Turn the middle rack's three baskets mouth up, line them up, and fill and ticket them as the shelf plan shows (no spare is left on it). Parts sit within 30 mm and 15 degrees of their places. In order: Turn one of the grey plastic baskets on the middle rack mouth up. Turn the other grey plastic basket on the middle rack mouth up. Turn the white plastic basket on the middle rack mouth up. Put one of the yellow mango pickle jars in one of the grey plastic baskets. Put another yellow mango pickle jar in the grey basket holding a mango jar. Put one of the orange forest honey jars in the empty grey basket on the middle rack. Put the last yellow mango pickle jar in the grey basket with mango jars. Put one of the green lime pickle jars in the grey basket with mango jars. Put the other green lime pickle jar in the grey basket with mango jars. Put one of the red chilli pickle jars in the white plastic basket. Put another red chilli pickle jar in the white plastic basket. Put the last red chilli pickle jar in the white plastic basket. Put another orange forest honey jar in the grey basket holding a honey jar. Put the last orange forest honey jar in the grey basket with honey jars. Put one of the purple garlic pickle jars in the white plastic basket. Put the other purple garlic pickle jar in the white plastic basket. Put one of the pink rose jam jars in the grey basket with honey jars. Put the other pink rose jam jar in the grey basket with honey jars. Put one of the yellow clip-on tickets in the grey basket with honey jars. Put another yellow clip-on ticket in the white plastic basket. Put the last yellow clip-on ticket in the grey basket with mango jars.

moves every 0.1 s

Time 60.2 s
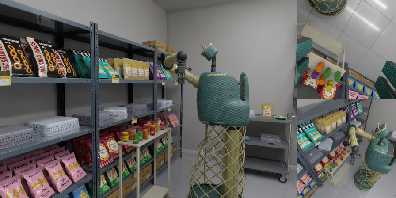C505 R571504688500600500481500402112e553454806

hold
B500500498
B501500493
B502500486
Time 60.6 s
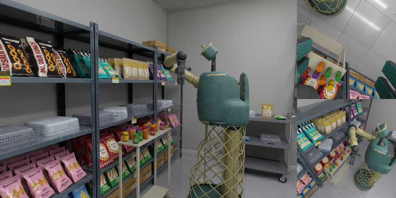C505 R570504689500600500479500402112e553454807

B503500480
B503500473
B504500466
R500500501 B505500460
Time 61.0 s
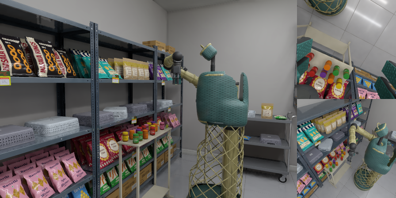C505 R562504699500600500470500404112e556454817

B506500455
B506500449
B507500443
B508500438
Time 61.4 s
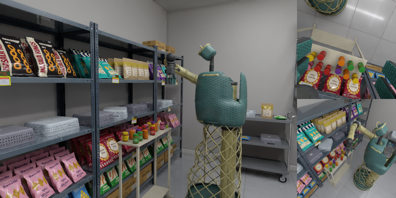C505 R550504719500600500455500411112e563455836

B508499434
R500499501 B509499430
B510499427
B510499425
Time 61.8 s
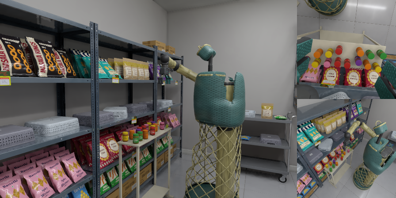C505 R540504748500600500437500423112e577455859

B510499422
B510499420
R501500500 B510499418
B510499417
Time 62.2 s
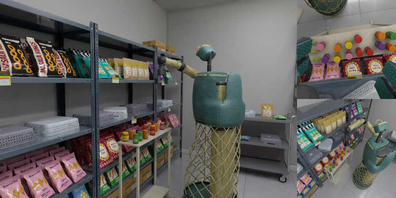C505 R536504783500600500419500441112e600455880

B510499418
R500500500 B511499418
B511499418
B510499420
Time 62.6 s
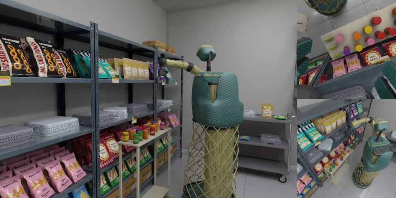C505 R540504814500600500408500460112e627455897

B509499422
B509499425
B509499428
B509499431
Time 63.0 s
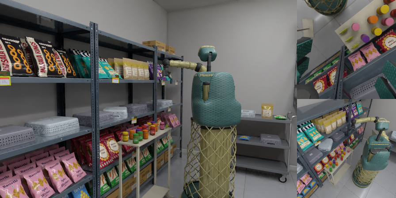C505 R553504848500600500401500485112e656455905

B508499436
B508499440
R500499498 B507499445
B506499450
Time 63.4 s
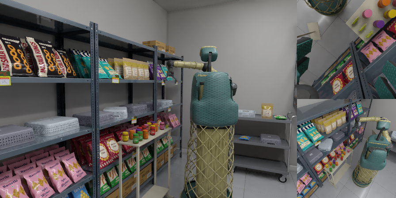C505 R568504869500600500400500503112e679455906

B505499456
R499500499 B505499462
B504499468
B503500474
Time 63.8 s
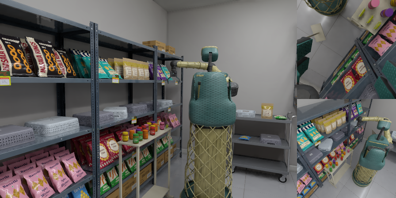C505 R577504880500600500401500513112e694455905

B502500481
B501500487
R499500499
hold
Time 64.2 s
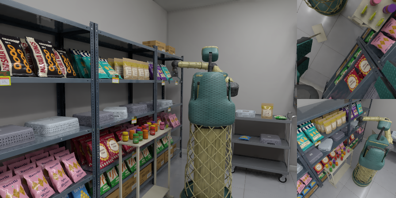C505 R581504883500600500402500518112e699455904

hold
hold
hold
R500500501503500507500
R500499501506499515500
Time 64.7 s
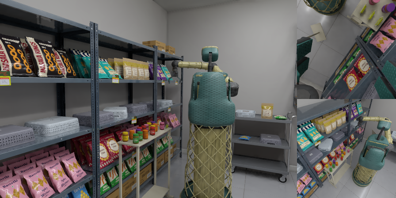C505 R581504884496600502402495517112e701455904

R504497503507500521500
R507496505507502526500
R511494507504506529500
R515492508500509530500
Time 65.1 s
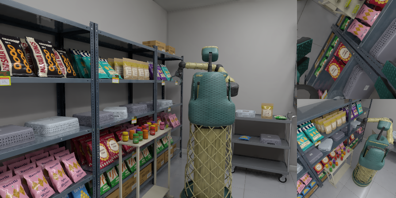C505 R583502886461591512411459519112e722460908

R521489511496512530500
R526487512494515528500e565535503
R531485514492517525500
R534485515490519523500
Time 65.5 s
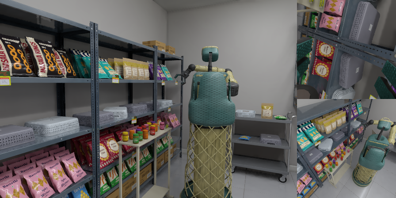C505 R593498890433572518437432537112e750473909

R538484515488520521500
R542484516486521520500e555529486
R546484518485521518500e552528483
R549484519484521516500e551524479
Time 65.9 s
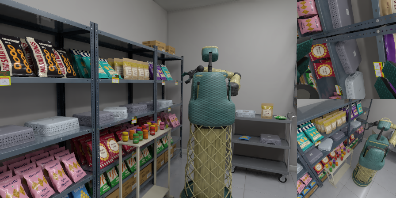C505 R610491898420552530477428565112e775485902

R552485518482521514500e549520475
R555486517481521513500e549518471
R558487518479520512500e549517467
R560489518478519512500e548517463
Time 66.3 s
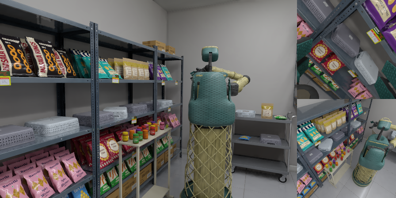C505 R638483907421545543520453586112e798494889

R560490517477517511500e546515460
R561491515475516510500e541514459
R562492514473515508500e539512458
R562494513473513507500e535511458
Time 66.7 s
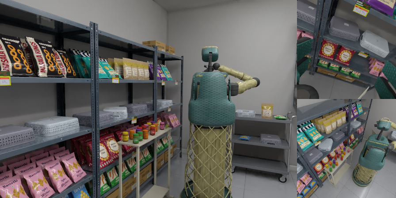C505 R666479913425549544547492588112e817500871

R562496513472512506500e530509460
R562498512471512505500e524508464
R556499509473510503500e518506471
R549499507477507501500
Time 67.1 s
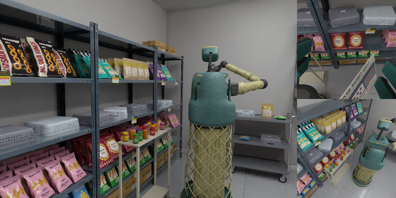C505 R690479918427558536560528575112e828505855

R538500506482505499500
R527501504486504499500
R513500502492502499500
hold
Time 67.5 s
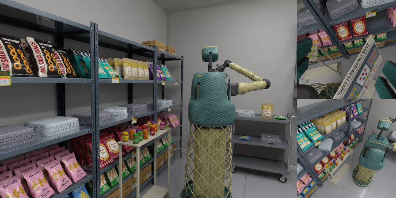C505 R706479920429566526565546561112e831505849

hold
hold
hold
hold
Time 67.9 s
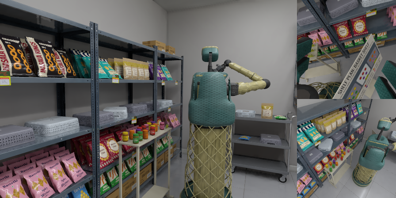C505 R706479920430566526565545561112e831504849

B498500500
B493500500
B485500499
B476500498
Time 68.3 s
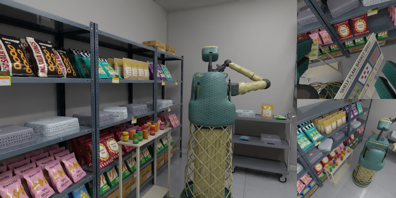C505 R705479918430566526565545561112e831504846

B468500497
B460500497
B454500497
B448500497
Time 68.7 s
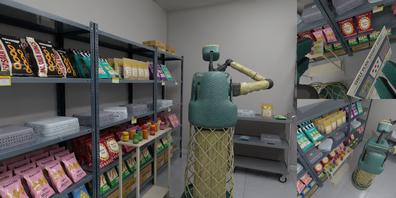C505 R702479897430566526565545561112e828504829

B442500496
B438500496
B435501496
B432501496
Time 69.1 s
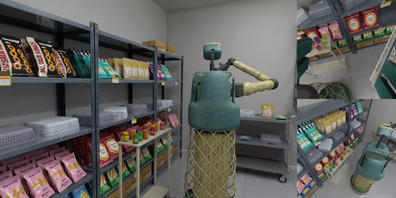C505 R699479869430566527566545560112e824504800

B431500499
B431500499
B431500496
B434500496
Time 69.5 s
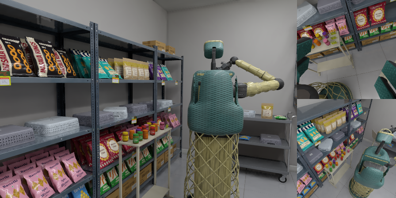C505 R694479838430566528567545559112e818504768

B437500497
B440500497
B445500497
B451500497
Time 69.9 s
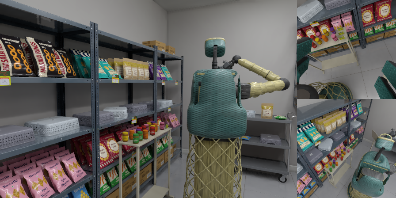C505 R690479816431566528567545559112e813504741

B458500498
B465500498
B472500498
B480500499
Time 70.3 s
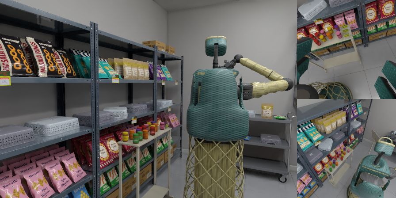C505 R687478799431566529567545558112e810504724

R500500501 B489500500
B496500502
B499500507
B500500515
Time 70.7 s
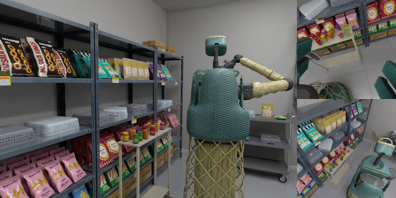C505 R686479797430566528567545559112e809504722

B500500523
R497500500 B499500531
B498500539
R498500501 B498500545
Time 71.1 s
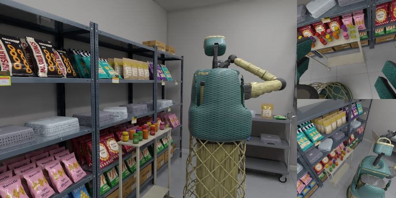C505 R671479801428566521560545566112e803504737

B497500552
B497500558
B497500564
R498500500 B496500569
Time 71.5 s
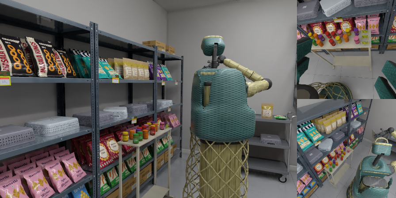C505 R644479804425566507547545576112e787504765

B496500572
B496500576
B495500579
B495500581
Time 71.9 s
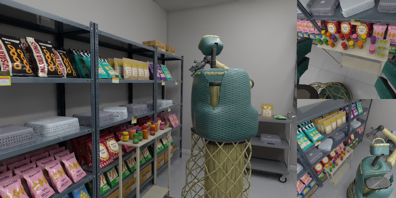C505 R610479801426566489528545585112e759504796

B496500581
B496500581
B495500580
B495500578
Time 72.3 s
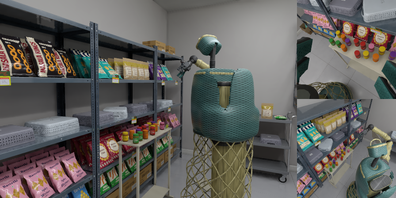C505 R577479789431566471506545589112e722504820

B496500576
B496500573
B496500569
B497500563
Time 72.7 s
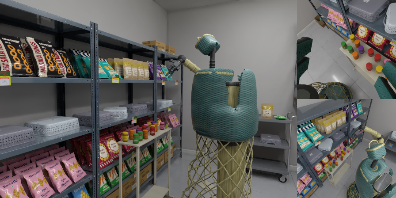C505 R550479771439566457486545588112e684504834

B497500558
B497500552
B497500545
B498500537
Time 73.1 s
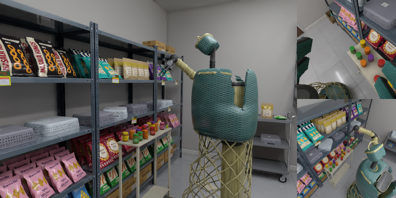C505 R534479756446566448473545585112e655504839

B498500530
R501499500 B498500522
B499500514
R502500500 B500500506
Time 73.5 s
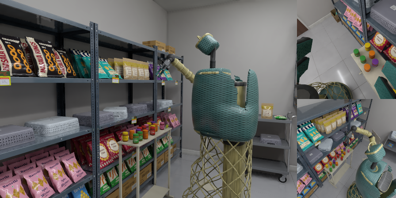C505 R529478750449566445468545583112e642504839

R501500501
hold
hold
hold
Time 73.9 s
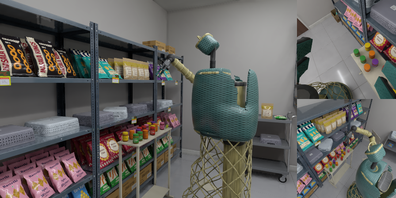C505 R529479750449566445468545583112e642504839

hold
R500503499e500503500
R500509500e500510500
R500516500e500517500
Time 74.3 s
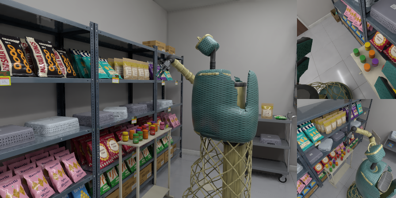C505 R529482750449566445468545583112e643506839

R499522500e501521500
R499526499e502523500
R500527499e502524500
R500524499e501523500
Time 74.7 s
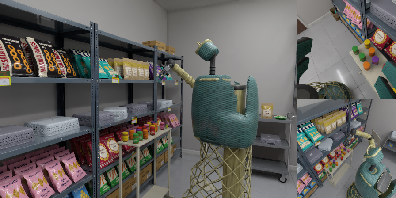C505 R529493750449566445468545583112e643516839

R500521499e499522500
R500519499e499520500
R500518499e500518500
R500518499e500518500
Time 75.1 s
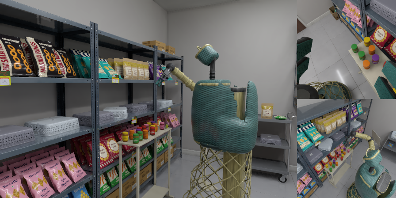C505 R529502750449566445468545583112e643525839

R500517499e499518500
R499516499e499516500
R499514499e500514500
R500511499e498514499
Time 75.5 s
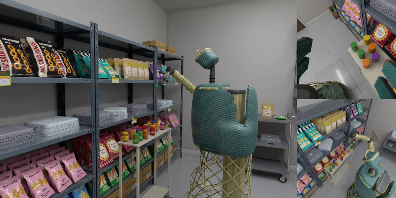C505 R529508750449566445468545583112e643532839

Re498511500
hold
hold
hold
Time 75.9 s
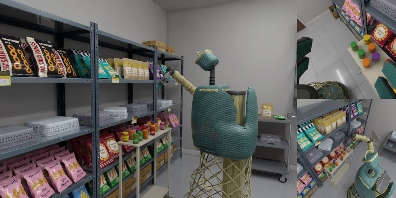C505 R529509750449566445468545583112e642535839

hold
R490507494505499506500
R479514488511498513500
R470518482516497518500
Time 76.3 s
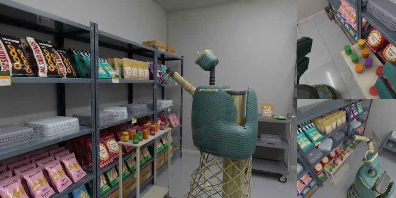C505 R523513747442565451461531587112e640535839

R465521479519496521500
R463523477521494522500e471505496
R460524477522492522500e466509495
R455526475520492523500e465512494
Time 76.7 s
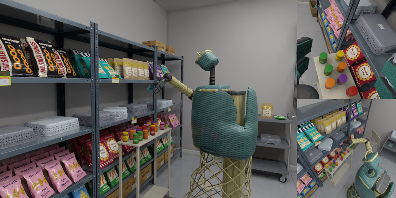C505 R508522739428559463450494586112e627537837

R451526472516494523500e461518492
R450526470505503519500e453527488
R451525471494512514500e448535485
R457523474487520510500
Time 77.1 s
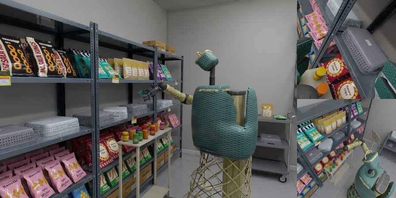C505 R484534725412539473462474589112e607547832

R464519478484525507500e441541473
R471515482484525505500e444537470
R476513485486524504500e449530469
R482510488489520504500e457522470
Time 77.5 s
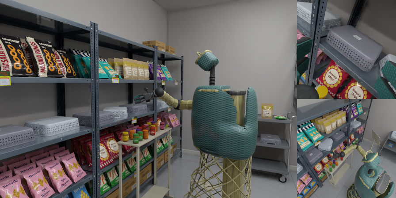C505 R472541718404529498497495600112e584562820

R488506491493515503500e469514477
R494504495496509502500
hold
hold
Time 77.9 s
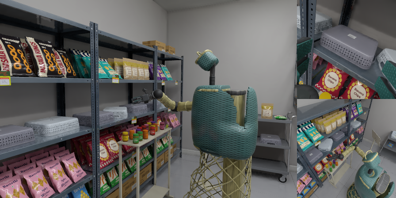C505 R469542717404527507508500600112e575566814

hold
R500500500
B507500501
B519500500
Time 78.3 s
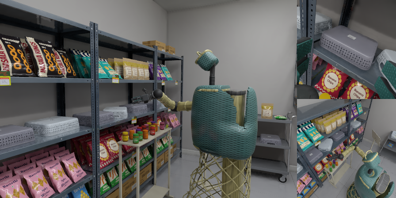C505 R468541717404527507507500600112e574566814

B525500499
B520500499
B509500500
hold
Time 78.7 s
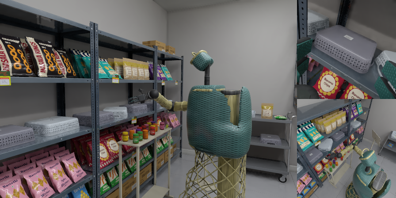C505 R462542722404527507508500600112e568567818

hold
hold
hold
hold
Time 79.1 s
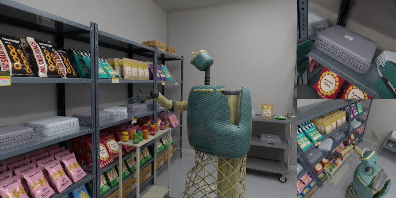C505 R461542722404527507508500600112e567567819

hold
hold
hold
hold
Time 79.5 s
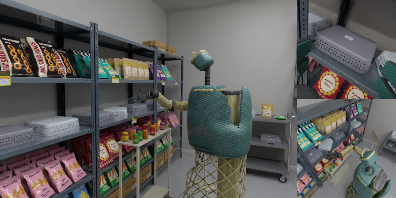C505 R462542721404527507508500600112e567566818

R486502501500501499500
R470504504500502497500
R458507506499503496500
R452507507499503496500e480498484
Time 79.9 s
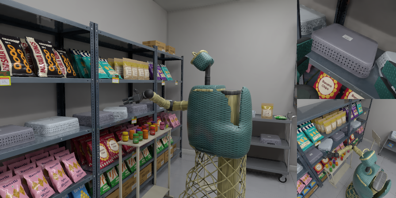C505 R447544723406532510511501599112e563565815

R447507508500503495500e477497481
R444508508500504494500e474496477
R443509507499504495500
R445509507499504495500
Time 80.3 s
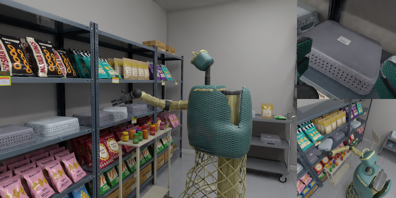C505 R426547727409539515516500599112e552563805

R450507508499503496500
R457505506499503497500
R467505505500502497500
R476503503500501498500e488499485
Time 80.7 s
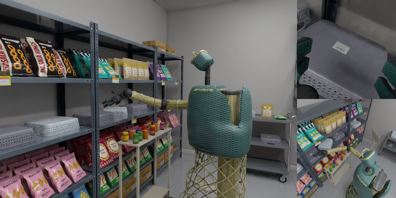C505 R405551730413545518521500598112e543560795

R487501502500501499500
hold
hold
hold
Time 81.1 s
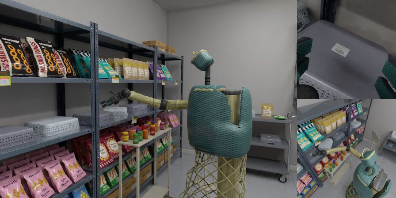C505 R403551730413546519521500598112e541560793

R487504503499500499500
R473509506499500497500
R465513508499500496500
R461514509499500496500
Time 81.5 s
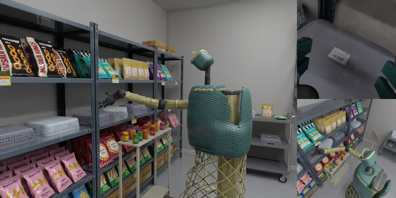C505 R391555733415550518521500598112e537559788

R459514510499500495500e480497470
R460515509499500495500
R465516508499500496500
R472514507499500497500
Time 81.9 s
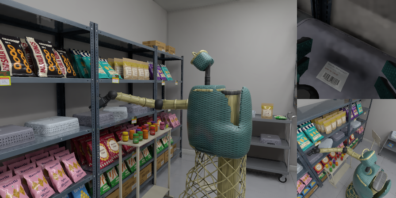C505 R374562737420557517521500598112e529557775

R484514504
R495515501
R500515500
R500513500
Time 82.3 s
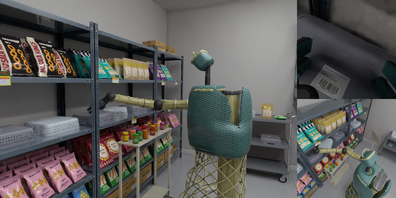C505 R371567738419557517521500598112e527558771

R500513500
hold
hold
R502511499500506499500
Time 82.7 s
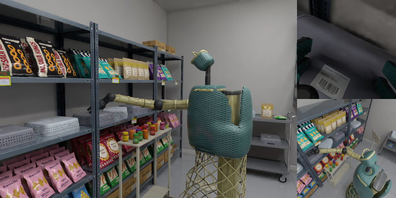C505 R371567738419556517521500598112e527558771

R505509497500511499500
R508509495499515499500
R511508494499516499500
R518507493499511499500e500507499
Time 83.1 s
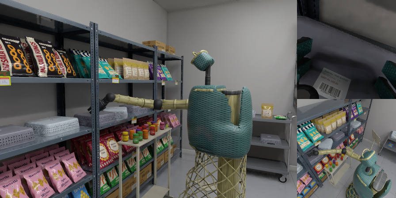C505 R375567736424557532539499592112e526556768

R523507493499502500500
R522507496499493500500
R518507498499487499500
R516508499499483499500
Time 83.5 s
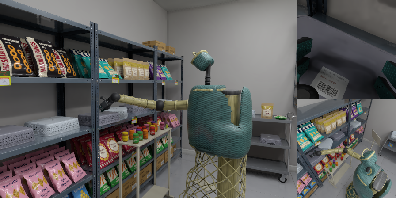C505 R385567734421557523528500596112e531560778

R518508500500483499500
R527508501500488499500
R532508502
R527508503500502499500
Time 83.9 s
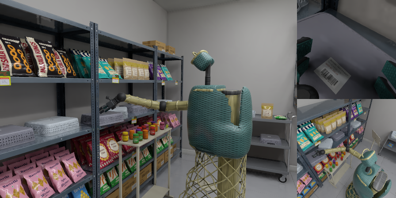C505 R397567735418556513517500599112e540563791

R518508502500506499500
R508508501500505499500
hold
hold
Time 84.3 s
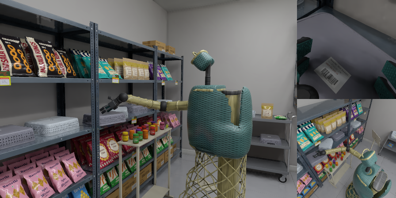C505 R400567735419556518522500598112e541564793

R502493503499499498500e501497502
R506481508499496498500e506493509
R517482518497486499500e523500528
R528495527494478499500e540511543
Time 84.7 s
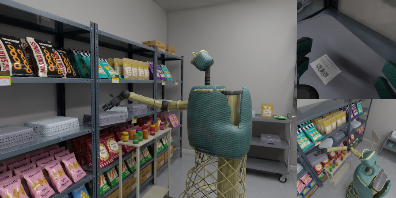C505 R406561740419558504507503600112e546563799

R533503534493474499500e546515545
R532504533493473499500e545516539
R530504530493474499500e540516531
R528503527494477499500e532515522
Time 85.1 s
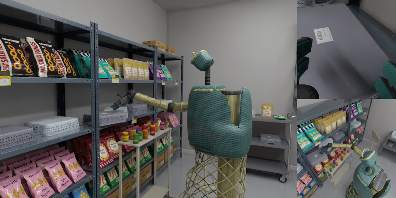C505 R418563753424559472474511596112e564569816

R520509520495484500500
R510516510497491500500
R503518503499495499500
R501515500
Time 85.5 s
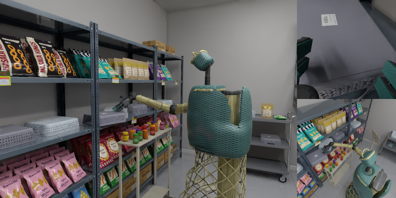C505 R423569759430557457458516589112e571575819

R500509499
R500507500
R499506500501500500500
hold
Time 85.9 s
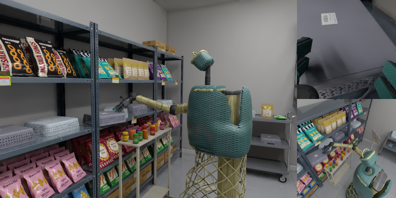C505 R423569759430557456458518589112e571576819

hold
R488506505502496501500
R476506511502491501500
R467506515502488500500
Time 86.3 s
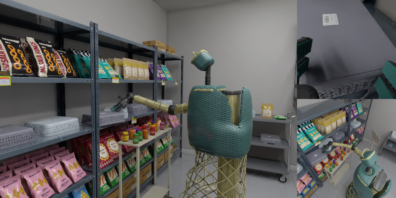C505 R417569762435557450450518585112e567576816

R463506517503487501500e465495473
R464506515503485501500e461493467
R469507512502484501500
R488506505502484502500
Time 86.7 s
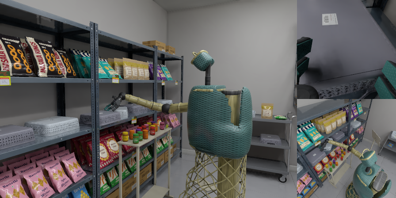C505 R404569767449556435431518570112e551571803

R509506498502486502500
R526506496502493501500
R532506495502500501500
R522506500502505501500
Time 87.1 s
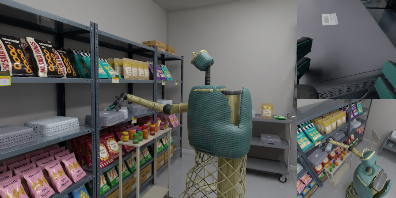C505 R415569766453557433427517566112e555573806

R506506504501508501500
R498506503501505501500
hold
hold
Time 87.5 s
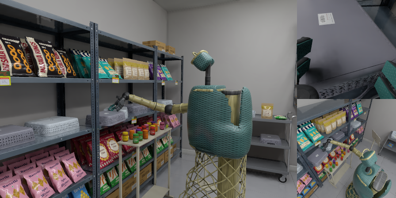C505 R415569767449557436431518570112e559574810

R499495499504497506500
R501482497507494511500
R506471491511493515500
R512469482515495518500
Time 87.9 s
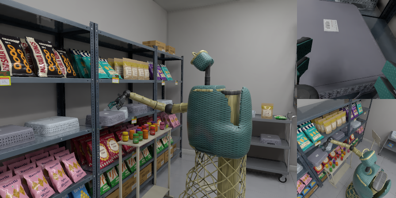C505 R417561764444556438424496565112e560573811

R519480469517502518500e522500518
R523492459518509517500e526501520
R526496455518512517500e523496518
R526495453518511517500e519477518
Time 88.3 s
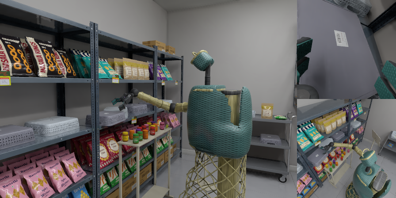C505 R427557746423552463440459568112e570571819

R525497455518510516500e511462514
R524498458518510515500e503463507
R523501461518510515500e492479497
R521504465520511515500e483500488
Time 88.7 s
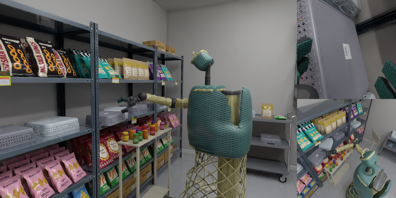C505 R438557728408538490464428560112e571558822

R516512473522511513500
R512519482523510512500
R509527489524510510500
R506531496525511509500
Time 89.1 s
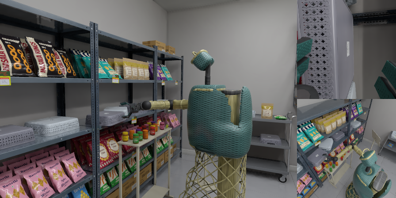C505 R444566721403520514486407534112e563561816

R504532499524510508500e483512484
R504530499522510507500
R504525500518508505500
R503518499514506504500
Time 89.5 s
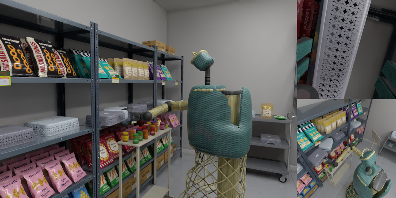C505 R446577720405503530499400505112e557565810

R501511500508504502500
R500504500503502500500
hold
hold
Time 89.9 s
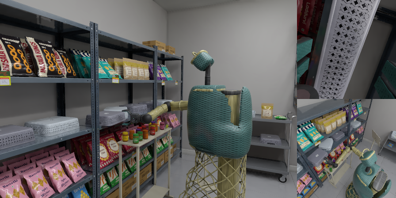C505 R446579720405500532500400500112e555565808

R485503506500499500500
R471506512
R466505514500499500500e497500497
R467502512e496501496
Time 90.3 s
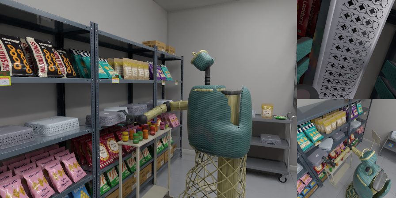C505 R436581724405500531500400500112e554565807

R470499510e495500495
R473496509
R483487505
R493476502
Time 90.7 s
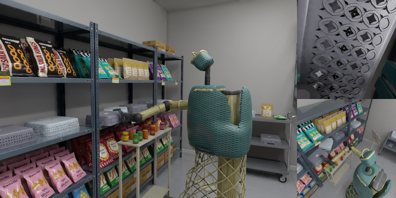C505 R425577728405500531500400500112e551563805

R496466502500500500500
R492462504500502500500e496480498
R487458506500504500500e494478496
R484454508500505500500e491475492
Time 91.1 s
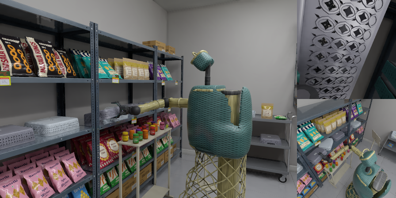C505 R421562730406500534500400500112e550554804

R484451508500506500500
R485450507500506500500
R487453506500505500500e491476489
R488454506500505500500e492478489
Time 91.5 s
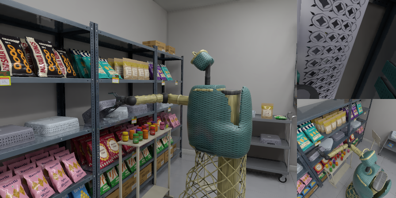C505 R414538734409500542500400500112e546542800

R491462504500505500500
R494470502500504500500
R497484501
hold
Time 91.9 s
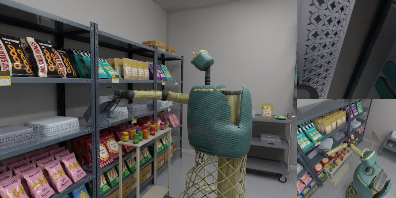C505 R412528734411500546500400500112e543535796

hold
R500500500
R500499499500500500460
R501497499500500500460
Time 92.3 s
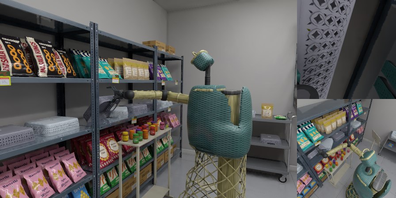C505 R412528735411500546500400500104e544535796

R503496499500500500460
R503495499500500500460
R503494498500500500460
R503493498500500500460
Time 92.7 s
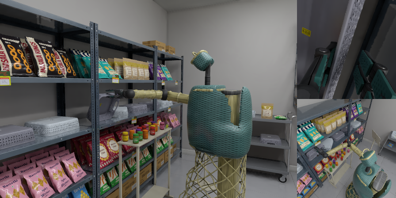C505 R413526734411500546500400500040e544534796

R503494499500500500460
R504494499
R503494498
R502496498
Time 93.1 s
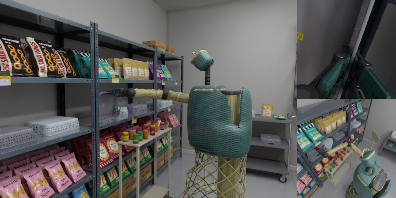C505 R414523734411500546500400500002e544532797

R501498499
hold
hold
R516500493e503502504
R534500486499500501500e507503509
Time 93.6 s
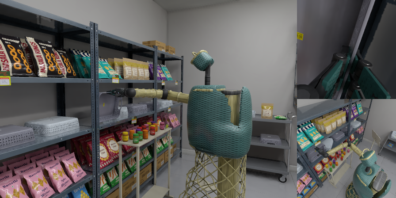C505 R415523733411501547500400500002e545532797

R549499487493501502500e511506514
R557500494486502502500e513511516
R561503505478504503500e517521521
R561505515472506504500e520530524
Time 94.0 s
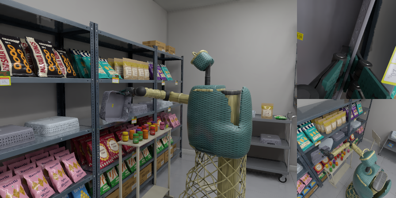C505 R441524730412508547502402521002e551538805

R560505521468506505500e522536523
R558505522467507505500e522540521
R555507523468508504500e521540517
R550509524468510504500e523528517
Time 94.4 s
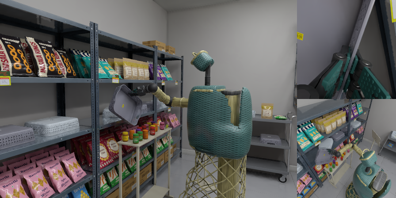C505 R467527739415527546511425565002e561555815

R544512525468512504500e528506520
R540514526469514503500e534491525
R535514527469515502500e537486526
R530516525469515502500e538486524
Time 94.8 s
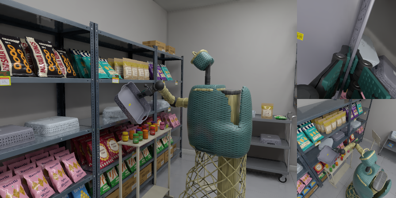C505 R484533751422544544529463588002e576554826

R524518518469516502500
R518517508470517502500e523481513
R508520495472519502500
R502519483472520502500
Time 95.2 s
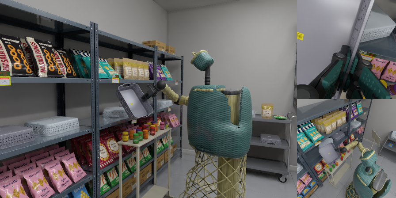C505 R492541755431560540553505585002e584550830

R491523472473521501500
R484524465474522501500
R481524461475523502500
R479522461477523502500e475471484
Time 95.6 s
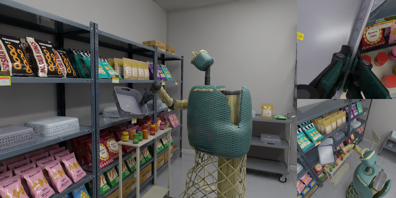C505 R487552741442574534577535553002e566563818

R475522464478524502500
R473520467477525502500
R466524467478525502500
R461521470481526502500
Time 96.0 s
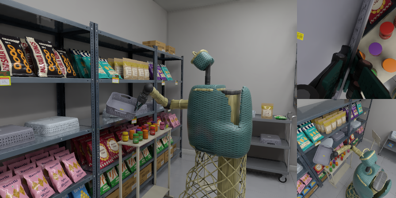C505 R476560727452583529588546512002e553561807

R459519472482526501500
R455518477482524501500e482467484
R446515491486518498500
R440506507489512495500
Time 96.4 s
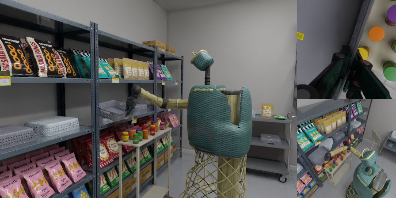C505 R456569717464590522584542466002e542556795

R438505514492505493500
R437502517495501494500
R439502512497500495500
R441502506498500497500
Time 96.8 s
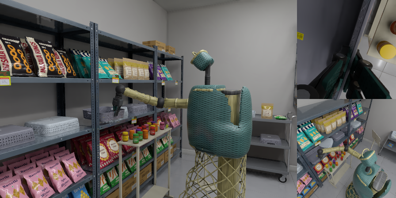C505 R426572722480597511586523455002e532552780

R448504502499499498500
R460506501499499499500
R478509502500500499500
R492511502500500500500
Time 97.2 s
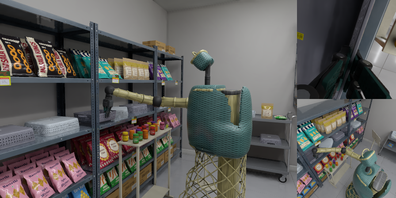C505 R408576722486599508587516454002e524548764

R498507502
Re503483506
Re502481504
Re502482504
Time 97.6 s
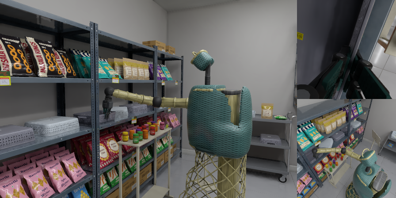C505 R408578722485598508587517454002e524549764

Re502482504
hold
hold
R500500499499500500500
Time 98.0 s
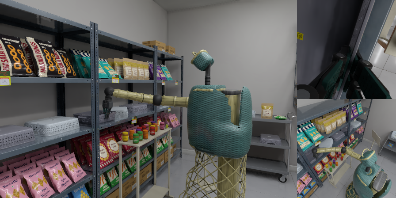C505 R408578722485599508587517455002e524545765

hold
R501501500
R501502500
hold
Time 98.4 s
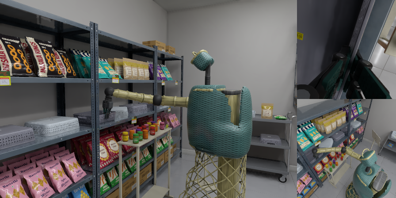C505 R408578722485598509587518455002e524545765

hold
hold
R500500500499500499540
R500498500499500500540
R500491499501500504540
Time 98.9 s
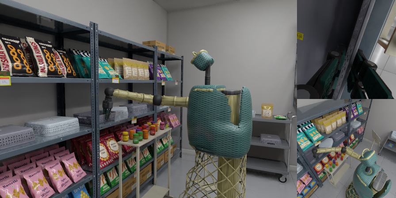C505 R408578722485598509587518455026e524545765

R501484499504500509540
R503476499507500514540
R503471500510499518540
R504471502513495517540
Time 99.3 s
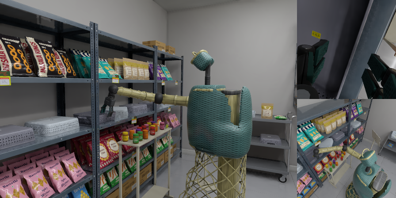C505 R409568722465592519582540458082e528540774

R505474505515490514530
R506479509517485507500
R508485512517482501500
R508487513518480499500
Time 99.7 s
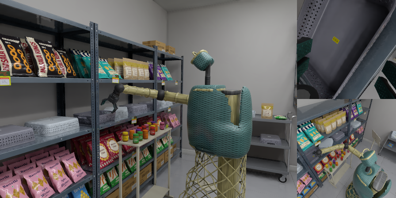C505 R411560725449581530581557484112e534532782

R507488513518480499500
R508488512517481499500
R509488515518481499500
R513489526518482498500
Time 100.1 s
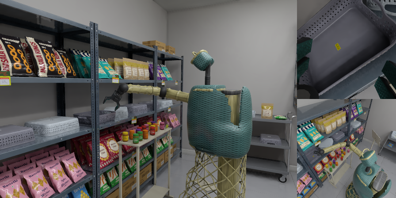C505 R414554731440572534580555524112e540525790

R517490540517484498500
R520494552512490498500e534494537
R522497560508495498500e536501538
R523499562507498498500
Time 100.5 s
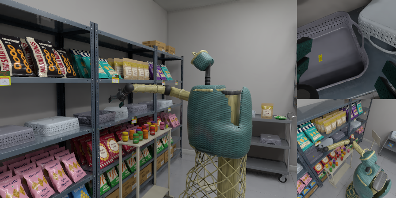C505 R424551753434565538573543553112e555522806

R523499563507499498500
R523499562506499499500
R523500562506499499500
R523500563507499498500
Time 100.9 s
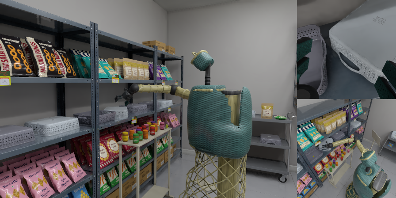C505 R432551778435563543573537558112e573521820

R523499562507499498500e540503525
R523498561507499498500e539505523
R523499562506499498500
R523499562506498499500
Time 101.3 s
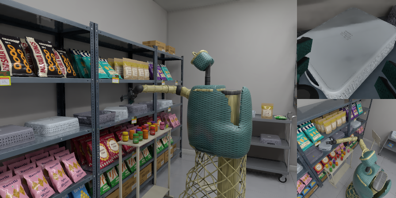C505 R444550809435559548572528563112e590522831

R523499562507498499500
R523499562507499499500
R523499562507499499500e535507513
R523500562507499498500e535509512
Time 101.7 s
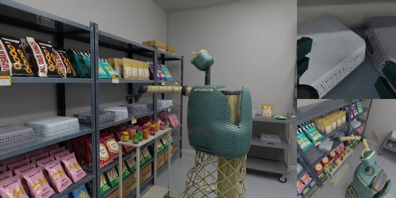C505 R453550834435556552571521567112e607524838

R523500562507499498500
R523499561507499499500
R523498561507499499500
R523498561506499499500
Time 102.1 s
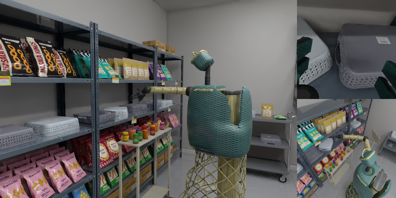C505 R464550865435551557570510571112e621526841

R523499561506498499500e525507505
R522499557506498499500e522507504
R519499551506499499500e516507503
R515498540505500500500
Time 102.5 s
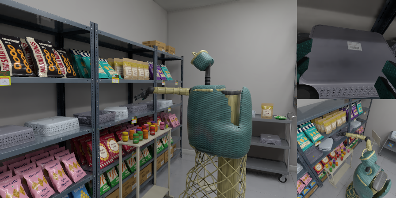C505 R474550891435547559568503573112e630529843

R510499527504500500500
R506499513
R502499503
hold
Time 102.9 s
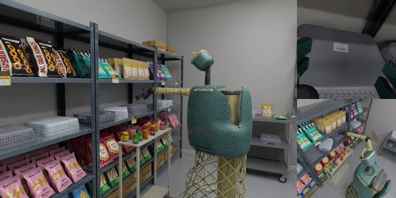C505 R477550899435545561568500573112e632530843

hold
hold
hold
R499499498
hold
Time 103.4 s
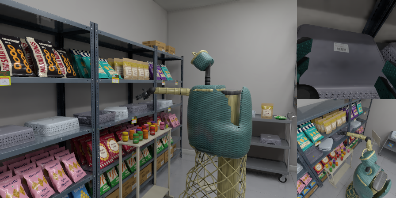C505 R477550899435545561568500573112e632530843

hold
hold
R490504508499500499500
R480509516498500497500
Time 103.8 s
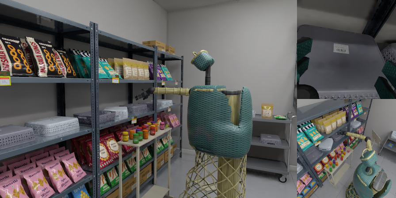C505 R474551901435547560568500573112e630530843

R471513522497501496500
R468514525497502497500
R468513526497501497500
R469513525497501496500
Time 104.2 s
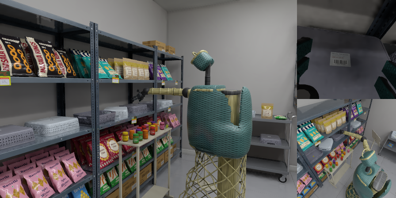C505 R460558913439554558569500572112e611530839

R473514522497502497500
R478514517498501498500
R487514510
R495513503500501500500
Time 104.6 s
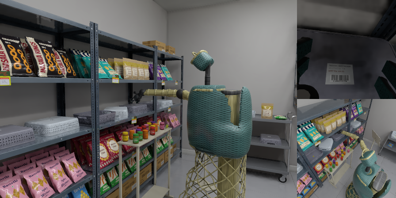C505 R452565919441557557570500572112e594533834

R500513500
R500512499
R500508499
hold
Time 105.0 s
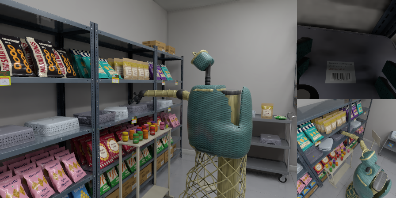C505 R452567919441557558570500571112e594534834

hold
hold
R506508491500499499500e513505506
R514508483500498499500e527503511
R522508479
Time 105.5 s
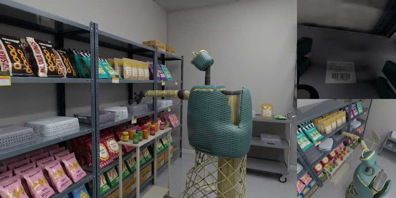C505 R455567915441556558570500572112e600535837

R525508478499500499500
R527508478499503499500
R529508479499505499500
R529508479
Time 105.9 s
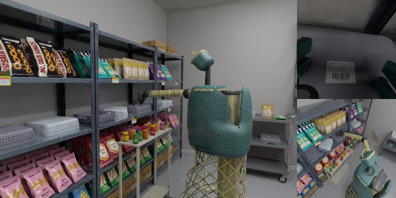C505 R467566906443556560573500569112e615532841

R528508478
R525508475499497499500
R521508473499494499500
R516508475499493499500
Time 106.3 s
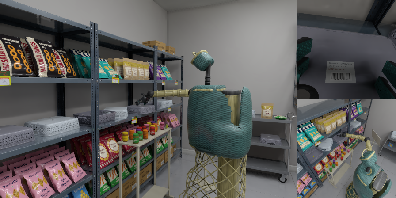C505 R477566896442556559571500570112e630532843

R511508480499493499500
R505508489499495499500
hold
R499508499499499499500
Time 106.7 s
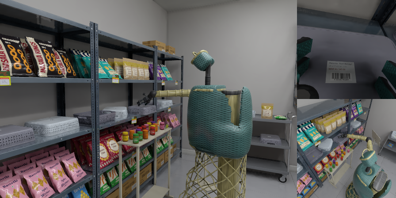C505 R481566890438556554566500575112e636532844

hold
R499506499500499499500
R501495499502498499500e504500500
R504482497505496499500e509497500
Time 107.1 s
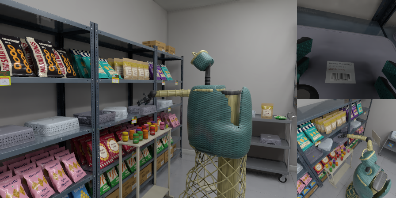C505 R481565890438556554564498576112e636532844

R514475492511492497500e522495500
R524477485517489495500e533496500
R531486483520487494500e540501500
R532494482521485492500e543505499
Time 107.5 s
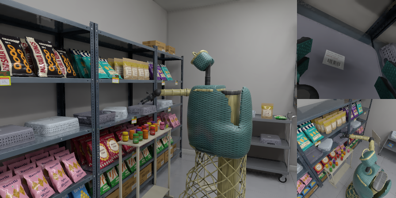C505 R493557883432547557549472582112e649530844

R533497482521485492500
R533497481521485492500
R533496481522484492500
R532497481522484493500
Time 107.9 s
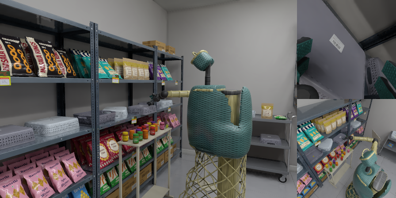C505 R507556875424537554525440576112e668533842

R531502483522486493500
R527506485523487494500
R520514488524488495500
R515521491525490496500
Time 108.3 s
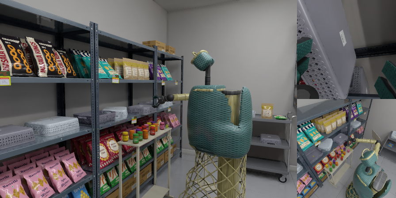C505 R517558870418526551508417556112e684539839

R510528494525492497500
R507531496525493499500
R505532496524494500500
R505530496522494500500
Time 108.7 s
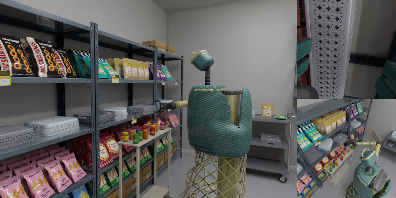C505 R521573868413507548501401517112e689546837

R504524496518495499500
R503517497513496499500
R501509498508498500500
hold
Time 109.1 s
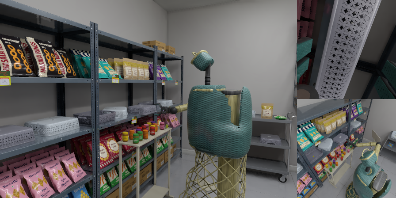C505 R522580867411500545500400499112e690548837

hold
hold
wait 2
R500499500
R500499501
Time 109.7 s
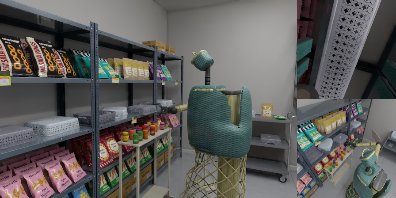C505 R522580867411500545500400500112e690548837

hold
hold
hold
R487502507500499500500
R473504516500498500500
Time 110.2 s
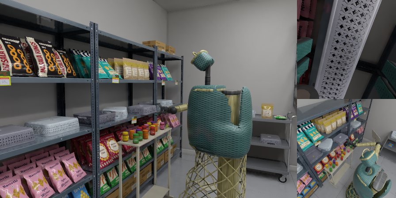C505 R521580869410500544500400500112e687548838

R466505517e468500511
R468503515e469502510
R471499514
R474495512
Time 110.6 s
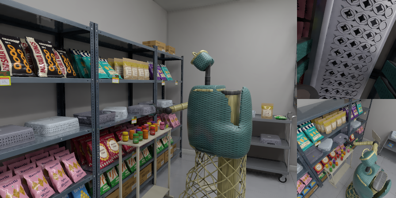C505 R506581876410500543500400500112e673548842

R483486507
R493475502
R496467500
R493461501
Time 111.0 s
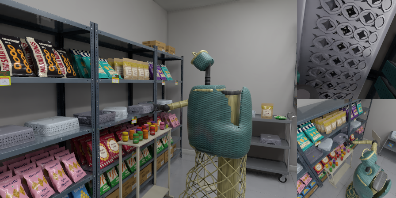C505 R502574879410500543500400500112e670544843

R487457502
R483453502500501500500
R482450502
R483450502500502500500
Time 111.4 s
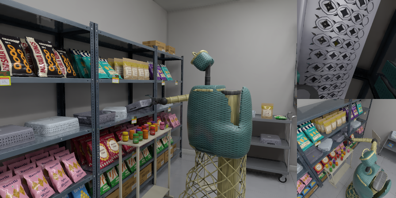C505 R495552880410500544500400500112e665535843

R485451501
R487452501e488476498
R489461501500501499500
R492471500
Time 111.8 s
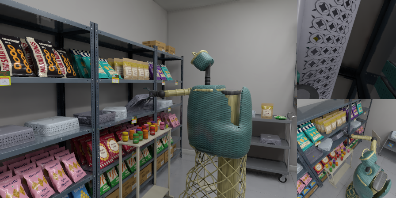C505 R489532881411500545500400500112e659524842

R496483500500501500500
hold
R500499499
hold
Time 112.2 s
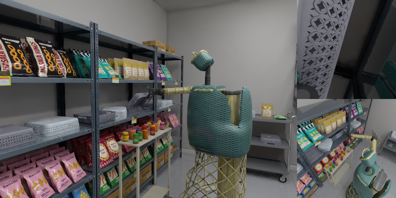C505 R488528881411500546500400500112e658521842

hold
hold
R499500498
hold
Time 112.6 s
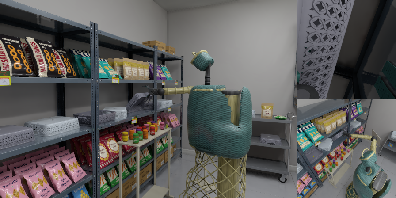C505 R488528881411500546500400500112e658521842

hold
R500499498
hold
hold
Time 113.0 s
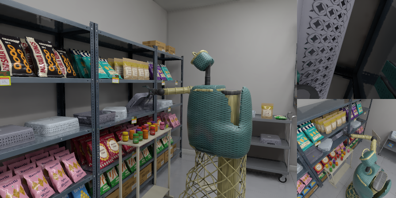C505 R488528881411500546500400500112e658521842

R500499499500500500460
R500497499500500500460
R501494498500500500460
R503493497500500500460
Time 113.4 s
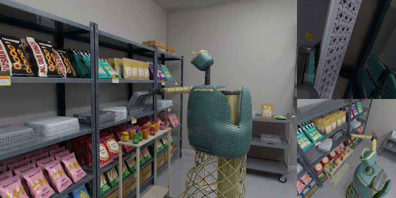C505 R488527880411500546500400500063e659521842

R503494497500500500460
R502495497500500500460
R502494498500500500467
R503494498
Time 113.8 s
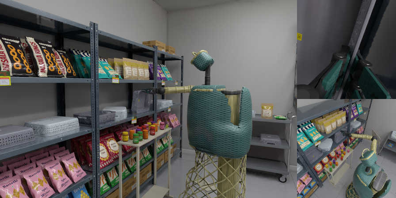C505 R489525880411500546500400500003e660520841

R503493497
hold
hold
hold
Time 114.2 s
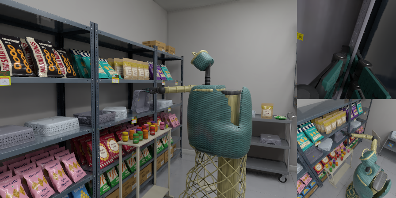C505 R490524879411501546500400500002e661519841

R515498491
R531498481499500501500
R545498473493501502500
R549500469485502503500
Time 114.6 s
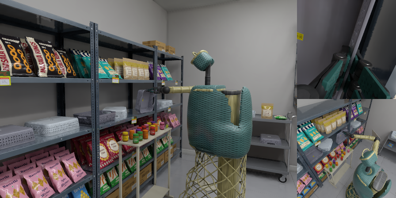C505 R505523871412503547501400509002e673521839

R544502469477504503500
R538504471470505504500
R535506472468505504500
R533506474468506504500
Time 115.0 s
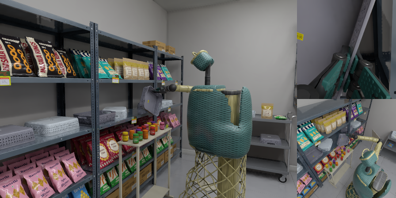C505 R522526858415520548509414551002e689527836

R529507477467507504500
R525509479468509504500
R520511481469511503500
R516513483469512503500
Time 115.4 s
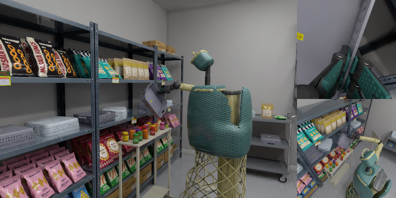C505 R533531850420538546523449583002e696532833

R512515486469513503500
R510516488469515503500
R509516490470516502500
R508517491471516502500
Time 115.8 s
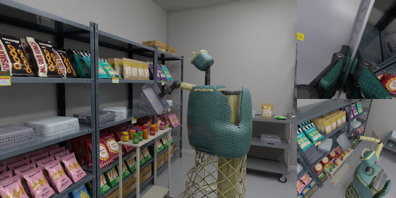C505 R538538845428555541544491589002e696532833

R507519494472518502500
R507520498473520502500e495499502
R507521500474520501500e494499502
R506523501475521501500e494497502
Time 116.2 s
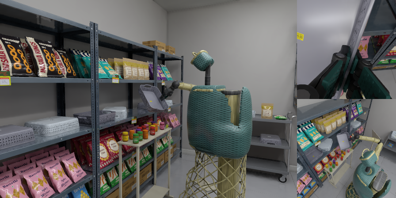C505 R541547844437568537566523572002e694531834

R503522503476522502500e492495502
R500522505477523502500e490496503
R497521507478524501500
R493520509479524501500
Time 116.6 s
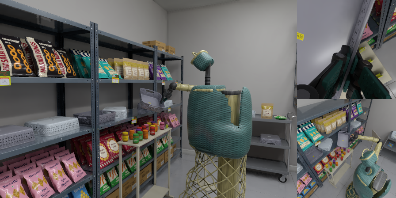C505 R541557847448579531585544531002e690528836

R489520511480525502500
R486519513481526502500
R482519515481526501500
R476518519482525499500
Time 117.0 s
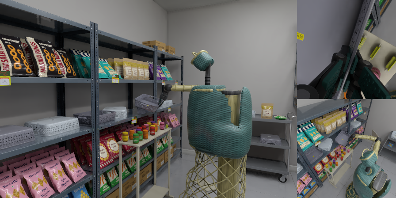C505 R533567854460589522585545475002e679522838

R464514527485518496500
R453508534489510494500e435478506
R450503538493505493500e429483504
R452502540496501493500e429488500
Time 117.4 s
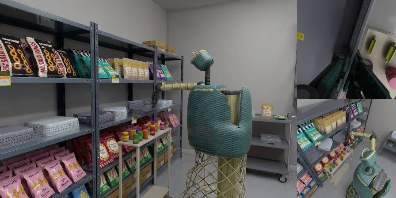C505 R513571870473596511585528455002e650512840

R458502544498499494500e433494497
R463503546499500495500e438501495
R471504540500500496500
R478506531500500497500
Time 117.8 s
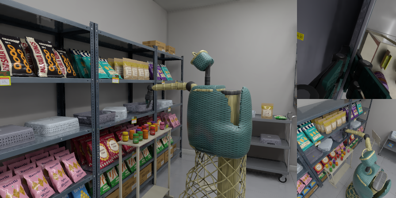C505 R498574888482598505587518454002e621512838

R488509518501500498500
R497511506501499499500
R501506501501499500500
R501501499
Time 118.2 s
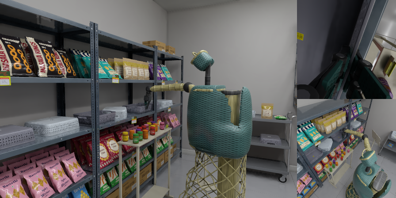C505 R496577891484599506588517455002e614515837

hold
hold
hold
hold
R501499500
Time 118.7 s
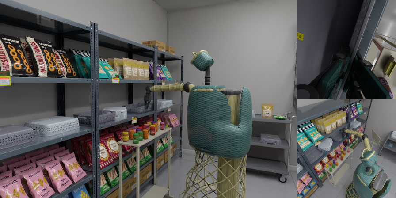C505 R496578891484599506588517455002e614515837

hold
hold
hold
R500499499500501499540
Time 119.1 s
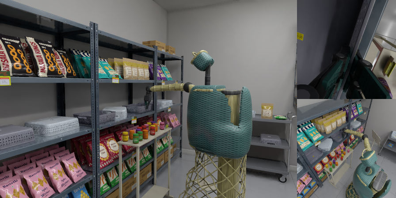C505 R496578891484599506588517455002e614515837

R500497499500501500540
R501491499502500504540
R501485499505500509540
R503478499508500515540
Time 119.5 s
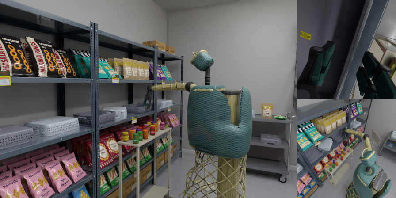C505 R497573892475596512585527456061e619513838

R502473498511500518540
R501472495514496517540
R498474491516490514500
R496479488517485508500
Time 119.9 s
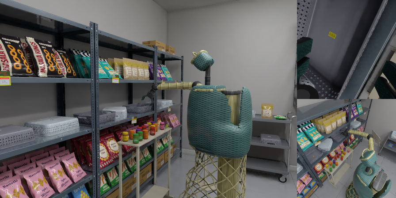C505 R497561889452583528580555474112e638511840

R495484487517481502500
R493488486517480499500
R493488486518481499500
R494488486518481500500
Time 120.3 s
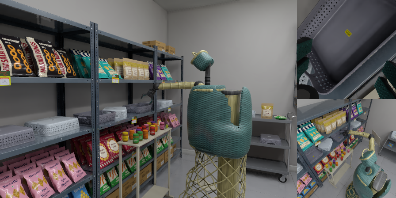C505 R494556883443575534582556514112e644510840

R494488485517480500500
R488489479518481499500
R479490471518482499500e495499500
R468493460517484499500e484496499
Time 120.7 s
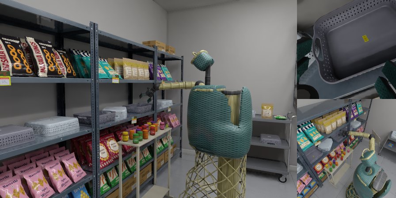C505 R487551873434566536573546551112e645510839

R461496452517486499500e474488496
R457497449516487500500e467486494
R456497449515489500500e463486492
R457499449514489500500e461488491
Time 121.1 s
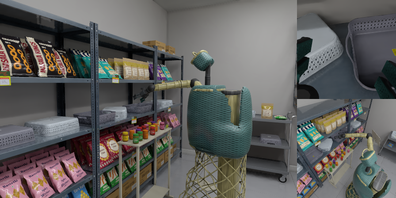C505 R470550853428559538563532571112e631504837

R457499449514489500500e460490490
R457499449514489500500e458492489
R458498450514489500500
R460498453514490500500
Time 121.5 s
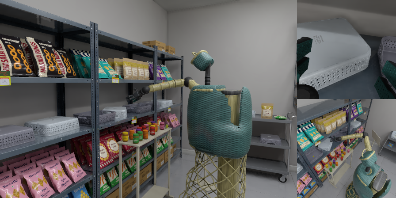C505 R449550828422550537549512587112e612500831

R464499457512491500500
R472499466509493500500
R481499476507495500500
R490499488504497500500
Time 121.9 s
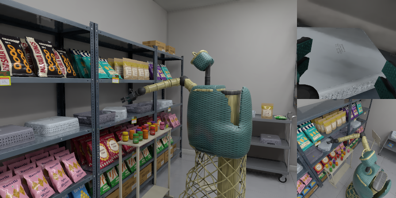C505 R438550815419546536540500592112e599497826

hold
R500499500
hold
hold
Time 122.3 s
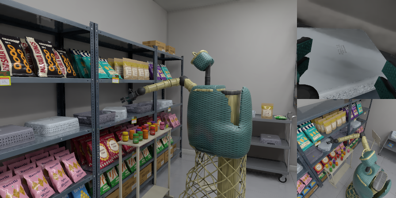C505 R438549815418546536540500592112e598497825

Re502513507
Re502525512
Re502529512
Re501530511
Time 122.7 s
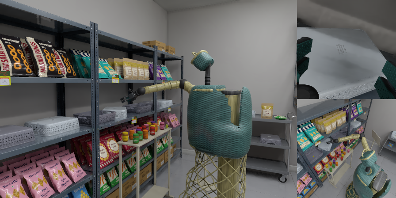C505 R438550815419546536540500592112e598505829

Re501531511
R500499498e499529509
Re499529508
Re499530507
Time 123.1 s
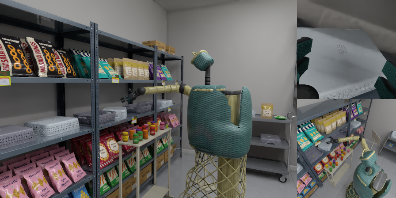C505 R438549815419546536540499592112e598518833

R499501500e499530506
Re498530505
Re497530504
Re497529503
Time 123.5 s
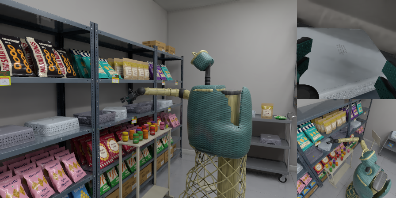C505 R438549815419546536540500592112e597531835

Re497528502
Re496529501
R499499498e495532500
Re494531499
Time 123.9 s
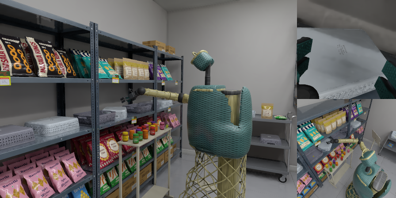C505 R438549815419546536540500592112e595544836

Re496529498
Re494528497
Re494534496
Re494532495
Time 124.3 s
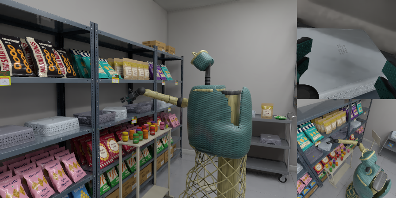C505 R438549815419546536540500592112e593557834

Re493528494
hold
hold
hold
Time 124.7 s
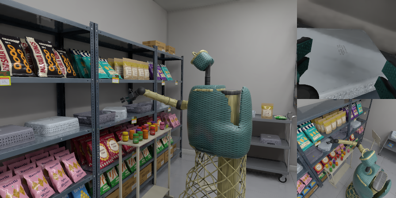C505 R438549815419546536540500592112e591564833

hold
hold
R488505504499499499500e492503496
R475510509499498497500e482503491
R465514512498497496500
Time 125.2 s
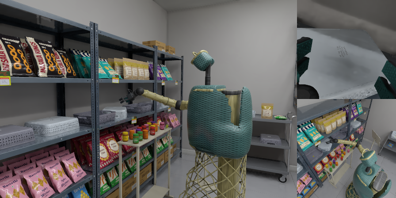C505 R433552817419548534539500592112e587565831

R461514514498497496500
R461514514498497496500
R461514514499498496500e467496481
R465515512499498496500e470499481
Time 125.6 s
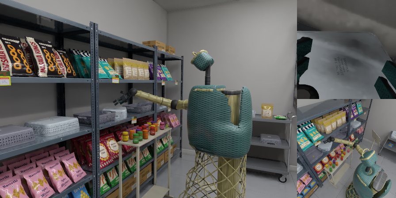C505 R415558824421554529535500594112e574562824

R472516509499498497500
R485515506
R495514502500500500500
R499514500
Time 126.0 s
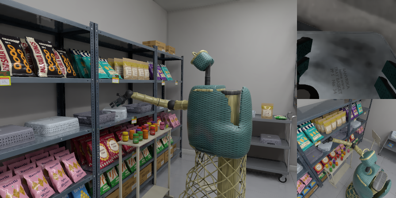C505 R407565827423557527533500594112e568563819

R500512500
R500509499
hold
hold
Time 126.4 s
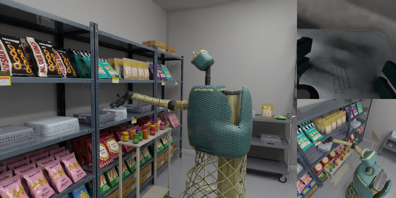C505 R407566826422556527533500594112e568564819

R508509495499504499500
R518508489499509499500
R524508485500513500500e509510505
R526508484500515500500
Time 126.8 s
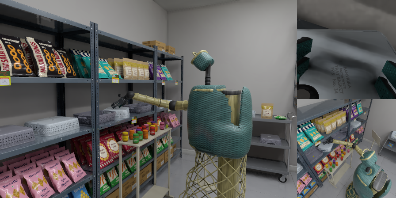C505 R414566823426556536544500590112e571566821

R523508486499513499500
R517508489499510499500
R509508494499506499500
R503508498499503499500
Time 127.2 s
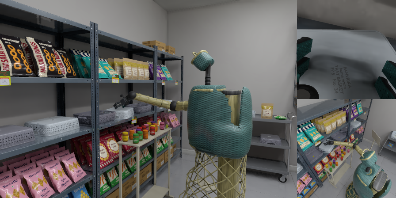C505 R422566818431556546556500583112e573566822

R500508499
hold
R500506499
R501496498501500499500
R505484495504498499500
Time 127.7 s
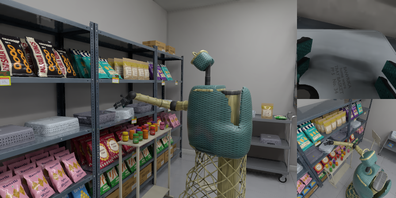C505 R422566818432557547557499582112e573565822

R514476484511494498500e509489507
R524477473517490496500e516490511
R530486465520488495500
R533494461522488494500
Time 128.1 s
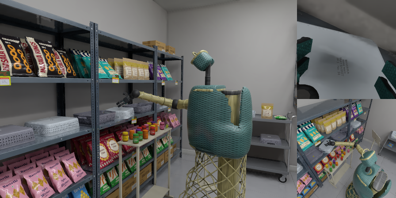C505 R432557807428549550544477587112e579561827

R534497459522487493500
R534497458522487493500e517488510
R534496458522487493500e514488508
R533498459523487493500e511486506
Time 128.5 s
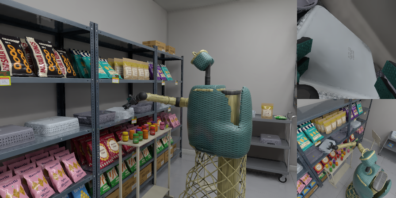C505 R447556789422538550524444579112e586555831

R531502463523488493500
R527507468523489494500
R521514476524491496500
R515522483526492496500
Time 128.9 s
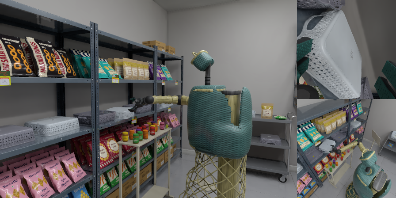C505 R459559775417526549507418556112e590549833

R510528490526493497500e502503502
R507532494526494499500
R506532497524495499500
R505528497521496499500
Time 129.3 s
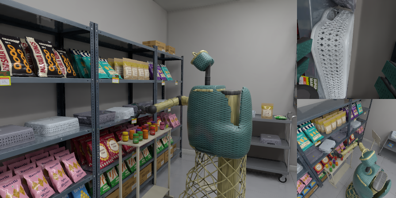C505 R463572772413509549501402520112e591551834

R504522497517497499500
R503517498513497499500e500506499
R501509499507498500500
hold
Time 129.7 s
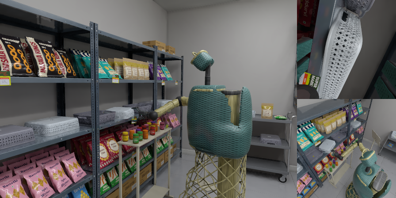C505 R464580772411500546500400500112e591553834

hold
R500500499
R499500500499500499500
R492502504497500494500
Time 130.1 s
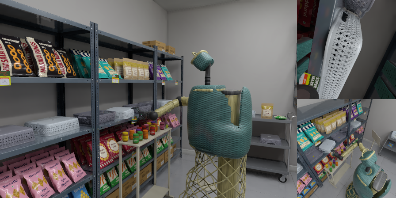C505 R464580771411501546500400501112e591553834

R483503509495500490500
R476503512494500488500
R472503514493500487500
R474502514495500491500e492492496
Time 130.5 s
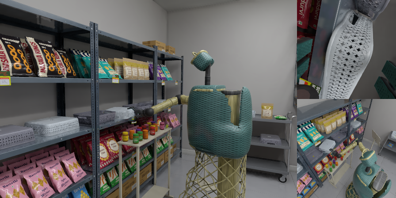C505 R454581777413519545483402509112e588547833

R479501511
R488502506
hold
hold
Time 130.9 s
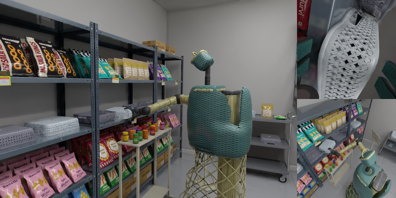C505 R448582780414523545480403511112e587546832

hold
R500500499500500500466
hold
hold
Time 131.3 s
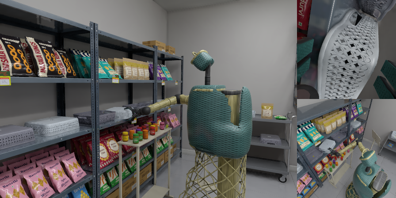C505 R448582780414523545480403511102e586547832

R500499500
hold
hold
hold
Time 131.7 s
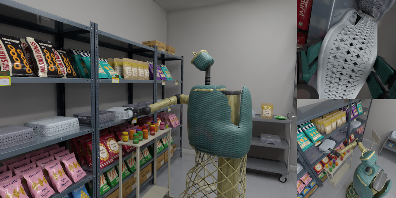C505 R449581779413523544479403511085e587546832

R497498502
R497494502500501500490
R497490501
R499488499501503501500
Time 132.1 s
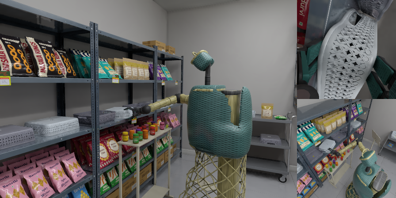C505 R449579779414524545479403511085e587545832

R504490493501508502500
R510496485501512502500
R515499479502515501500
R516500479502517500500e466507482
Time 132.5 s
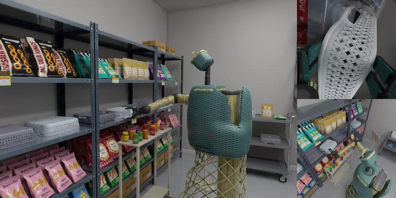C505 R454577773423523560482403514084e579544827

R513505484501515500500
R509510489501510500500
R505508495
hold
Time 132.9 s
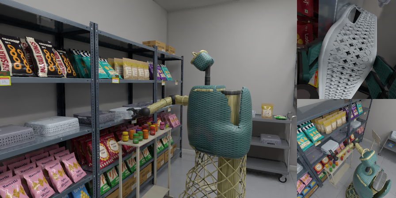C505 R457580769431521569485402514084e570547822

R501501500498501499500
R500501499
hold
R500500499498501499528
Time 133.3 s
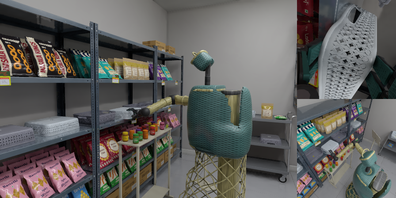C505 R457580769431520570485402514084e570547822

hold
R500500500
hold
R501500501499499500500
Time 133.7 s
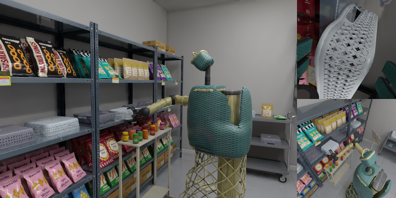C505 R457581769432522570484403516112e570548822

R507501505501496502500
R514502510504493505500
R523502521505490507500
R528500531505487507500e560499532
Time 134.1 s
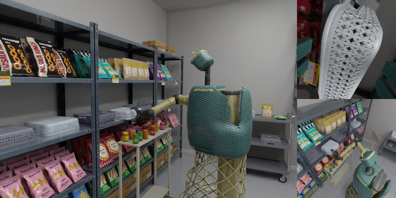C505 R464581776422513562490401509112e581547829

R531499537504487507500
R530499538504488506500
R524500532504490505500
R518499523503492504500e547504513
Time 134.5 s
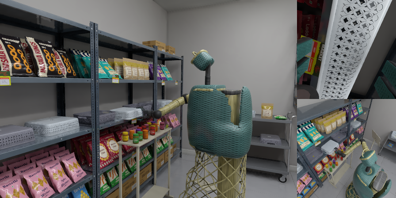C505 R476581791413502549498400502112e609547840

R509499512
hold
hold
R500500499
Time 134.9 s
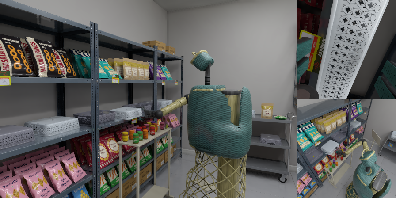C505 R477581793412501547499400501112e615547842

R500500501500499500500
R494501505500495501500
R485501509500491501500
R478501512501493500500
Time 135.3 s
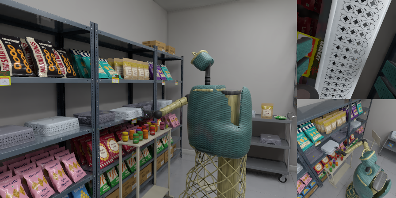C505 R473581796408500540500400501112e618547843

R474500512
R473497510
R477492508
R487483505
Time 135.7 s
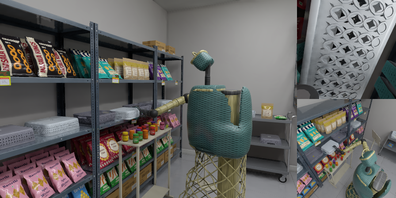C505 R463579800408500539500400500112e612545841

R495475502e503490501
R495467502
R491462503500501500500
R486458504500502500500
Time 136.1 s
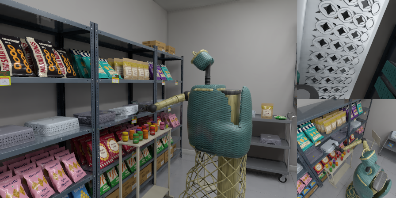C505 R460564802408500539500400500112e612539841

R483454505500503500500
R484452506500503500500
R485452505500503500500e492476494
R487453504500503500500e490477492
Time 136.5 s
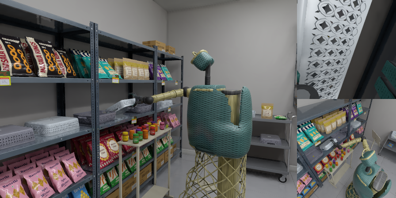C505 R452543804410500543500400500112e608527838

R488456503500503500500e492477493
R491462502500502500500e494481494
R493472501500502500500
R497486501
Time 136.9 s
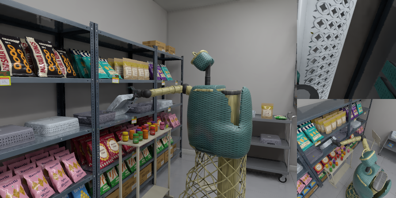C505 R449528805411500546500400500112e605519836

R499495500
hold
R500500500
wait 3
R499500500
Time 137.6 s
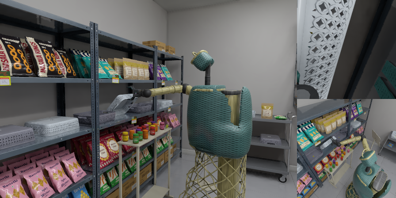C505 R449528806411500546500400500112e605518835

hold
hold
hold
R502498499500500500460
R503495498500500500460
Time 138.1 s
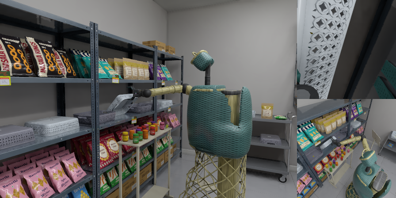C505 R449528806411500546500400500104e605518835

R503493497500500500460
R503494497500500500460
R503494498500500500460
R503494498500500500460
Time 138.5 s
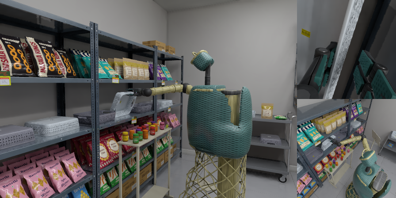C505 R450525805411500546500400500029e606517835

R503494498500500499460
R503495498
R501496498500500500500
R500498499
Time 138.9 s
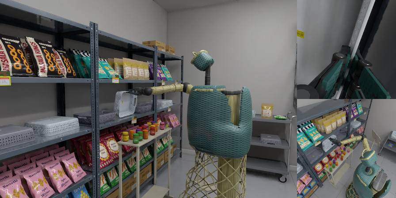C505 R451524804411501546499400501003e607515835

hold
hold
R516497494
R533495487499500501500
R546494479493501502500e526501507
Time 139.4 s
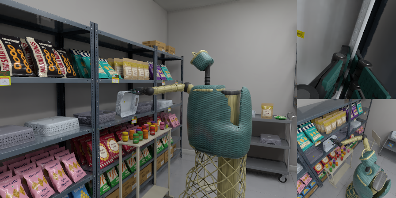C505 R458523802411501546500400501003e612514836

R550497473485502502500e524503506
R544503470477504503500e516505505
R537506469471505504500
R533508469468506504500
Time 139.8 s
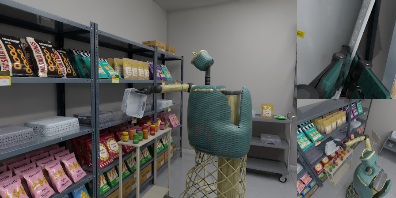C505 R478524789413513548504406534003e620516839

R531508469468507504500
R527509472469508504500
R523510474469509504500e492510501
R518512477468510504500
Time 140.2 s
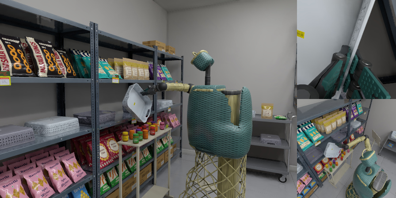C505 R489527779417529547514429569003e619519839

R515514480469512504500
R511515482470514503500
R509516484470514502500
R508517487470515502500
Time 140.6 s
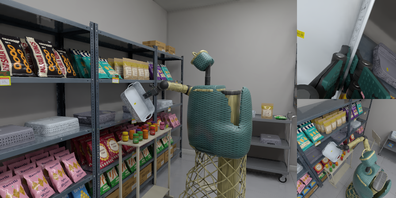C505 R496535770424549543534474590003e613523839

R508518491471517503500e488517500
R508519495472518502500e491520501
R508521498473519502500
R508521502474520502500
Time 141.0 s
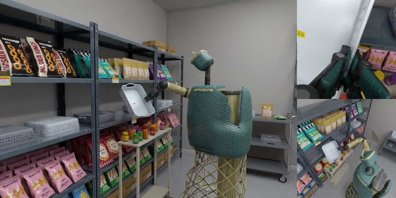C505 R500544768433564538559513580003e609531839

R508521505475521502500
R506522507476522501500
R504522509477523501500e503521503
R500520511478523502500e503521502
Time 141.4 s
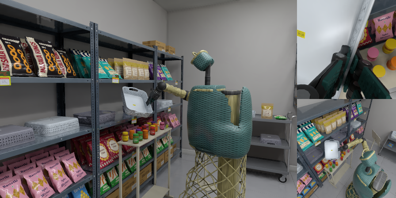C505 R502552770443575533578537551003e610539840

R496519513479524502500e502521502
R493518515480525502500
R489518516481525502500
R486517518482525501500
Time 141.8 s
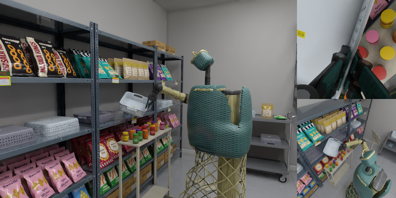C505 R499562778454585526588548497003e610548841

R481516520483525500500
R468513525485520497500e481514494
R454509529488514494500e469511490
R446505529492507493500
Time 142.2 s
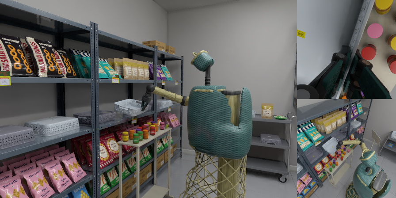C505 R486568789468593517584536459003e601553838

R444502528495502493500
R446502526497500494500
R448503526498500495500e459496480
R456505522499499497500
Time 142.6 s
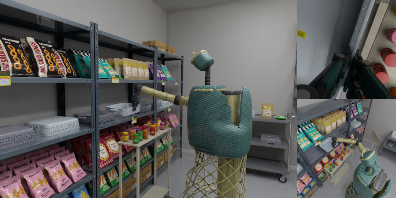C505 R462570801480598509586522455003e582551830

R466507517500499498500
R482508509500500498500
R494510502500500499500
R499507500
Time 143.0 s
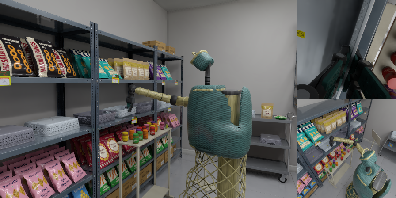C505 R452574806485599506587516454003e575551825

hold
hold
hold
R500499499500500499540
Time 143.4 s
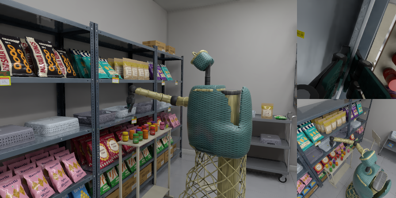C505 R452576806484598507587518454003e575551825

R500497500501500500540
R500490499505500506540
R501481498508500513540
R504474498511499519527
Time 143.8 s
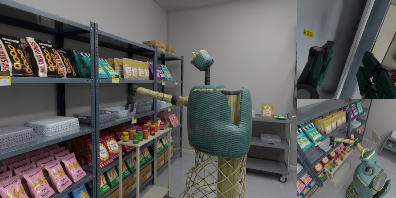C505 R452571806474596513585529455056e579550827

R506473498514496521500
R511480497516489514500
R514489495518482506500e524499512
R516494494519479501500e520500509
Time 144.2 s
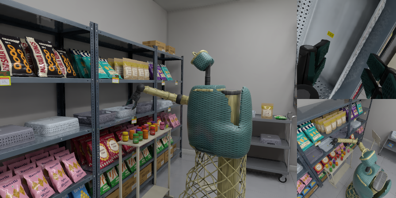C505 R456563805452584527580554474068e591548834

R517496495519478498500
R517496495518478498500
R518496495518478498500
R521500494519478497500
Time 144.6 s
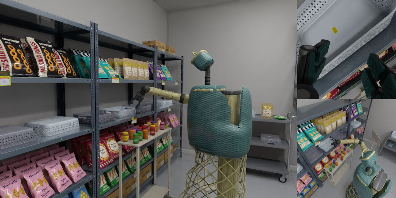C505 R464561802442574533582553524068e601546838

R526506492520479496500
R535516490520481496500
R543524489519483496500e539506510
R548532488518486495500e539511509
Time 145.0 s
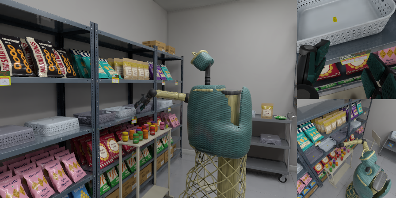C505 R480567798436567537571535561068e616546842

R549536488516489495500e536512507
R548538488515491496500
R547537488515491496500
R545536489515491496500
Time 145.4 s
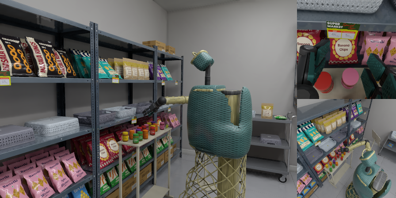C505 R499581794433561542563516576068e632551845

R539535490513493496500
R524533493507496497500
R510528497503498499500
R502517499
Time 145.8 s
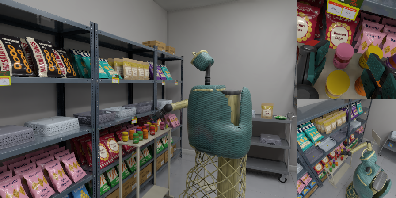C505 R513598790432557546555500583068e640555845

Re501506500
R500500499
hold
R499502500
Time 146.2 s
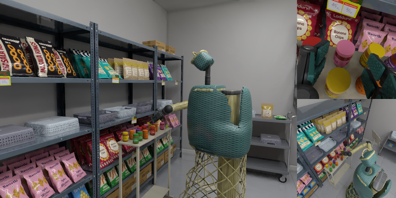C505 R513599790432557546556500583068e641557845

R496511501
R494521502500500499500
R495523502
R498519500
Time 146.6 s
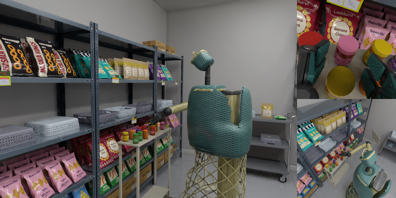C505 R511606791432558546556500583068e639560845

R501510499
hold
R500500500
hold
R500500500500500500462
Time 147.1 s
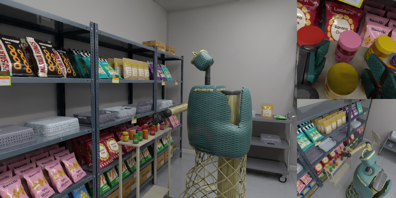C505 R511609791432558546556500583068e639561845

hold
hold
hold
hold
hold
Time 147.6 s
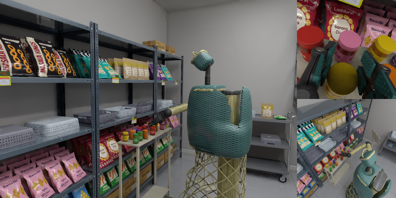C505 R511609791432558546556500583046e639561845

R500497499
R499482499
R499465500
R500449499e501479501
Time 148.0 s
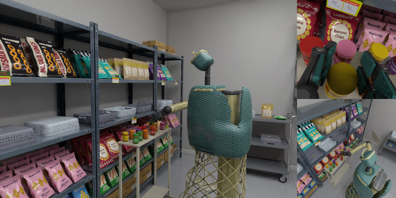C505 R511599791432558545555500583046e639557845

R498441497e498478501
R488442491500499500500e484475500
R476448483500498500500
R464461473500497500500
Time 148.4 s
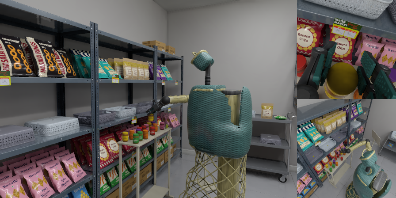C505 R504575786431558544554500584046e632547845

R456472466500495501500
R452479463500495501500e439489487
R452480463500495500500e441490485
R453481463500494500500e445489482
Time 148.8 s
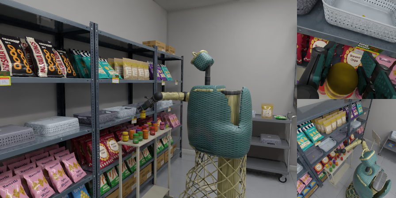C505 R483566770428558538547500588046e606540839

R453480463501494501500e448488480
R453480463500494501500e450489478
R452481463500495501500e451490476
R452481463500495501500e452490473
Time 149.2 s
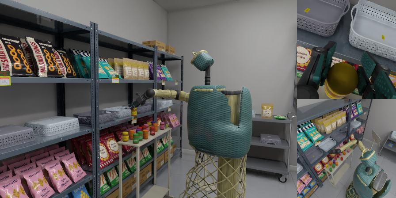C505 R465559756426558533541500591046e583535829

R452480462500494501500e455488471
R453480463500494500500e458490471
R453481463500494500500
R452481463500494501500
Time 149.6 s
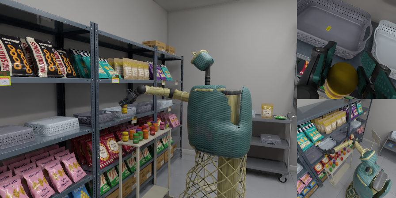C505 R443550739423558527533500594046e563530815

R452481465500495501500
R449483472500495501500
R444488480500495501500e469499467
R440494493500496501500e472505469
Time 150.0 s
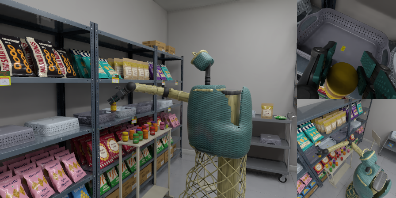C505 R417543726422559521526500597046e548527799

R439499504500497501500e475507471
R439504512
R442510516500498502500
R446519520
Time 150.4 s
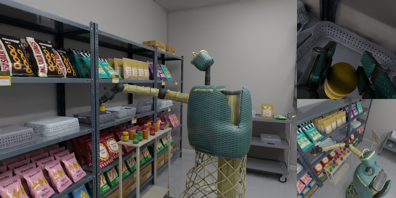C505 R390546730421558518523500597046e537530786

R450526524
R453530526
R456530526
R465530521
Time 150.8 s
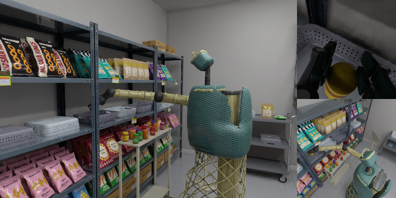C505 R369559741421558518522501597046e528537773

R476528515
R488523510
R497518505e499513499
R501510503e500511502
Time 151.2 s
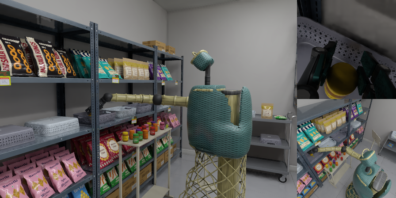C505 R365568743420557518522500597046e525544767

Re501504502
hold
hold
R500502501500500500521
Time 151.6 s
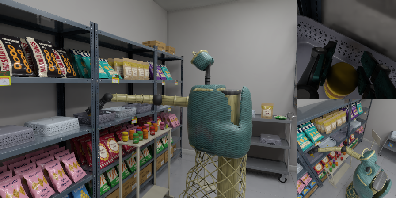C505 R365568743420557518522500597046e525544768

R501499501
R510489499
R522477496
R536475489
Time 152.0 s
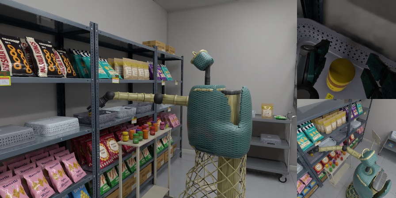C505 R369564742420557518522500597068e528541773

R545481482
R549489477
R552496474e519495529
R553499473e519498526
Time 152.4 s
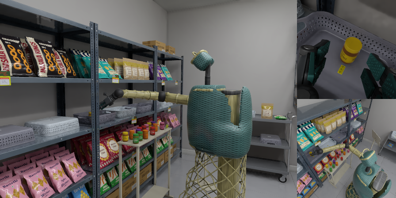C505 R394558731420557518522500597068e537537788

R553499474e515498521
R553500474
R553503474
R552513477500501499500
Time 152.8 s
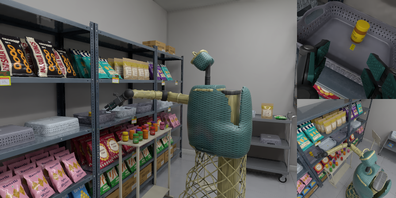C505 R414558721419556518522500597068e544536797

R549523482
R545535488500501498500
R541542493e510523513
R538547496500501499500
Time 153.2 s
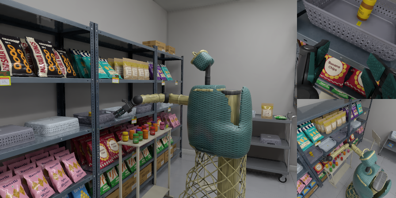C505 R437574716420557519524500597068e549542803

R535549497
R532547497
R528543497500501499500
R518536498
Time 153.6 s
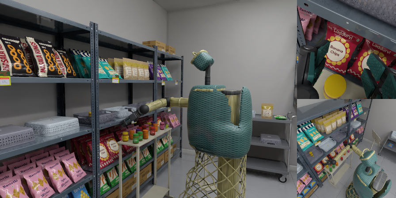C505 R450593714420557520525500597068e553553808

R508528499
R502516500
hold
hold
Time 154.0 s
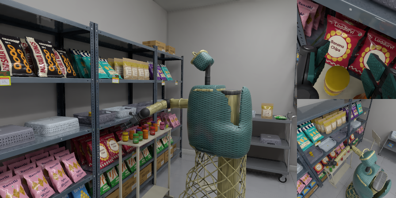C505 R451599715421557520525500597068e553557808

hold
R494511499
R489521498e495516493
R492524499
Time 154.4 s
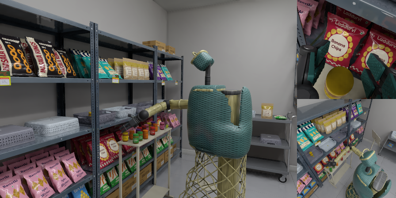C505 R448605714421558521525500597068e552560806

R498519499
R501510499
hold
hold
R500500500500500500462
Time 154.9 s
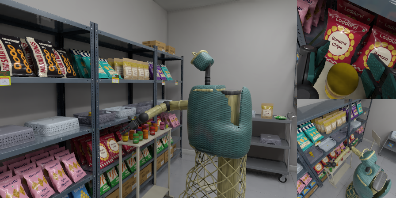C505 R448609714421558521525500597068e552564806

hold
hold
hold
hold
hold
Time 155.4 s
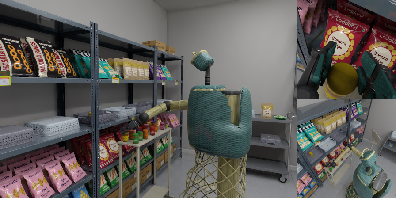C505 R448609714421558520525500597046e552564806

R499491500
R499476500
R500459499
R501448499
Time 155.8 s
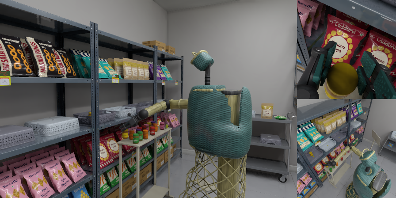C505 R447599714421557520525500597046e552558806

R497443499
R490442498500499500500
R481445495e492472491
R471450492500498500500e488477486
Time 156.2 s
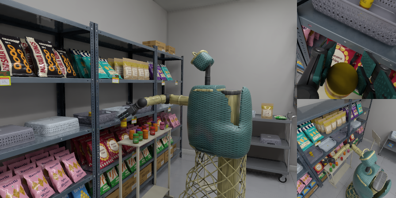C505 R443574713421558520524500597046e550543805

R464454491500497500500
R461456490500497501500
R460457491500497501500
R458458492500497501500
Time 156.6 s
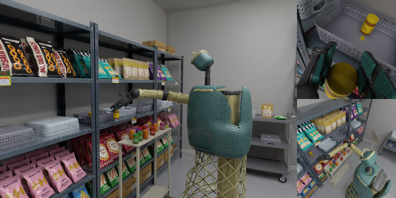C505 R426555709420558516520500598046e543533796

R454464496500497501500
R449475503e483494475
R445485511500499501500
R444496517
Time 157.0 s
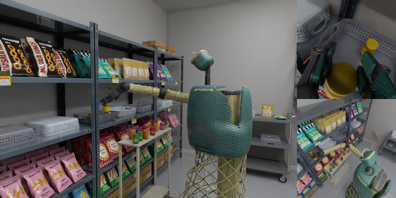C505 R407543709420558514517500598046e536528784

R445505519
R446511518501499502500
R447519516
R449526514
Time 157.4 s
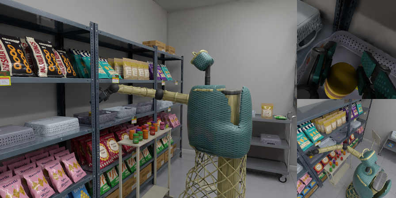C505 R382546716420558513516500599046e528532771

R451529512e481522460
R453528511
R461528510
R472526509
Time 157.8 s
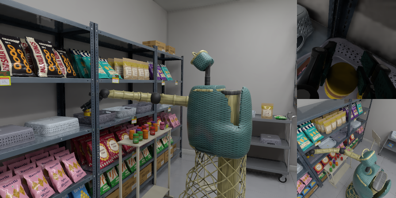C505 R359560722419558513516500599046e519540750

R484525507
R494520504
R499514502
hold
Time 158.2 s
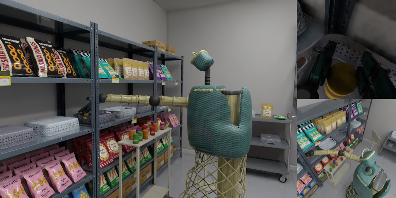C505 R354568724419557513516500599046e518544744

R501503500
hold
hold
R500502500500500499521
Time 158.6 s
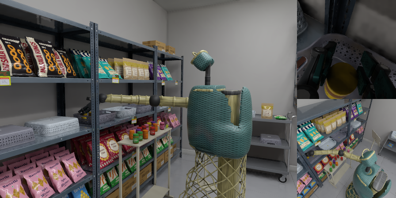C505 R354569724419557513516500599047e518544744

R501499500
R511488498
R524477497
R537476495
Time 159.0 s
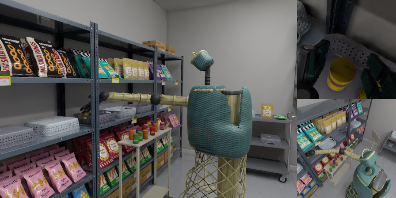C505 R362562723419557514516500599068e520541752

R545482492e520491552
R552490490e521495551
R556496489
R559498489499501499500
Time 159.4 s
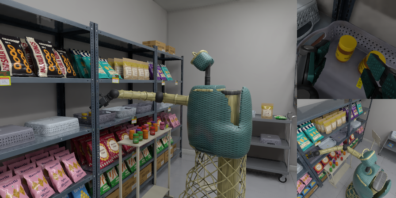C505 R385558718419557514517500599068e529538775

R560498489
R560499489e522496534
R560501490500500499500e521500531
R559507494
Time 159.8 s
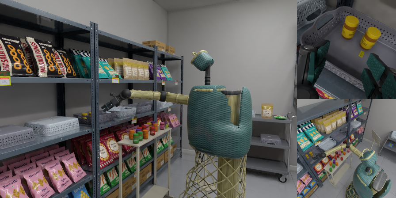C505 R408558714419557514517500598068e539537791

R558513499500501499500
R555523506500502499500
R551530511
R547536515500502498500e526520529
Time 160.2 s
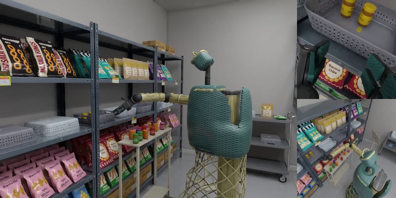C505 R435569717419557516519500598068e550540804

R545538517e525523525
R544538518500502499500
R544539518
R541536517500502499500
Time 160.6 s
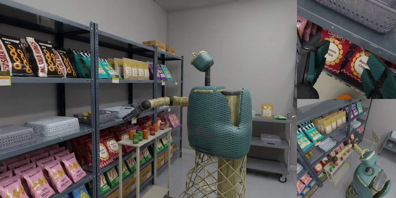C505 R455585725420557517522500598068e562550816

R538536515500502499500
R526533510
R513530505
R504518501
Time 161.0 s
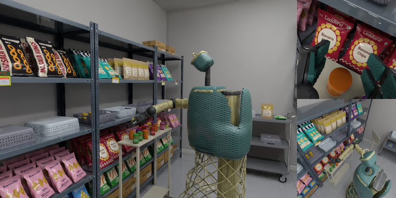C505 R464599730420557519523500597068e571558822

R501507499
hold
hold
R494511503
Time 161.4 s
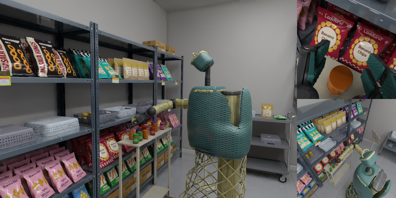C505 R464599730420557519523500597068e571559822

R489521505
R492523503500501500500
R497519500
R501512499
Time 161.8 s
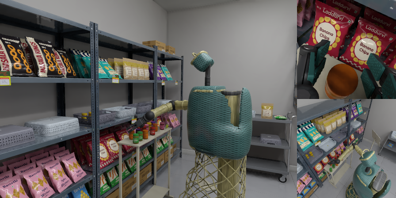C505 R461609731421558519524500597068e570564821

hold
hold
hold
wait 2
R500499500500500500462
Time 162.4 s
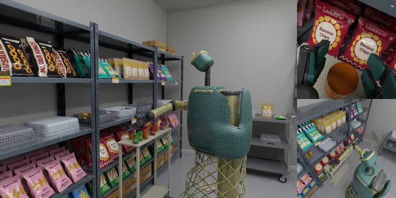C505 R461609731420557519524500597067e570564821

hold
hold
hold
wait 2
R500491500
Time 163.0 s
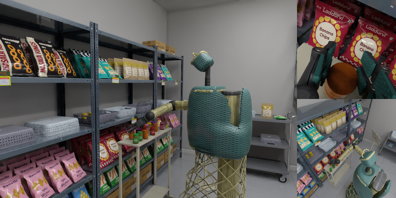C505 R461609731420557519524500597046e570564821

R500475500
R499457499
R500445499e499469501
R502442507e506468506
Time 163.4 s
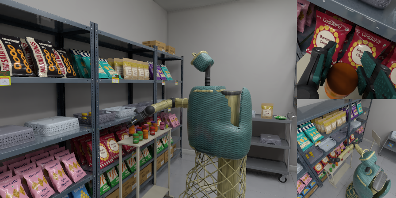C505 R461596731420557519524500597046e570554822

R505446520500501500500
R510457535500503500500
R514470549500505500500
R516481556500505500500e546493524
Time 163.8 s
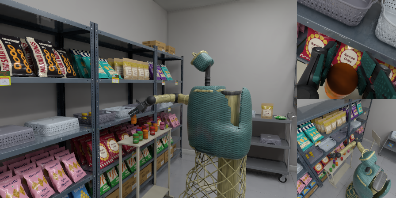C505 R465573745422558523528500596046e582543829

R517485558500505500500e548498523
R517487558500505500500e546497519
R517485558501506500500e547495518
R517486558501506500500
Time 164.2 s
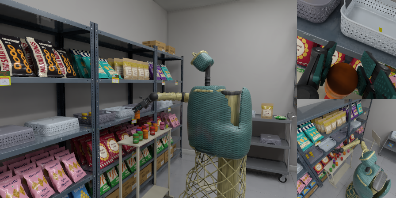C505 R472568768423558528534500594046e603541838

R517486558500505500500
R517485558500505500500
R517486557500506500500e540500508
R517486557500506500500
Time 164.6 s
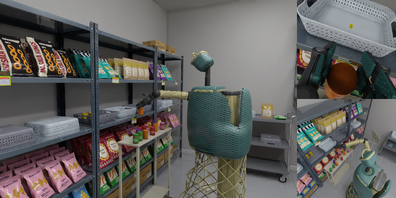C505 R480561797426558535542500591046e623540843

R517486558501506500500
R518485557501505500500
R517485558500505500500e533500502
R517486557500506500500e529501501
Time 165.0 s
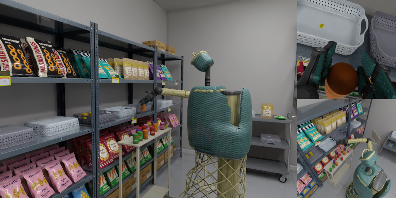C505 R488555823429557540549500587046e639539845

R517486558500506500500e526500500
R517485557500505500500e526500500
R517484557501505500500e521499499
R517485557501506500500e519498499
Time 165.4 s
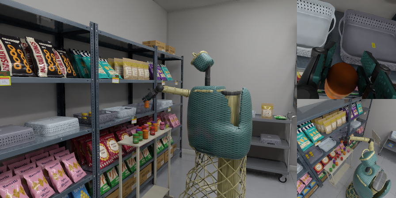C505 R496549850432558546556500583046e650539845

R517486557500506500500e515499499
R511486558500505500500e508498499
R500489558501505500500e496498500
R484493555501505500500e479497501
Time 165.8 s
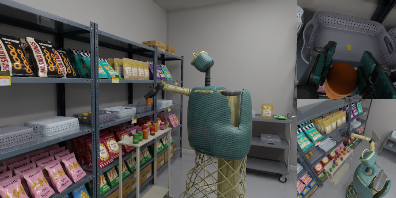C505 R500543876436558551562500578046e653538844

R468497549501504500500e464496501
R459502543501504501500e455499500
R455507540e450499498
R453515535501502500500e447502496
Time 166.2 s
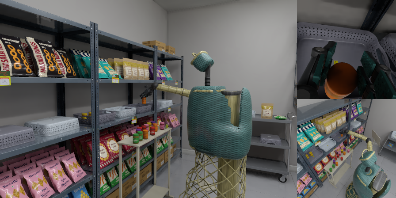C505 R484545897439558554566500575046e634537844

R452523528e446506494
R452528523e447510492
R453530521
R459529517
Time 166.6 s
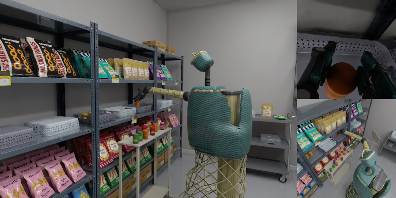C505 R463556910440558554567500574046e611541840

R469528512
R481523506
R491520501
R497513498
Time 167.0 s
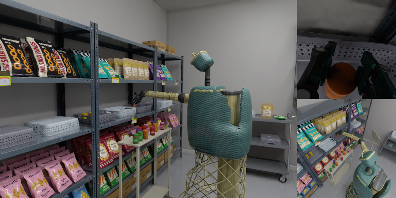C505 R454568915440558555567500574046e600545837

R499505497
hold
R498504498
hold
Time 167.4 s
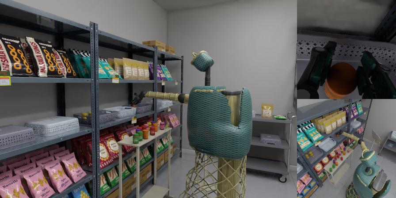C505 R454568914439557555567500574047e600545837

R498503498500500500521
R498502498
R502495494
R511481486
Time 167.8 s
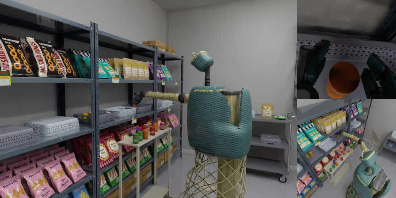C505 R454568914439558555567500574068e601545838

R524473478
R535476470e547495512
R542486465499499500500
R545493463
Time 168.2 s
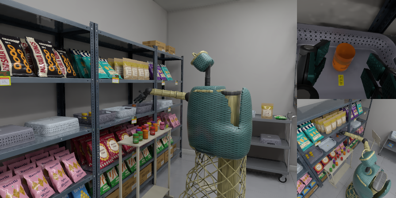C505 R471558900439557555567500574068e620542843

R547496462
R547497461499498499500e552503505
R547499460
R546502460499498499500
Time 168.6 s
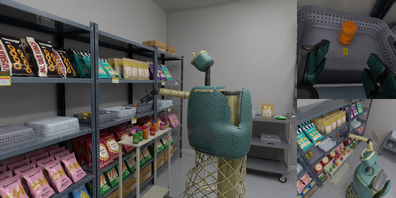C505 R492557883438557554566500575068e643543845

R540507457
R532515452499498499500
R521523448499497499500
R510530448500496499500e511510499
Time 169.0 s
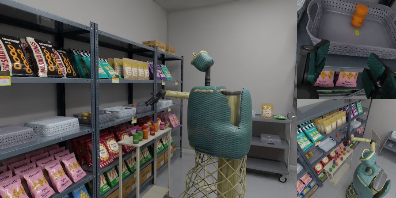C505 R505565862436557552563500578068e659544844

R503535449500496499500e502512500
R499537449499496500500e498513501
R499536449499496500500
R499536449499497499500
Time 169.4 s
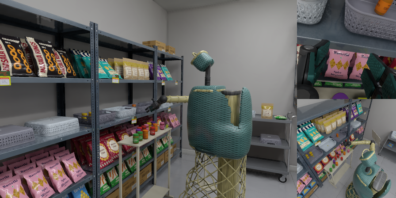C505 R505578843434557549559500581068e659549844

R499536451500497499500
R498533455500496500500
R499531466
R500528481
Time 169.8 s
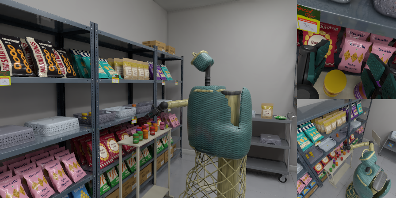C505 R505593824432557546556500583068e654554845

R500521493
R500509498
R500502499
R500500499500499500500
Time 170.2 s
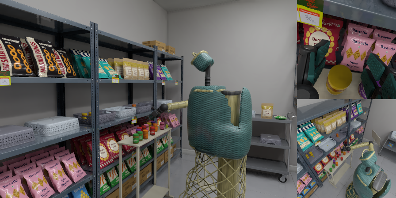C505 R505599822432557546556500583068e653556845

hold
hold
R494510504e496508500
R489520507
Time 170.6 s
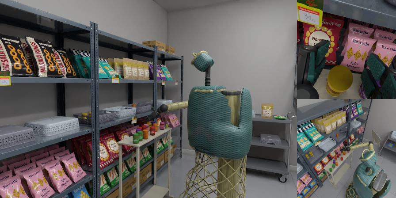C505 R504601823432557545555500583068e652557845

R491523505
R497519501500500500500
R501510499
R501502499
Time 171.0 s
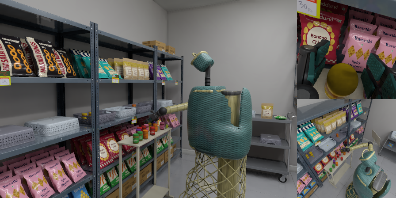C505 R501609824432557545555500583068e650560845

hold
hold
R500500500500500500462
hold
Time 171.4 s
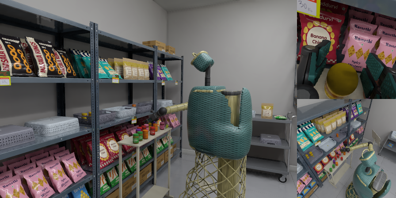C505 R501609824432557545555500583056e650560845

hold
hold
R499497499
R499483499
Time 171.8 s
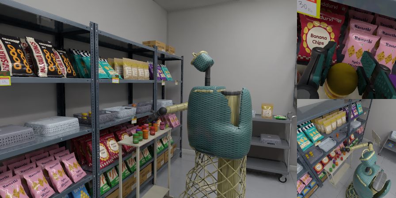C505 R501609824432557545555500583046e650560845

R500465499
R500450499
R498442498e500480501
R491443490500499499500e489482501
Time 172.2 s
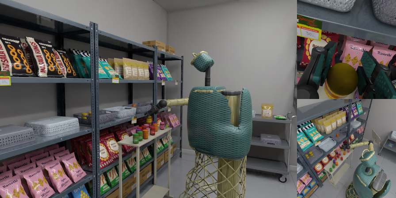C505 R501586823432558545555500584046e651552845

R483448480500498499500
R473459469500497500500
R466471459500497501500
R462477455500496500500e446491496
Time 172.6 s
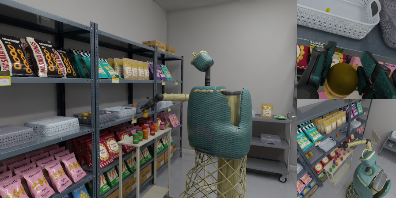C505 R489570809430558542551500586046e636545845

R462479455501495500500
R462480455501495501500
R463480454500496501500
R463480454500496500500e447489485
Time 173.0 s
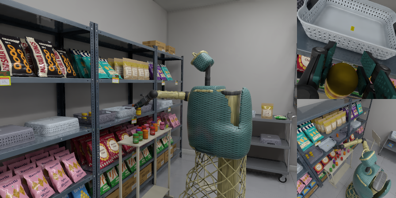C505 R472561789427557537545500589046e612540841

R463481455500495500500e448490482
R462481455500495500500e451487481
R463479455500495501500e453487479
R464479454500495501500e453489476
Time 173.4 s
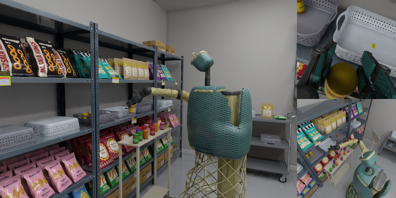C505 R455553769425558532539500592046e589534832

R463480455500496500500
R462481456500496500500
R461482458500495501500
R455484466500495501500e461492470
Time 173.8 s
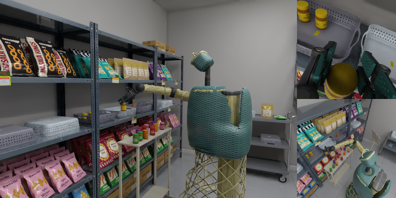C505 R437545750423558527533500595046e569528819

R448488478500496500500e462497469
R443495492500497500500e466501471
R441500504500498501500e471504474
R442505512500498502500e472509475
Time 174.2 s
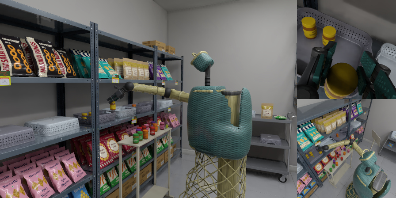C505 R412543747422559524529500596046e553528805

R444512517e474513476
R448521521
R453527524
R456529526
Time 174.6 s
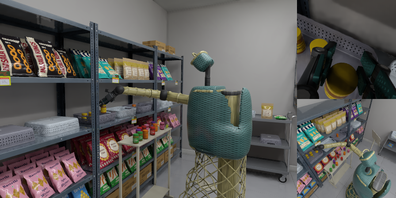C505 R389553756422558523528500596046e543534795

R458530525
R467529519
R478527514
R490521509
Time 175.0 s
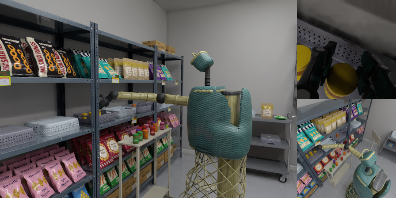C505 R375565763422558523528500596046e535541785

R498517505
R500510503
hold
R500503501
hold
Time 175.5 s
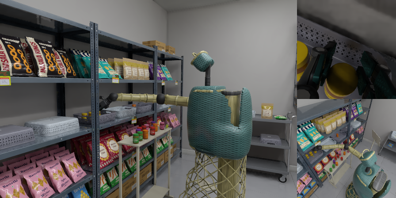C505 R375568763421557523528500596046e535543785

R500503501500500500521
R500502501
R502498501
R512486498e507495510
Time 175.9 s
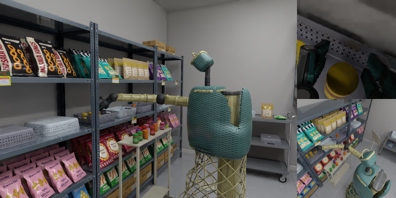C505 R375569763421557523528500596067e535543786

R524476493e512491518
R537475486
R546481479
R552491474500499499500
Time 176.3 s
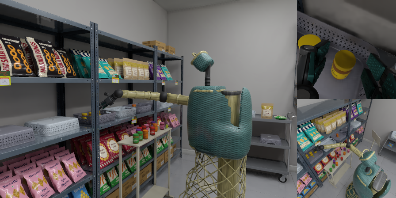C505 R388560759421557523528500596067e543539796

R554496473e523495526
R555498472e522496523
R555499471e519496519
R554501471e518496517
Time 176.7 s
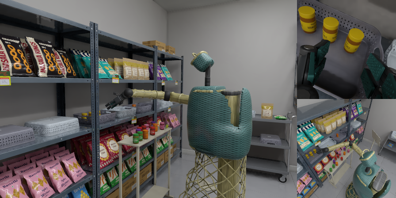C505 R415557745421557523528500596067e553536807

R555505472e516498515
R555512475500499498500e516503515
R554518477
R551527478
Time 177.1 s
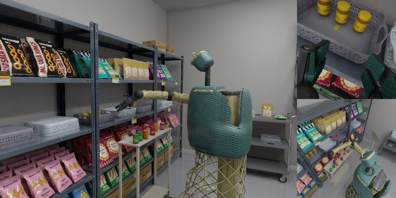C505 R439562734421557522526500596067e561537814

R549532480500499499500
R548536482e511521511
R548537483500499499500e510523510
R548538482
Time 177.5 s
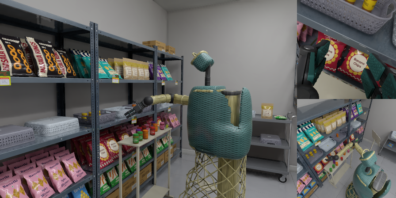C505 R458574727421557521525500597067e566545819

R547536483500499499500
R545535484
R540533486500499499500
R526532490
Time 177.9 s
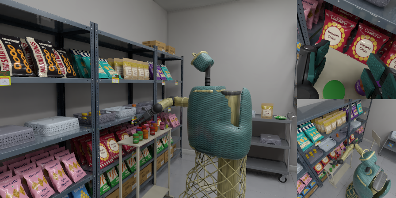C505 R480591719420557519523500597067e568553820

R512527495
R504517498
R501506499
hold
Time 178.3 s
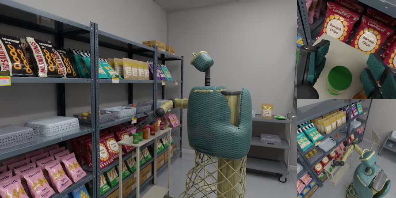C505 R483599718421558519523500597067e568557820

hold
R494511501
R489521503
R492523502500500501500e502520500
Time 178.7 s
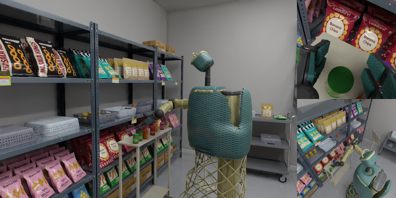C505 R480604719421558519523500597067e568560820

R498520500e503518501
R501511500e502508501
hold
R500500499
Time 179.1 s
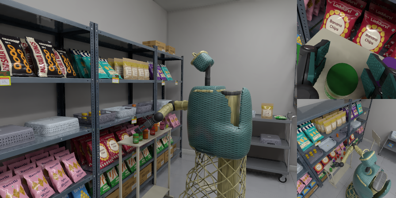C505 R480609719420557519523500597067e568565820

hold
R500500500500500500462
hold
hold
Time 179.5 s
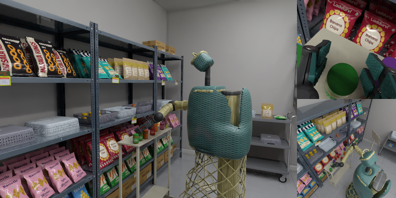C505 R480609719420557519523500597064e568565820

hold
hold
hold
R500497499
R500484499
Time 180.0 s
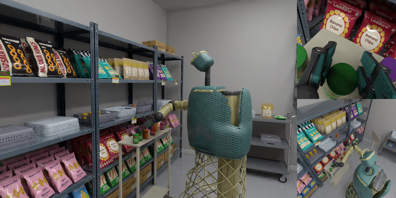C505 R480608719420557519523500597046e568564820

R500468500
R500454500
R498446499
R492444498
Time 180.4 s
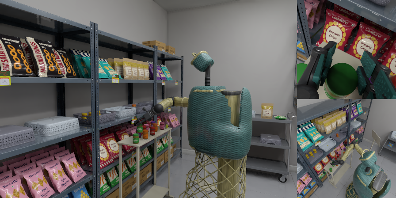C505 R479587719420557519523500597046e568552820

R483447497500499500500
R469455495e488477490
R457463493
R450469492500499500500
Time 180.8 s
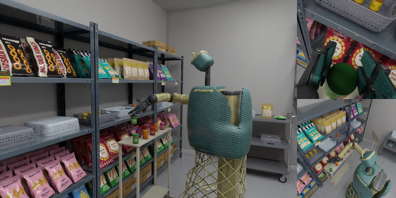C505 R464568716421558518522500597046e562541815

R449471491
R450471492500499501500
R449472492
R448472491500499501500
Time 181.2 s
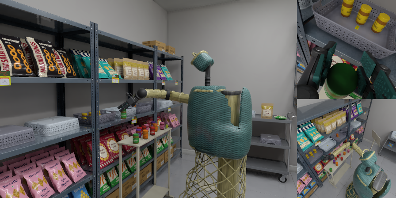C505 R441556713421558517521500598046e552533805

R449472491500498501500e478491474
R449473493
R448476496
R446481501
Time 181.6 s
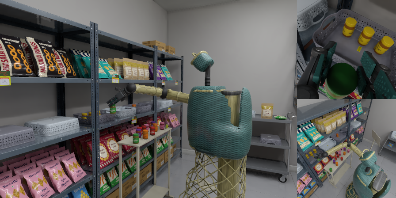C505 R418545710420558516520500598046e542528793

R444488506500499501500
R444495513
R445501517e483510476
R449513519
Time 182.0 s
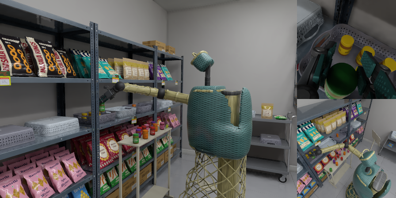C505 R393544716420559515519501598046e534529781

R455525518
R467535515
R480541511
R491539507
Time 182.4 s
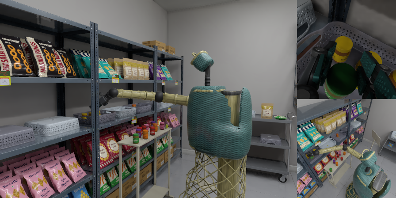C505 R380559721420558515519501598046e529537774

R498533502
R501525500
R501518500
R501508500
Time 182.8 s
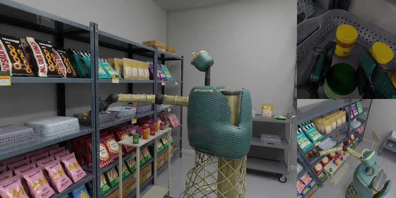C505 R380568721420557515519500598046e529543774

R501504500
R500504500
hold
R500504500500500500521
R500503500
R501500500
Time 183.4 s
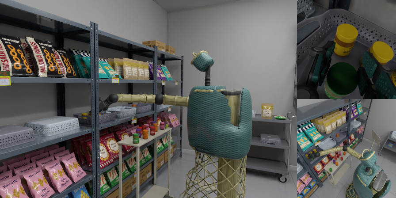C505 R380569721420558515519500598058e529543775

R509486498e505496507
R520474495
R534474490
R545482483
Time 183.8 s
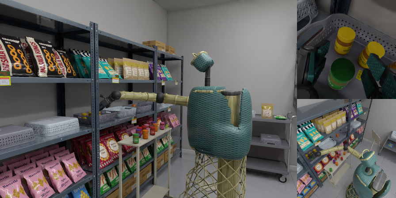C505 R389560719419557515519501598068e532539780

R551490480
R554497479e514495521
R556504479500501499500e513499519
R555510481e511501516
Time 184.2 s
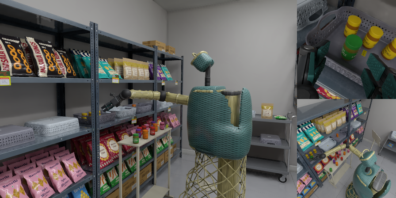C505 R409558711419557515519501598067e539536790

R553518484500501499500e511506516
R553524486e511510516
R552530489500501499500e510513514
R550532491500502499500e508514511
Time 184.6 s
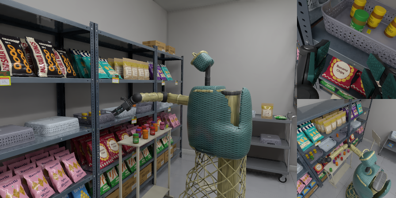C505 R436568704419556517521501598067e544540797

R550533491e507516509
R550534491e508517510
R550534492500501499500e506519507
R549533492
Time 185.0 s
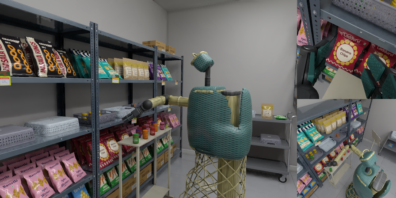C505 R458582701420557518522501598067e548548802

R545532492500502499500
R540533492
R526529495
R513526497
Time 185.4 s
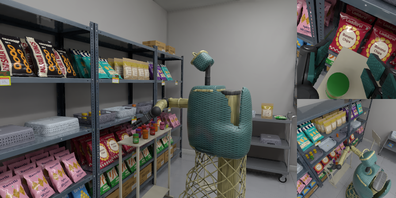C505 R474595698420557519523501597067e549555803

R504516499
hold
hold
hold
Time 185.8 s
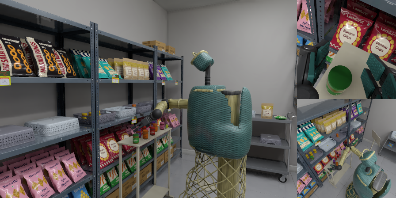C505 R475599698420557519524501597068e549558803

R494511501501500499500
R488521502
R491523501
R498520500
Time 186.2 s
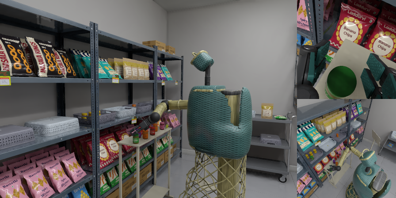C505 R472607698421558520524500597068e548561802

R501511500
hold
hold
hold
R500500500500500500462
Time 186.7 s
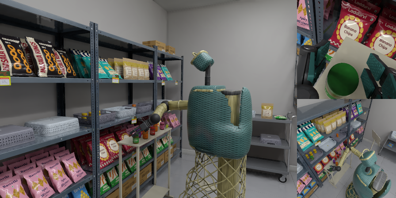C505 R472609698421558520524500597068e549563802

hold
hold
hold
hold
hold
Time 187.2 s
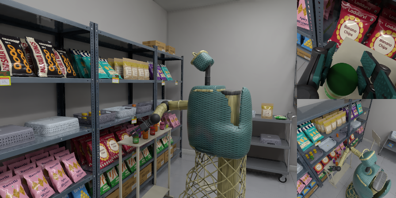C505 R472609698421558520524500597046e549563802

R500491500
R500475500
R500459499
R500447499
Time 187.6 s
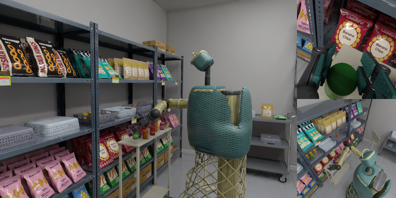C505 R472596698421558519524500597046e548557803

R496443502
R488443507e503469502
R478448513e505473503
R467455519500501501500e506478505
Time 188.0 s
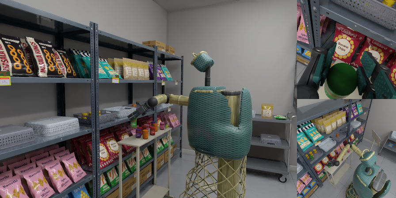C505 R465572702421558520524500597046e550543804

R460461523
R457467525
R456468527
R457468527
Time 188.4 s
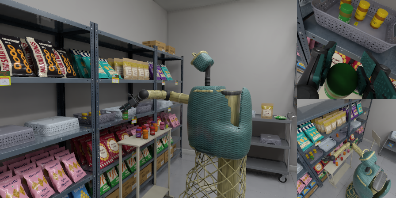C505 R446558714421558520525500597046e552535805

R457467527e500490498
R456468526
R454474527500501501500
R452480528
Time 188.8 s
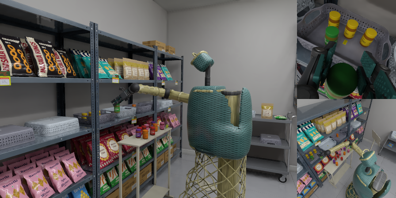C505 R426545726421558521526500597046e550530803

R450488528
R448495528e486507486
R448506528e485512485
R451518526
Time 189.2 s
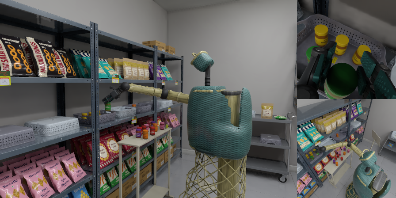C505 R403545738421558521526500597046e545531796

R460528522
R472539516
R484542509
R494539503
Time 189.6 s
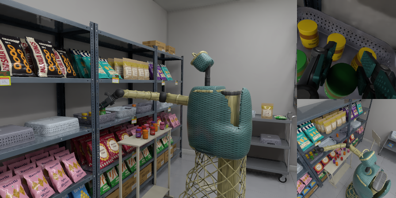C505 R391561744421557521526500597046e540539792

R500531500
R501522499e501515502
R501514499
hold
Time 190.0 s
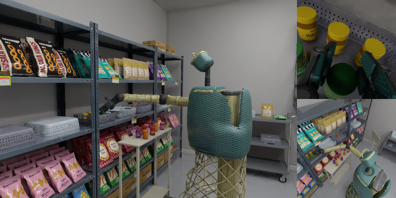C505 R391568744421557521526500597046e540545793

hold
R500503500500500499515
R502499499
R509487497
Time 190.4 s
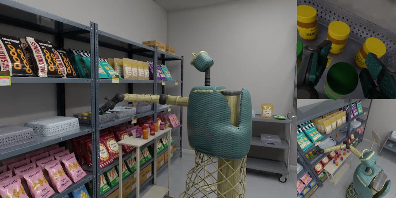C505 R392568744421558521526500597061e540545793

R520475495
R534475493500501500500
R546481492
R553489491499502500500e524494526
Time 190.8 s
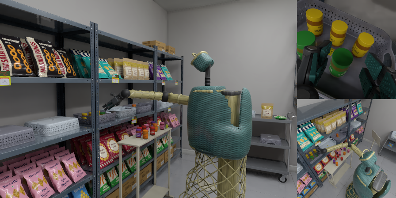C505 R409558741421557522527500596061e547539800

R557495492e523500525
R558503495500503499500
R557508500500504499500
R554517508500504499500
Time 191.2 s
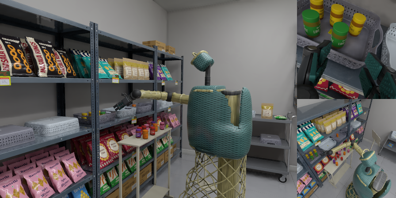C505 R434560740422557525531501595061e558539812

R551523516500504499500
R547529521500504499500e531515524
R543532524500505499500e532520524
R541535526500505499500
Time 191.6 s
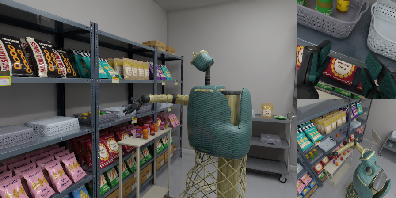C505 R455572749423557530537501593061e572545823

R541535526500505499500
R542536526500505499500
R541533526500505499500
R538532524500505499500e535519516
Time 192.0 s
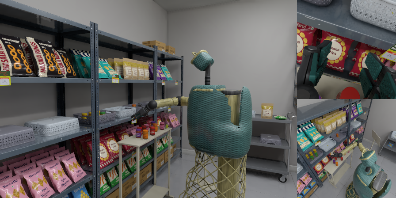C505 R473587761426557536544500590061e589552833

R533530520500504499500
R521528513500503499500
R509523506
R502516501
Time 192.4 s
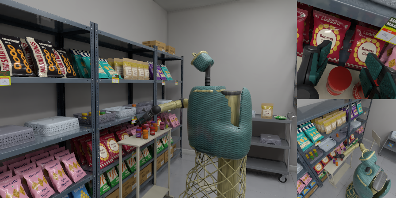C505 R481599766427557538546500589061e598559837

hold
hold
hold
R494510502
R490521505
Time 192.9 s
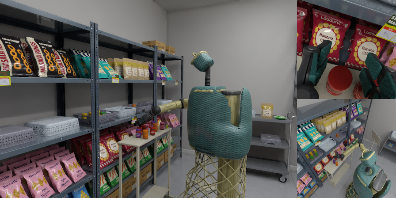C505 R480599766428557538547500588061e598561836

R492523504
R498519501
R501510499
R500503499
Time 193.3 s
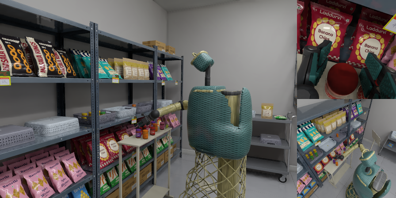C505 R478609767428558538547500588061e598565836

hold
R500500500
R500500500500500500468
hold
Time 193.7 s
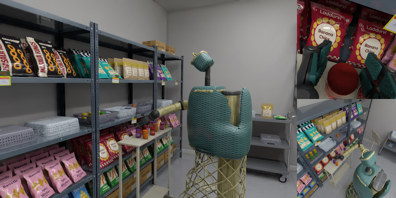C505 R478609767428558538547500588061e598565836

R500500499
hold
R500497499
R500484500e500496500
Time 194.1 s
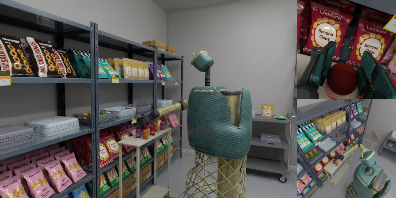C505 R478609767428558538547500588046e597564836

R500467500
R500453500
R500445501
R497442505
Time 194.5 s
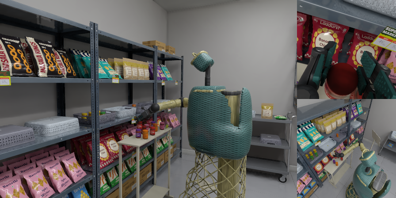C505 R478590768428558538547500589046e598555837

R494443511
R489448521e507477502
R485451530
R483455535
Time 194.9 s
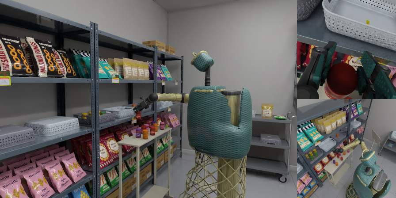C505 R474569775428558538547500588046e601543838

R482457537501500501500
R480458537
R478461537e501489499
R471469537
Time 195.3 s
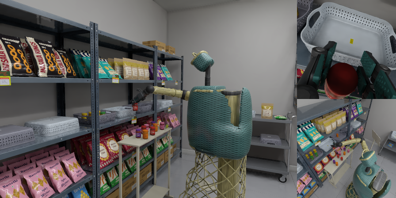C505 R464549793428558538547500588046e603536838

R463479537
R456489535
R453498532e473504490
R452508530
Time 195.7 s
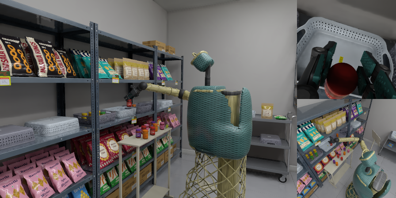C505 R446543809428558538547500588046e595534834

R452516528
R453523525
R455528522
R457529521e468517484
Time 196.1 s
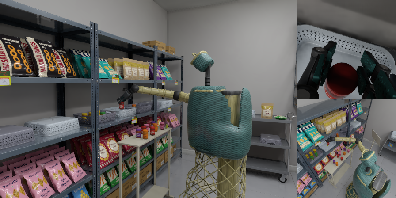C505 R427550820428558538547500588046e581538828

R460529520
R469529515
R479526509
R490522504
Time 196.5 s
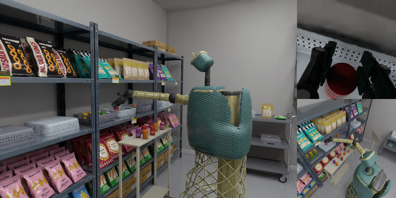C505 R410564829428558538547500588046e570544822

R497517500
R500510498
hold
R500504498
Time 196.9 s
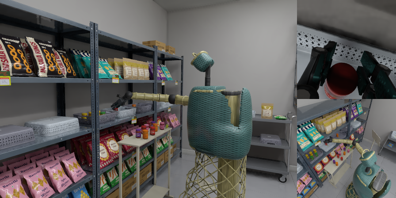C505 R409568829427557538547500588046e570546822

hold
R500504499500500500521
R499503499
R501500498
R510487493
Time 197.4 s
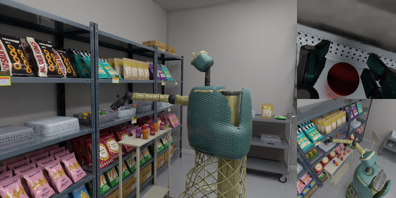C505 R409569829427557538547500588067e570546822

R521476488
R533475482e524492515
R543481477
R548489473
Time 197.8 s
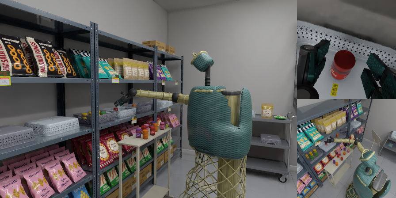C505 R423559822427557539547500588067e581542828

R551495471
R552498471e537499517
R552499471e535501515
R552501471e533501513
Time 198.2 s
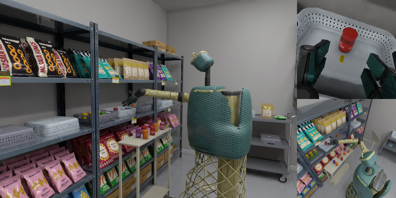C505 R443557811427556539547500588067e597541836

R551505471e531500511
R549513471499499499500e528505509
R546523472e526510508
R541534474e521513506
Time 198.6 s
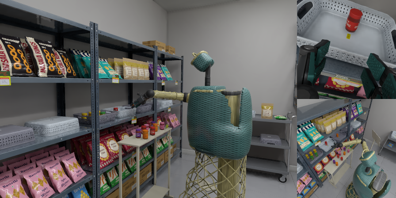C505 R468562797427556538546500589067e610544840

R536543476
R532546478
R530548478
R527545480e510524502
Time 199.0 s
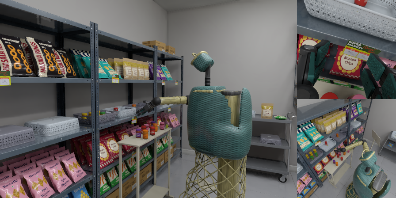C505 R483582787427556538546500589067e617552842

R524542483500499499500e510525501
R515536489
R507528495
R502516497
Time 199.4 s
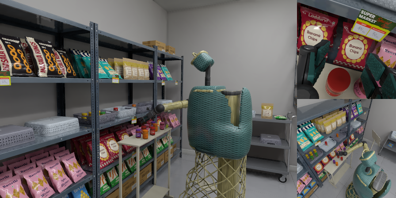C505 R490598782427557537545500589067e620561842

hold
hold
hold
hold
hold
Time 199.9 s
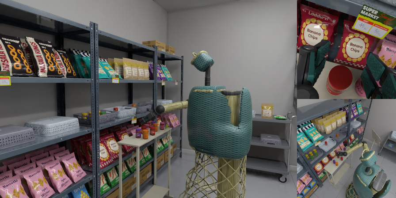C505 R490599782427557537545500589067e620561842

R494510503
R490521506
R492524505
R498519501
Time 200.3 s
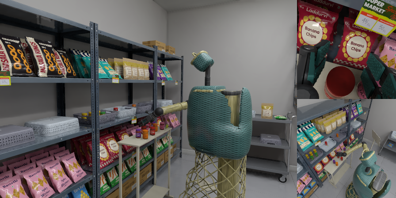C505 R487606784427557537545500589067e618564842

R501511499
hold
hold
hold
hold
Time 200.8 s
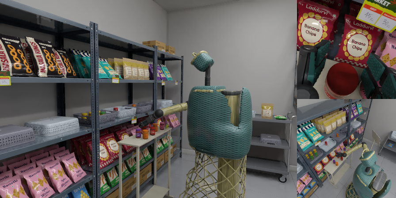C505 R487609784427557537545500589067e619565842

hold
hold
R500499500
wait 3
R500499499500501500462
hold
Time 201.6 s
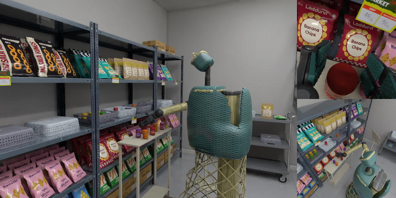C505 R487609784427557538546500589058e618565842

hold
hold
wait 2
R500491500
R500476500e500490501
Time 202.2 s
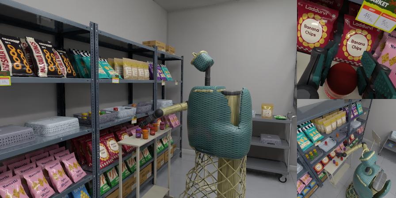C505 R487608784427557538546500589046e618565842

R499459499e501482503
R500448499e498475501
R498442503e499471501
R495442509e501470501
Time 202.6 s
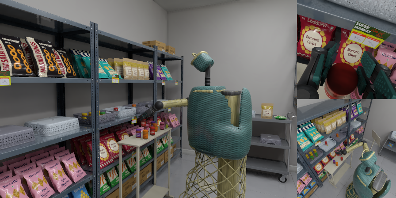C505 R487586784427557538546500589046e618555843

R491445518500501500500
R488450528500502500500
R485455536500502500500e505482500
R483458539500502500500e504485500
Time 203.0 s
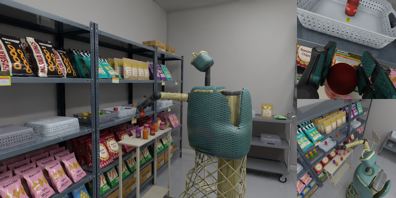C505 R482564796428558539548500588046e620544843

R482459540500502500500e501484499
R482460540501502501500e500487499
R477464540501502501500
R469472540500502500500
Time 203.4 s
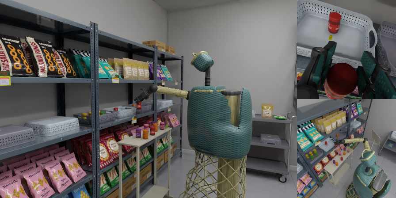C505 R473547814429558541550500587046e619537842

R460483538500502500500
R455494535e471500493
R452503532e465505491
R451511530e465507490
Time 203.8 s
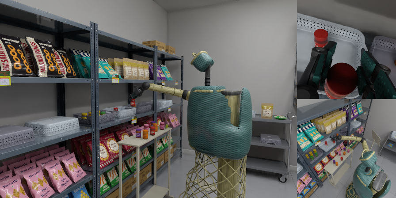C505 R454543830430558542552500586046e606536839

R452518527e465510489
R453526524
R455530522
R457531521
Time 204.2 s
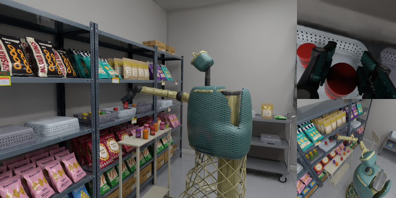C505 R433553842430558542552500586046e590540833

R463528518
R473527512
R484525506
R494521502
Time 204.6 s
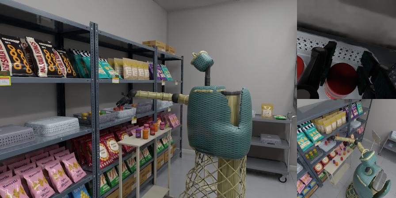C505 R421564849430558542552500586046e580545828

R499514499e500511500
R500506499
R499504499500500500500
hold
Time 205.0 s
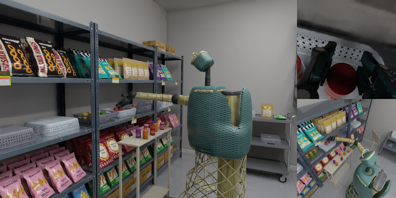C505 R420568849430557542552500586046e579547828

hold
R499503499500500500521
R501500498
R509490493
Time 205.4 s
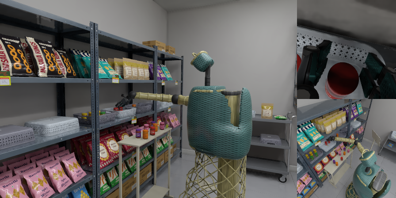C505 R420568849430558542552500586067e580547828

R519478488
R531475480
R540481474
R545489470e536497516
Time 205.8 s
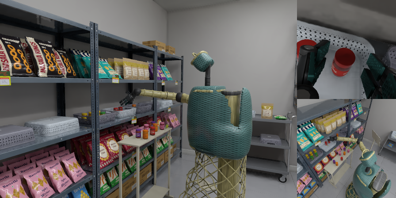C505 R433559841430557543552500586068e591543833

R547496468e537501515
R548499467e536499513
R549498467e537499512
R549500467499499499500e535499510
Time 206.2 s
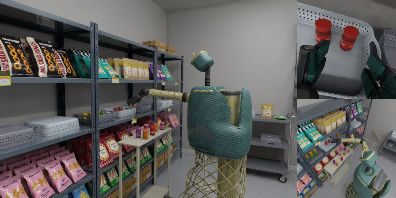C505 R457557825429557542552500586068e607543840

R548502466e532498508
R546507465500499499500e530502507
R544512463500499499500e527505506
R540519462e520506504
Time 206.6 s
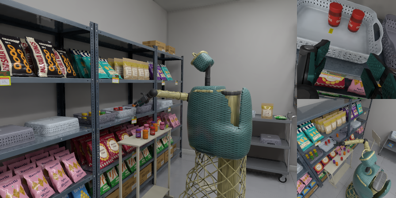C505 R477561810429556542550500586068e621543843

R537525462499499499500e517508503
R534530461499498499500e513511502
R533532461500498499500e508514501
R532532461500498499500e505514502
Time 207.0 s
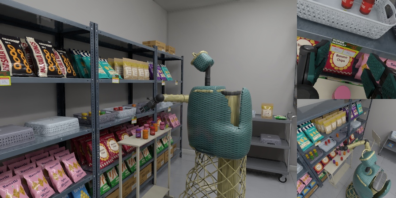C505 R490572795428557540549500587068e627548844

R531533461
R532533461499499499500
R532532461499498499500
R530531464e497517499
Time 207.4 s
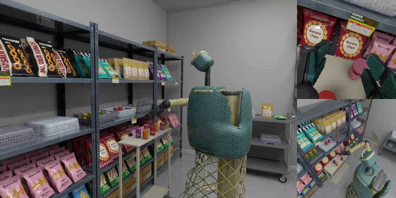C505 R504586779427557538547500589068e629554844

R526530469500499499500e494521498
R516528480e495519498
R507525491e498513499
R502515496
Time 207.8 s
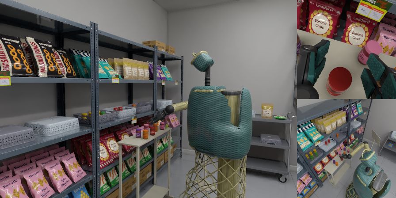C505 R512599770427558537546500589068e627562844

hold
R500500499
R500500500
hold
hold
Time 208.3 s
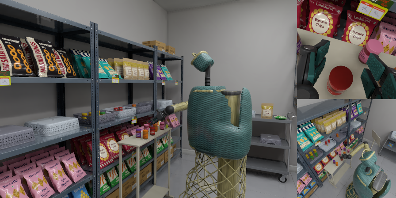C505 R512599770427558537546500589068e627562844

R495511503500499500500
R490521507
R493524505
R498520501
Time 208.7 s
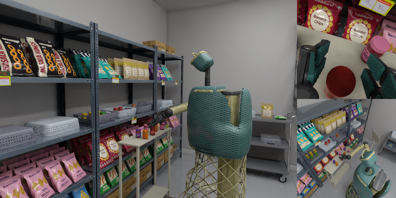C505 R509607772427558537545500589068e627565843

R501511499
hold
hold
hold
R499500499500500500462
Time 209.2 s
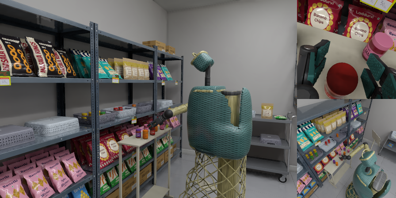C505 R510609772427558537545500589068e627567843

hold
R500500500
hold
hold
hold
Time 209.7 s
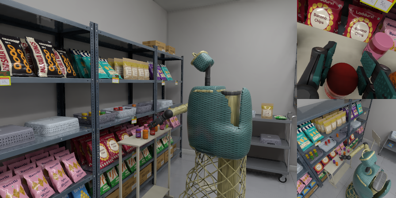C505 R510609772427558537545500589046e627567843

R500491499
R500475499
R499458499e499482502
R499446499
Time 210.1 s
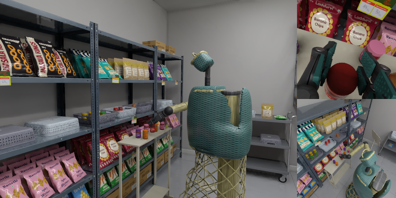C505 R510599772427558537545500589046e627562844

R495442501
R486443503
R473448505
R460457507501499501500e476480496
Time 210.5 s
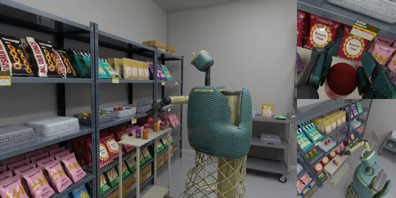C505 R505577772427558537545500589046e623548843

R453464509e472485494
R450467510500499501500e469487492
R449466509e469486492
R449467509500498500500e470486491
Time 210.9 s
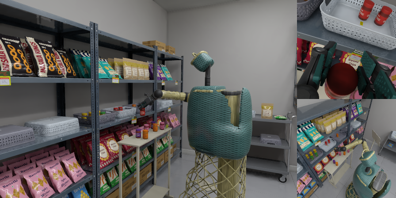C505 R482559777426558536544500590046e609541840

R449469510e469486489
R449469511501499501500e469486488
R448473512e469488487
R446478515501499501500e469491486
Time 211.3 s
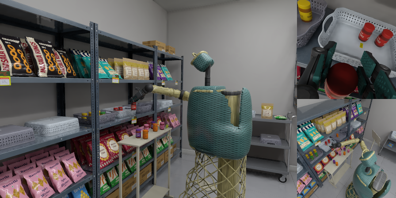C505 R462548781426558534542500591046e595535834

R445487518e469498486
R444495522500499501500
R445504524
R447511524
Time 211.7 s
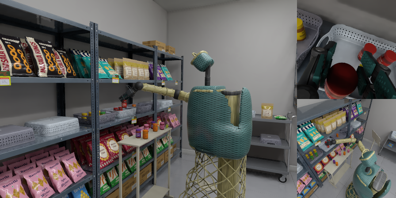C505 R434543791426558533541500591046e581534827

R449517524e471513484
R452525524
R454530524
R456531524
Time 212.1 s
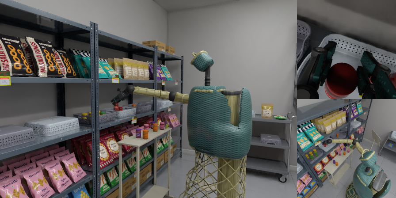C505 R412553802426558533541500591046e567539820

R463530520
R473529515
R484525509
R494521504e496516497
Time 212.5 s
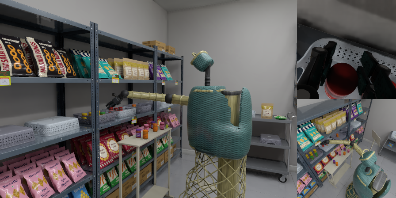C505 R400564808425558533541500591046e559545813

R499515501e498512501
R500507500
R500503500
hold
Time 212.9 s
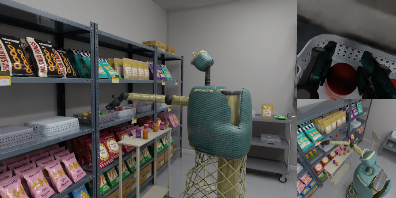C505 R399568809425557533541500591046e559548813

hold
R500502500500500500521
R502499499
R509489495
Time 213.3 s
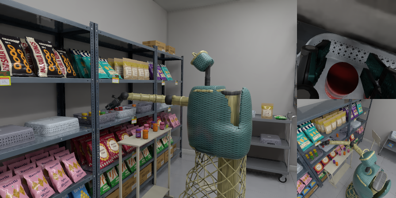C505 R399568809425557533541500591067e559548813

R520478490
R533475483
R541480476
R545489472e527495519
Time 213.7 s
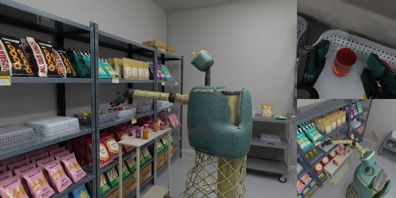C505 R412559802425557534541500591068e568543820

R547495469500499499500e527499518
R548498468e526498516
R549498468e524497514
R549499467e523499513
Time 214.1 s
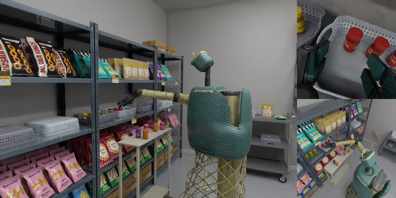C505 R434558788424557533540500592068e580542828

R548501467e519498510
R546507466e517501509
R544512465500499499500e515503508
R542519465e510506505
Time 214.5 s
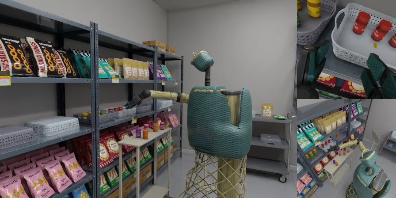C505 R457561772424556533539500592068e588542832

R539525464499499499500e507510504
R537529464499499499500e503512502
R536531465500499499500
R535533464500498499500
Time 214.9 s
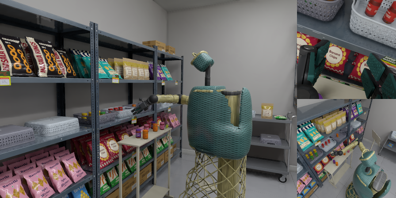C505 R473573756424557531538500593068e590547833

R534533464
R535533465500499499500e491522495
R535532466500499499500
R532531467
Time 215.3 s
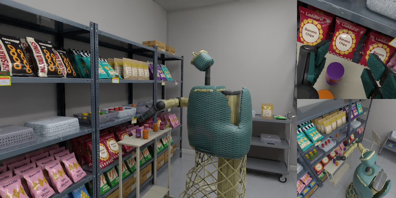C505 R489587742423557530536500593068e588555832

R528530471500499499500
R517528481
R508525491
R503515497
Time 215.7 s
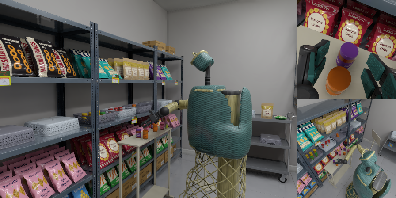C505 R495599735423557529535500594068e584563829

hold
hold
hold
R493511503
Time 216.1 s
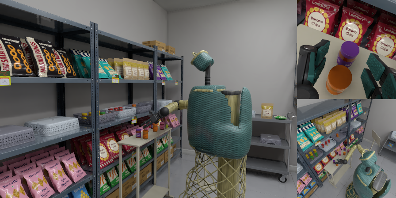C505 R495599735423557529535500594068e584563829

R488522504
R491524503
R497519501e503516500
R501511500e503511501
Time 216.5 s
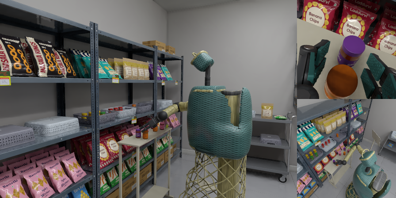C505 R492609736424558529535500594068e584569829

Re501503500
R500499499
hold
hold
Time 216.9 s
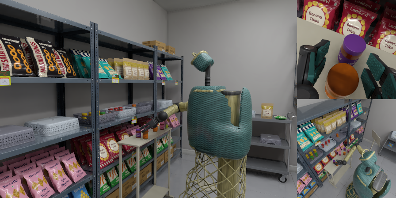C505 R492609736424558529535500594068e584570829

hold
R500500500500500501462
hold
hold
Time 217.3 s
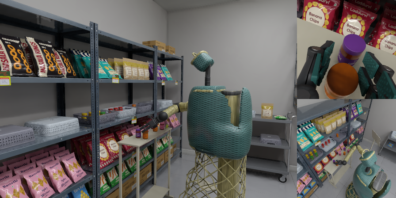C505 R492609736423557529535500594054e585570829

hold
hold
hold
R500491500
R500474500
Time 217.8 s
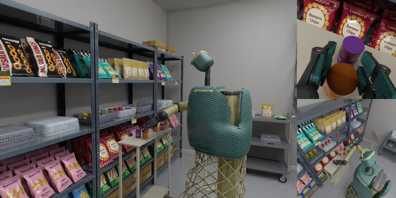C505 R492606736423557529535500594046e585569829

R500457499
R500446499
R499442507
R499445520500501500500e516468509
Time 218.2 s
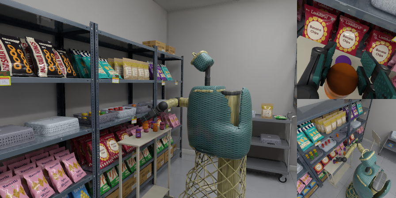C505 R492583738423557529535500594046e584555830

R500454535500502500500e530476515
R501468549500504500500
R501478556500504500500
R501482559500504500500
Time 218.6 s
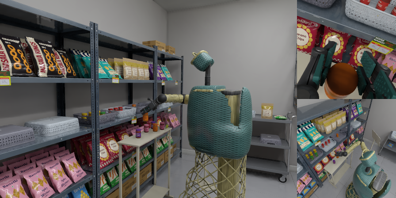C505 R492571757425558532540500592046e601547838

R501482560500504501500e550495514
R501482559500504501500e546498511
R501482559500504500500e541498508
R500482559500505500500e538496507
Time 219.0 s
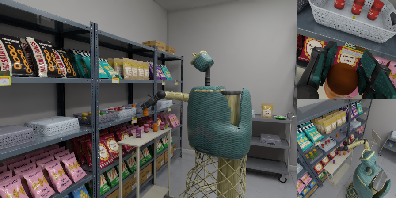C505 R492562787427558537546500589046e622545843

R501483558500505500500e534498505
R501482559501504500500
R501483559501504500500
R501482558500504500500
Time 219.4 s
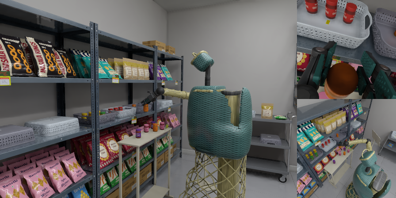C505 R493556811429557542551500586046e636543845

R501483558500504500500
R501482559501505501500e516498500
R500482558501504501500e512501500
R500483559500504500500
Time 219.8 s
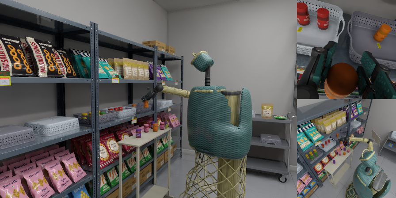C505 R493548837432557546556500583046e644542845

R495484558500504500500
R486487556501504500500
R475492552501504500500e479500500
R465497548e468502499
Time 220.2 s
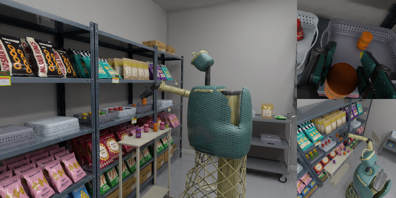C505 R485543865435558549561500579046e640541845

R458503543501502501500
R455508539501502501500
R454514533
R453523527501501500500e453509492
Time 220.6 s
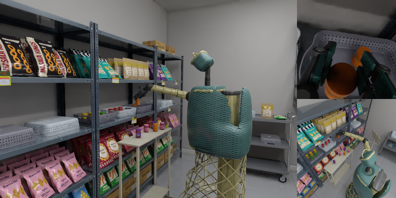C505 R466548883436558551562501578046e622541843

R453529523
R453531521
R459529517
R469527511
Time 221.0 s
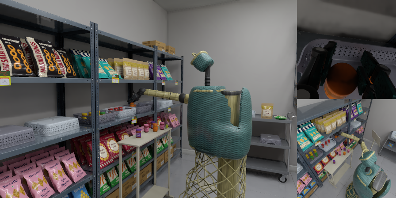C505 R447561893436558551563500578046e601545838

R481525506
R491521501
R497514498
hold
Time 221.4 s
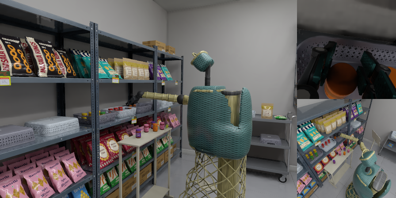C505 R444568895436557552563500578046e596548836

hold
hold
hold
R498503498500500500521
R500500496
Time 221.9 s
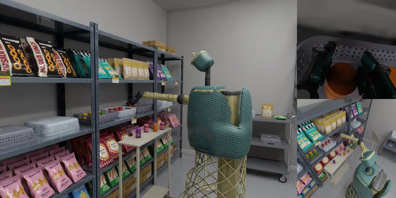C505 R444568895436557551563500578047e596549836

R507488490e509500504
R519475483e521494507
R532475476e536491512
R542481469e546495513
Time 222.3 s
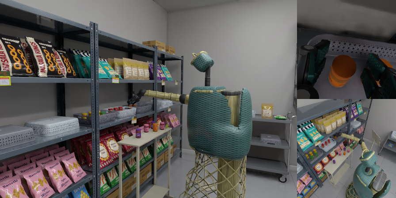C505 R452561888436557552563500578068e606547839

R547487466499499500500e551496513
R550497464e552501510
R550496464e552498508
R551500463499499499500e551503506
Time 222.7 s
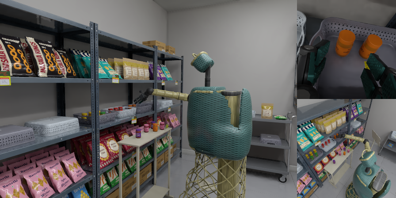C505 R473558873435557551562500578067e629546844

R550499462499498499500
R548505461
R544512459500499499500
R538518456500498499500e537508499
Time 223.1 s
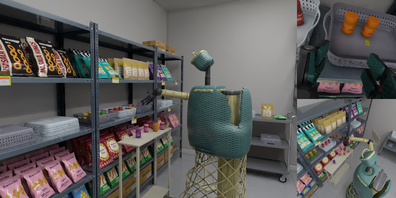C505 R495560856435556550561500579068e649546845

R532526454499498499500
R527532453499498499500
R525535453499497499500
R524536453
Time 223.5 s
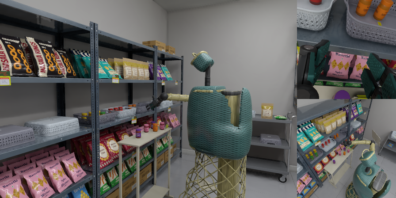C505 R508573836433557548558500581068e660550844

R524536453499498500500
R523536454499497500500e509514497
R522535456500497499500
R519533462500498499500
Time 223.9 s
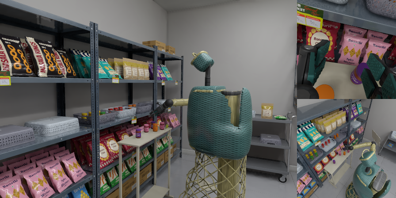C505 R518588816431557546556500583068e665556844

R512531475
R506527487
R502516495
hold
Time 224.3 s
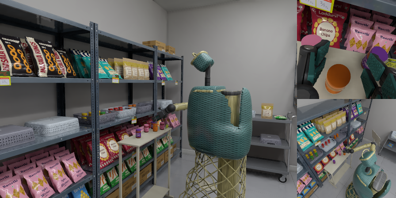C505 R522599809431557545555500584068e665559843

hold
hold
R492510503
R486521505500499500500
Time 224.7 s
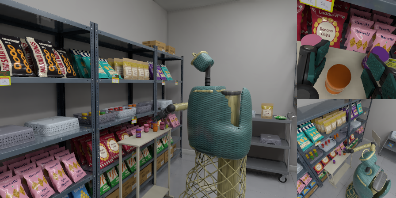C505 R521601810431557545555500584068e664560844

R489524504
R497520501
R501510499
hold
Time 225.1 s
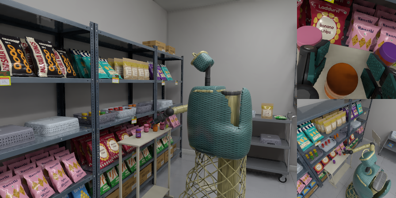C505 R518609811431557545554500584068e662562844

hold
hold
R500500500500500500462
hold
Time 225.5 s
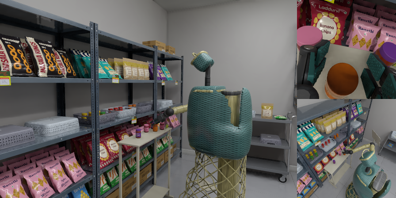C505 R518609811431557544554500584066e662562844

hold
hold
R500497499
R500484499e501497500
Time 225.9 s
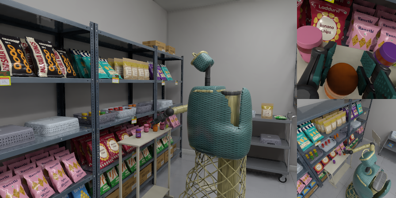C505 R518609811431557544554500584046e662562844

R499467500e501492500
R500453500e500485500
R500445501e500482500
R499444508500501500500
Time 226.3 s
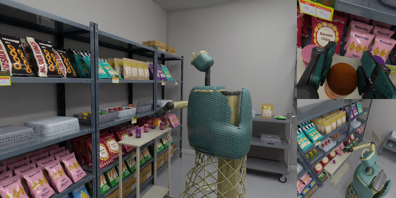C505 R518590811431557544554500584046e663557844

R497447519500502500500
R496456534500503500500
R495466546500503500500
R495472551500504500500
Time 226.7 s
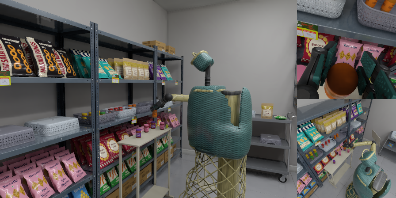C505 R516571825433558547557500582046e665549844

R496475553501504500500e507496499
R495475553501504500500e504499500
R495476553500504501500e500496499
R495476553500504501500e498494500
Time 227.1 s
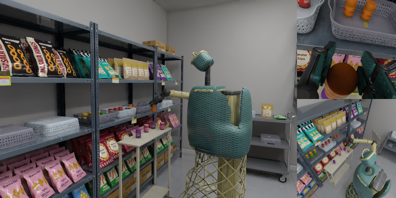C505 R514561846436558550561500579046e667547843

R495476553501504500500
R495475553501505500500
R495476552501505500500
R493477552501504500500
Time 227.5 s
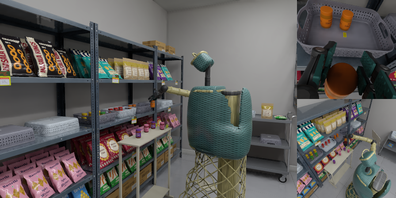C505 R512550873439558554567500574046e664544844

R488479553501504500500
R480484551e471496503
R471491548501503501500e463498503
R464497544e457498502
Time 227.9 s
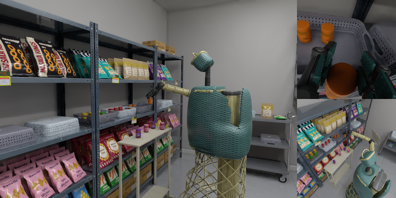C505 R504543897442558557570501571046e651542845

R460502541501502500500e452499500
R459508539e451502498
R459514537e449502497
R460521535e450504495
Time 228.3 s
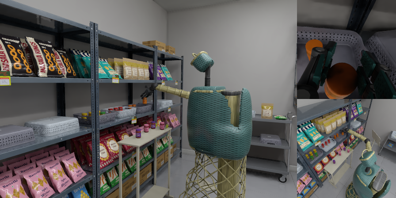C505 R486547915443559557571501570046e629542844

R461527533e452507492
R463530531e450509490
R465527528e450510487
R472525520
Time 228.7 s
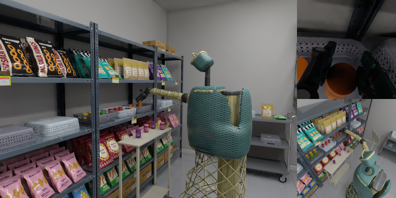C505 R472558929442558557571501570046e607545840

R480525511
R490521504
R496516500
R499509498
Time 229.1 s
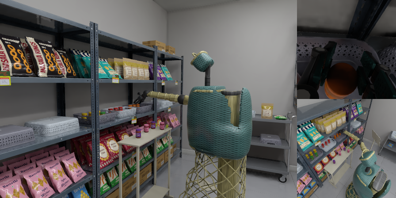C505 R464568934443558558571500570046e599549837

hold
hold
hold
R498503499500500500521
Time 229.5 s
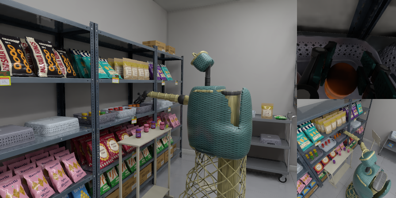C505 R464568934443558558571500570046e599549837

R500500498
R506489491
R516476482
R527474472
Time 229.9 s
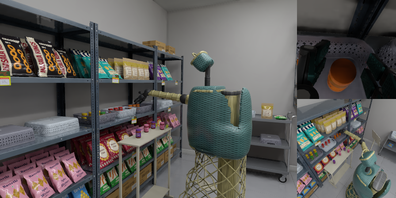C505 R469562929443557559571500570067e605547839

R534480464
R539489460e558501512
R541496458499499499500e559505508
R541499457499498499500e556503506
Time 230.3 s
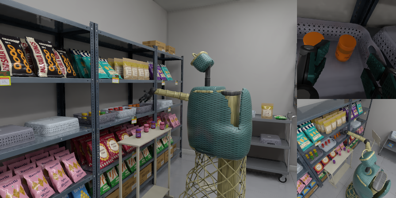C505 R484558914442557559571500570067e630547844

R541498456e552501503
R541498456499499500500e550500501
R540503455499498499500e550504498
R536507454
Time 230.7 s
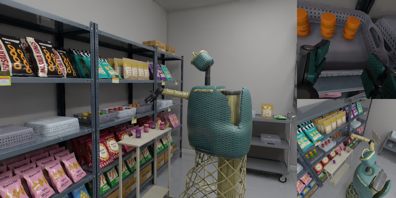C505 R505558892441557558570500572067e653547845

R530516451499498499500
R520522450499497500500
R513531450499496499500
R507537452499496499500
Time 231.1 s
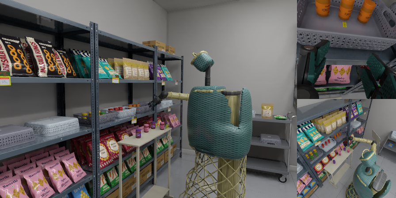C505 R513569871439557555567500575067e667549843

R504539453499496499500
R502540453499496499500e505512499
R502539453499496500500e502515499
R503537457500496500500
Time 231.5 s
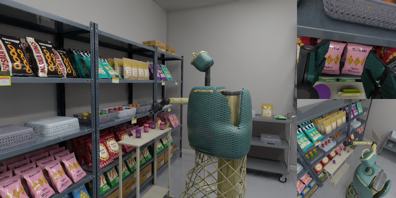C505 R514584853436557552563500578067e669554843

R503534463500497500500
R501530476
R500526488
R500515496
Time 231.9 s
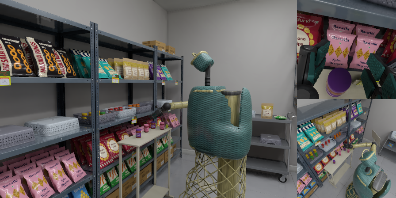C505 R515599842435557550561500579067e669558843

R500504499500499500500
hold
hold
R496511502
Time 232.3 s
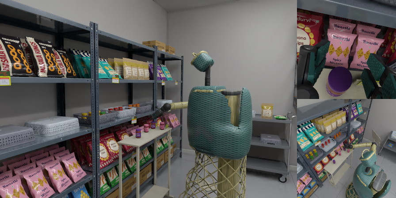C505 R515599842435557550560500580067e669558843

R493522505
R495523504
R498518501
R500509499500500500500
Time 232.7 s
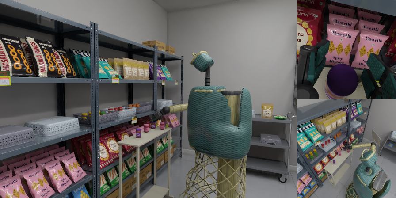C505 R513609844435557549560500580067e667561843

hold
R500500499
hold
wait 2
R500499499500500500462
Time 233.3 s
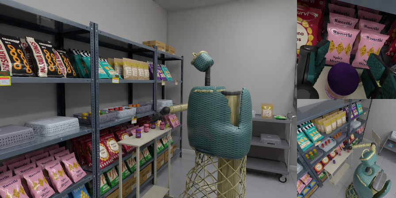C505 R513609843435557549560500580068e667561843

hold
hold
R500500500
hold
hold
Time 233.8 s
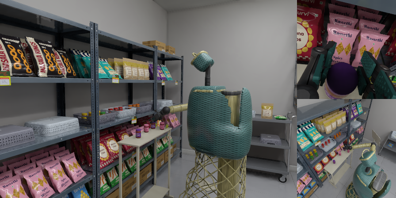C505 R513609843435557549560500580047e667561843

R500492500
R500477500
R500460499e502491500
R500447498e501489500
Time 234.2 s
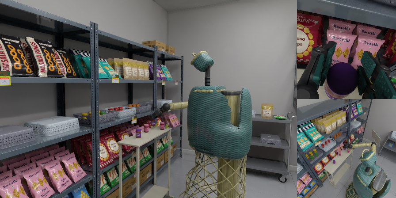C505 R514597843435558549560500580047e668559843

R496443497
R490443495
R481447489500499500500
R471453481500497500500
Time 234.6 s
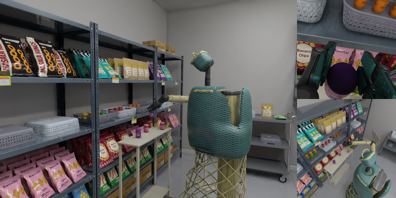C505 R509576841434558549560500580047e663552844

R464460476500497500500e456489504
R460464474500497500500e452491503
R459465473501497500500e453489502
R460466473501496501500e451487498
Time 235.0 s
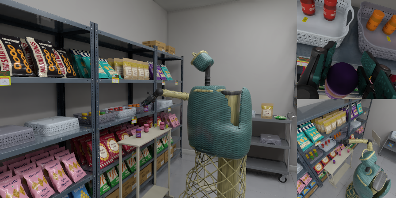C505 R493560830432558545556500583047e642547845

R459465473500496501500e451486496
R458468475500497500500
R454471482500497500500
R448481491501497500500
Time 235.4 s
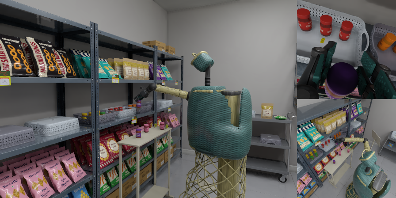C505 R471545820430558541551500586047e621540843

R445489502e453496489
R445497511500499501500
R447507516
R452519517
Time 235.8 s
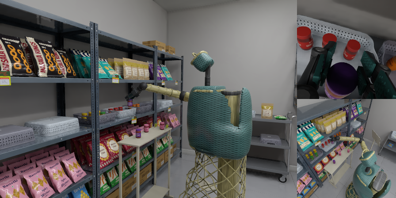C505 R446545825430558540550500587047e600539837

R462530515e473517491
R475539512
R487540509
R496535504
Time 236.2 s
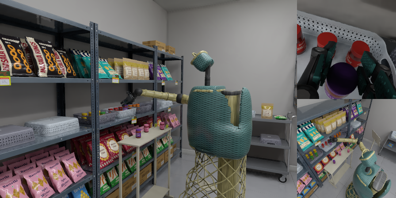C505 R436561829429558540550500587047e592546834

R501528500
R501520499
R501513499500499500500
hold
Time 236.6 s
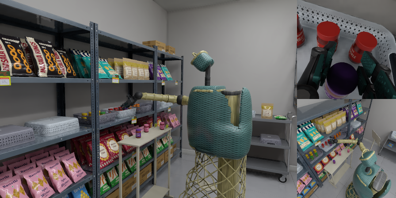C505 R436568829428557540549501587047e593550835

hold
hold
R500503500500500499521
R501500500
R508488496
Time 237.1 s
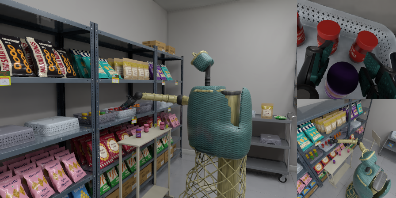C505 R436569829429558540549500587057e593550835

R517475489e510491504
R528474477e518492507
R535481466e522492508
R539488460500499500500e523493508
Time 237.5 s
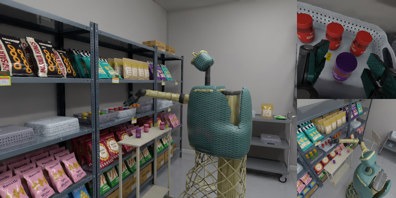C505 R448558820428557540549500587068e600545837

R539497456e520501507
R537501454500498499500
R533510451500497499500
R527516450
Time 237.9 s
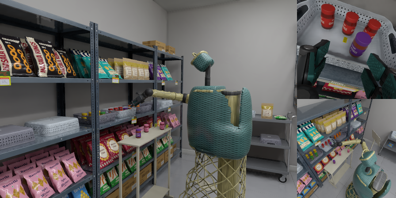C505 R462559802427557538546500589068e607545840

R521523449499498499500e494511499
R515529449499496499500
R511532449500496499500
R510533450500497499500
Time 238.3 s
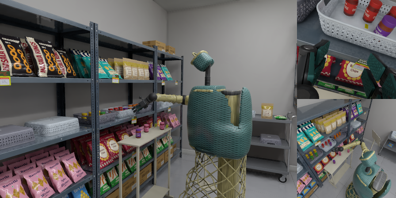C505 R471569781426557535543500590068e603550838

R509533449500497500500
R510533450500497500500e476521490
R510533452500497499500
R509532454500497499500
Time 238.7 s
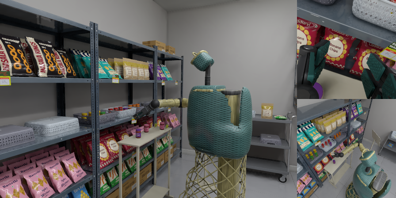C505 R476586756424558531538500592068e592558834

R508530459500497500500
R505527474
R502524489499499500500
R501514496
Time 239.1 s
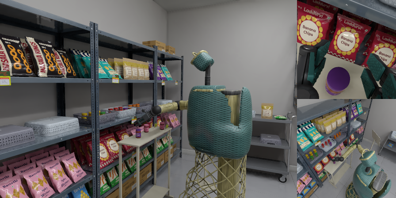C505 R478598744423557529536500593068e585566830

hold
hold
R500500500
hold
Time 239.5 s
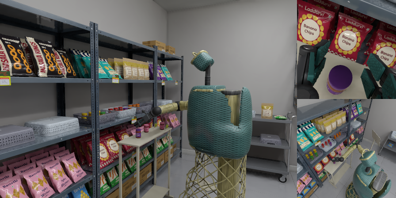C505 R479599744423558529535500594068e585566830

hold
R500500500
R500501500
hold
hold
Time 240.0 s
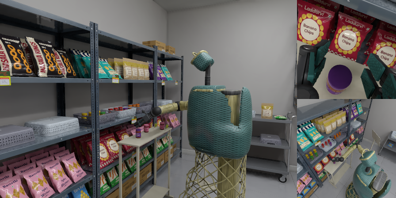C505 R479599744423558528535501594068e585566830

hold
R494510502
R488520504501500500500
R491523503
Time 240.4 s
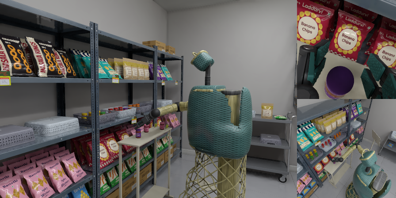C505 R476604745424558529535500594068e585569829

R497519500
R501511499
hold
hold
hold
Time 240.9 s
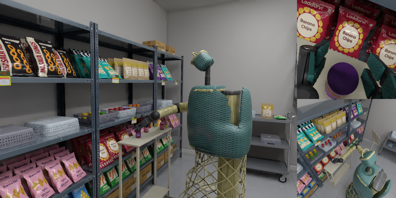C505 R475609745423557529535500594068e585571829

hold
hold
R500499500
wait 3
R500500500500500500462
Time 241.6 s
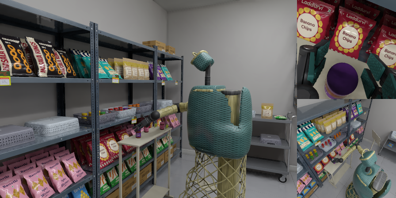C505 R475609745423557529535500594068e585571829

hold
hold
hold
hold
hold
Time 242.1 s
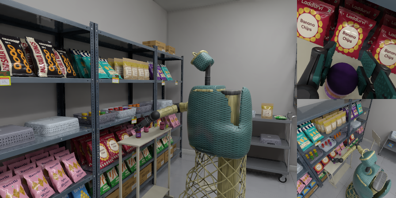C505 R475609745423557529535500594047e585571829

R499491499
R499474499
R500457500e498477503
R500445500e496472501
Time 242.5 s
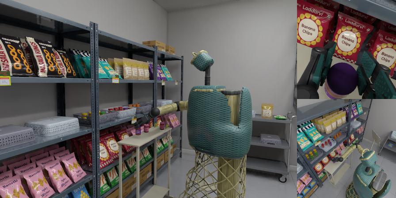C505 R475599745423557529535500594047e584565829

R497440504
R493441512500501500500
R489446523
R484453535500502500500
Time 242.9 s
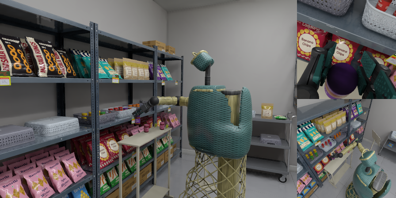C505 R472573751424558530536500593047e586550831

R481458542500502500500e515482507
R479460544500502501500
R479462545500503501500
R480463545500503501500
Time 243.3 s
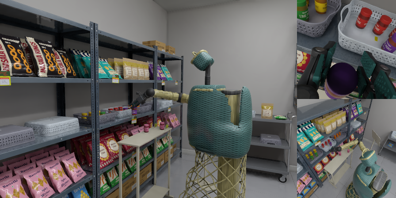C505 R463556770425558532539500592047e592542834

R476466544500502500500e505487501
R469471544501502500500e497492498
R462481542501502501500e490495495
R455490538e483498492
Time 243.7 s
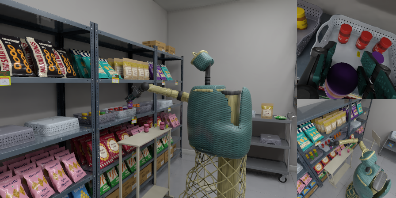C505 R450543790426558534542500591047e591538833

R452502535e478505490
R452513532
R459526526500501501500
R469539517
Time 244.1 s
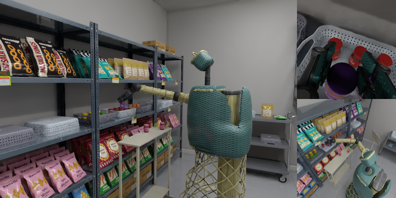C505 R431546803426558535543500590047e581540828

R481543509
R493539503
R499532499e500518501
R501523498e500516500
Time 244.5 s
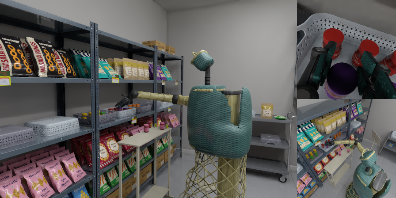C505 R424565807426557535543500590047e579549827

R501515498
hold
hold
R500504499
hold
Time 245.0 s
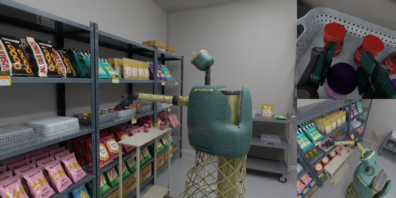C505 R424568807426557535543500590047e579551828

R500504499500500499521
R500503499
R504495497
R511481494
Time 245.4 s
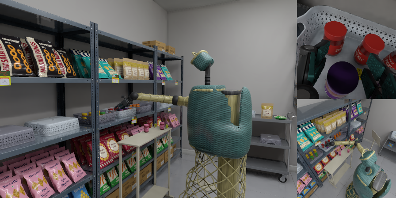C505 R425568807426558535543500590068e579550828

R524474490
R537477486
R546485483e528496514
R550493483500501500500
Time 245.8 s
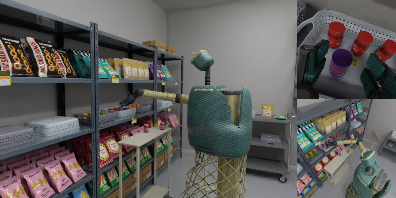C505 R440558801426557536543500590068e589546833

R552501484
R553507486499501499500
R552515492499502499500e537507513
R550525497e538513512
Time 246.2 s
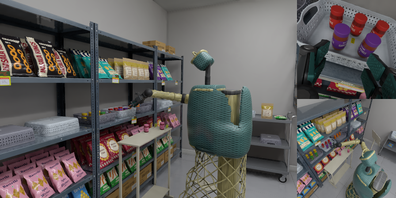C505 R461559796426557536545500589068e605547839

R545534502500502499500
R541539506500502499500
R538543508500502499500
R537542508500502499500e538519506
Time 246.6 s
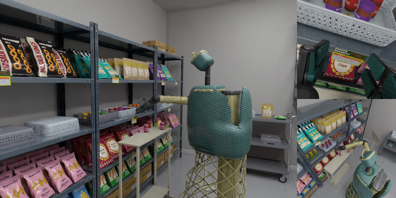C505 R482577798428557539548500588068e622554843

R535541508500502499500e536520504
R532538508500502500500e533517502
R523534505e525513501
R512529502e514511500
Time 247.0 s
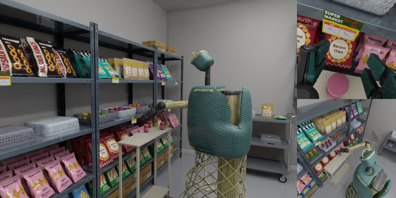C505 R496594801429557541550500587068e636561844

R504519500e504507499
R501509500e500503499
R500502499e500502500
hold
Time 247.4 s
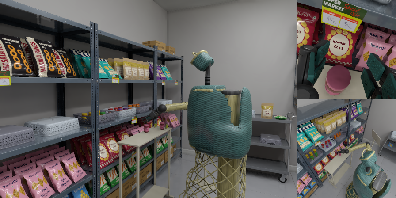C505 R497599801429557541550500587068e638564844

hold
hold
R494510502
R489520503500501500500
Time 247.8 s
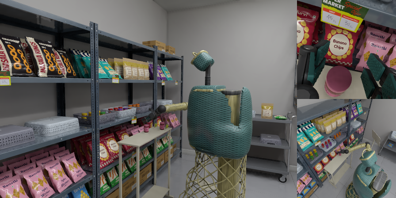C505 R496601802429557541550500587068e637564844

R491523502
R497520500
R501510499500500500500
hold
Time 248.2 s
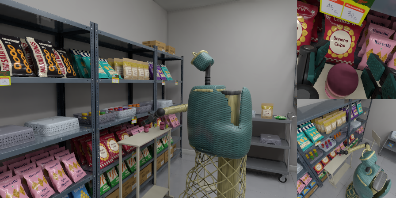C505 R494609802429557541551500586068e635568844

hold
hold
R500500500500500500462
hold
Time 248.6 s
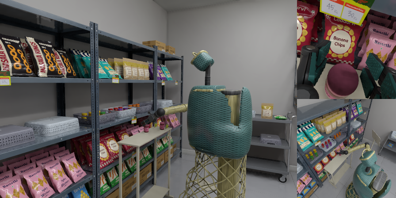C505 R494609802429557541550500586056e635568844

hold
hold
R500497500
R500482500
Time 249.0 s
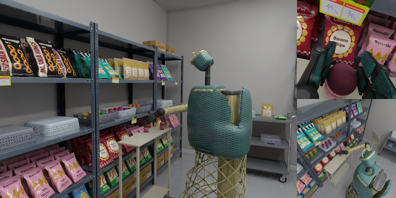C505 R494608803429558541550500586046e635568844

R500464499e500485502
R500448499e499480502
R500441502e500477502
R500440512500501500500
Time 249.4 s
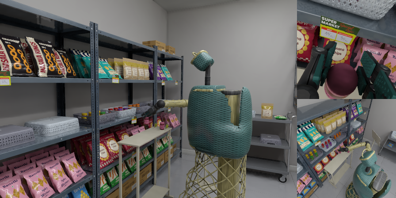C505 R494585804429558541550500586046e635559845

R501445524500502500500
R502454539500503500500
R503463549500503500500
R504468554500503500500e522492501
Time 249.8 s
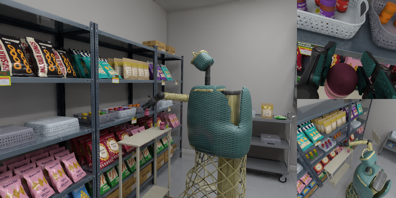C505 R495568819431558544554500584046e642549845

R505469556500504501500
R505470555501505501500
R505469555501505500500
R504470554500504500500
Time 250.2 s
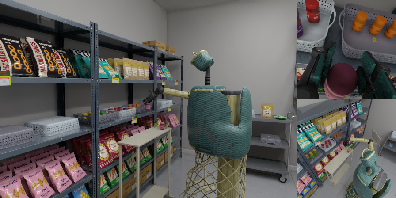C505 R497553847434558548559500580046e649545845

R502471554500504500500e504495500
R495475555501504500500
R484480554501503500500
R471489550501503500500
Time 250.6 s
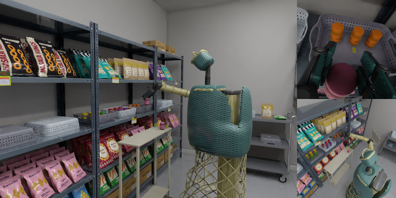C505 R494544869436558551563500578046e646542845

R460496545
R455507540e455503497
R456517535501501501500e456508497
R464530525e465513496
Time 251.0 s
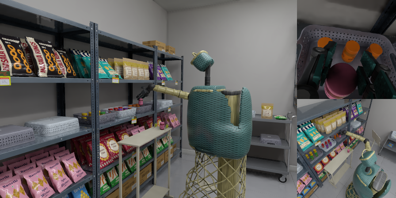C505 R474548890437558552564501577046e628543844

R474540514
R486543504
R495535500
R499528497
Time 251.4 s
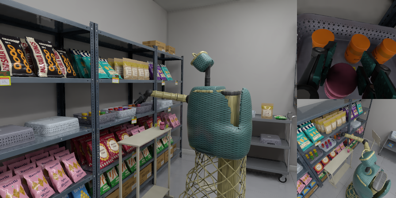C505 R469566892437557553565500576046e622549843

R500519497
R500509497
R500504498
hold
hold
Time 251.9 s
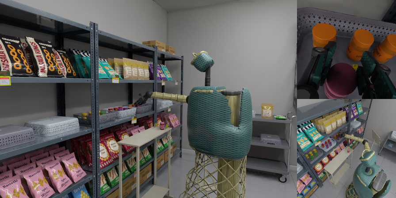C505 R469568892437557553564500576046e623550844

R499503499500500499521
R500500498
R506489494
R514476487
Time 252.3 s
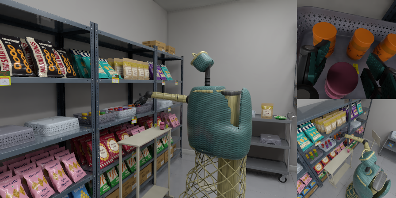C505 R470567891438558553564500576067e624549844

R527473478
R538480473
R545488470e545499503
R548496468e548503502
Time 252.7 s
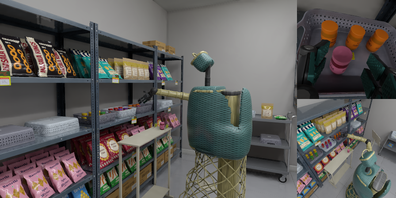C505 R486558880437557553565500576067e640547845

R547503467499499500500e548503499
R545508466e547503498
R543518465499499499500e543508496
R540521465
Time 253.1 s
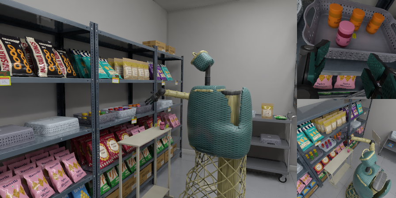C505 R506561866437557552564500577067e660548844

R537530464499499499500
R534531465
R533534465500498499500
R534534465
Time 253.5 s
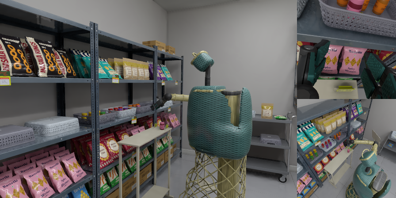C505 R521574850436557552563500578067e676551841

R534534465
R533534465499499500500
R530533468
R526531472499499499500
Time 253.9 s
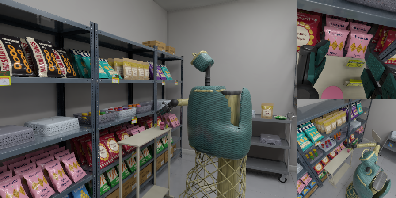C505 R536589836435557551562500579067e689552837

R517528482e513508494
R507524492e505508498
R502516497
hold
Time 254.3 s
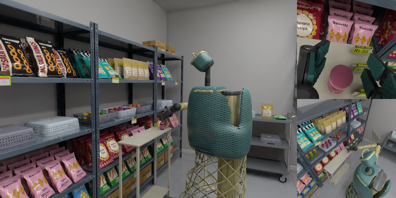C505 R541599831435557550561500579067e693555836

R500500499
hold
R499502501e498496500
R494510506
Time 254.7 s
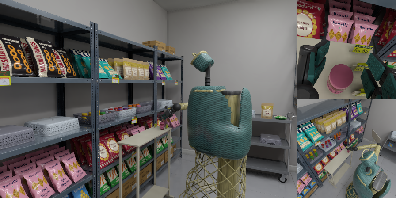C505 R541599831435558550561500579067e693554836

R489519509
R492523506
R498520503
R501510500
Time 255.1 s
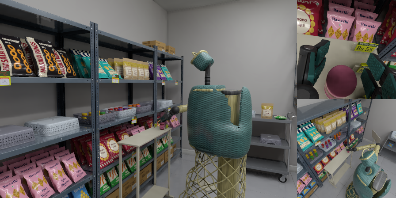C505 R538608834435558550561500579067e689556837

R500503498
hold
hold
R500499500501500500462
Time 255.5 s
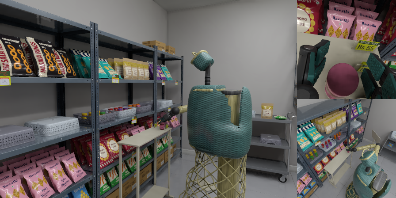C505 R538609834435558550561500579067e689556837

hold
hold
hold
R500497500
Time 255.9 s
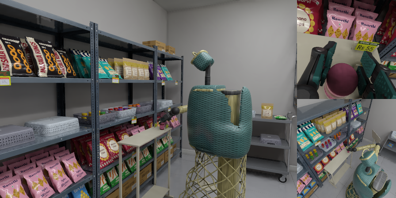C505 R538609834435557550561500579046e689556837

R500482500
R500464499
R500449499
R498441501
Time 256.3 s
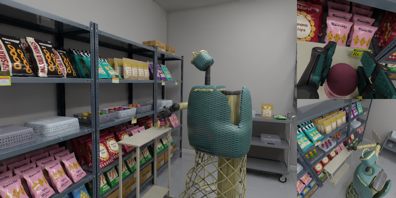C505 R538595834435557550561500579046e690553837

R494441511
R489444522
R484453534500502500500
R480462544500503501500e482497507
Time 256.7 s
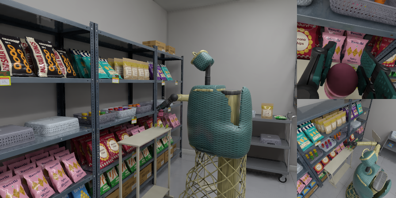C505 R534572843436558551562500578046e687548838

R477467549501503501500e478498507
R477469550501503500500e476498508
R477469550501503500500
R477470549501503501500
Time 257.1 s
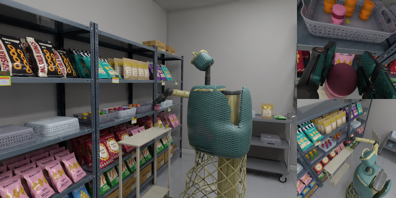C505 R523558866438558553565500576046e677547841

R477468550501503501500
R477470550501503500500
R472474549501503500500
R466480546e455497506
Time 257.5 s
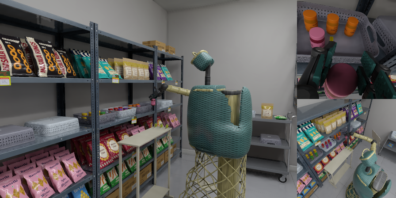C505 R512546888440558555568500573046e662543844

R459488543501502501500e452497504
R454498540e447497503
R452506537e446501500
R454517532e450504498
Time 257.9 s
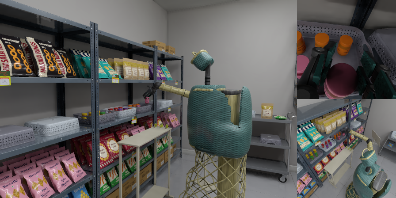C505 R496543905441558556569501573046e639542845

R463531523502501500500
R473540513
R487542506
R496537501
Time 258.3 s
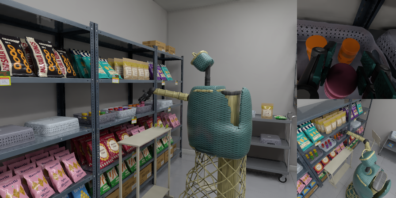C505 R481560915441557557570500572046e627547844

R500527498
R500519497
R500509498
hold
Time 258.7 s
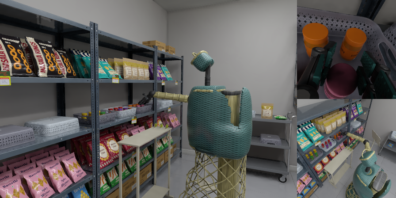C505 R480568914441557557569500572046e628550844

hold
hold
R500502500500500500533
R501499499
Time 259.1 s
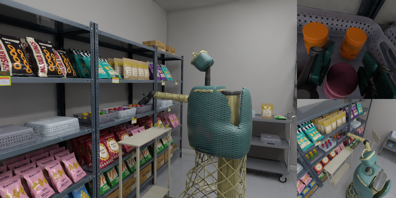C505 R481568914441557557569500572051e628550844

R507486493
R516473485e518494502
R530473476500499500500e533495503
R542481469499498500500e549495502
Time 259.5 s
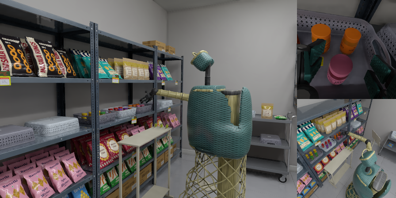C505 R488560908441557557569500572080e637548845

R549490467499497500500e556499501
R551498466500497499500
R549506464500496499500
R547515463499495499500
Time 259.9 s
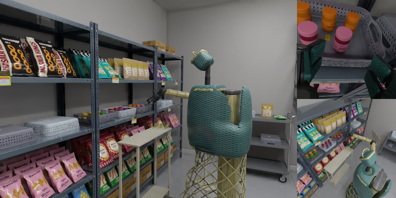C505 R512559891438557554565499576080e662548844

R543523463499495500500
R540530463499494500500e550506487
R537536463499494499500e547507486
R535538464499494499500
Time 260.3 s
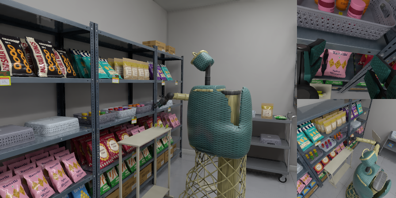C505 R530573876434557549559499581080e685550839

R534538464499494500500
R535539463499494500500
R535538463499494499500
R534539464499493499500
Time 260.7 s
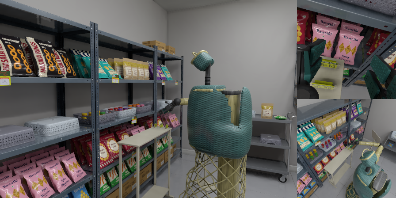C505 R545589860430557543552499585080e703550831

R532538466499494500500
R530536470499495500500
R519532480
R508527490500498499500
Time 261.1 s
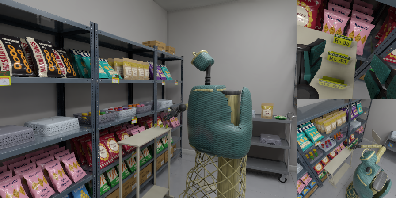C505 R555604849427557539547500588080e715549825

R502517496
hold
hold
hold
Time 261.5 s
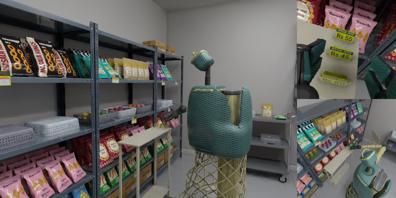C505 R556607849427557538546499589080e715549825

hold
hold
hold
R499500500
hold
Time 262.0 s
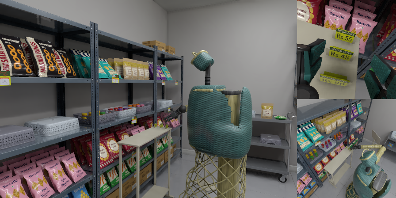C505 R556607849428557538546499589080e715549825

hold
hold
R500508495
R499516491499499500500
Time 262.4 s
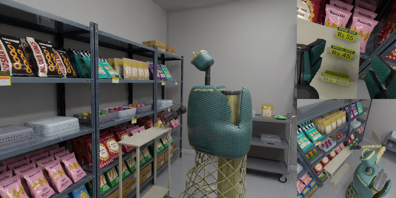C505 R556610848427557538546500589080e715549825

R499518493
R500516497500500500500
R500509498
hold
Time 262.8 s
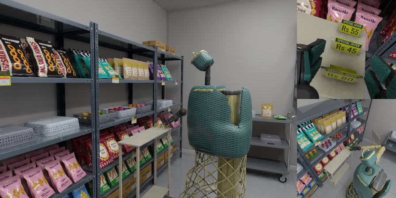C505 R555615847427557537546500589080e713550826

R500500499
hold
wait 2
R499499499500500500465
hold
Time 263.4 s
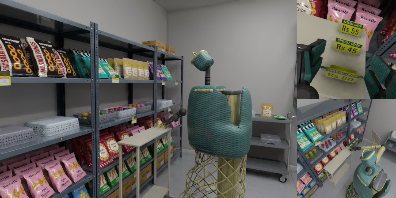C505 R555615847427557537546500589072e713550826

hold
R500500500
hold
hold
R500492500
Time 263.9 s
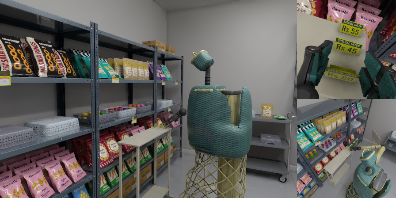C505 R555615847427558537546500589058e713550826

R500479500
R499464499
R499453499
R496447503
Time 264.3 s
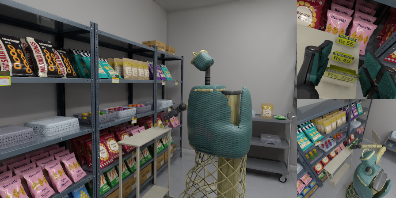C505 R555598847427558537546500589058e716549824

R490445508
R482448515
R475453522
R470458526
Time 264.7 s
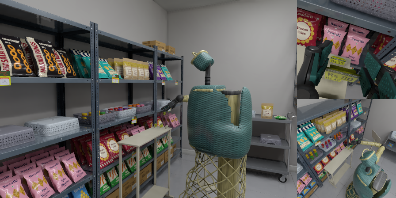C505 R548578853427558537545500589058e710548828

R466462529
R463466531501501501500
R461471531
R458477532
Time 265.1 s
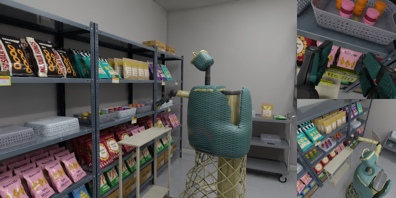C505 R530562868427558537546501589058e693547836

R455483532
R456490530501501500500
R460495528
R467497522
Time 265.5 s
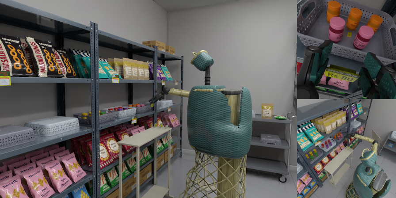C505 R512558882427558537546501589058e673544842

R475498516e471519507
R485500509e481521505
R493502505
hold
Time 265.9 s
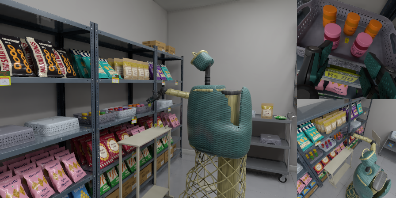C505 R506558886427558538546500589058e664549844

hold
hold
hold
hold
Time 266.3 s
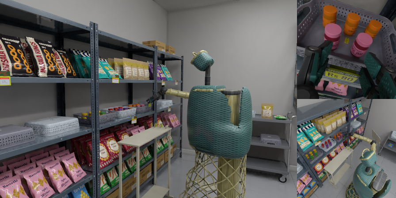C505 R506558885427557538546500589058e664549844

R500500499
hold
hold
R492500503
R483501508
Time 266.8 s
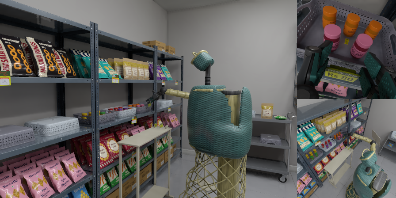C505 R505558886427557538546500589058e663549844

R478503510500501500500
R480504509
R489507506
R496511502
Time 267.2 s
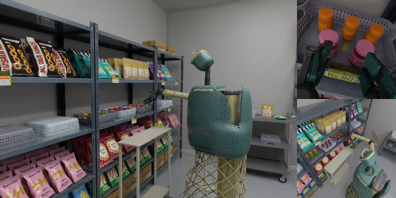C505 R497560890428558538547500588058e655549845

R499512500
R499510499
R500505499
hold
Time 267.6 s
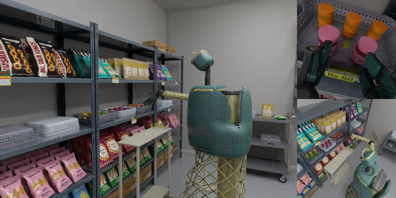C505 R497564890427557538547500588058e655550845

hold
hold
R499500499500500500521
R502499498
R513495491e514502498
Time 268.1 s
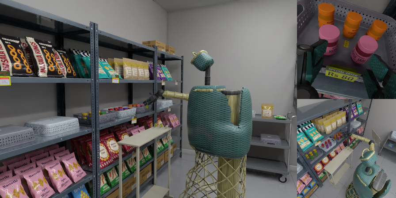C505 R498564890427557538547500588079e655550845

R527493483e528500497
R538502474e540500494
R542514468e548503491
R535530469
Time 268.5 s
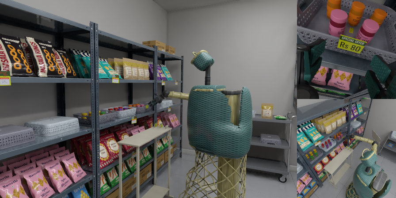C505 R514567878427557539547500588080e672551842

R527544473
R519554478499499499500
R514557482
R512555485500499500500
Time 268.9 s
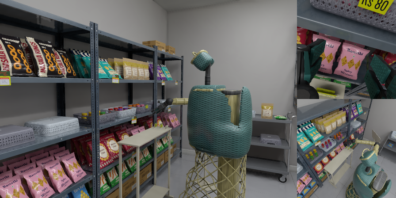C505 R522591869427557538547500588080e683553839

R510550487
R506540491e505510498
R502530495
R501516498
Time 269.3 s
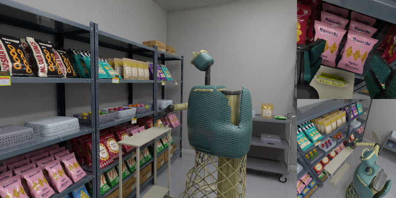C505 R525607866427557538546500589080e685557838

hold
R500499499
hold
hold
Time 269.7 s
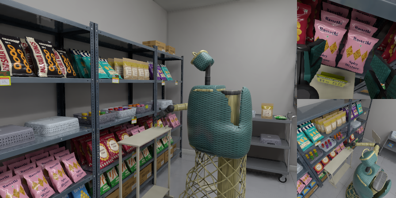C505 R525607866427557538546500589080e685557838

hold
hold
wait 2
R501507494
R501514489
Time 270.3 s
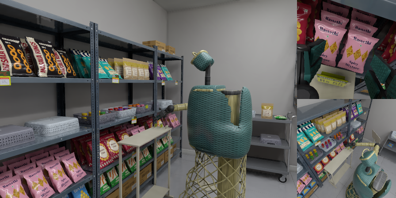C505 R525609866427557538546500589080e685558838

R501516492
R500514497
R500508499
hold
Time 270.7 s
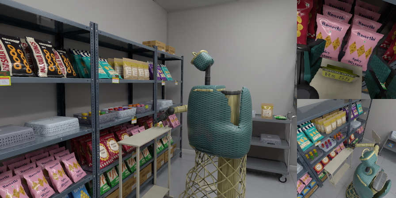C505 R525615864427557538546500589080e685559839

hold
hold
R500500499500500499465
hold
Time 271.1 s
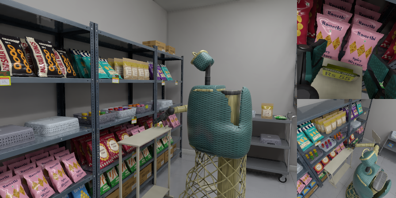C505 R525615864427557538546500589075e685559839

hold
R499499500
R499497500
R500484500
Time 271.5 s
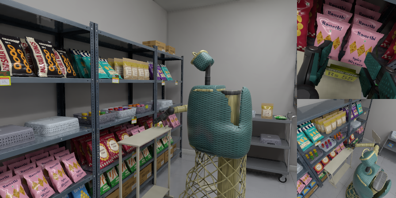C505 R525614864428558538546500589059e685559839

R499468500500500501500
R498454498
R496445496
R490444488e495495502
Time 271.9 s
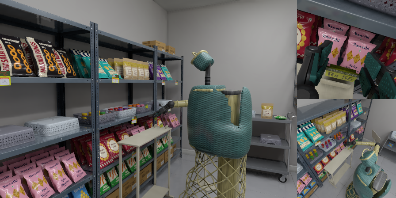C505 R524593862427557538546500589059e686554838

R482448478e482496506
R472459468e471496509
R465467461e459499510
R462473457e454500511
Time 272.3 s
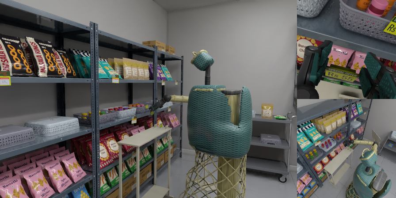C505 R514577850427557538546500589059e674553842

R462476456e450500509
R462476456
R461476456
R460479456
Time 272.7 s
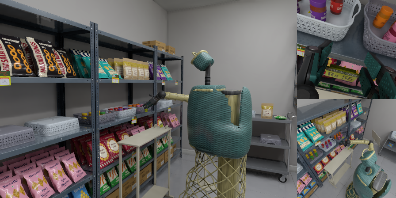C505 R495565828427557538546500589059e652552845

R458481457e440496500
R456485458e438498497
R454488461e438495494
R456490464e442494492
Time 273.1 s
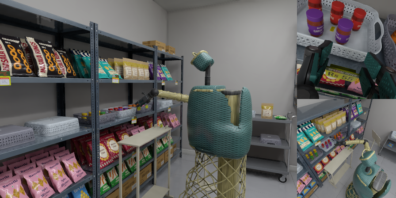C505 R475559811427558538546500589059e624550844

R461493468e449496490
R469496476e460498490
R478499484e473500493
R489499492e487501496
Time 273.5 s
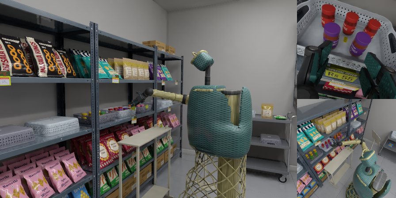C505 R462558801427558538546500589059e606549840

hold
hold
hold
hold
R500500499500500499500
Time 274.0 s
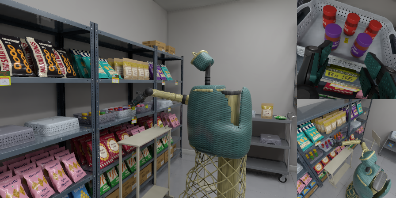C505 R462557801427557538546500589059e605549839

R496501502
R488501507
R482502510500501500500
R480503510
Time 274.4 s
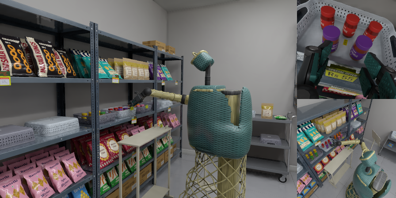C505 R458558804428558538547500588059e602548838

R484505507
R492509504
R498511501
R500511500500500501500
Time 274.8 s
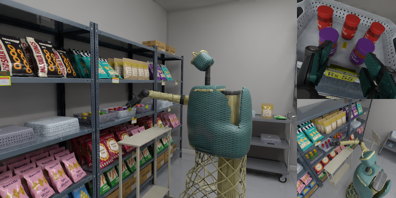C505 R453562806428558538547500588059e600550838

R500509499
hold
hold
R500501500500500500521
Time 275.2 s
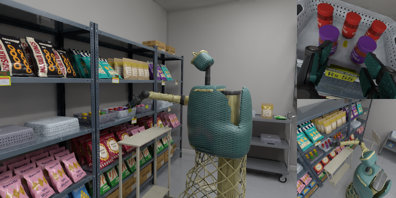C505 R453564806428557538547500588059e600551838

R502499499e501504500
R514495496
R529492495
R541497507
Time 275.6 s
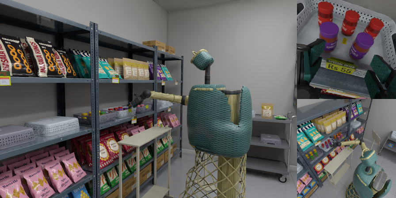C505 R460562805428557539547500588080e605551839

R546503522e550502513
R548509531e558506512
R548511534499499499500e560506509
R548512533
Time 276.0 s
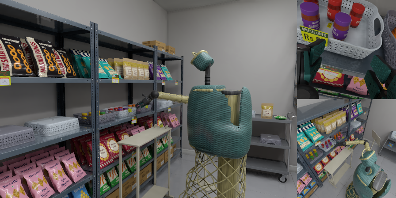C505 R480565817427557538547500589080e630552844

R547517531
R545520531
R544525530
R544527529
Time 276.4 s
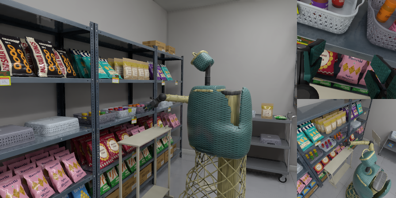C505 R498573829427557538546500589080e657554845

R544527528
R544528528
R543529528
R543529528
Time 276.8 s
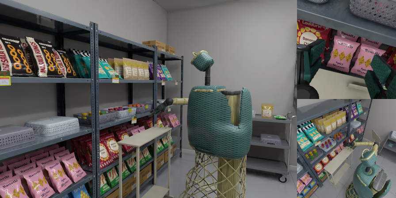C505 R520587844427557538546500589080e681554840

R543528527
R539528525
R534528522
R521527513
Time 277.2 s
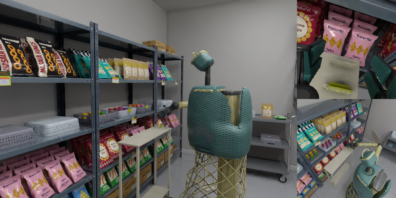C505 R536598854427558538546500589080e699552834

R509524505
R502515501
hold
hold
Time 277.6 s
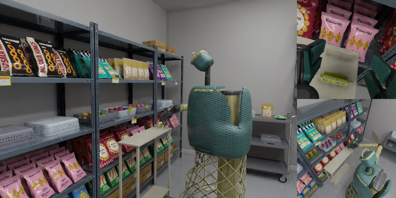C505 R540607857427558538546500589080e700553833

R500499499
R499501498
R499509495
R499516492500499500500
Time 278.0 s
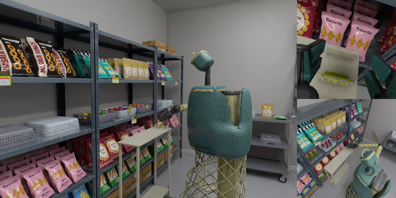C505 R540609856428558538546500589080e700553833

R499518493
R500516497
R500509499
hold
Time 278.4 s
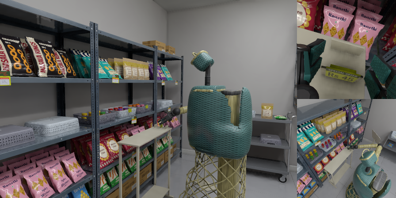C505 R540615855427558537545500589080e699554833

R500499499
hold
R500499500500500500465
hold
hold
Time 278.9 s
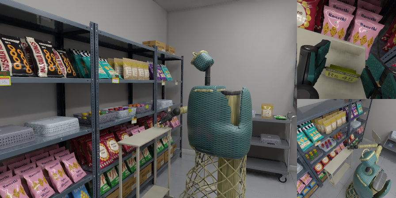C505 R540615855427558537545500589059e699554833

R500500499
R499498499
R499485499
R499469499
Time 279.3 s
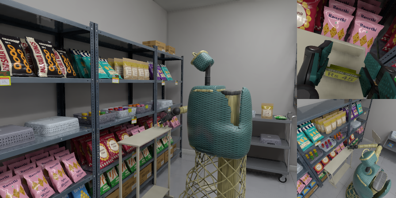C505 R540613855427558537545500589059e699554833

R499455498
R497448496
R489448487
R480452476
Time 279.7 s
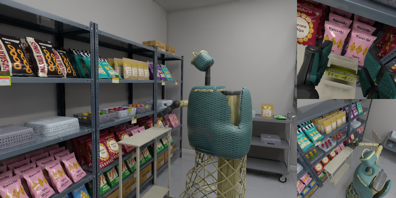C505 R538591852427558537545500589059e700551833

R471466464
R466478456
R463485452501500500500
R463487453
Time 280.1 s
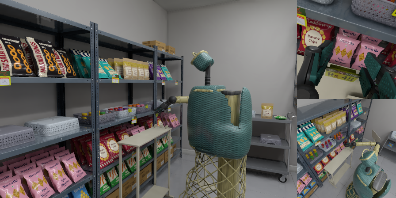C505 R524580834427558537546500589059e683550840

R463487452
R463488452
R463487451
R463487452
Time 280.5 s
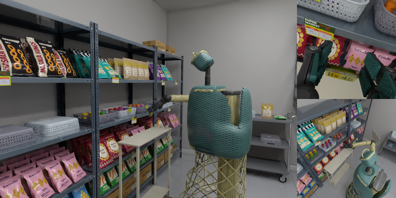C505 R508574813427558537546500589059e657547845

R463487453
R463488452
R463487452
R464487452
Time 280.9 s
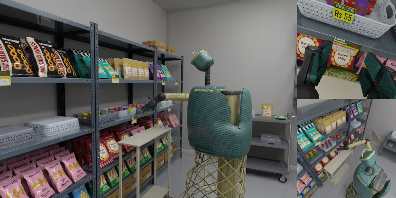C505 R492569792427558537546500589059e628543844

R464487452
R463488453
R462489453
R462489453e429545475
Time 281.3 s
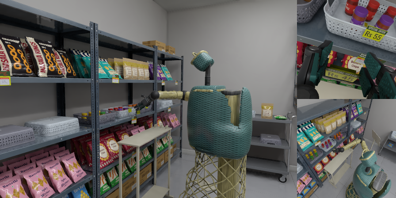C505 R477564773427558537546500589059e599536836

R461490454e430552472
R456493454500501501500e431530466
R455493454e441503465
R458492455
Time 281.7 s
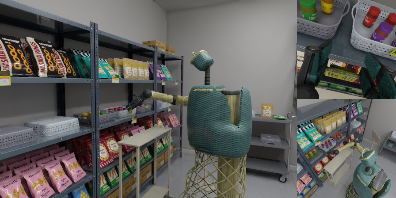C505 R457560751428558538546500589059e571548823

R458494458
R455497461
R453499461e457496459
R455498461e460499458
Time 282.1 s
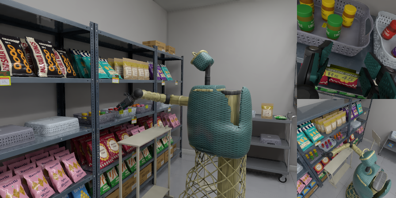C505 R440558735428558538547500588059e550545805

R459498464
R463498470
R471498477
R480499484
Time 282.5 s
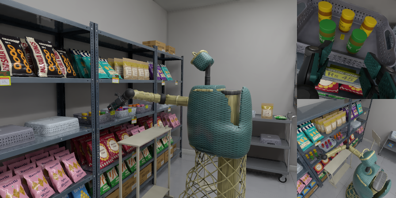C505 R422558720428558538547500588059e537544789

R490499493
hold
R500500501
hold
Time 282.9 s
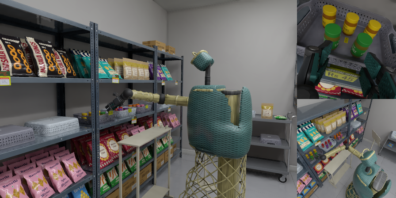C505 R418557717428558538546500589059e536543786

hold
hold
R501500501
hold
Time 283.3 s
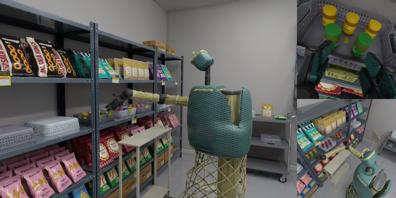C505 R418558717428558538546500589059e536543786

hold
hold
R492501504
R483502509
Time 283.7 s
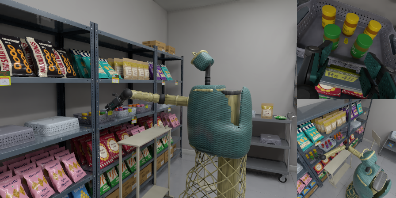C505 R416558718428558538546500589059e536544786

R479503511
R481504510
R488507507
R495510503
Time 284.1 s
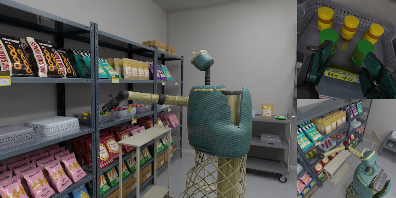C505 R409561722428558538546500589059e534544784

R499512501e499510501
R500510500
R500506500
hold
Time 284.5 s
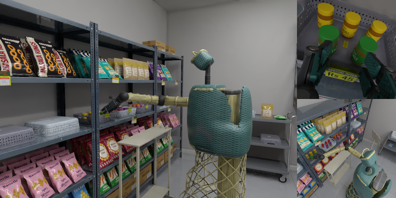C505 R409564722427557538546500589059e535547785

hold
R500500500500500499531
R502498498
R514494493501500500500
R528490489
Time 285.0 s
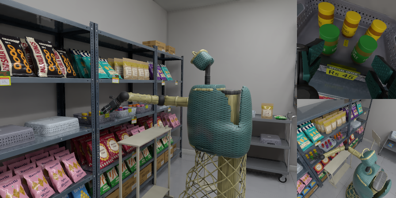C505 R411563721428558538546500589089e535547785

R540492493501499502500
R546497500501498503500
R549502507501498503500
R550504510501498503500e525507532
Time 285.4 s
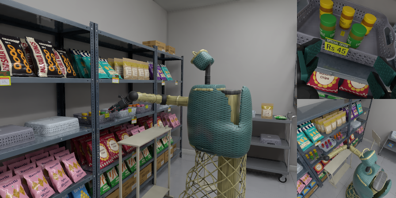C505 R431561720424554537544500590090e543546796

R550504510502498503500
R549504510502498503500
R549504511502498503500
R549505511502498503500
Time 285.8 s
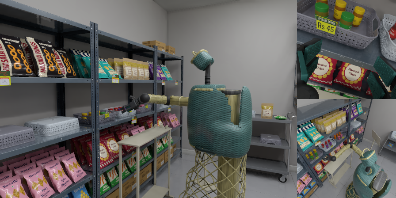C505 R453563725420548535540500592090e555549810

R548504510502498503500e529508526
R546504510502498503500
R537503508501498503500
R527502505
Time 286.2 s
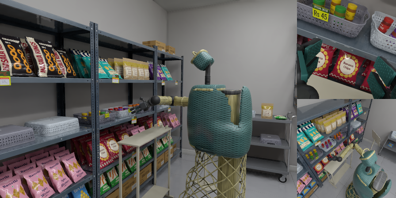C505 R472565729416543533537500593090e567551820

R514502502501500500500
R504501501501500500500
hold
hold
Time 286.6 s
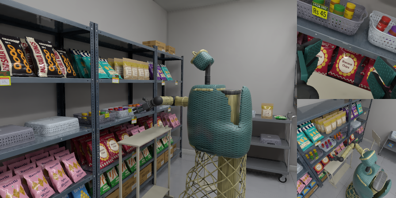C505 R476565730416542533536500593090e570551822

hold
hold
hold
hold
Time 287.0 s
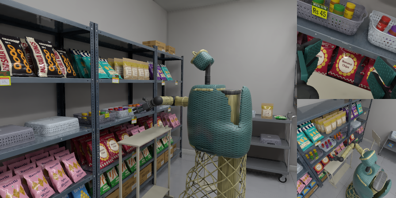C505 R476565730416542533536499593090e570551821

hold
hold
hold
hold
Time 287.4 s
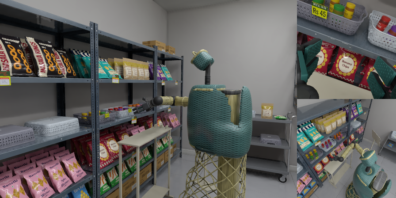C505 R476565730416542533536499593090e570551821

done
